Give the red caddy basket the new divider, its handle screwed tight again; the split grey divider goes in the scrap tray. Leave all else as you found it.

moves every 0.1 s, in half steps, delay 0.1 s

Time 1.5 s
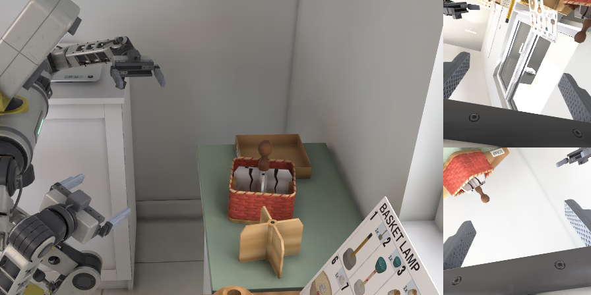C530 R445678507542520588419464547110e386729467 L452675635536511407592511537110e367691707

hold
R500496500 L500496500
R500488500e500488500 L500486500e500488500
R500474500e500474502 L500474500e500472500
R500462500e500462502 L500462500e500460500
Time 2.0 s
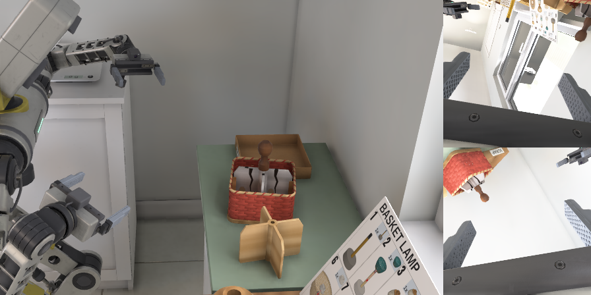C530 R445675507542520588419464547110e386726467 L452672635536511407592511537110e367688707

R500454500e502454498 L500454500e500456500
R500448500e502450494 L500448500e502454500
R500448500e502450494 L500448500e502454500
R500454500e502456498 L500454500e500456500
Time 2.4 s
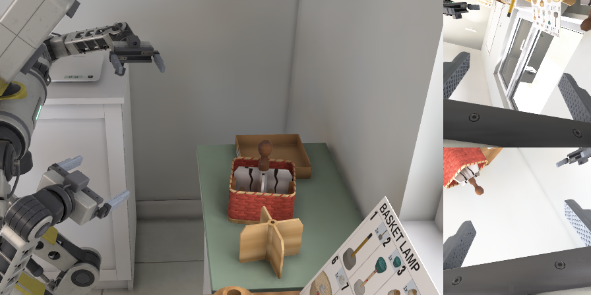C530 R445665507542520589419464547110e386716466 L452661635536511407592511537110e367678707

R500460500e500460502 L500462500e498460500
R500458500e500458500 L500460500e500458500
R500460500e498460500 L500460500e500460500
R500460500e500460500 L500460500e500460500
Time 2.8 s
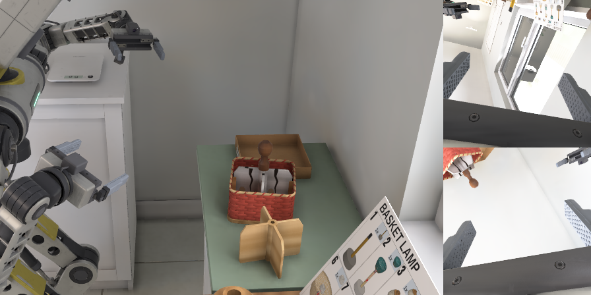C530 R445655507542520588419464547110e386707466 L452653635536511407592511537110e367669707

R500462500e500462502 L500460500e500460500
R500462500e500460502 L500460500e500460500
R500460500e500460502 L500460500e500460500
R500458500e500458500 L500460500e500458500
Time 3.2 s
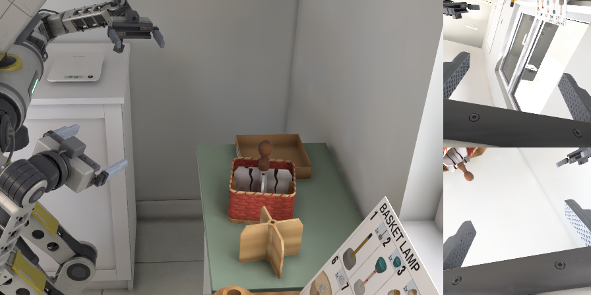C530 R445647507542520588419464547110e386698466 L452644635536511407592511537110e367660707

R500458500e500458500 L500460500e500458500
R500462500e498460502 L500462500e498460500
R500472500e494468508 L500470500e496462498
R500484500e496480508 L500484500e498476500
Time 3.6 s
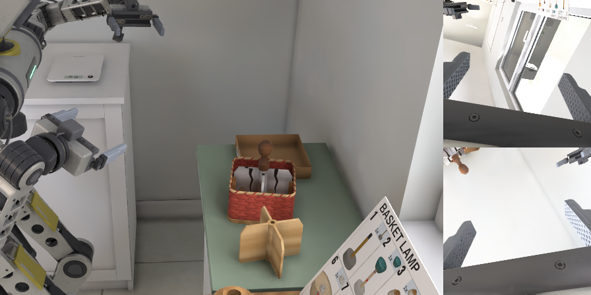C530 R445639507542520588419464547110e386690467 L452636635536511407592511537110e367652707

L500494500
hold
hold
hold
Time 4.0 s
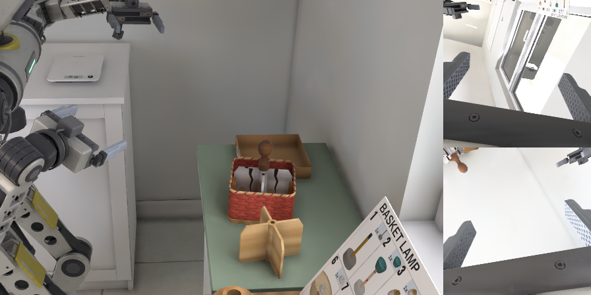C530 R445638507542520588419464547110e386689468 L452635635536511407592511537110e367651707

hold
B503500500
B513500500
B529500500
B543500500
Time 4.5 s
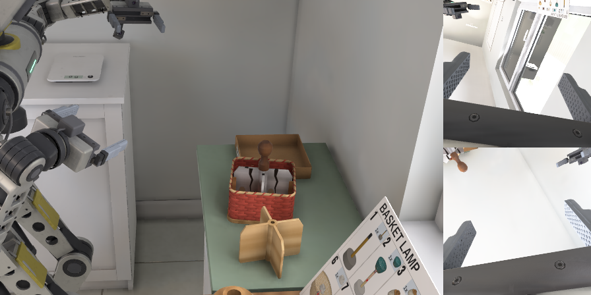C530 R448638507542520588419465547110e391689468 L455635635536511407592511537110e372651707

B553500500
B557500501
B555500501
B547500500
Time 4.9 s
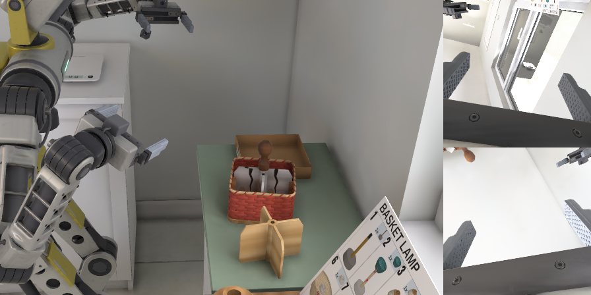C530 R471638509542520589419464546110e415689470 L478635637536511407592511537110e395651709

B535500500
B520500500
hold
hold
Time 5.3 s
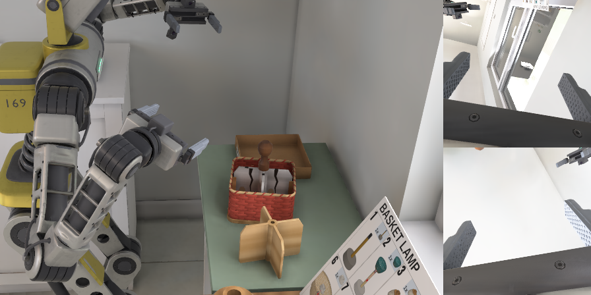C530 R485639510542520589419464546110e425689471 L492636638536511407592512537110e406651710

hold
hold
hold
hold
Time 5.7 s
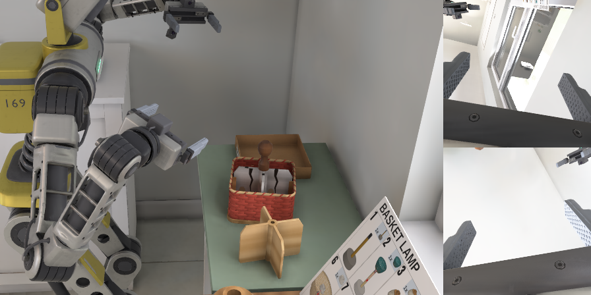C530 R483638510542520589419464546110e424689471 L491635638536511407592511537110e405651710

R504502506496500494500 L496514502502500498500
R512506516490498488494 L490530506506502494500
R520512528484498478500 L482556514512502488500
R528516536476498468488 L474580518518502484495
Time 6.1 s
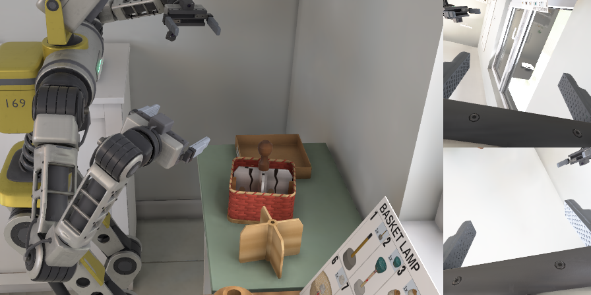C530 R485639513542522588417472547103e426690471 L489640639536512407593507537110e402655708

R536522542470496462500 L472602520524506478500
R540526548466494458494 L474614520528508474500e462540478
R544532552462494456500 L486622514532510470500e472522486
R546534552460492454493 L498620506538512468493e492512494
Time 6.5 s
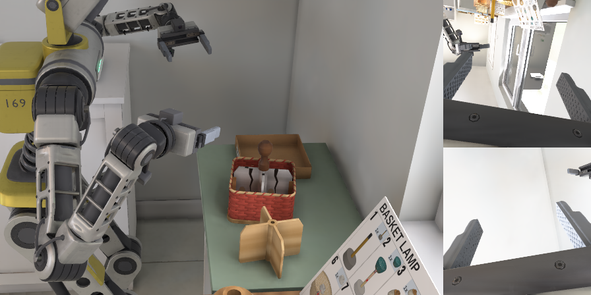C530 R493644522547528584412508546092e431690472 L484662643535523409593485532105e394664704

R548538552458492454500 L518614492542516464500e524494508
R548538550460492458494 L534600482544520462496e550472520
R536530540468494468500 L536568480536518470500e560450527
R522522526478496480500 L532538482524512480500e556440524
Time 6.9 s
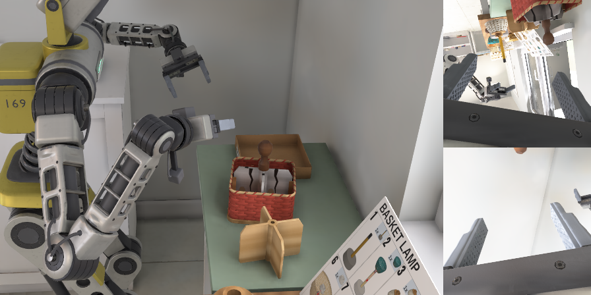C530 R503652533552536577418547533079e435690472 L488685641532541414588454511094e402660707

R514516520482496484500 L528524484518508486500e552452516
R514516520484496486500 L530520486518508488500e544488506
R516516520484496486500 L530520486518510486500
R518520522480496484494 L534520478520512484497e540564482
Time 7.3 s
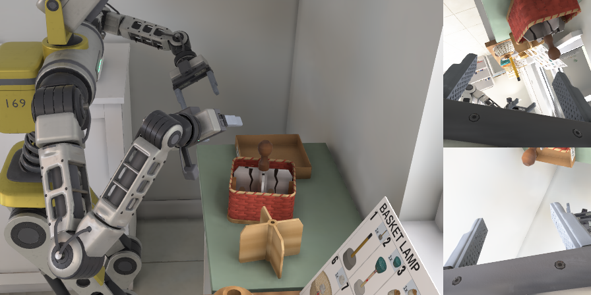C530 R506656538554540574424561523079e437688472 L495690638531550419583444497094e412657709

R522528532474494478500 L550520466524516482500e562596465
R524536542468492474489 L566518457530520478497e588602449
R526542548460490472500 L578512447534526476500e613578441
R526548554452488470494 L589504441538530474497e631544435
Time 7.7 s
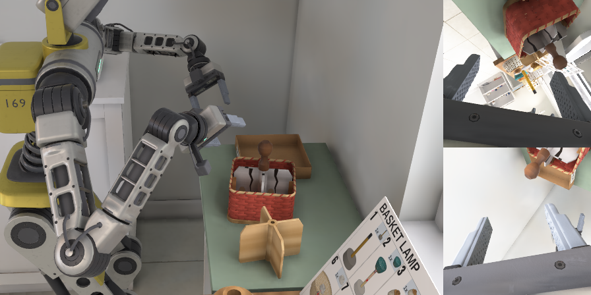C530 R511663546558545568435576505066e443686472 L506695630528560425572436475088e430676699

R521552558446486468500 L595494435540532474500
R518554556444484470494 L593486433540534476497
R512554554442484473500 L589480431538536478500
R510554552442484475494e564508553 L585476431538538480496
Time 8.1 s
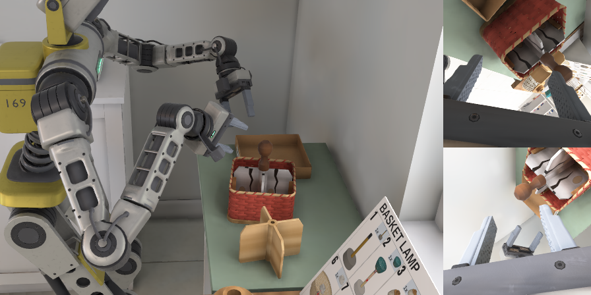C530 R515674558563556554455583467054e455685478 L526693616522576439550437441082e459676683

R508552550440484479500e561508559 L579470429538540482500
R504552546440484483495e561500563 L573466427540544484496
R502548544440482487500e561494565 L559466427540548486500
R502548544438482489494e567478563 L543466426540552488496
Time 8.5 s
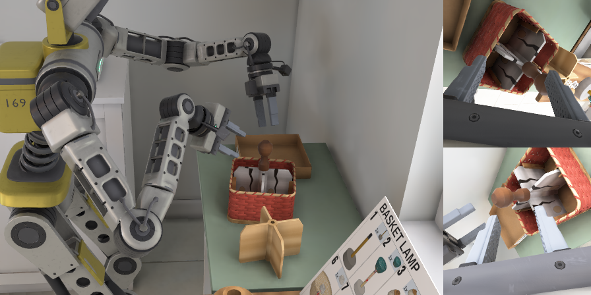C530 R517685568567566534473565429043e469686491 L542687600515589457520455413074e480661660

R500546542438484493500e577452561 L521468432542556492500
R500544540440486497495e579434563 L495474438542560496496
R500540536444488502500e571430567 L470482450540556500500
R498534534450488504500e557436569 L454488462534550504500
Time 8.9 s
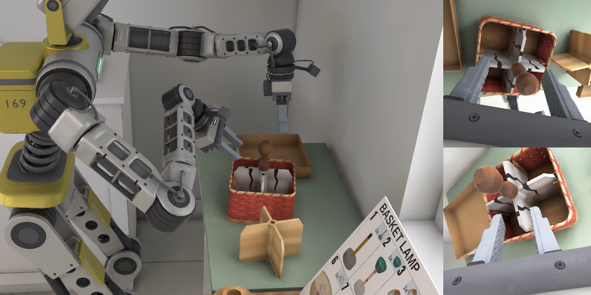C530 R517694577567573510485527405032e485673505 L544681586506598482479484404066e487646638

R498526526460490504500e541446560 L452492474526540504500e502470464
R498518518472494504500e528456544 L462498484518528504500e500474484
R498510510486498502500e516472526 L476500492510514504500e500482494
hold
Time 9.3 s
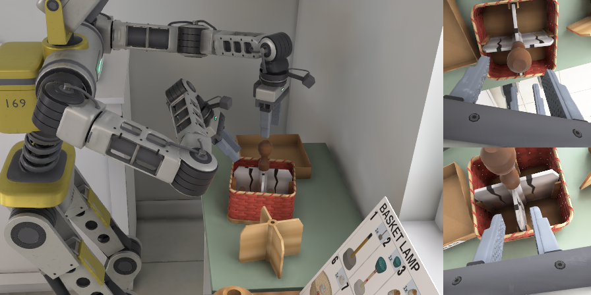C530 R517699582566575494490501401032e491664515 L535680581501600500454500411066e488641633

L498500500500500500500
hold
hold
R502504500 L502502500500502500500
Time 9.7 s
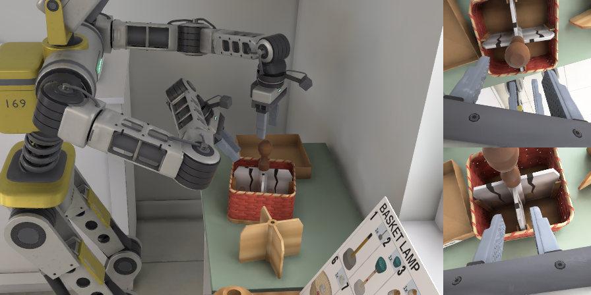C530 R517700582566575493490500401032e491664515 L535680581500600500454500411066e488641634

R508516500e502490498 L500514498500506500500
R514532500e506480496 L500530498500510500496
R524548498500500502500e506478496 L500550500500514500500
R528558498e506482498 L500562500500518502500
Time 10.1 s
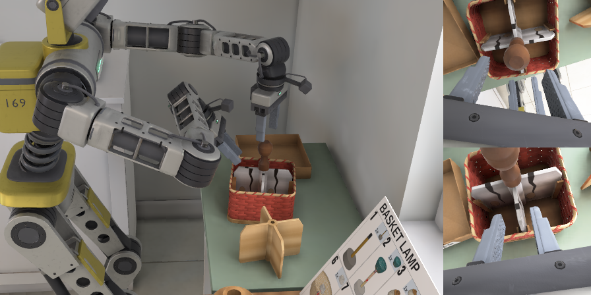C530 R519704582565575493490500401032e492661514 L535684581500600500449500414062e488644634

R528556498e502494500 L500558500500516500500
R522548498500498500500 L500548500498512500500
R514534498 L500534500
R510520498 L500522500500502500500
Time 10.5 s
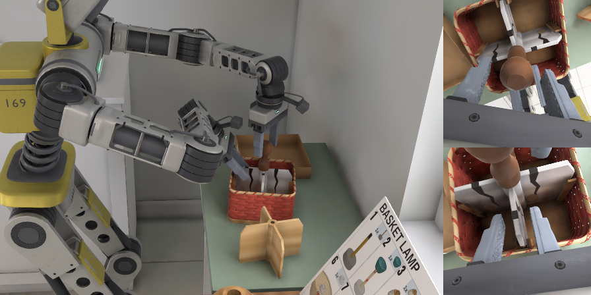C530 R525716582565576494490500400032e492661514 L535696581500600499440499420062e487649634

hold
R502502500
hold
R500500500500500500467 L500500500500500500460
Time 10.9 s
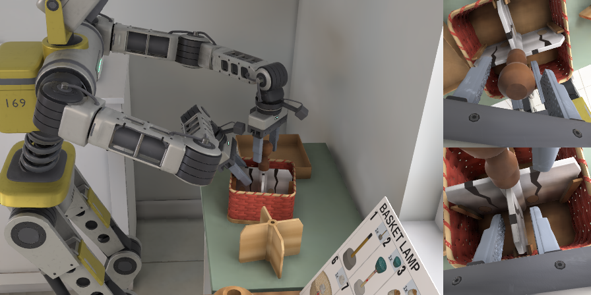C530 R526717582565576494491500400032e492662514 L535698581500600500440500420062e487649634

L500500500500500500460
L500500500500500500460
L500500500500500500490
L500500500500500500490
L500500500500500500490
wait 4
L500500500500454500500
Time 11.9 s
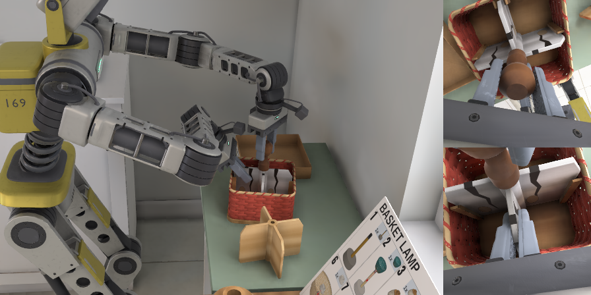C530 R526717582565576494490500400005e492662514 L535698581500600500440500420036e487649634

L500500500500408500500
L500500500500388500500
L500500498500388500500
L500500498500388500500e498514494
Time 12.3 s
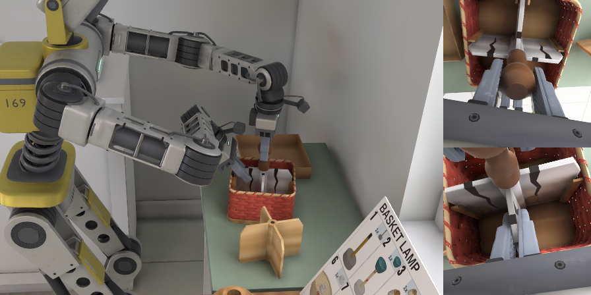C530 R526717582565576494491500400005e492662514 L535698581500600500499500400036e487650634

L500500498500386500500
L500500498500386500500
L500500498500386500500
L500500498500388500500
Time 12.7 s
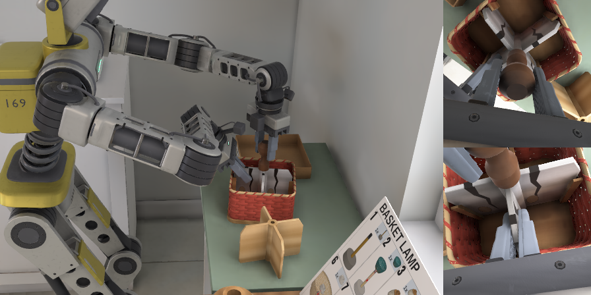C530 R526717582565576494490500400005e492662514 L535698581500600500574500432036e486653634

L500500498500388500500
L500500498500386502500
L500500498500386502500e496514490
L500500498500386500500
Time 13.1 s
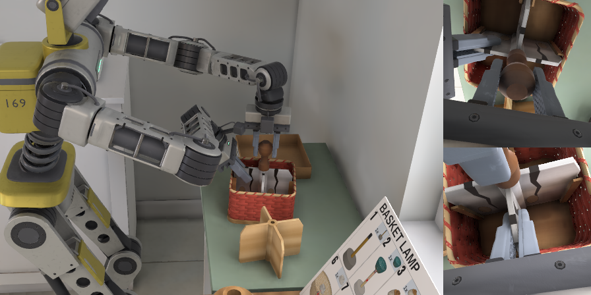C530 R526717582565576494490500400005e492662514 L535698581500600500600500509036e486655633

L500500498500388500500
L502500498500388500500
L502500498500386500500
L502500498500386500500
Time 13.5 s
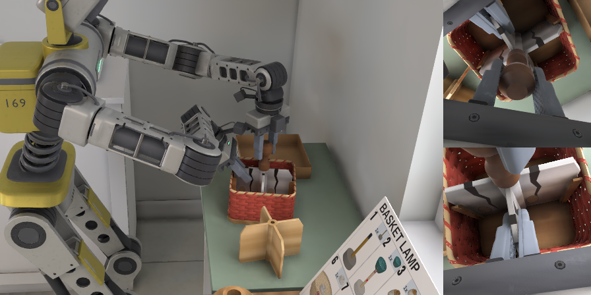C530 R526717582565576494490500400005e492662514 L535698581500600500561500579036e485657632

L502500498500386500500e494516488
L502500498500386500500
L502500500500386500500e500502498
L502500500500388500500
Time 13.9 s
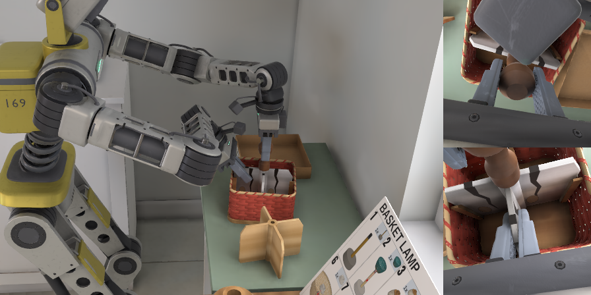C530 R526717582565576494490500400005e492662514 L534698581500600500482500598036e485659630

L502500500500388500500
L502500500500386500500e500498500
L502500500500386500500
L502500502500386500500e502494504
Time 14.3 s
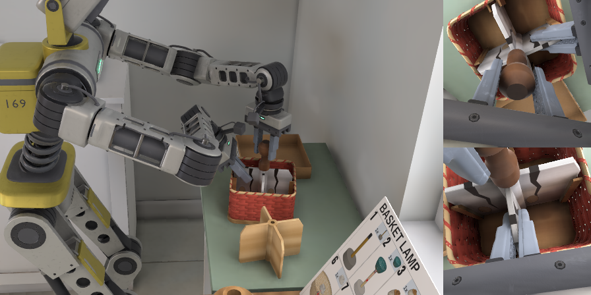C530 R526717582565576494490500400005e492662514 L535698581500600500415500553036e485659630

L500500500500386500500
L500500500500386500500
L500500500500394500500
L500500500500434500500
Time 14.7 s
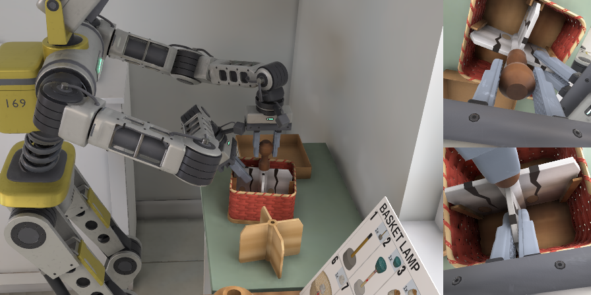C530 R526717582565576494491500400005e492662514 L535698581500600500404500473036e484660629

L500500500500476500500
hold
hold
L498500500500546500513
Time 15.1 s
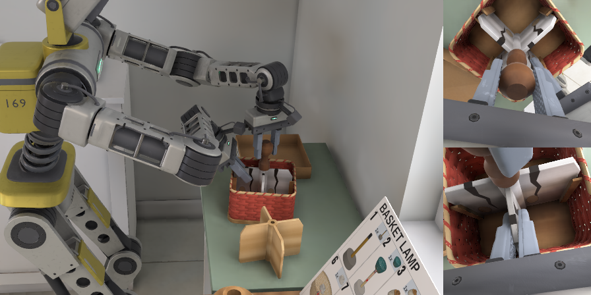C530 R526717582565576494491500400005e492662514 L535698581500600500411500455036e484660629

L498500500500592500500
L500498500500612500500
L502498500500612500500
L500500500500612500500
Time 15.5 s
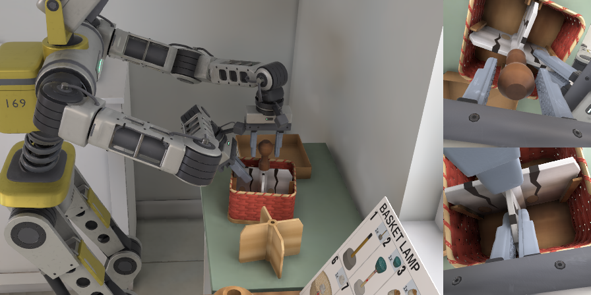C530 R526717582565576494491500400005e492662514 L535697581500600500401500517049e485657631

L500500500500614500500
L500500500500614500500
L500500502500612500500e502494504
L500500502498612500500
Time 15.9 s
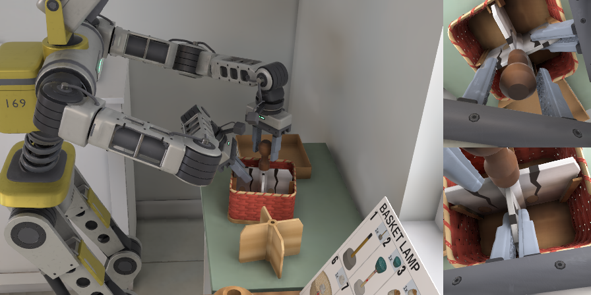C530 R526717582565576494491500400005e492662514 L535697581500600500446500584049e486655632

L500500500498614500500
L500500500500614500500
L500500500500612500500
L500500500500612500500
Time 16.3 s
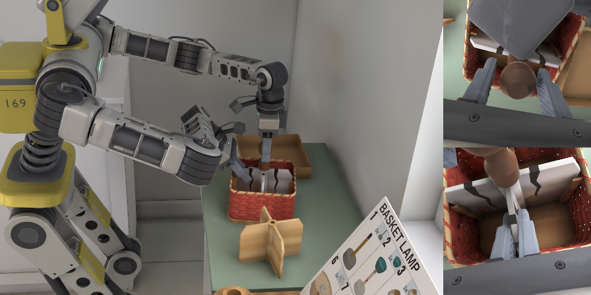C530 R526717582565576494491500400005e492662514 L535698581500600500526500597049e486653633

L500500500500614500500
L500498500498614500500
L500500500498612500500
L500500500500612500500e500498500
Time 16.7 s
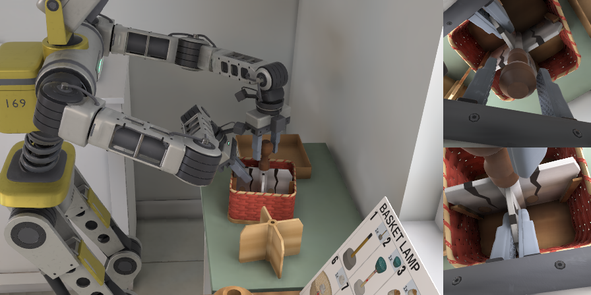C530 R526717582565576494491500400005e492662514 L535697581500600500589500546049e487650634

L500500500500612500500
L500500500500614500500
L500500500500614500500
L500500500500612500500
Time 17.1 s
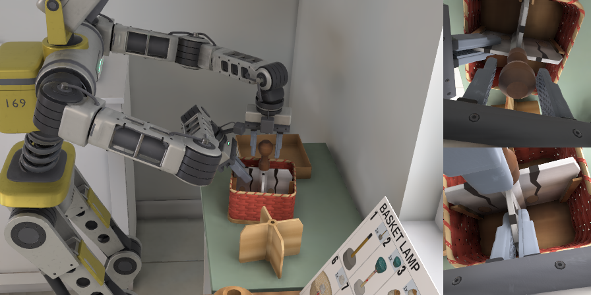C530 R526717582565576494491500400005e492662514 L535698581500600500594500465049e487649634

L500500500498612500500
L500500500498614500500
L500500500500614500500
L500500500500612500500
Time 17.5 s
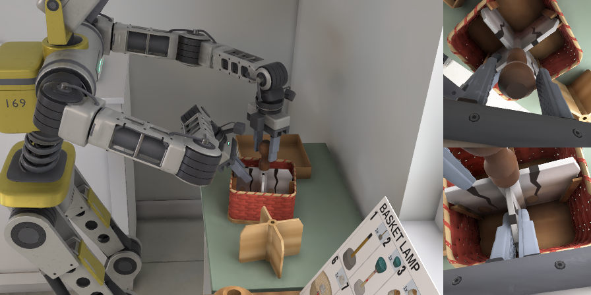C530 R526717582565576494491500400005e492662514 L535698581500600499537499407049e487648635

L500500500500612500500
L500500500500614500500
L500500500500606500500e500502498
L500500500500566500500
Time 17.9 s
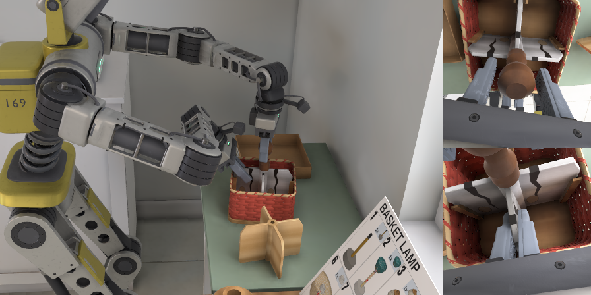C530 R526717582565576494491500400005e492662514 L535698581500600500457500410049e487647635

L498500500500524500500
L500500500500504500500
L500500500
L500500500500492500460
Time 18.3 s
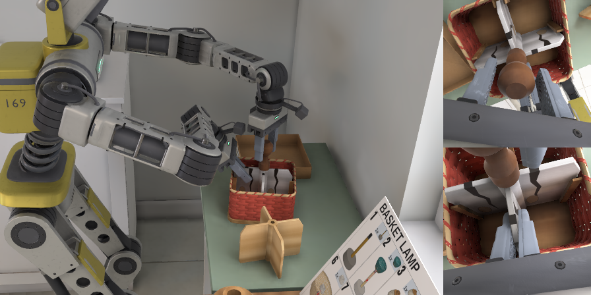C530 R526717582565576494491500400005e492662514 L535698581500600500440500420049e487647635

L500500500500454500460
L500500500500412500460
L500500500500390500490
L500500500500388500490
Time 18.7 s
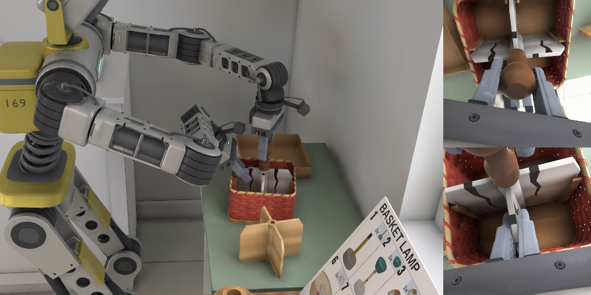C530 R526717582565576494491500400005e492662514 L535698581500600500479500402036e487647635

L500498498500388500490
L500498498500386500500
L500498498500386500500
L500498498500388500500
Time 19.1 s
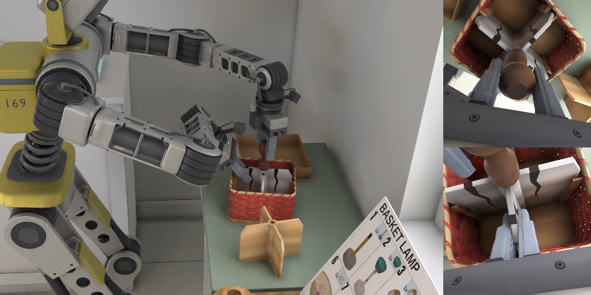C530 R526717582565576494491500400005e492662514 L535697581500600500558500419036e487648635

L500496498500388500500e498512496
L500496498500386500500
L500496498500386500500
L500496498500386500500
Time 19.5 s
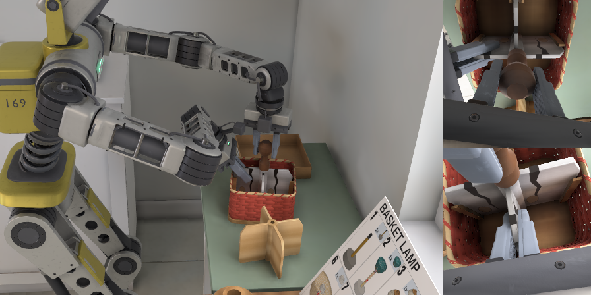C530 R526717582565576494490500400005e492662514 L535697581500600500599500488036e487650634

L500496498500386500500
L500496498500388500500
L500496498500388500500
L500496498500386500500
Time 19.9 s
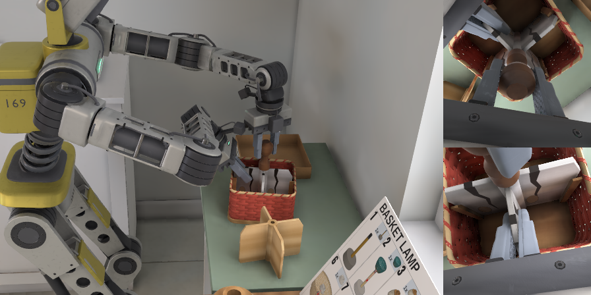C530 R526717582565576494490500400005e492662514 L535697581500600500576500565036e487652634

L500496498500386500500
L500496498500388500500e498510492
L500496498500388500500
L500496498500386500500
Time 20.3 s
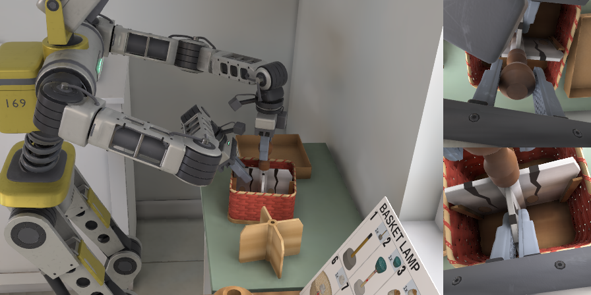C530 R526717582565576494490500400005e492662514 L535697581500600500503500600036e486654633

L500496498500386500500
L502494500500386500500
L500494500500388500500e496514492
L500494500500388500500
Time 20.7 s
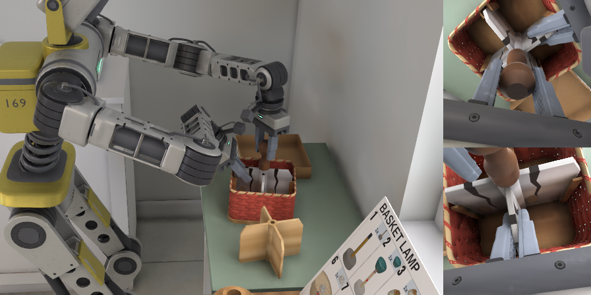C530 R526717582565576494491500400005e492662514 L535697581500600500428500569036e486656632

L500496498500386500500
L500496498500386500500
L500494500500386500500
L500494500500394500500
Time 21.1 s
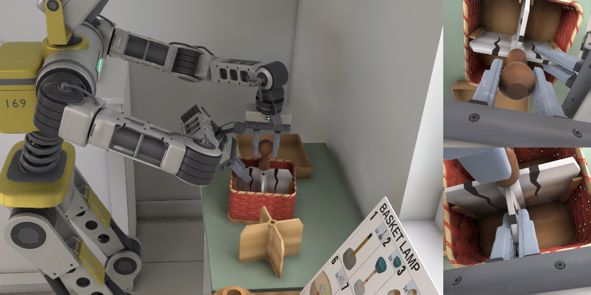C530 R526717582565576494491500400005e492662514 L535697581500600500400500493036e485659630

L500496500500434500500
L500496498500476500500
hold
hold
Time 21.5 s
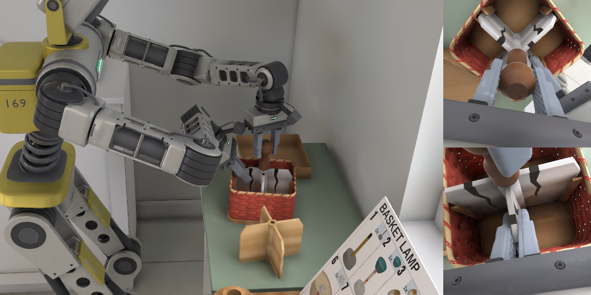C530 R526717582565576494491500400005e492662514 L535697581500600500411500454036e485659629

L500496500500546500513
L500496500500592500500
L498498502500612500500
L500502502500612500500e502494506
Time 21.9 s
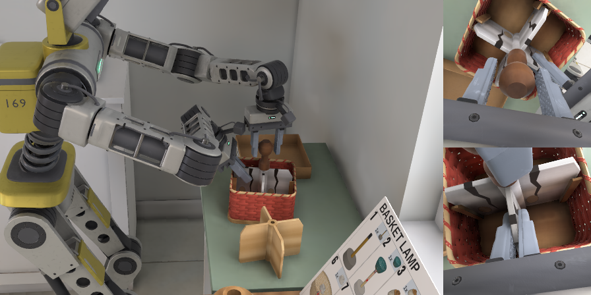C530 R526717582565576494491500400005e492662514 L535697580500600500400500496049e485657631

L500502502500612500500
L498502500500614502500
L500502500500614500500
L500502500500612500500
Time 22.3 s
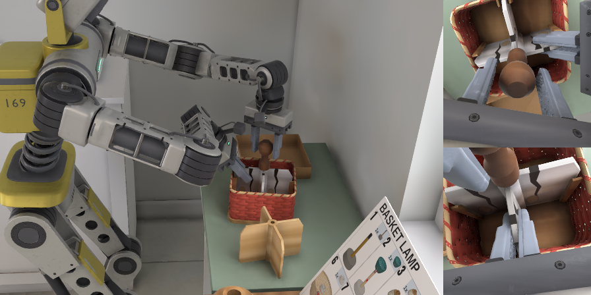C530 R526717582565576494491500400005e492662514 L535697581500600500430500571049e486655632

L500502500500612500500
L500500500500612500500
L500500502498614500500
L500500500498614500500
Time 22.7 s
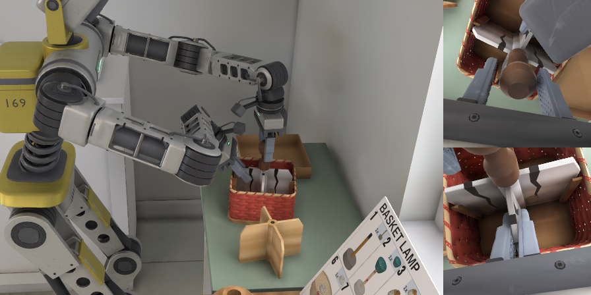C530 R526717582565576494491500400005e492662514 L535697581500600500505500600049e486653633

L500502500500612500500e500500500
L500500500500612500500
L500500500500614500500
L500498500500614500500
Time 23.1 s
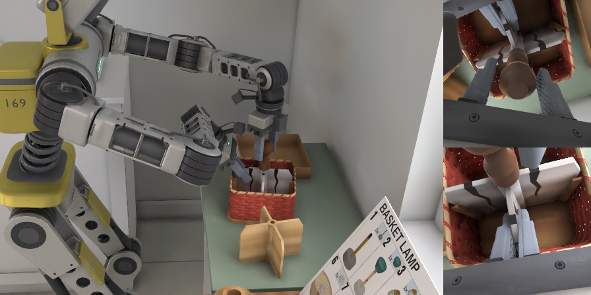C530 R526717582565576494491500400005e492662514 L535697581500600500577500563049e487651634

L500500500500612500500
L500500500500612500500
L500500502500614500500
L500500500500614500500
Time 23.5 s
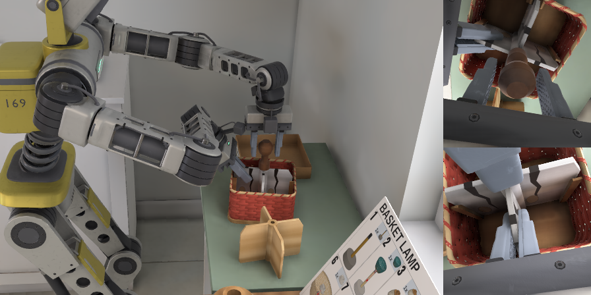C530 R526717582565576494491500400005e492662514 L535697581500600500599500485049e487649634

L500500500498612500500
L500500500498612500500
L500500502500612500500
L500500500500614500500
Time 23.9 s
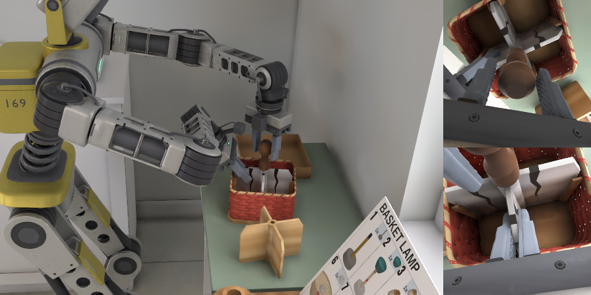C530 R526717582565576494490500400005e492662514 L535697581500600499556499417049e487648635

L500500500500614500500
L500500500500612500500e500502498
L500500500500612500500
L498500498500606500500
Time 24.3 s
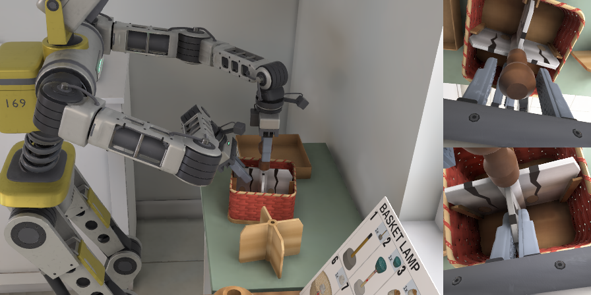C530 R526717582565576494491500400005e492662514 L535697581500600500476500403049e487647635

L500498500500568500500
hold
L500500500500504500500
hold
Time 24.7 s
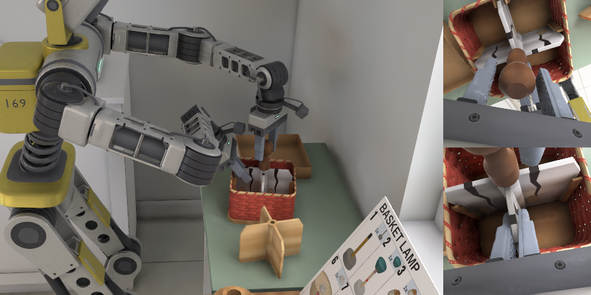C530 R526717582565576494491500400005e492662514 L535697581500600500440500420049e487646635

L500500500500492500460
L500500500500452500460
L500500500500412500460
L500500500500392500500
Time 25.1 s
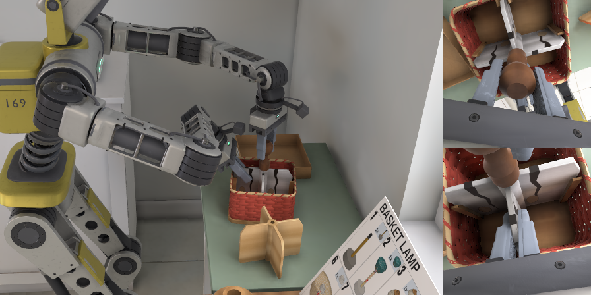C530 R526717582565576494490500400005e492662514 L535697581500600500460500408036e487647635

L500500500500388500500
L498500500500386500500
L498500500500386500500
L500498498500386502500
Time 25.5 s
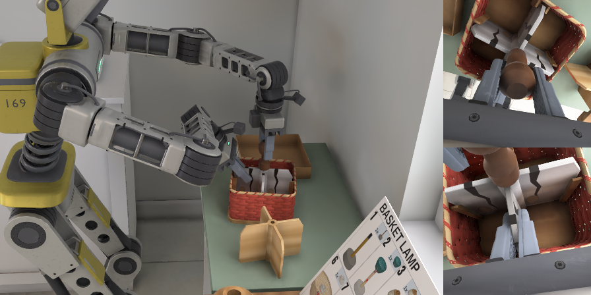C530 R526717582565576494491500400005e492662514 L535697581500600499540499408036e487648635

L500498498500386502500e498510494
L500498498500388500500
L500498498502388500500
L500496498500386502500
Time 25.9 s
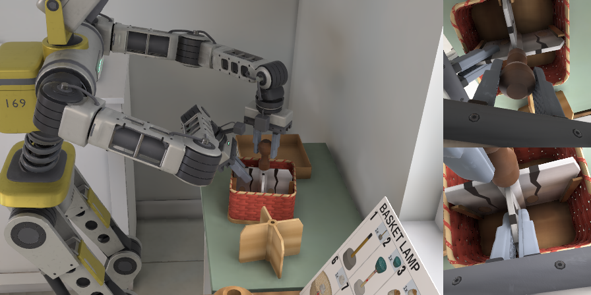C530 R526717582565576494491500400005e492662514 L535697581500600500595500467036e487649635

L500496498500386500500
L500496498500388500500
L500496498500388500500e498510494
L500496498500386500500
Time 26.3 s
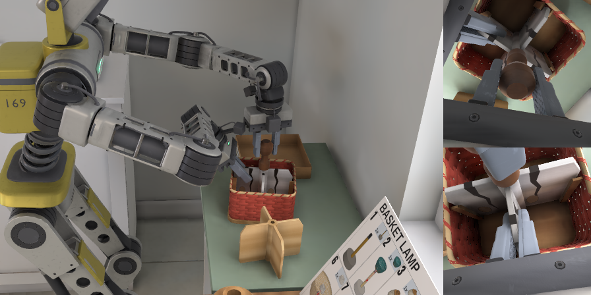C530 R526717582565576494491500400005e492662514 L535697581500600500588500548036e487651634

L500496498500386500500
L500496498498386500500
L500496498498386500500
L502496498500388500500
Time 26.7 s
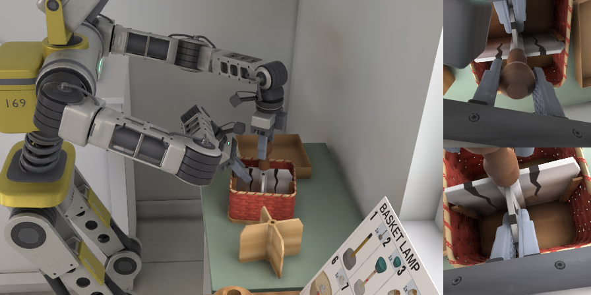C530 R526717582565576494491500400005e492662514 L535697581500600500523500597036e486653633

L502496498500388500500e496512492
L500496498500386500500
L500496500500386500500
L500496500500388500500
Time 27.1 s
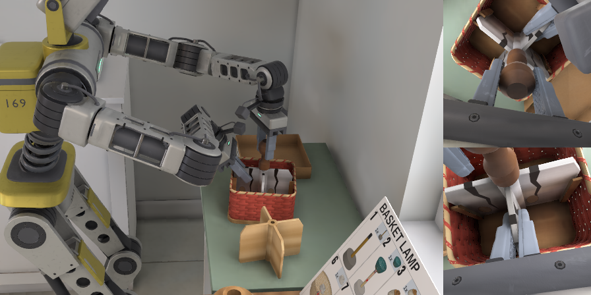C530 R526717582565576494490500400005e492662514 L535697581500600500443500582036e486655632

L500496500500388500500
L500496500500386500500
L500496500500386500500
L500496500500386500500e496514488
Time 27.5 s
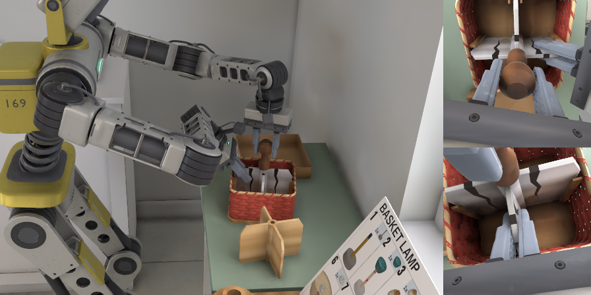C530 R526717582565576494491500400005e492662514 L535697581500600500401500514036e485657631

L500496500500394500500
L500496498500434500500
L500496500500476500500
L500496500
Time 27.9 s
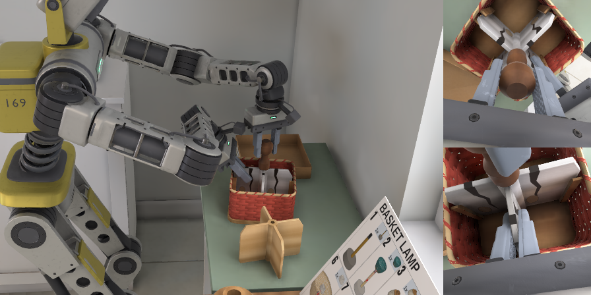C530 R526717582565576494491500400005e492662514 L535697581500600500411500455036e485659630

hold
L500496500500508500513
L500496500500546500500
L500498500500588500500
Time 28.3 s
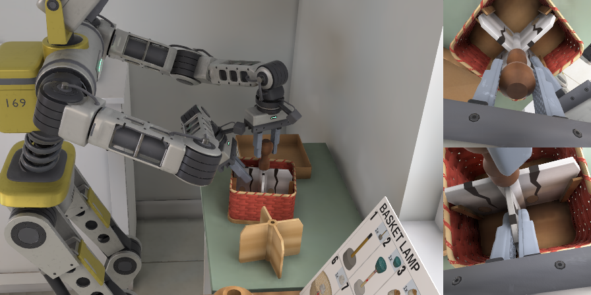C530 R526717582565576494491500400005e492662514 L535696581500600499408500460049e485658630

L500502502500608500500
L500502500500612500500
L500500500500612500500
L500502500500612500500
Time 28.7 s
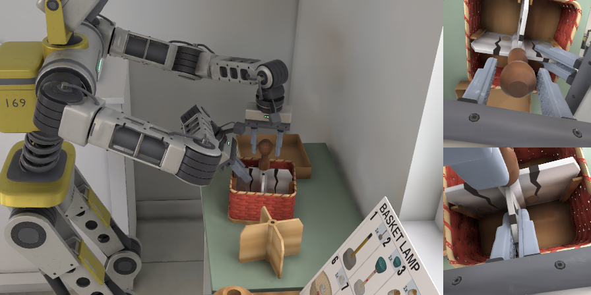C530 R526717582565576494491500400005e492662514 L535696581500600500407500537049e486656631

L500502500500614500500
L498502500500614500500e502496504
L500500500500612500500
L500500500500612500500
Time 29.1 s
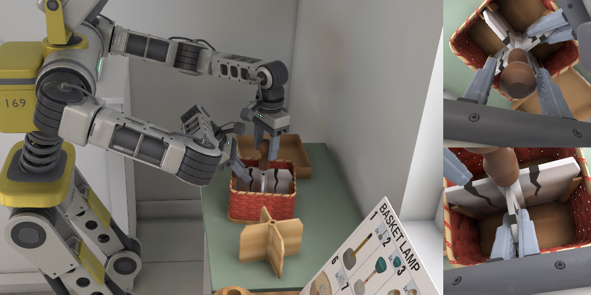C530 R526717582565576494491500400005e492662514 L535697581500600500464500593049e486654632

L500500500498614500500
L500502500498614500500
L500500500500612500500
L500500500500612500500
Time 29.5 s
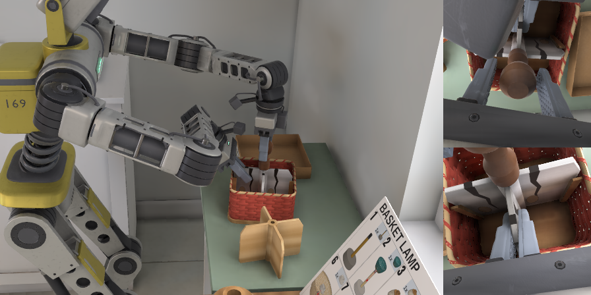C530 R526717582565576494491500400005e492662514 L535697581500600500545500589049e487651633

L500500502500614500500
L500500502500614500500
L500500500500612500500
L500500500498612500500e502498500
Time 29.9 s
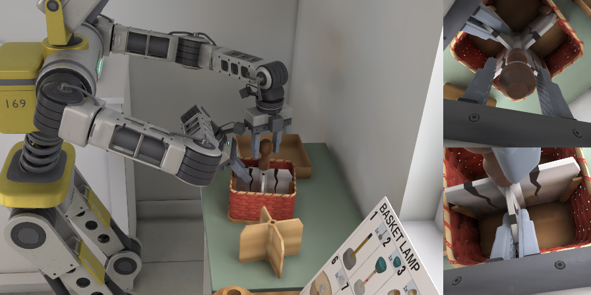C530 R526717582565576494491500400005e492662514 L535697581500600500596500526049e487649634

L500500500498612500500
L500500500500614500500
L500500500500614500500
L500500500500612500500
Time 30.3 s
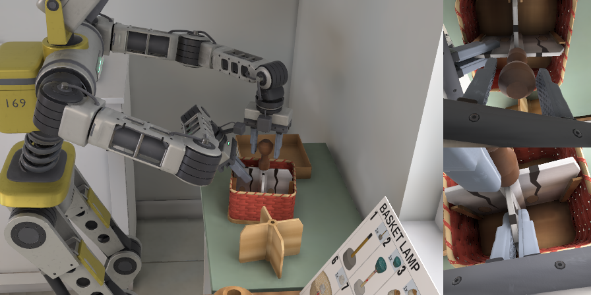C530 R526717582565576494491500400005e492662514 L535697581500600500584500446049e487648634

L500500500500612500500
L500498500500614500500
L500500500500614500500
L500500500500612500500
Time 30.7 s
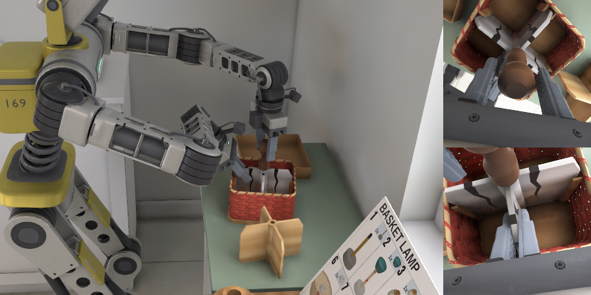C530 R526717582565576494491500400005e492662514 L535697581500600500517500401049e487646635

L500500500500612500500
L500500500500606500500
L500500500500568500500e500506498
hold
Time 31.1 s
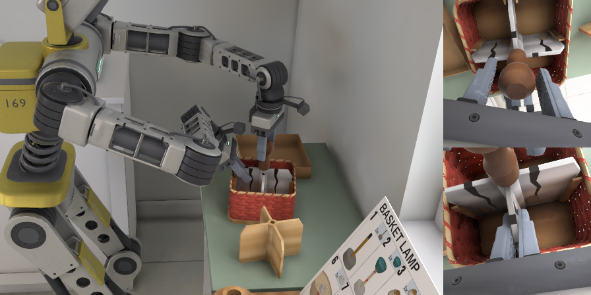C530 R526717582565576494491500400005e492662514 L535697581500600500444500417049e487646635

hold
L500500500500500500500
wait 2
L500500500500454500460
L500500500500406500460
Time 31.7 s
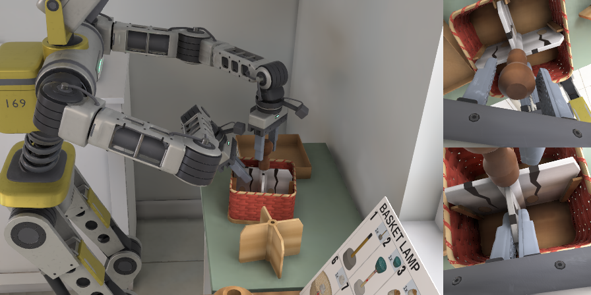C530 R526717582565576494491500400005e492662514 L535697581500600500443500418049e487647635

L500500500500388500460
L498500500500388500490
L498498500500388500490
L498498498500386500490
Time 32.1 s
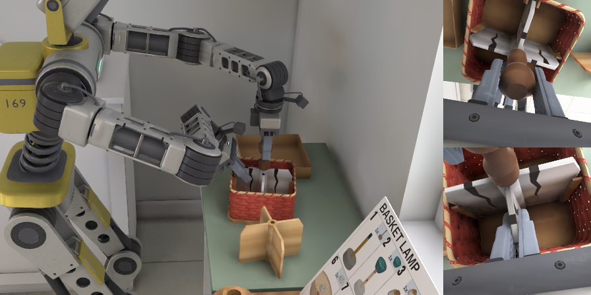C530 R526717582565576494491500400005e492662514 L535697581500600500520500402036e487647635

L500498498500386500500
L500498498500386500500
L500496498500388500500
L500496498500388500500e498510496
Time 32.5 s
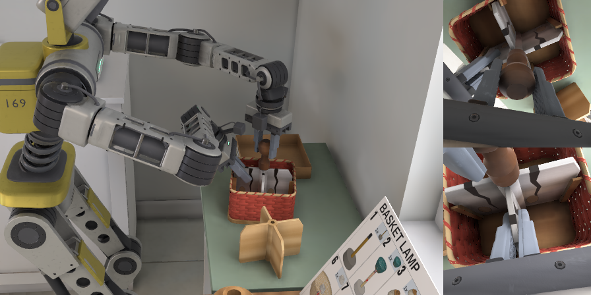C530 R526717582565576494491500400005e492662514 L535697581500600500586500449036e487648635

L500496498500386500500
L500496498500386500500
L500496498500388500500
L500496498500388500500
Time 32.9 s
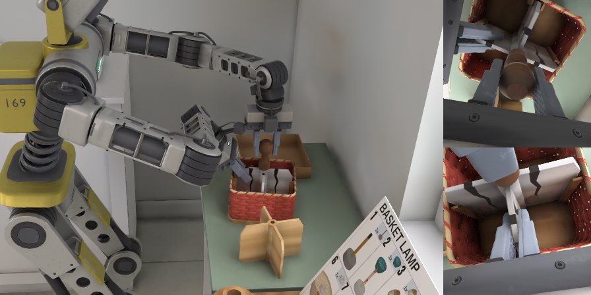C530 R526717582565576494491500400005e492662514 L535697581500600500596500529036e487650634

L500496498500386500500
L500496498500386500500
L500496498500386500500
L502496498500386500500e498512492
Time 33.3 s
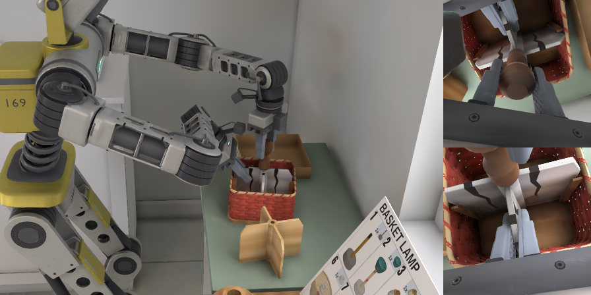C530 R526717582565576494491500400005e492662514 L535697581500600500543500590036e487652634

L502496498500388500500
L502496498500388500500
L502496500500386500500
L500496500500386500500
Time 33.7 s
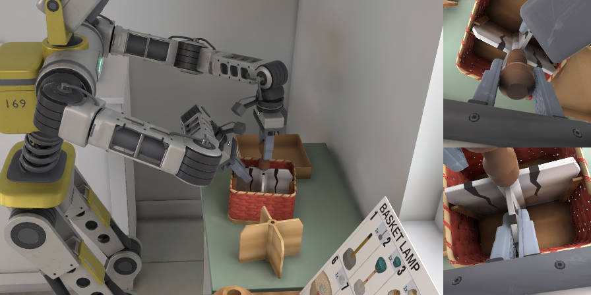C530 R526717582565576494491500400005e492662514 L535697581500600500462500593036e486654633

L500496500500386500500
L500494500500386500500
L500494500500388500500e498512488
L500494500500388500500
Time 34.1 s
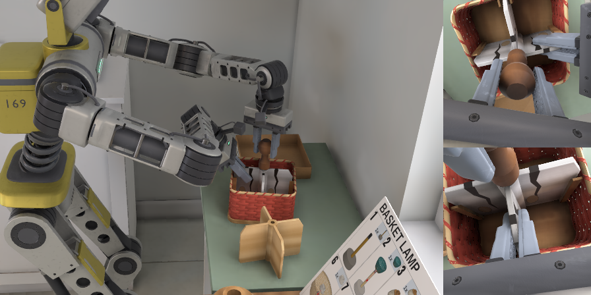C530 R526717582565576494491500400005e492662514 L535697581500600500406500534036e485657632

L500496498500386500500
L500496500500394500500
L500494500500434500500
L500494500500474502500
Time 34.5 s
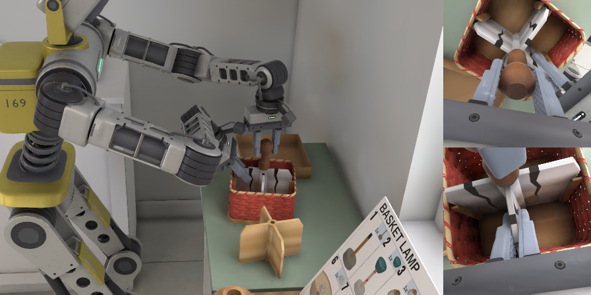C530 R526717582565576494491500400005e492662514 L535697581500600500409500459036e485659630

hold
L500496500500500500500
hold
hold
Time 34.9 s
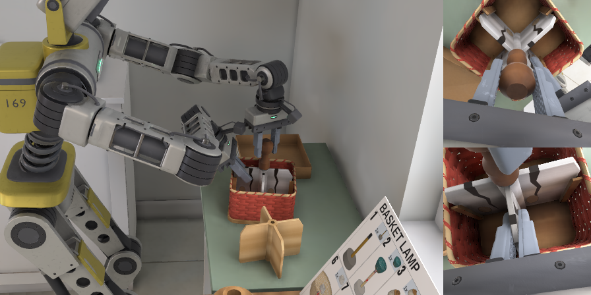C530 R526717582565576494491500400005e492662514 L535697581500600500411500454036e485659630

L500496500500544500513
L500496500500586500500
L498498500500604500500
L498502500500604500500
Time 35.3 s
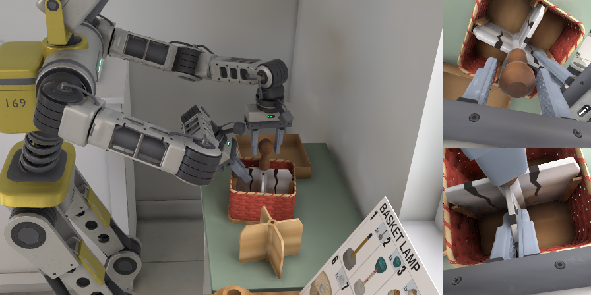C530 R526717582565576494491500400005e492662514 L535696581500600500400500502049e485657631

L500502500500606500500
L500502502500606500500e502496502
L500500502500604500500
L500502500500604500500
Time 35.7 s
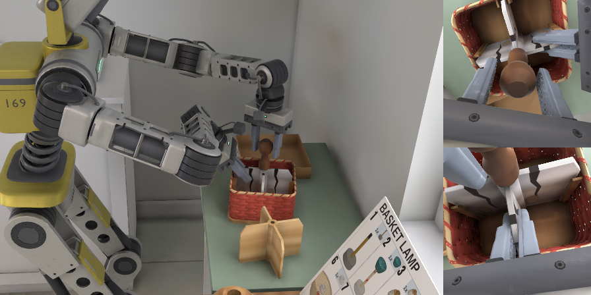C530 R526717582565576494491500400005e492662514 L535696581500600500430500572049e486655632

L500502500500606500500
L500502500500606500500
L500500500500604500500
L500500500500604500500
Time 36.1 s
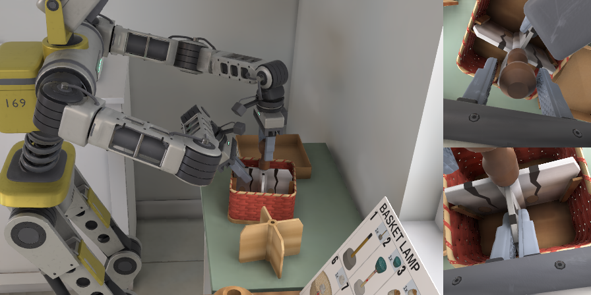C530 R526717582565576494491500400005e492662514 L535696581500600500500500600049e486652633

L500500500500604500500
L500500500500606500500
L500500500498606500500
L500500500498604500500
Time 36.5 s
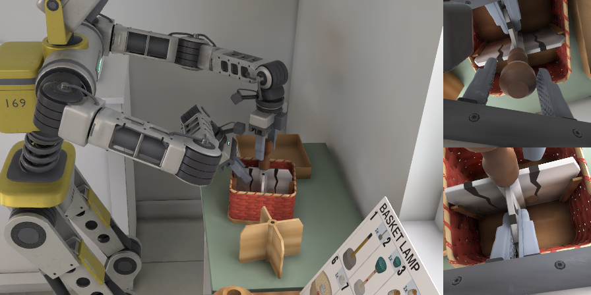C530 R526717582565576494491500400005e492662514 L535697581500600500570500571049e487650634

L500500500500604500500
L500500500500606500500e500498500
L500500500500606500500
L500500500500604500500
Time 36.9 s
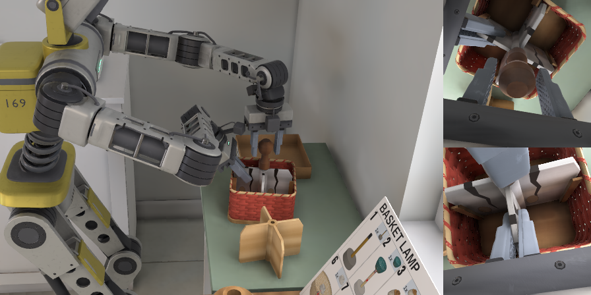C530 R526717582565576494491500400005e492662514 L535697581500600500600500502049e487649634

L500498500500604500500
L500500502500598500500
L500500500500562500500
L500500500500524500500
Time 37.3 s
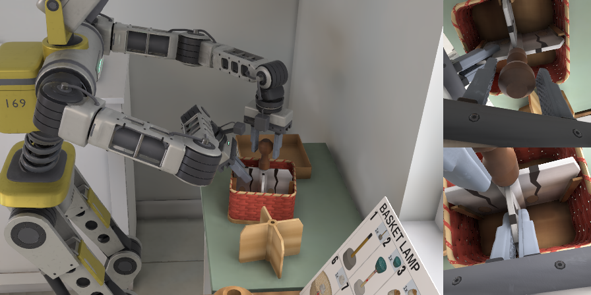C530 R526717582565576494491500400005e492662514 L535697581500600500581500441049e487648635

hold
hold
L500500500500456500460
L500500500500412500460
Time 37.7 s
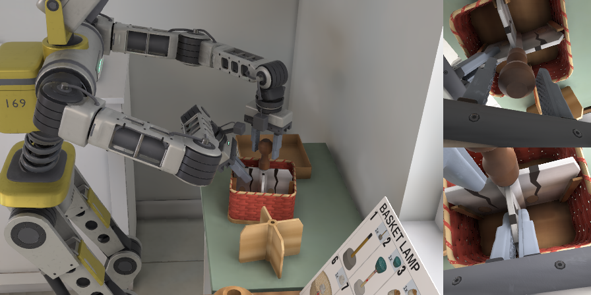C530 R526717582565576494491500400005e492662514 L535697581500600500586500449048e487648634

L500500500500396500460
L500500500500396500490e498512498
L500500500500394500490
L500498500500394500490
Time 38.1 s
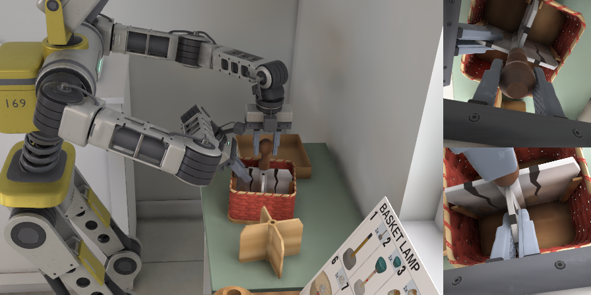C530 R526717582565576494491500400005e492662514 L535697581500600500597500524036e487650634

L500498500500396500500
L500498500500396500500
L500498500500394500500
L500496500500394500500
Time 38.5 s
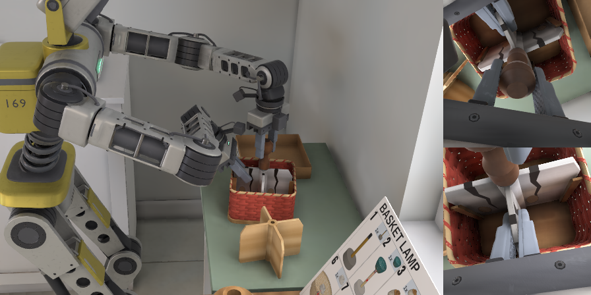C530 R526717582565576494491500400005e492662514 L535696581500600500553500585036e487651634

L500496500500394500500e498512494
L500496498500396500500
L500496498500396500500
L500496498500394500500
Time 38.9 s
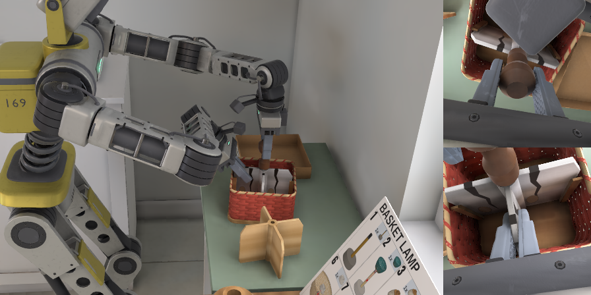C530 R526717582565576494491500400005e492662514 L535696581500600500479500598036e486653633

L498496500500394500500
L498500500500396500500
L500500500500396500500
L500500500500394502500
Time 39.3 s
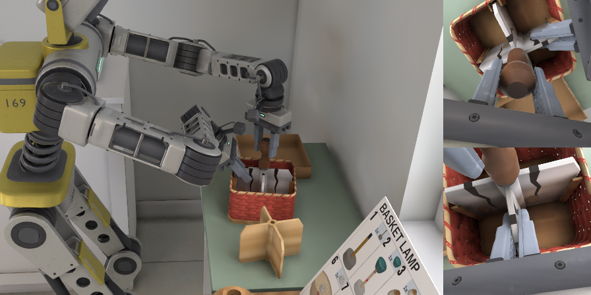C530 R526717582565576494491500400005e492662514 L535696581500600500416500555036e486655632

L500500500500394502500
L500500500500396500500e496516490
L500500500500396500500
L498500500500402500500
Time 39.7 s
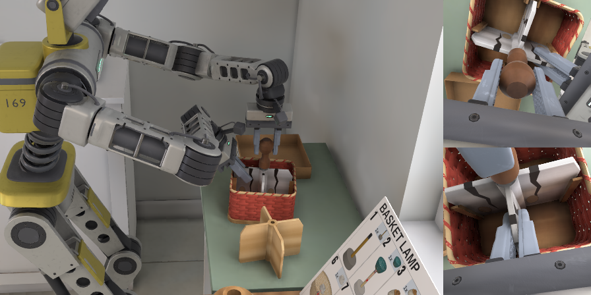C530 R526717582565576494491500400005e492662514 L535696581500600500402500481036e485658630

L500500500500438500500
L500500500500476500500
hold
hold
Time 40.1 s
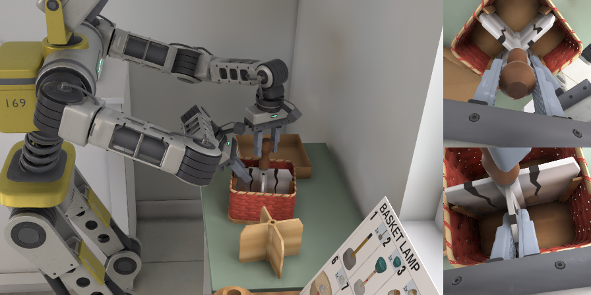C530 R526717582565576494491500400005e492662514 L535696581500600500411500454036e485658630

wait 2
L500496500
L500490500
L500480500
R498498500 L500472500
R498490500 L500460506500502498500
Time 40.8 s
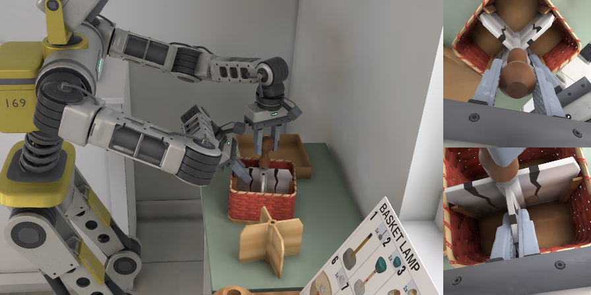C530 R526717582565576494491500400005e492662514 L535693581500600500411500454036e485656630

R500476500 L498450518498502496500
R500456502 L498446542496504490500
R500440502 L497446562494508484500
R500430500 L495446578494510480500
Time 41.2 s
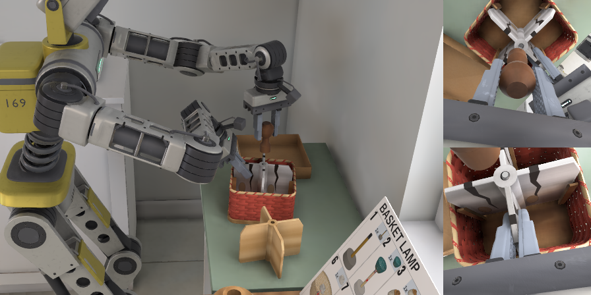C530 R525711582565576494491500400005e493658514 L534683587506600498410504457036e486655640

R502426500 L495446584494510478500e489482608
R502426500 L495448586494512478500e483470612
R500428500 L495446586494512478500e473468608
R500428500 L493446586494510478500e465472600
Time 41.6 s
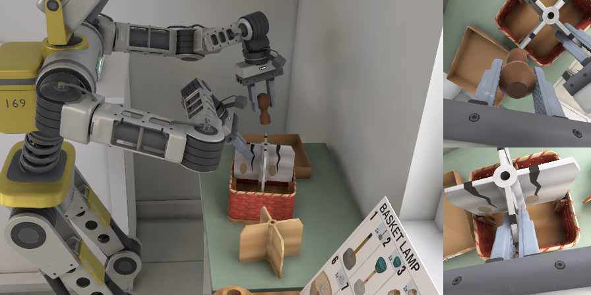C530 R526695582565576494491500400005e495650513 L534671605522597492408518464036e482651663

R502430504e506444504 L493446586494510478500e459478592
R504438516500496500500e506444512 L495446586496510478500e457492578
R510450534500490500500 L495446586496510478500e453494572
R517470562500480500500 L495448582496510478500
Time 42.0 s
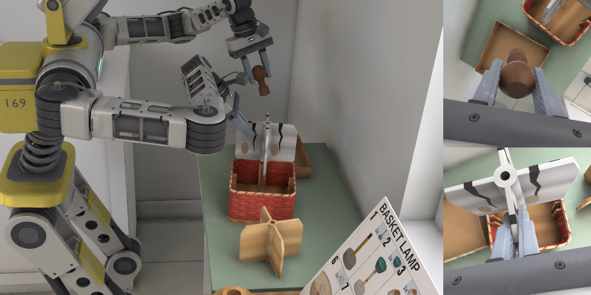C530 R526681584565576495493500400005e496640515 L532659623537592486410532470036e473647680

R521488590500472500500 L497452576496510478500
R523504604500468498500 L497464558498506484500
R525514606500466498500 L498476540500504490500
R527528602502466500500 L500488518
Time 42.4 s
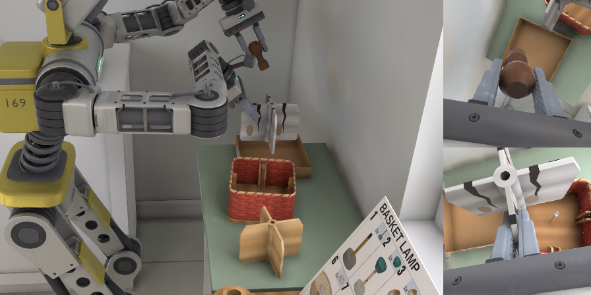C530 R531680603564576508513499401005e496639528 L531650638549586482414543474036e465646690

R527538600502468500500
R525548594500470498500
R521556584500474498500
R515564564502480498500
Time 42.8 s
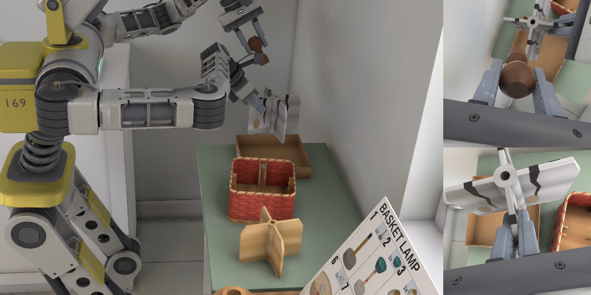C530 R536688624561576522535499406005e495644541 L531649639549585482414545475036e464646690

R510566546502484500500e488544532
R508554528500490500500
R504538516500494498500
R500518506
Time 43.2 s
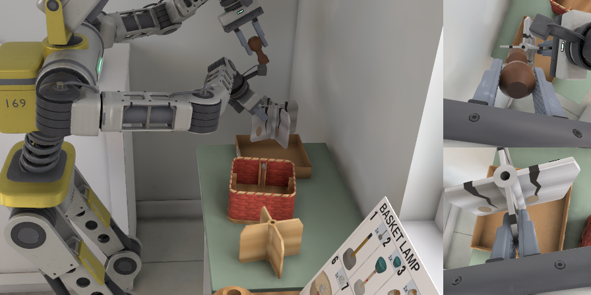C530 R539700633558576528544500410005e492651547 L531649639549585482414544475036e464646690

R500506500
hold
hold
R500516500
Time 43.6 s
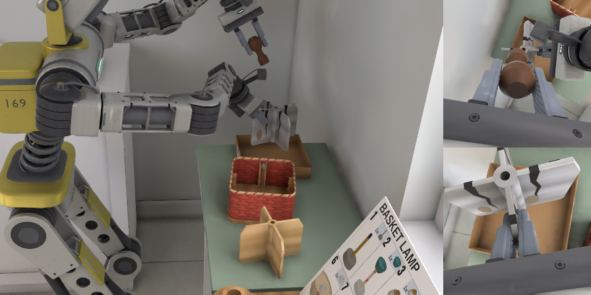C530 R539702633558576529545500411005e492651547 L531649639549585482414544475036e464646690

R500536500
R500554498
R502562498502502500500
R500558500
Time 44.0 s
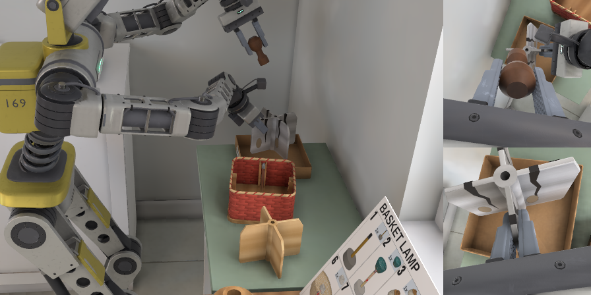C530 R539712633558576529544500410005e491656548 L531649639549585482414544475036e464646690

R500546500
R500530500
R500518498500500500527
R500508500
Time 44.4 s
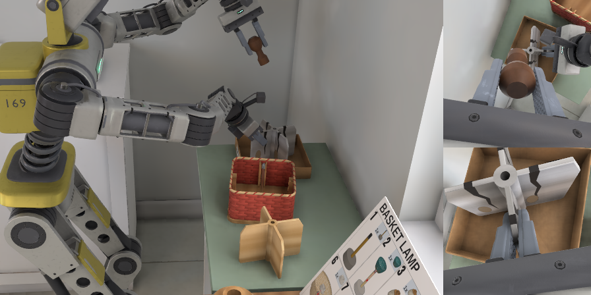C530 R539719633559576529544501410019e489660549 L531649639549585482414544475036e464646690

hold
hold
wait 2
R494490498
R488476494
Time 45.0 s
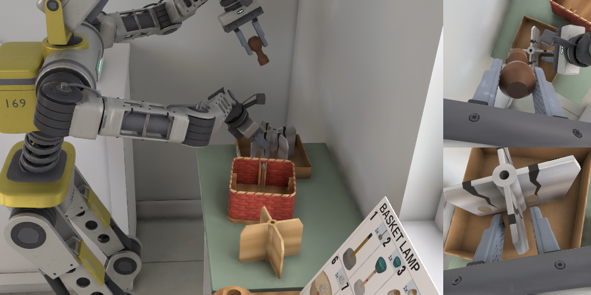C530 R539720633558576529544501410032e490660549 L531649639549585482414544475036e464646690

R482456488
R476442480
R472440462500502500500
R472448444e519476438
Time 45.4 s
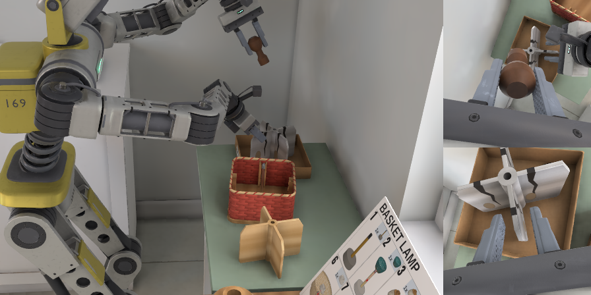C530 R534710630559576529544501410032e493654541 L531649639549585482414544475036e464646690

R475456426500504500500e515484424
R477466414498506500500
R479472406498506500500
R481480404500506500500
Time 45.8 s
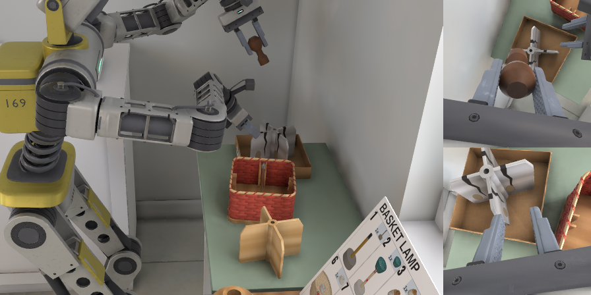C530 R529701613560575527541500409032e496650524 L531649639549585482414544475036e464646690

R485490400500506500500
R487498398500506500500
R487500396498506502500
R487500396498508502500
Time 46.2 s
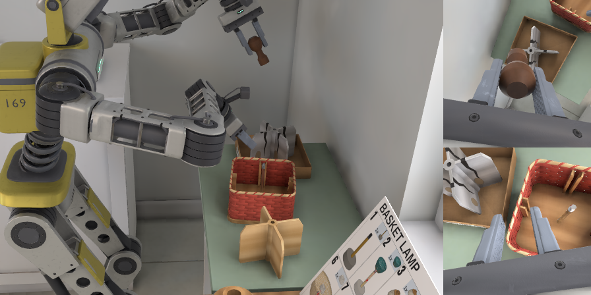C530 R525699592561575525537501407032e493648504 L531649639549585482414544475036e464646690

R489502398500508500500
R489502398500506500500
R487502398500506500500
R487502398500506500500
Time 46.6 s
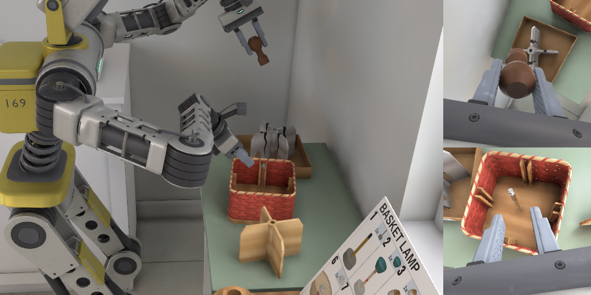C530 R523698570562575522533501406032e483647484 L531649639549585482414544475036e464646690

R489504398498506500500
R489504398498506500500
R491510398500508502500
R491514400500508502500
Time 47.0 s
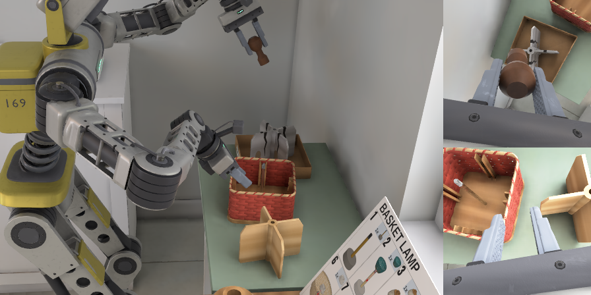C530 R520699548563575519529500404032e467645466 L531649639549585482414544475036e464646690

R493516404500506500500
R493514410500506500500
R495512430
R496508456
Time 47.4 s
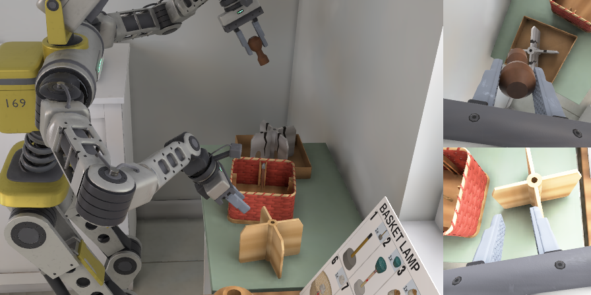C530 R518702528563576516524501403032e449644457 L531649639549585482414544475036e464646690

R500504478500502500500
hold
hold
hold
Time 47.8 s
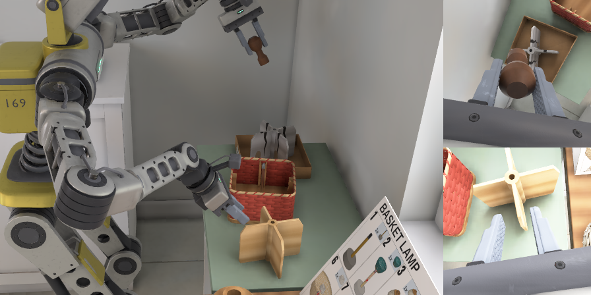C530 R518703524563576516523501403032e447643456 L531649639549585482414544475036e464646690

R508516502
R516532504
R524550506498498500500 L500500500
R528558508
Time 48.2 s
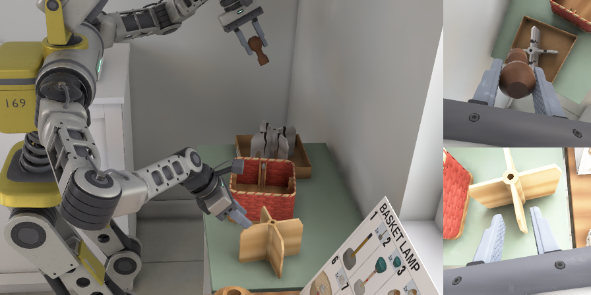C530 R521709524563576515524500403032e451645457 L531649639549585482414545475036e464646690

R528556508
R524546506500500498500
R516532504e522506512
R508520502e514502508
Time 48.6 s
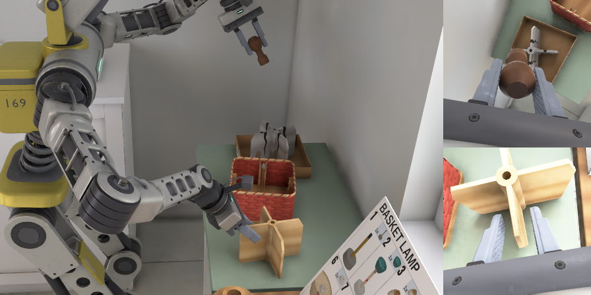C530 R526719526564575515524500403032e457649461 L531649639549585482414544475036e464646690

hold
R500504500
hold
R500500500500500500467
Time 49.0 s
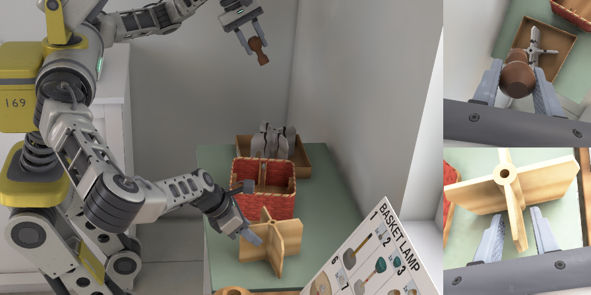C530 R527721526564575515524500403032e458650461 L531649639549585482414544475036e464646690

hold
hold
hold
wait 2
R500486500
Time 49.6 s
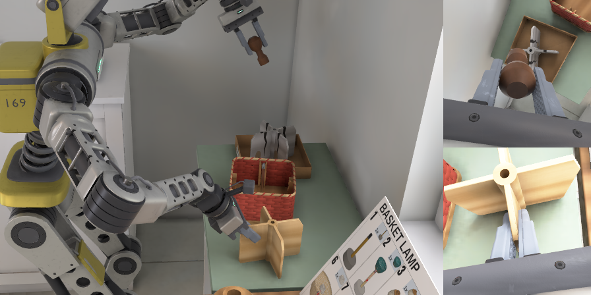C530 R527721526564575516524500403005e458650461 L531649639549585482414544475036e464646690

R500468500
R502442502
R500424506
R500414516500502500500
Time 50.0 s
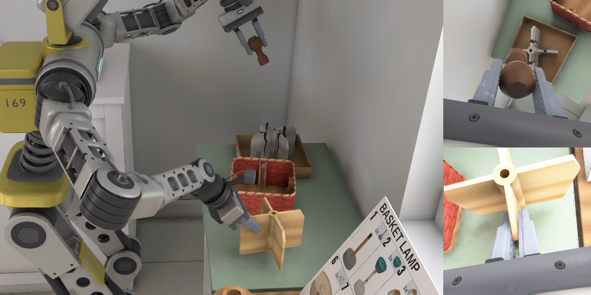C530 R527710526564575515524500403005e456646460 L531649639549585482414544475036e464646690

R500410528500504500500
R500410544500508500500
R497416558500510500500
R497430572500512500500e574474549
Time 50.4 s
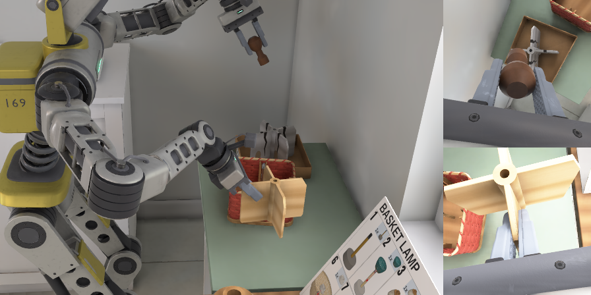C530 R527691535564576512519500402005e462641463 L531649639549585482414544475036e464646690

R499442584500514498500e585474567
R499454592500516498500e591474587
R499464598500518500500e589478599
R497478602500518500500e583490615 L500498500
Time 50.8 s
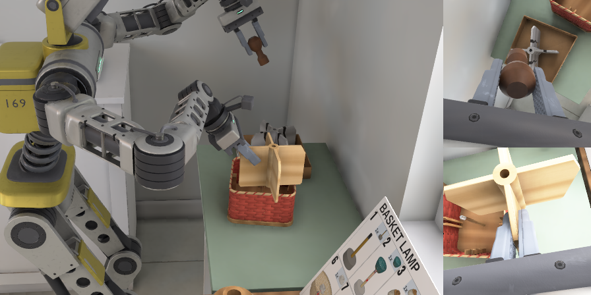C530 R526681554565576504507499400005e481636481 L531650639549585482414544475036e464647690

R497490604502518498500e571496623
R497502598502516498500
R499506588500514500500
R497514568500510500500
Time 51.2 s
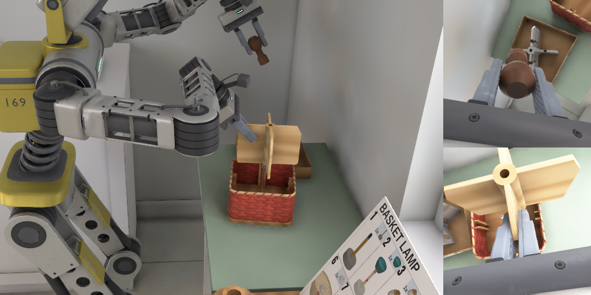C530 R526680575565576495494499400005e494635505 L531649639549585482414544475036e464646690

R498518546500506498500
R500518524500504498500
R500512512
R500506506
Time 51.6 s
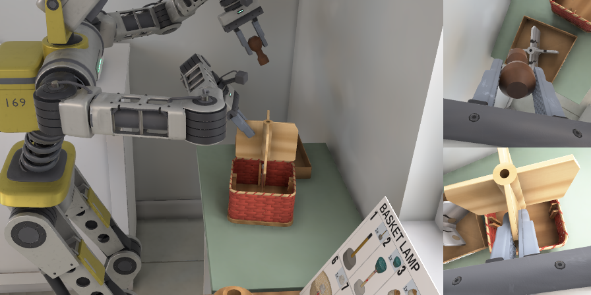C530 R526684582566575493490499400005e495637514 L531649639549585482414544475036e464646690

R500502502
hold
hold
R498502498
R498504498502500500500
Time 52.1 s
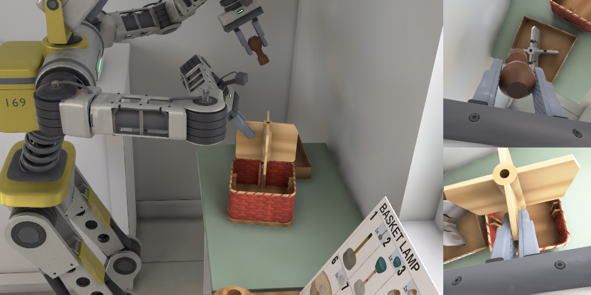C530 R526684582566575493490499400005e496637514 L531649639549585482414544475036e464646690

R498510498
R498514500
R498518500
R498520500
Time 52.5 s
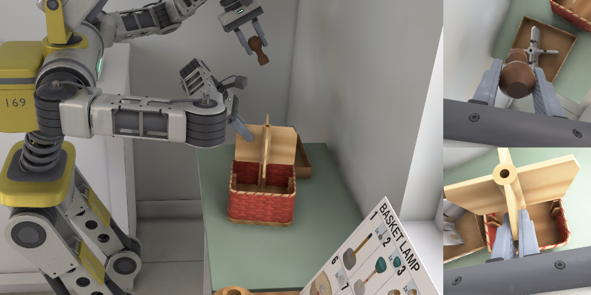C530 R525687582565575494490500400005e495639513 L531649639549585482414544475036e464646690

R500522500
R500520500
R500514500
R500510500
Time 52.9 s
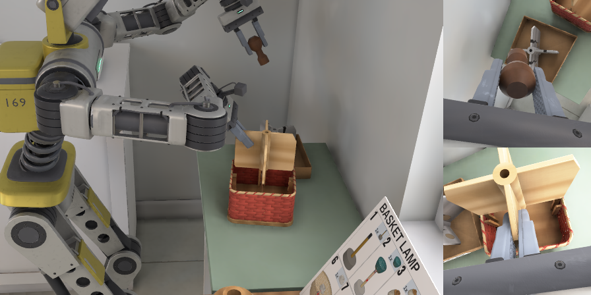C530 R525691581565575494490500400005e495641514 L531649639549585482414544475036e464646690

R500506500
hold
hold
R500512500 L500508486500498502500
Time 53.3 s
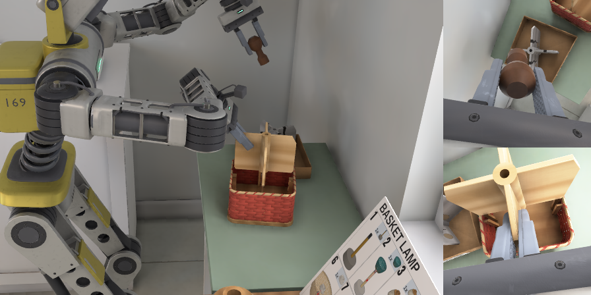C530 R525692581565575494490500400005e495642514 L531649639549585482414544475036e464646690

R500528500 L502520470502498508500
R500546500 L502536446504496516500
R500556500 L505548426504494520500
R498562500 L505556414506492524500
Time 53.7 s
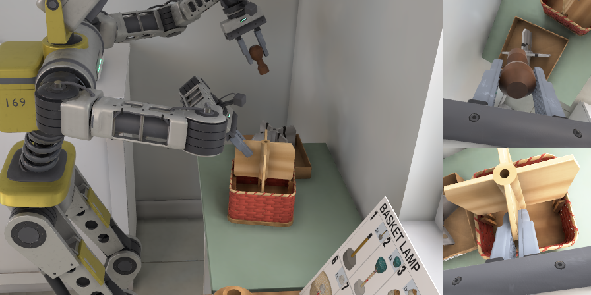C530 R525701582565575494490500400005e495646514 L532656628541590485411536473036e471647683

R500560500 L505558410506492524500
R500556500 L505558410506494524500
R498550500 L503558410506494524500
R500538500 L503558410508492524500
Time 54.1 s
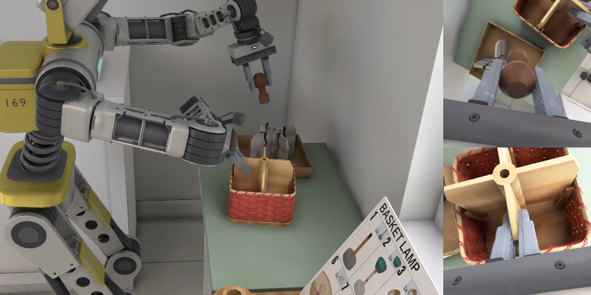C530 R525713582565575494490500400005e494652516 L533669609524597491407520469036e481648666

R500526500 L505558410508492524500
R500518500 L505556412508492524500
R500512500 L503554416506492522500
R500506500 L503548428506494518500
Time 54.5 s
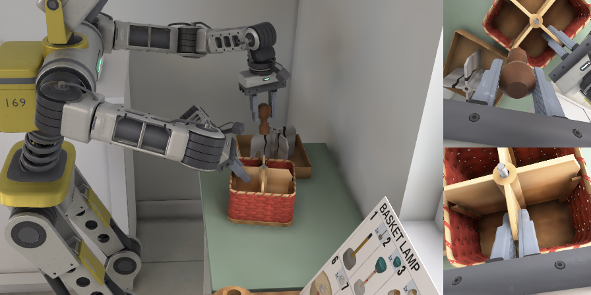C530 R525718582566575494490500400005e494655516 L534681590506600498407505464036e487649644

L502544446504496512500
L504538466
L504532480
L502522488500500500500
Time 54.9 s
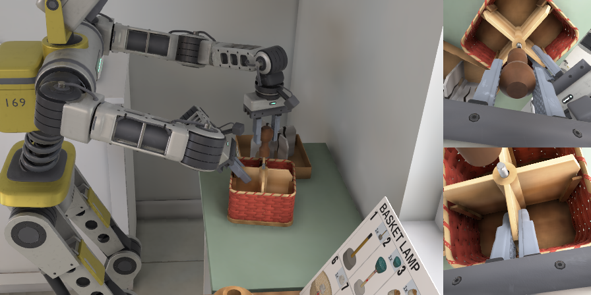C530 R525718582566575494490500400005e494655516 L534690582501600500407501463036e487650634

L500514492
L500506496
L500502500
hold
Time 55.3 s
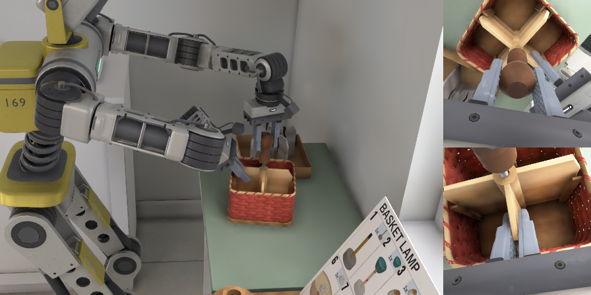C530 R525718582566575494490500400005e494655516 L534692581501600500407501463036e487651633

hold
L500502502
L502504502
L502508502
L500510500
L500512500
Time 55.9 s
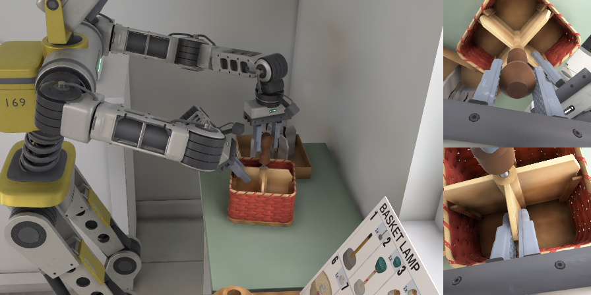C530 R525718582566575494490500400005e494655516 L535693581501600500407501463036e486652633

L500512500
L500510500
L500508500
hold
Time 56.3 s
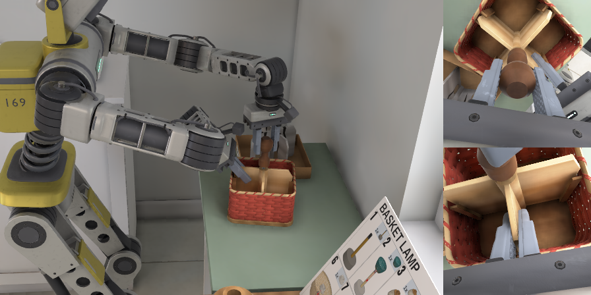C530 R525718582566575494490500400005e494655516 L535695581501600500407501463036e486653633

hold
hold
L500506500
L500510500500508500500
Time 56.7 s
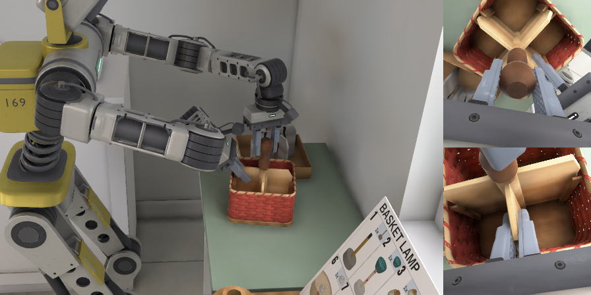C530 R525718582566575494490500400005e494655516 L535696581501600500407501463036e486653633

L500508502500546500500
L500504500500586500500
L500504500500608500500
L500504500500612500500
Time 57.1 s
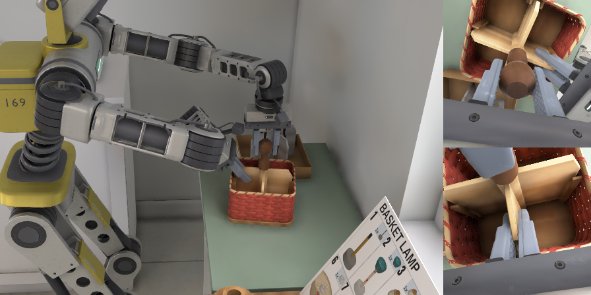C530 R525718582566575494490500400005e494655516 L535696581501600499401501514036e486652634

L500504500500614500500
L500504500500614500500
L500504500500612500500
L500504500500612500500
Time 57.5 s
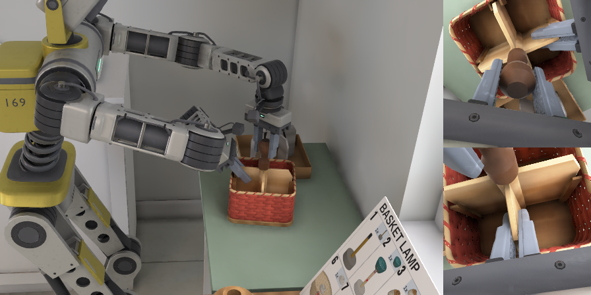C530 R525718582566575494490500400005e494655516 L535697581500600499443501582036e487650635

L500504502500614500500
L500504502500614500500e500502502
L500504502500614498500
L500504502500612498500
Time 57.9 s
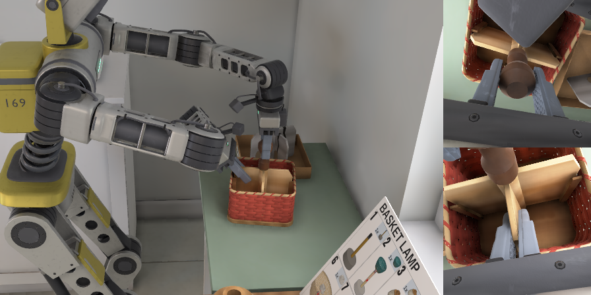C530 R525718582566575494490500400005e494655516 L535697581500600499522501598036e487649635

L500504502500612500500
L500504502502614500500
L500504502502614500500
L500504502502612500500
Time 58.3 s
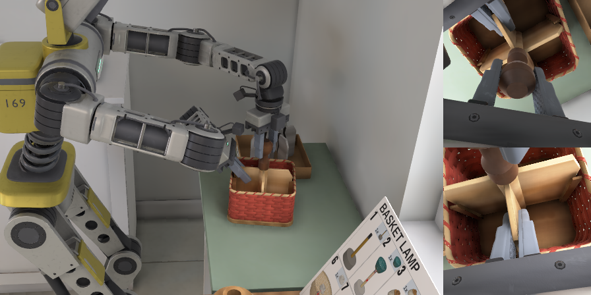C530 R525718582566575494490500400005e494655516 L535697581500600499586500551036e487647635

L500504502502612500500
L500504502500614498500
L500504502500614498500
L502504502500614498500
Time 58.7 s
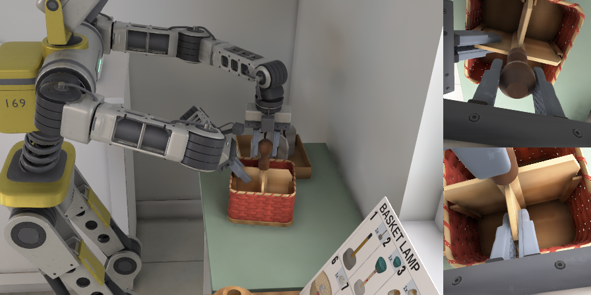C530 R525718582566575494490500400005e494655516 L534697581500600499596500471036e487646636

L502504502500612498500
L502504502500612498500
L502504502500614498500
L502504502500614498500
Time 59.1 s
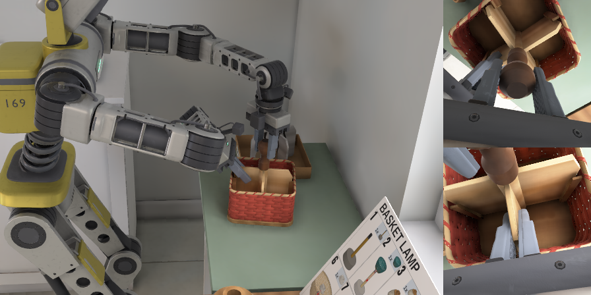C530 R525718582566575494490500400005e494655516 L534697581500600500544500410036e487645635

L502504502500614498500
L502504502500612498500
L502504502500612500500
L502504502500606500500
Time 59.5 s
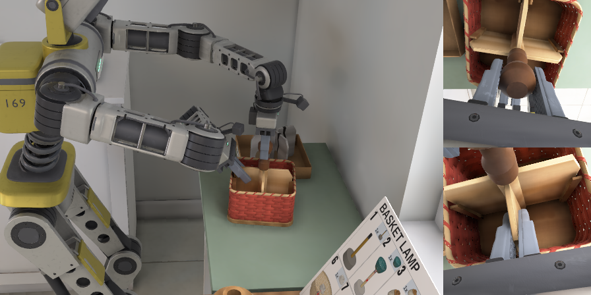C530 R525718582566575494490500400005e494655516 L534697581500600500464500407036e488644636

L502504502500568500500
L502504500500526500500
hold
hold
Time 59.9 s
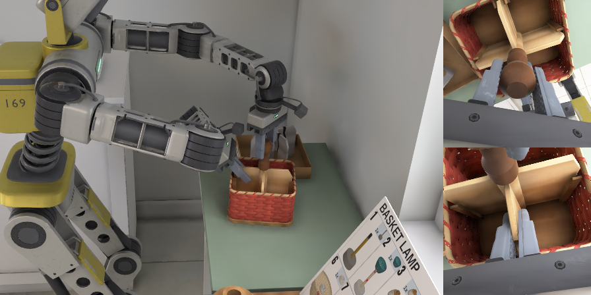C530 R525718582566575494490500400005e494655516 L534697581500600500438500421036e488643636

L500504500500454500513
L500504500500408500500e500512498
L502502500498390500500
L502500500498388500500
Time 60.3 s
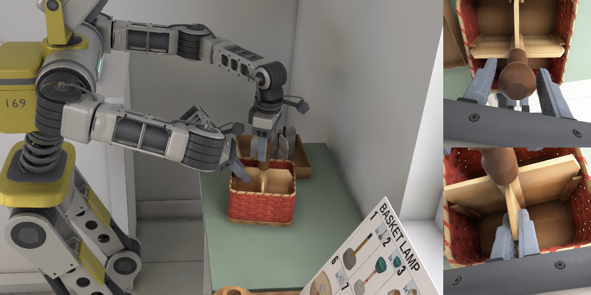C530 R525718582566575494490500400005e494655516 L535697581500600500486500401049e487645636

L500500502500388500500
L500500500500388500500
L500500500500388500500
L500500500500388500500
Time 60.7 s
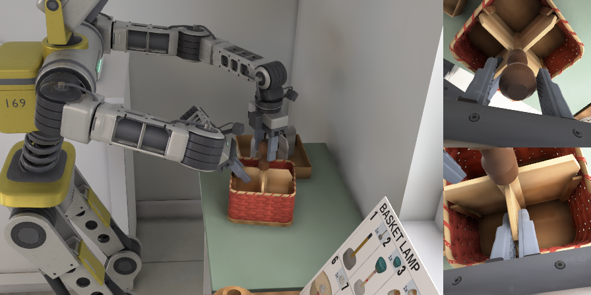C530 R525718582566575494490500400005e494655516 L535697581501600500564499423049e487646636

L500500500500388500500
L500500500498388500500
L500502500498388500500
L502502500500388500500
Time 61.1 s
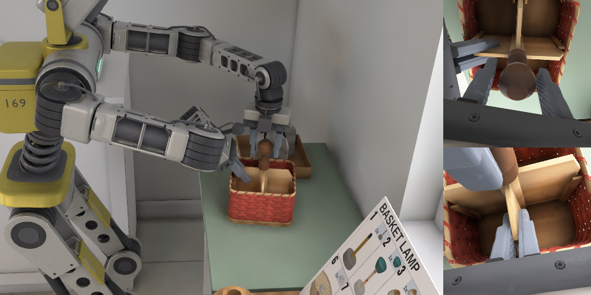C530 R525718582566575494490500400005e494655516 L535697581501600499600499494049e487646636

L500500500500388502500
L500500500500388502500e496512500
L500500500500388500500
L500500500500388500500
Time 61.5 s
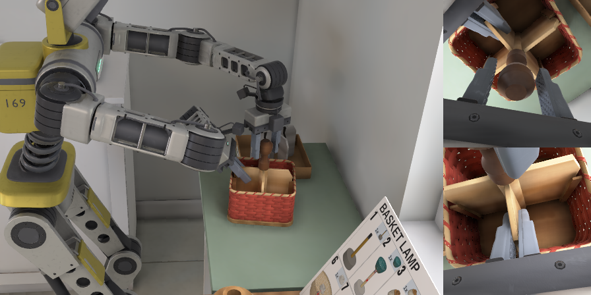C530 R525718582566575494490500400005e494655516 L535697581500600499572500570049e487648635

L500500500500388500500
L500502500500386500500
L500500500500388500500
L500500500500388500500
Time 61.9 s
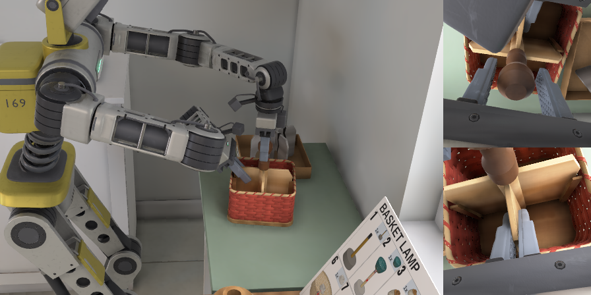C530 R525718582566575494490500400005e494655516 L534697581500600500497500600049e487649635

L500500500500388500500
L500500498500388500500
L500500498500388500500
L500500500500388502500
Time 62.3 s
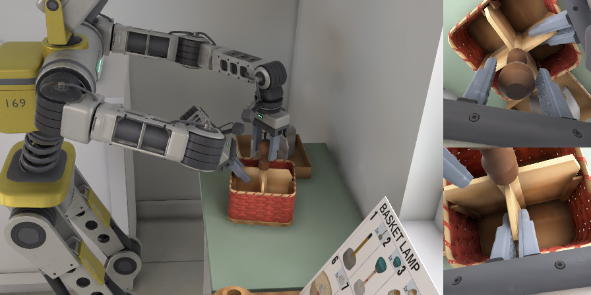C530 R525718582566575494490500400005e494655516 L534697581501600500425501566049e487650635

L500500502500388502500e496518494
L500502500500388500500
L500502500500388500500
L502500500500394500500
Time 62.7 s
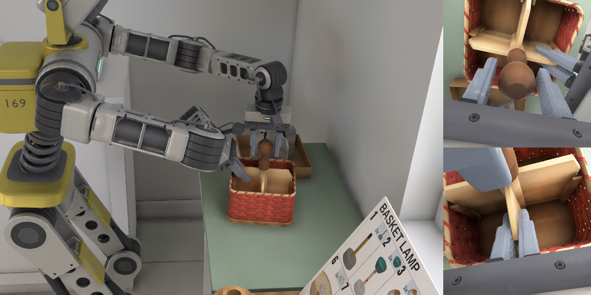C530 R525718582566575494490500400005e494655516 L534697581500600500401500489049e486654634

L502500500500432500500
hold
hold
hold
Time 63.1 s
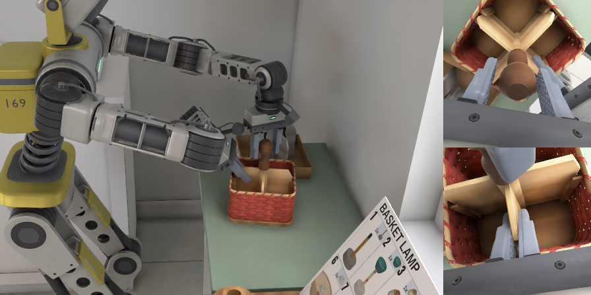C530 R525718582566575494490500400005e494655516 L535697581500600500408500460049e486654633

L500500500500546500460
L500500500500592500460
L500500502500610500463
L500500502500612500500
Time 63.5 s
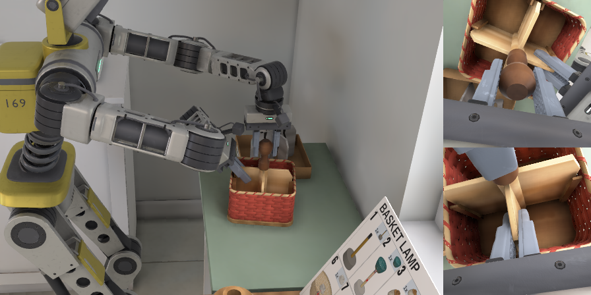C530 R525718582566575494490500400005e494655516 L535697581500600500401500512036e486653634

L500500502500612500500
L500500502500612500500
L500500502500612500500
L500500502500612500500
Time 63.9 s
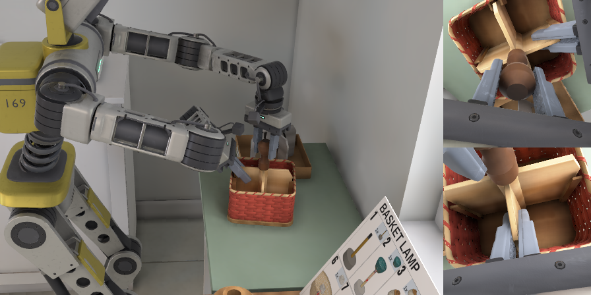C530 R525718582566575494490500400005e494655516 L534697581500600500442500581036e487650635

L500500502500612500500
L500500502500612498500
L500500502500612498500
L500500500500612500500
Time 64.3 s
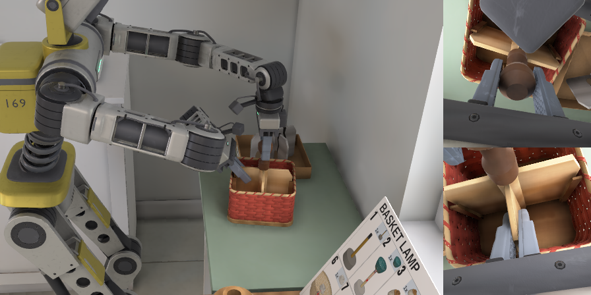C530 R525718582566575494490500400005e494655516 L534697581501600500520500598036e487649635

L500500500500614500500
L500500500500614500500
L500500502500612500500
L500500502500612500500
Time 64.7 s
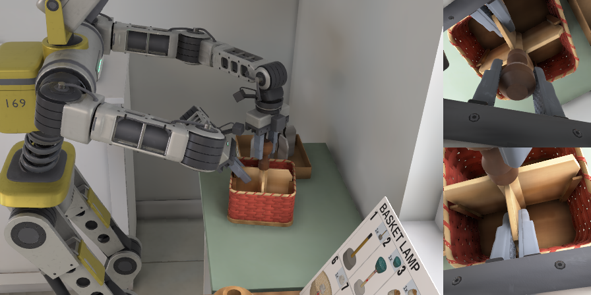C530 R525718582566575494490500400005e494655516 L535697581500600499586500552036e487647636

L500500500500612500500
L500500500500612500500
L500500500500612500500
L500500500500612500500
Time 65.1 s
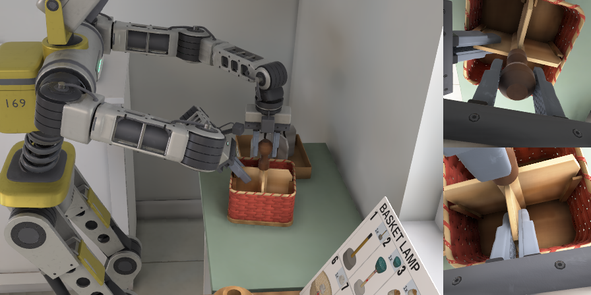C530 R525718582566575494490500400005e494655516 L535697581500600500596500472036e487646636

L500500500500612500500
L500500500500614500500
L500500500500614500500e498502502
L500500500500612500500
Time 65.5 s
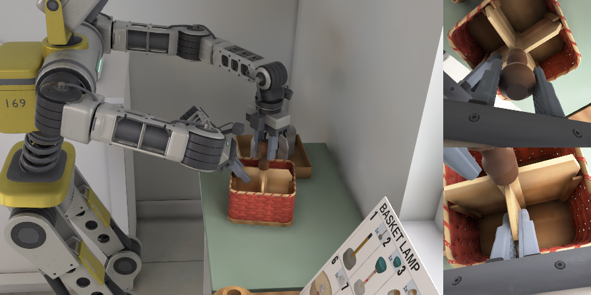C530 R525718582566575494490500400005e494655516 L535697581500600500544500410036e487645636

L500500500500612498500
L500500500500612500500
L500500500500612500500
L500500502500604500500
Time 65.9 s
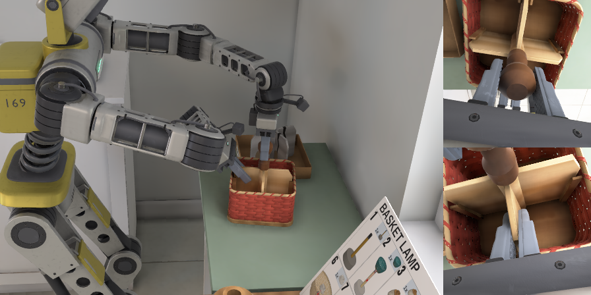C530 R525718582566575494490500400005e494655516 L535697581500600500464500407036e488644636

L500500502500566500500
L500500502500526500500
hold
hold
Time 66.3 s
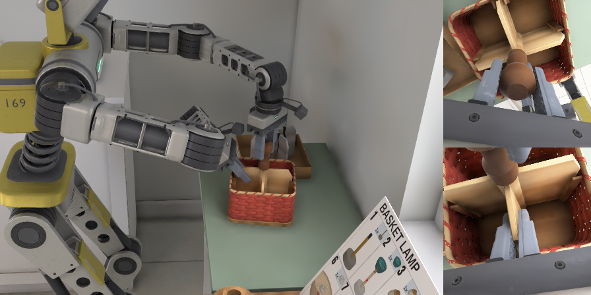C530 R525718582566575494490500400005e494655516 L535697581500600500438500422036e488644636

L500500500500454500513
L500500502500406500500
L500500500500388500500
L500500500500388500500
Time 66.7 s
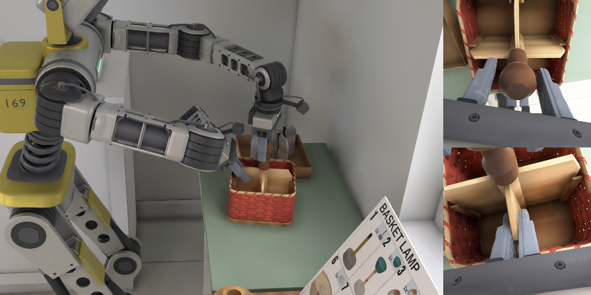C530 R525718582566575494490500400005e494655516 L534697581500600500487500401049e487644636

L500500500498388500500
L500502500498388500500e500514500
L500502500500388500500
L500500500500388500500
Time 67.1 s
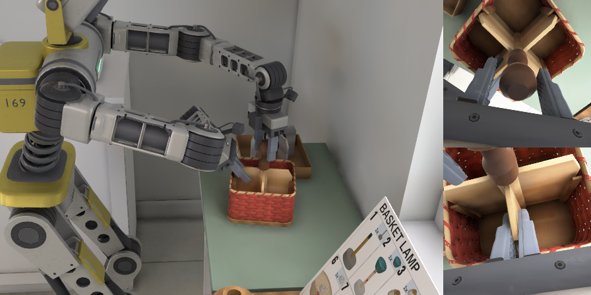C530 R525718582566575494490500400005e494655516 L534698581500600500564500423049e487646636

L502498500500388500500
L502500500500386500500
L500502500500388500500
L500502500500388500500
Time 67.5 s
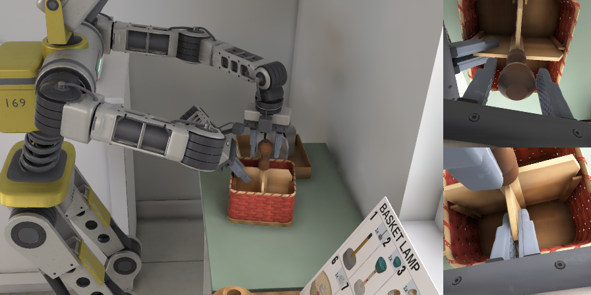C530 R525718582566575494490500400005e494655516 L535697581501600500600499495049e487647635

L500500500498388500500
L500500498498388500500
L500500500500388500500
L500500500500388500500
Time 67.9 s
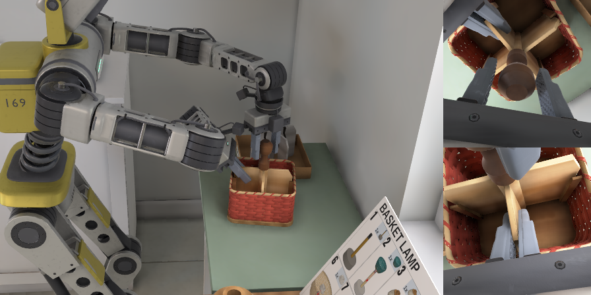C530 R525718582566575494490500400005e494655516 L535698581501600500571500570049e487648636

L500500500500388500500
L500500500500388500500
L500500500500388500500
L500500500500388502500
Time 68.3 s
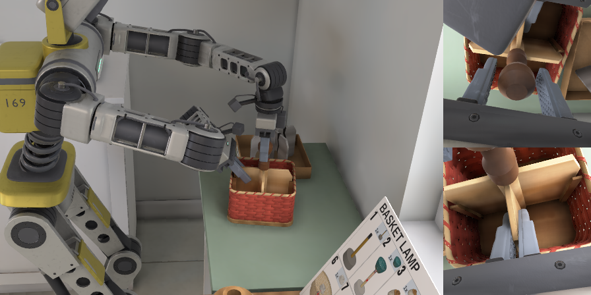C530 R525718582566575494490500400005e494655516 L535697581501600500497500600049e487649635

L500502500500386502500e496516496
L500502500500386500500
L500500500500388500500
L502498500500388500500
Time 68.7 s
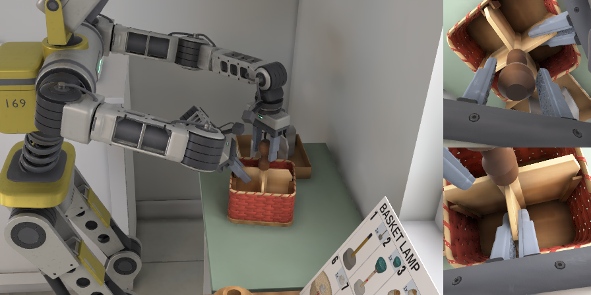C530 R525718582566575494490500400005e494655516 L534697581500600500424500565049e487651635

L500500500500388500500
L500502500500388500500
L500502500500388500500
L500500500500396500500
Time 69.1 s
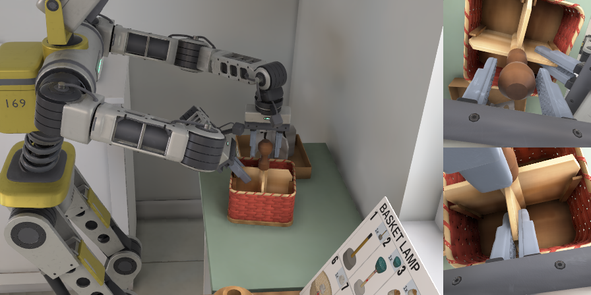C530 R525718582566575494490500400005e494655516 L534698581500600500401500488049e486653634

L500500500500434500500
L500500500500474500500
hold
hold
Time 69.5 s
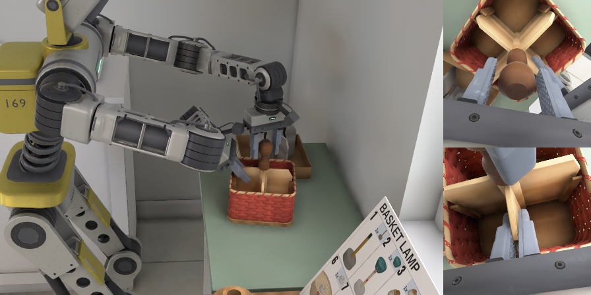C530 R525718582566575494490500400005e494655516 L534698581501600500409500459049e486654634

L502500500500548500460
L502500500500594500460
L500500500500612500460
L500502502500612500490
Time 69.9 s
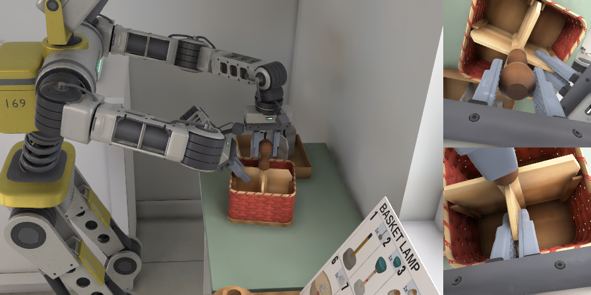C530 R525718582566575494490500400005e494655516 L535697581501600500401501512036e487652634

L500502502500612500490
L500502500500612500490
L500502500500612500500
L500502500500612500500
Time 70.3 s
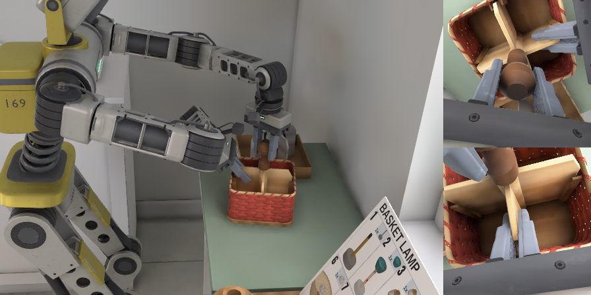C530 R525718582566575494490500400005e494655516 L535697581500600499441501581036e487650635

L500502502500614500500
L500502502500614500500
L500502500500612498500
L500502500500612498500
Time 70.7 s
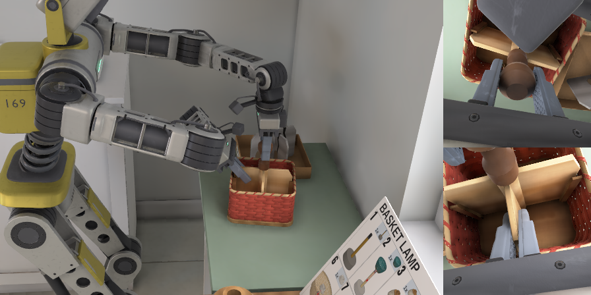C530 R525718582566575494490500400005e494655516 L534698581500600499520501598036e487648635

L500502500500614500500e500498500
L500502500500614500500
L500502500500612500500
L500502500500612500500
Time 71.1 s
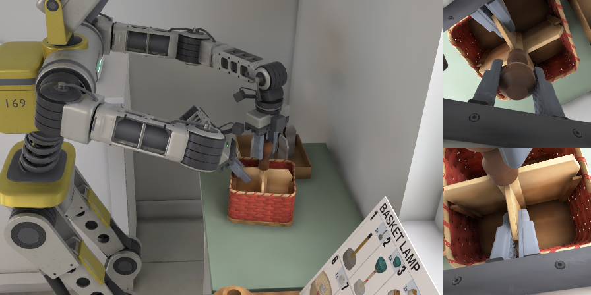C530 R525718582566575494490500400005e494655516 L534698581500600499586500551036e487647635

L500502500500612498500
L500502500500614498500
L500502500500614498500
L502502500500612498500
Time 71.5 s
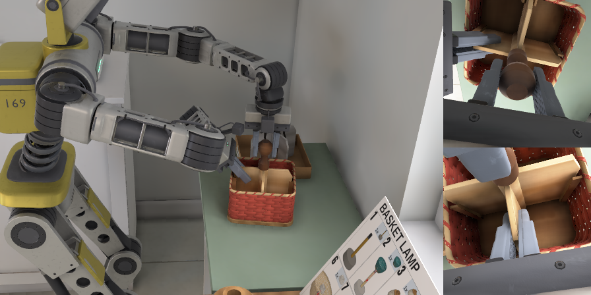C530 R525718582566575494490500400005e494655516 L534698581500600499596500471036e487646636

L502502500500612498500
L500502500500614498500
L500502500500614498500
L500502500500612498500
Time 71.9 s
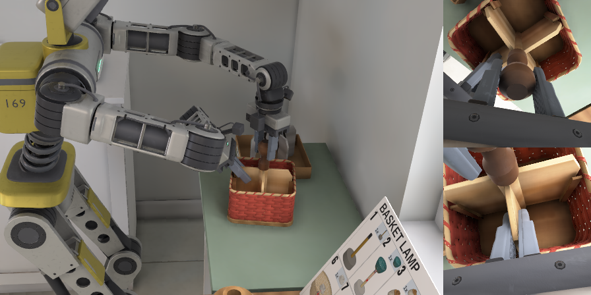C530 R525718582566575494490500400005e494655516 L535698581500600500543500410036e487645635

L500502500498612500500
L500502500498612500500
L500502500500614500500
L500502500500606500500
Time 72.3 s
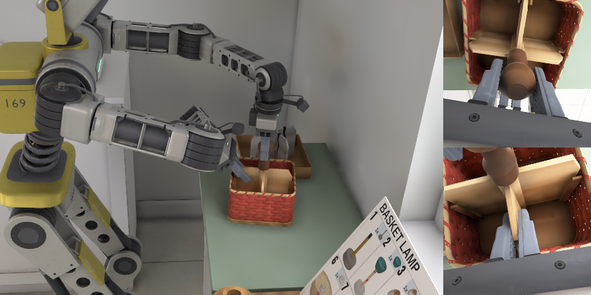C530 R525718582566575494490500400005e494655516 L535698581500600500463500407036e488644636

L500502500498566500500
L500502500500524500500
hold
hold
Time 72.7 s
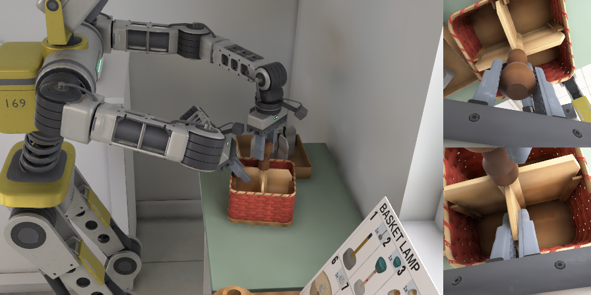C530 R525718582566575494490500400005e494655516 L535698581500600500437500422036e488644636

L500502502500454500513e500510500
L500502502500408500500
L500500500500388500500
L500500500500388500500
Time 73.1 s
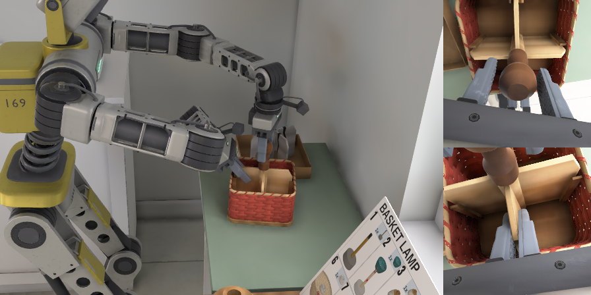C530 R525718582566575494490500400005e494655516 L534698581500600500486500401049e487645636

L502500500498388500500
L502500500498388500500
L500500500500388500500
L500500500500388500500
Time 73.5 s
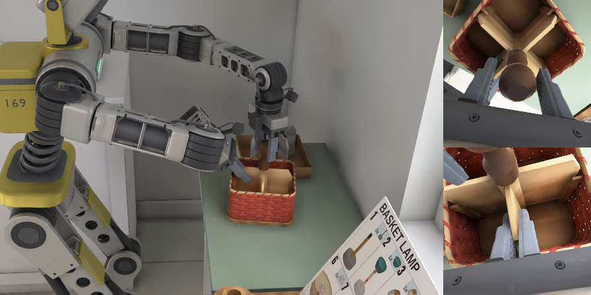C530 R525718582566575494490500400005e494655516 L535698581500600500563500422049e487646636

L500500500500388500500
L500500500500388500500
L500500498500388500500
L500500500500386500500
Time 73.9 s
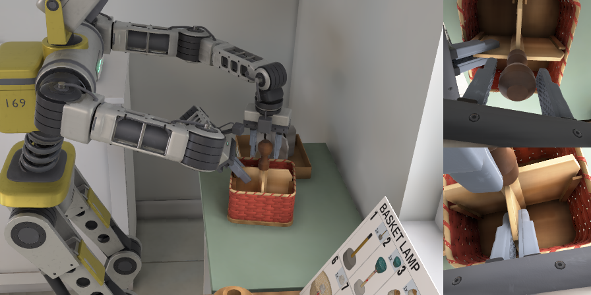C530 R525718582566575494490500400005e494655516 L534698581500600500600500493049e487646636

L500500500500386500500e498510500
L502500500500388500500
L500500500500388500500
L500500500500388500500
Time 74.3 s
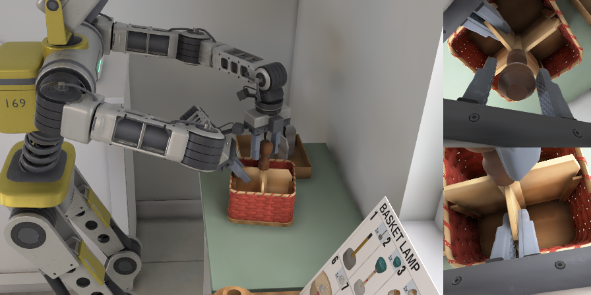C530 R525718582566575494490500400005e494655516 L535698581500600500572500570049e487648635

L500500500498388500500
L500502500500388500500
L500500500500388500500
L500500498500388500500
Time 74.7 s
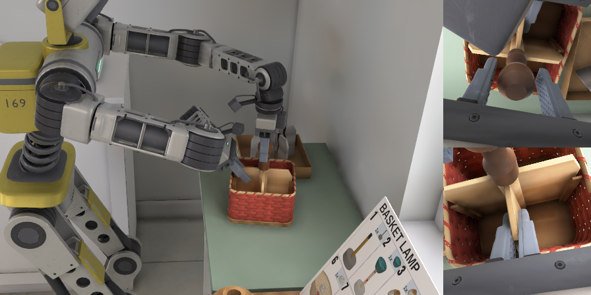C530 R525718582566575494490500400005e494655516 L534698581500600500498500600049e487649635

L502500500500388500500e498514494
L500502500500388500500
L500502500500386500500
L500500500500386500500
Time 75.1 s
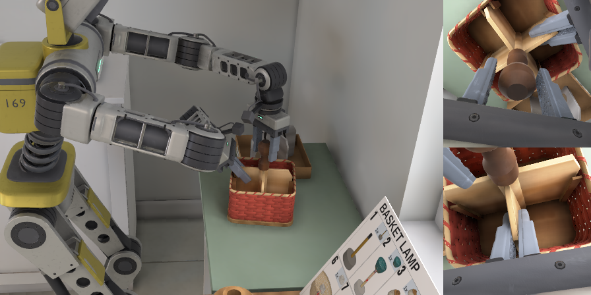C530 R525718582566575494490500400005e494655516 L535698581501600500425501566049e487651635

L500500500500388500500
L500500500500388500500
L500500500498388500500
L500500500498396500500
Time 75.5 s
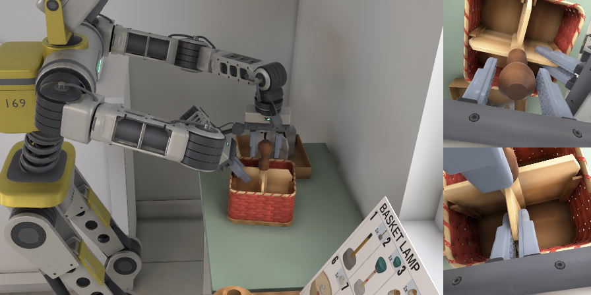C530 R525718582566575494490500400005e494655516 L534698581501600500401501489049e486653634

L502500502500434502500
L500500500500474502500
hold
hold
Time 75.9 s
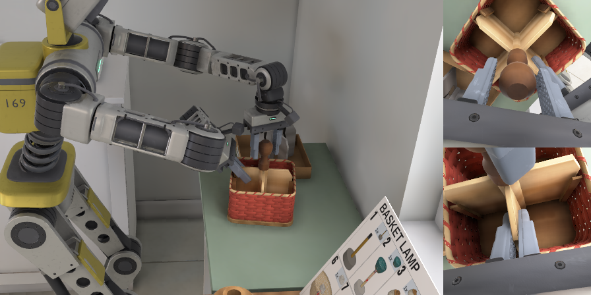C530 R525718582566575494490500400005e494655516 L534698581500600499408500460049e486654634

L502502500500548500460
L502502500500594500460
L500500500500610498463
L500500500500612498500
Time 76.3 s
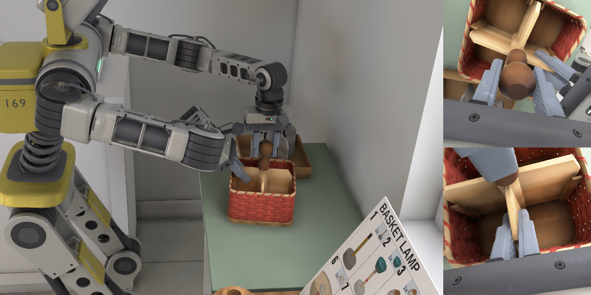C530 R525718582566575494490500400005e494655516 L534698581500600499401500512036e487652634

L502500500500612500500
L502500500500612498500
L500500500500612498500
L500500500500614498500
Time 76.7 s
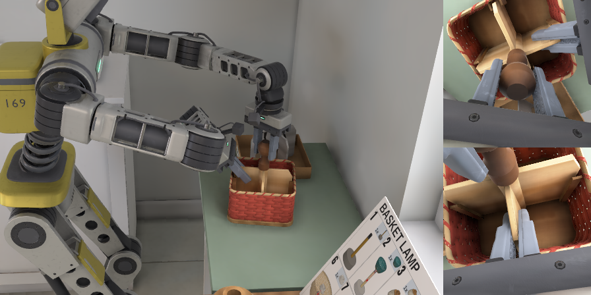C530 R525718582566575494490500400005e494655516 L535698581500600500441500581036e487650635

L500500500500614498500
L500500500500612500500
L500500500500612500500
L500500500500612500500
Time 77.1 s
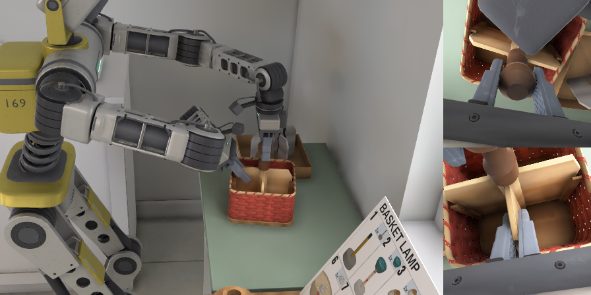C530 R525718582566575494490500400005e494655516 L535698581500600500520500598036e487648635

L500500500500612500500
L500500500500614500500e500502500
L500500500500614500500
L500500500500612500500
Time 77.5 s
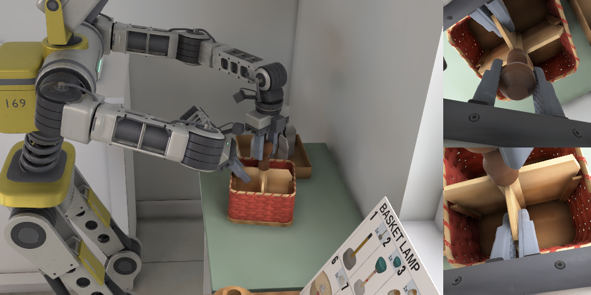C530 R525718582566575494490500400005e494655516 L535698581500600500586500551036e487648635

L500500500500612500500
L500500500500612500500
L500500500500612500500
L500500500500612500500
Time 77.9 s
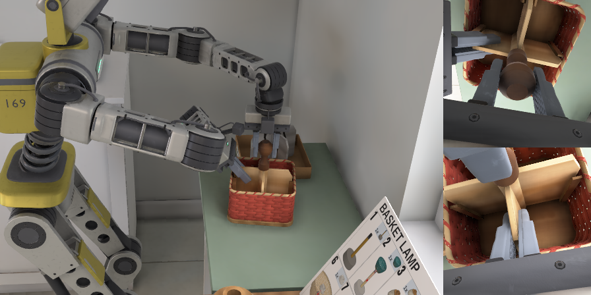C530 R525718582566575494490500400005e494655516 L535698581500600500596500472036e487646636

L500500500500614500500
L500500500500614500500
L500500500500612500500
L500500500500612500500
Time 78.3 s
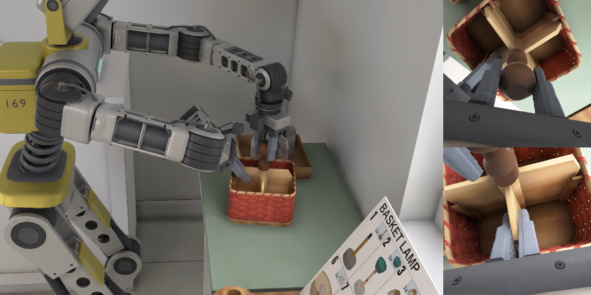C530 R525718582566575494490500400005e494655516 L535698581500600500544500410036e487645636

L500500500500612500500
L500500500500612500500
L500500500500612500500
L500500500500606500500
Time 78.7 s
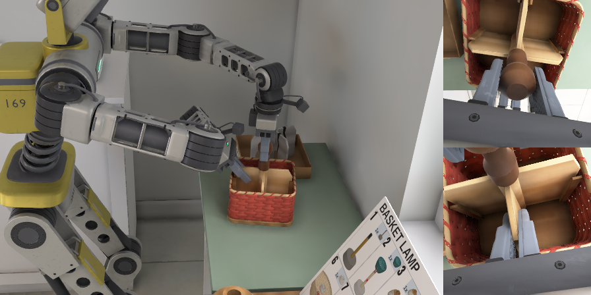C530 R525718582566575494490500400005e494655516 L535698581500600500464500407036e488644636

L500500500500568500500
hold
hold
hold
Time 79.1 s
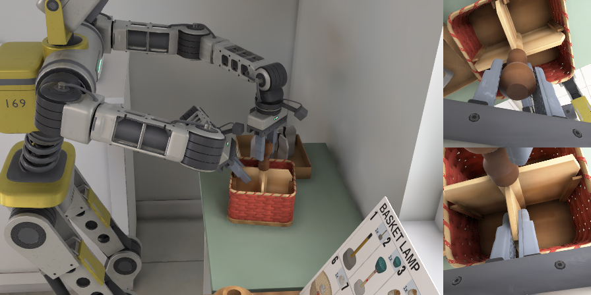C530 R525718582566575494490500400005e494655516 L535698581500600500438500422036e488644636

L500500500500458500513
L500500500500414500500
L500500500500394500500
L502502502500394500500
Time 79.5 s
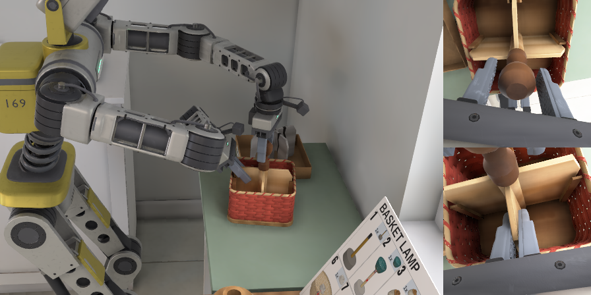C530 R525718582566575494490500400005e494655516 L534698581500600500483500401049e488644636

L502502502500394500500e500512498
L500500500500392500500
L498500498500392500500
L500500500500394500500
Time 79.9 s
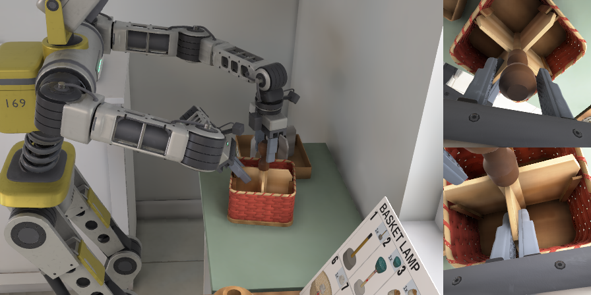C530 R525718582566575494490500400005e494655516 L534698581500600500558500419049e487646636

L502500500500394500500
L502500500500394500500
L500500500500394500500
L500500500500394500500
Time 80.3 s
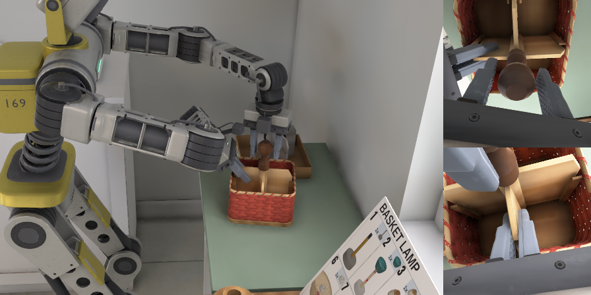C530 R525718582566575494490500400005e494655516 L535698581500600500599500483049e487646635

L500500500500394500500
L500502500500394500500
L500502500500394500500
L500500500500394500500
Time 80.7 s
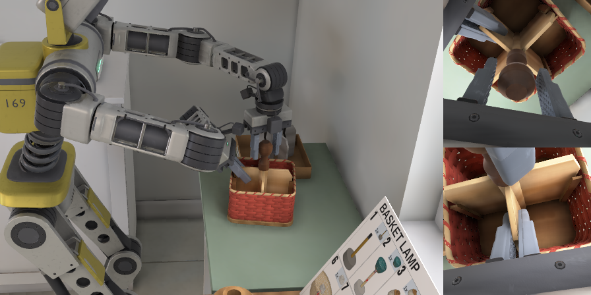C530 R525718582566575494490500400005e494655516 L535698581500600500582500557049e487647635

L500500500500394500500
L500500500500394500500e498514498
L500500500500394500500
L500500498500394500500
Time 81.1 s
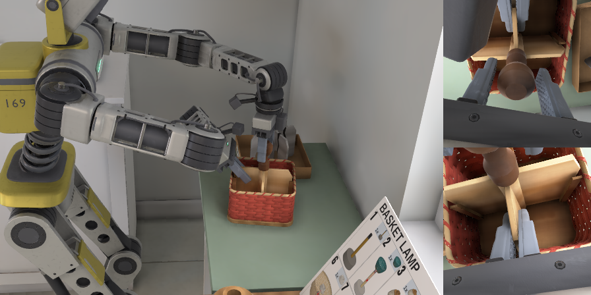C530 R525718582566575494490500400005e494655516 L535698581500600500518500598049e487649635

L500500498500394500500
L500500500500392500500
L500500502500392500500
L500502502500394500500
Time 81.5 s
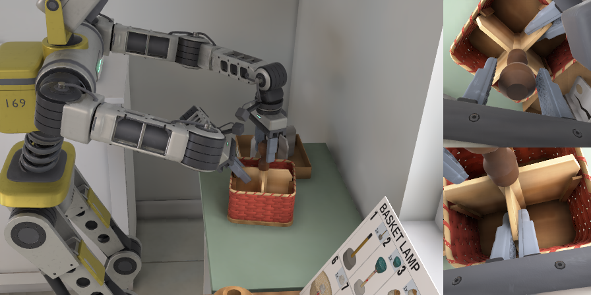C530 R525718582566575494490500400005e494655516 L534698581500600500443501582049e487651635

L500502500500394500500
L500500500500400500500
L500500500500438500500
L502500500500478500500
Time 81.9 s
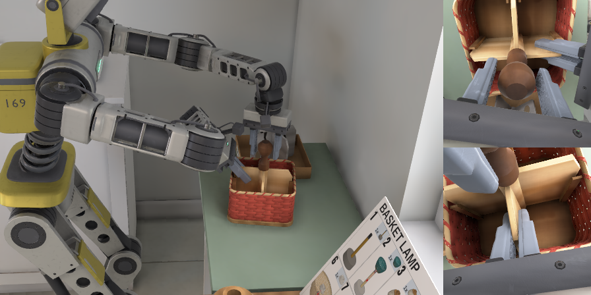C530 R525718582566575494490500400005e494655516 L534698581501600500405501530049e487652635

hold
hold
L500500500500544500460
L500500500500586500460
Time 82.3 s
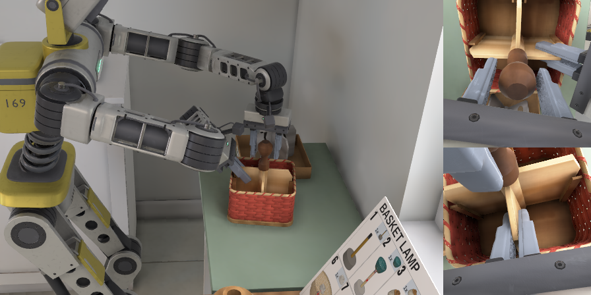C530 R525718582566575494490500400005e494655516 L535698581501600500408501540037e487651635

L500500500500604500463
L500500500500606500500
L500500500500606500500
L500500500500606500500
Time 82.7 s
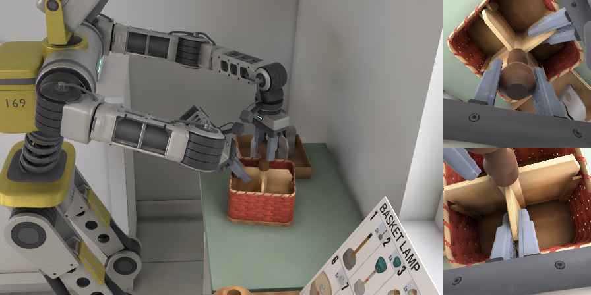C530 R525718582566575494490500400005e494655516 L535698581500600499462501592036e487650635

L500500500500606500500
L500500500500606500500
L500500500500606500500
L500500500500606500500
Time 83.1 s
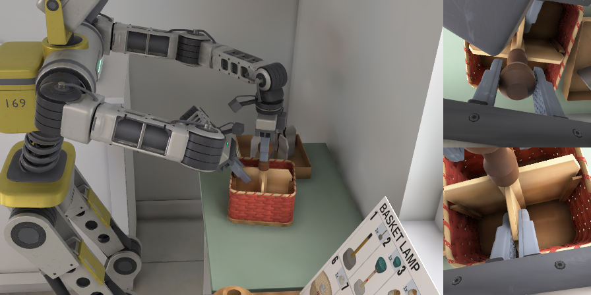C530 R525718582566575494490500400005e494655516 L535698581500600499538500593036e487648635

L500500502500606498500
L500500502500606498500
L500500502500606500500
L500500502502606500500
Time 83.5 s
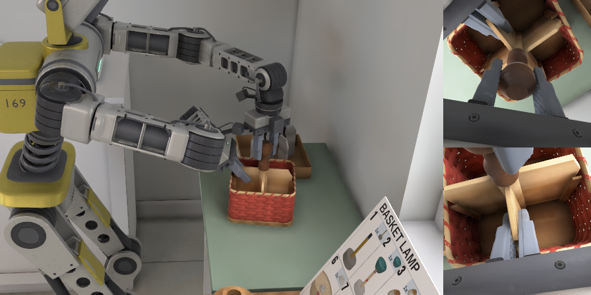C530 R525718582566575494490500400005e494655516 L535698581500600499592500539036e487647636

L500500502500608498500
L500500502500608498500e502504500
L502500502500608498500
L500500498500610500500
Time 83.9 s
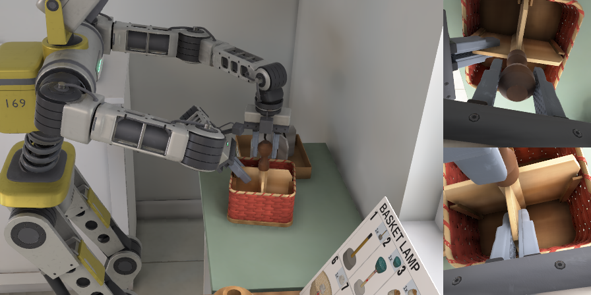C530 R525718582566575493489500401005e494655517 L535698581500600499593499464037e487647636

L498500498502610500500
L496502498500604500500
L496502500500568500500
L498502502
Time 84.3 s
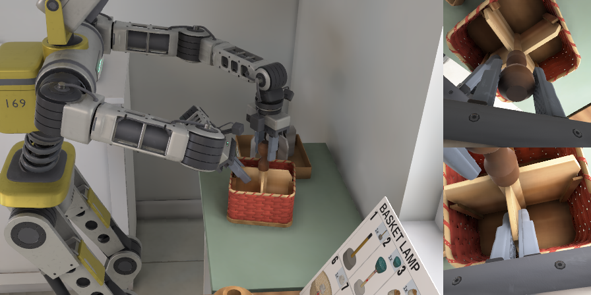C530 R525718582566575493489500401005e494655517 L535698581501600499552499415037e487646636

hold
hold
R500504500500496500527 L498502502500504502530
hold
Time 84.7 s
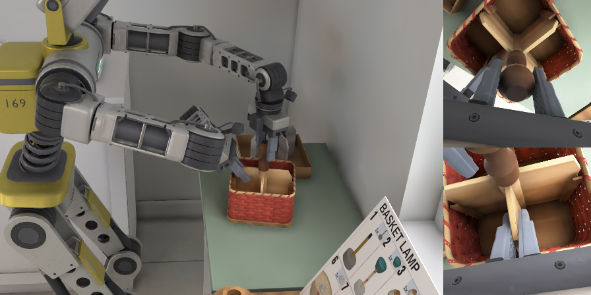C530 R525718582566575493489500401013e494655517 L535698581501600499550499414050e487646636

hold
hold
R498492500 L500494500
R492482502 L500482500
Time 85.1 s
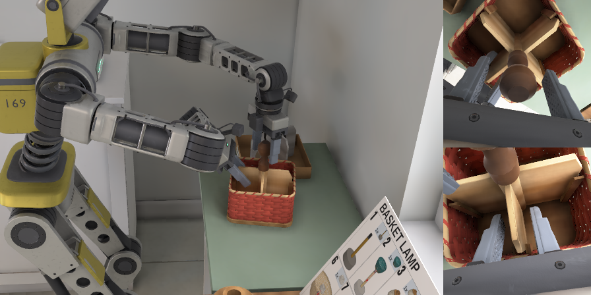C530 R525718582566575494491500400032e494655516 L535698581500600499549499413066e487646636

R484464502 L500462500500500498500
R474446500 L498444504
R472436488 L498440514498500492500
R476434470 L496448528496500484500
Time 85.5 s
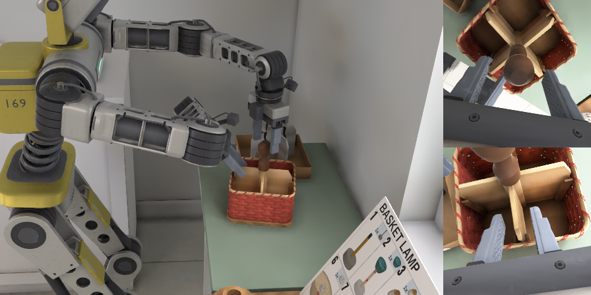C530 R520707581566575494491500400032e495650515 L534688582503600499549497413066e488640639

R486440448 L496458544494500476500
R495444428 L496466554492500470500
R501448416 L493470558492500466500
R501452416 L491470558490500464500
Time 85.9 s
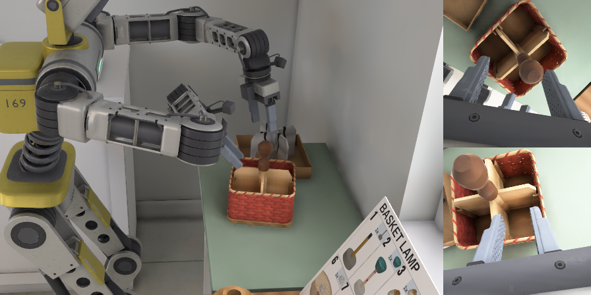C530 R518695567566575494491500400032e492642499 L533680593524597494547483414066e484638658

R501460430 L491470558490500466500
R500472450 L492472556492500468500
R502484472 L494476546494500474500
R502494488 L496484534496500482500
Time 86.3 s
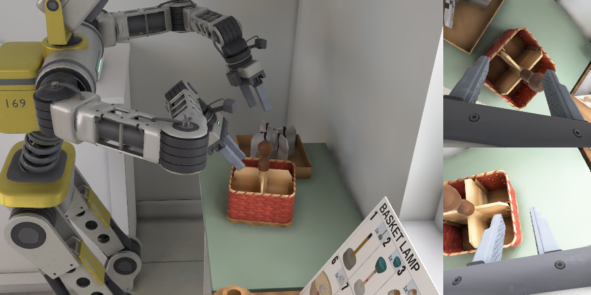C530 R518688555566575494491500400032e486637487 L532673605547588488541467415066e477638676

L498492520498500490500
L498498508498500496500
hold
L500500498500500500500
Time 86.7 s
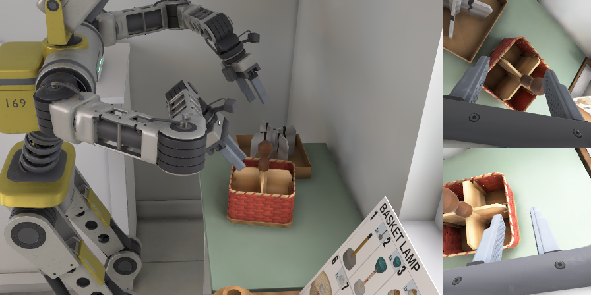C530 R519688555566575494491500400032e486637487 L531672607551585487539463416066e474639679

hold
hold
hold
hold
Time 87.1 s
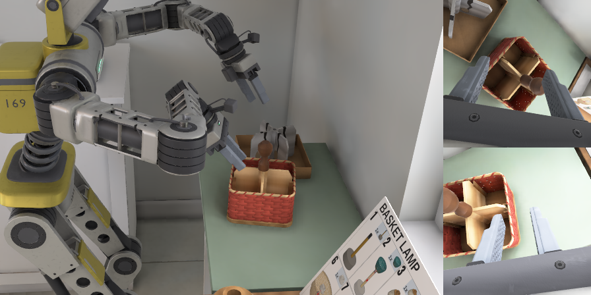C530 R519688555566575494491500400032e486637487 L531672607551585487539463416066e474639679

hold
hold
hold
hold
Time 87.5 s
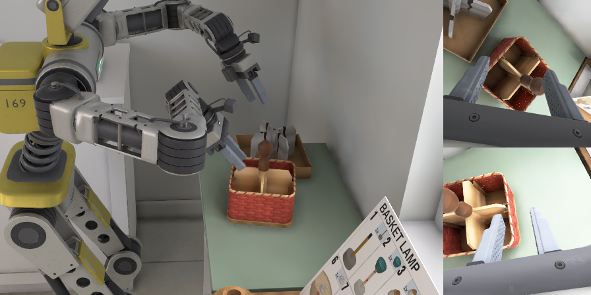C530 R519688555566575494491500400032e486637487 L531672607551585487539463416066e474639679

hold
hold
hold
hold
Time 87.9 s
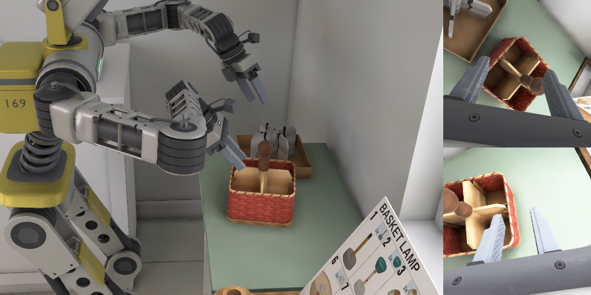C530 R519688555566575494491500400032e486637487 L531672607551585487539463416066e474639679

done
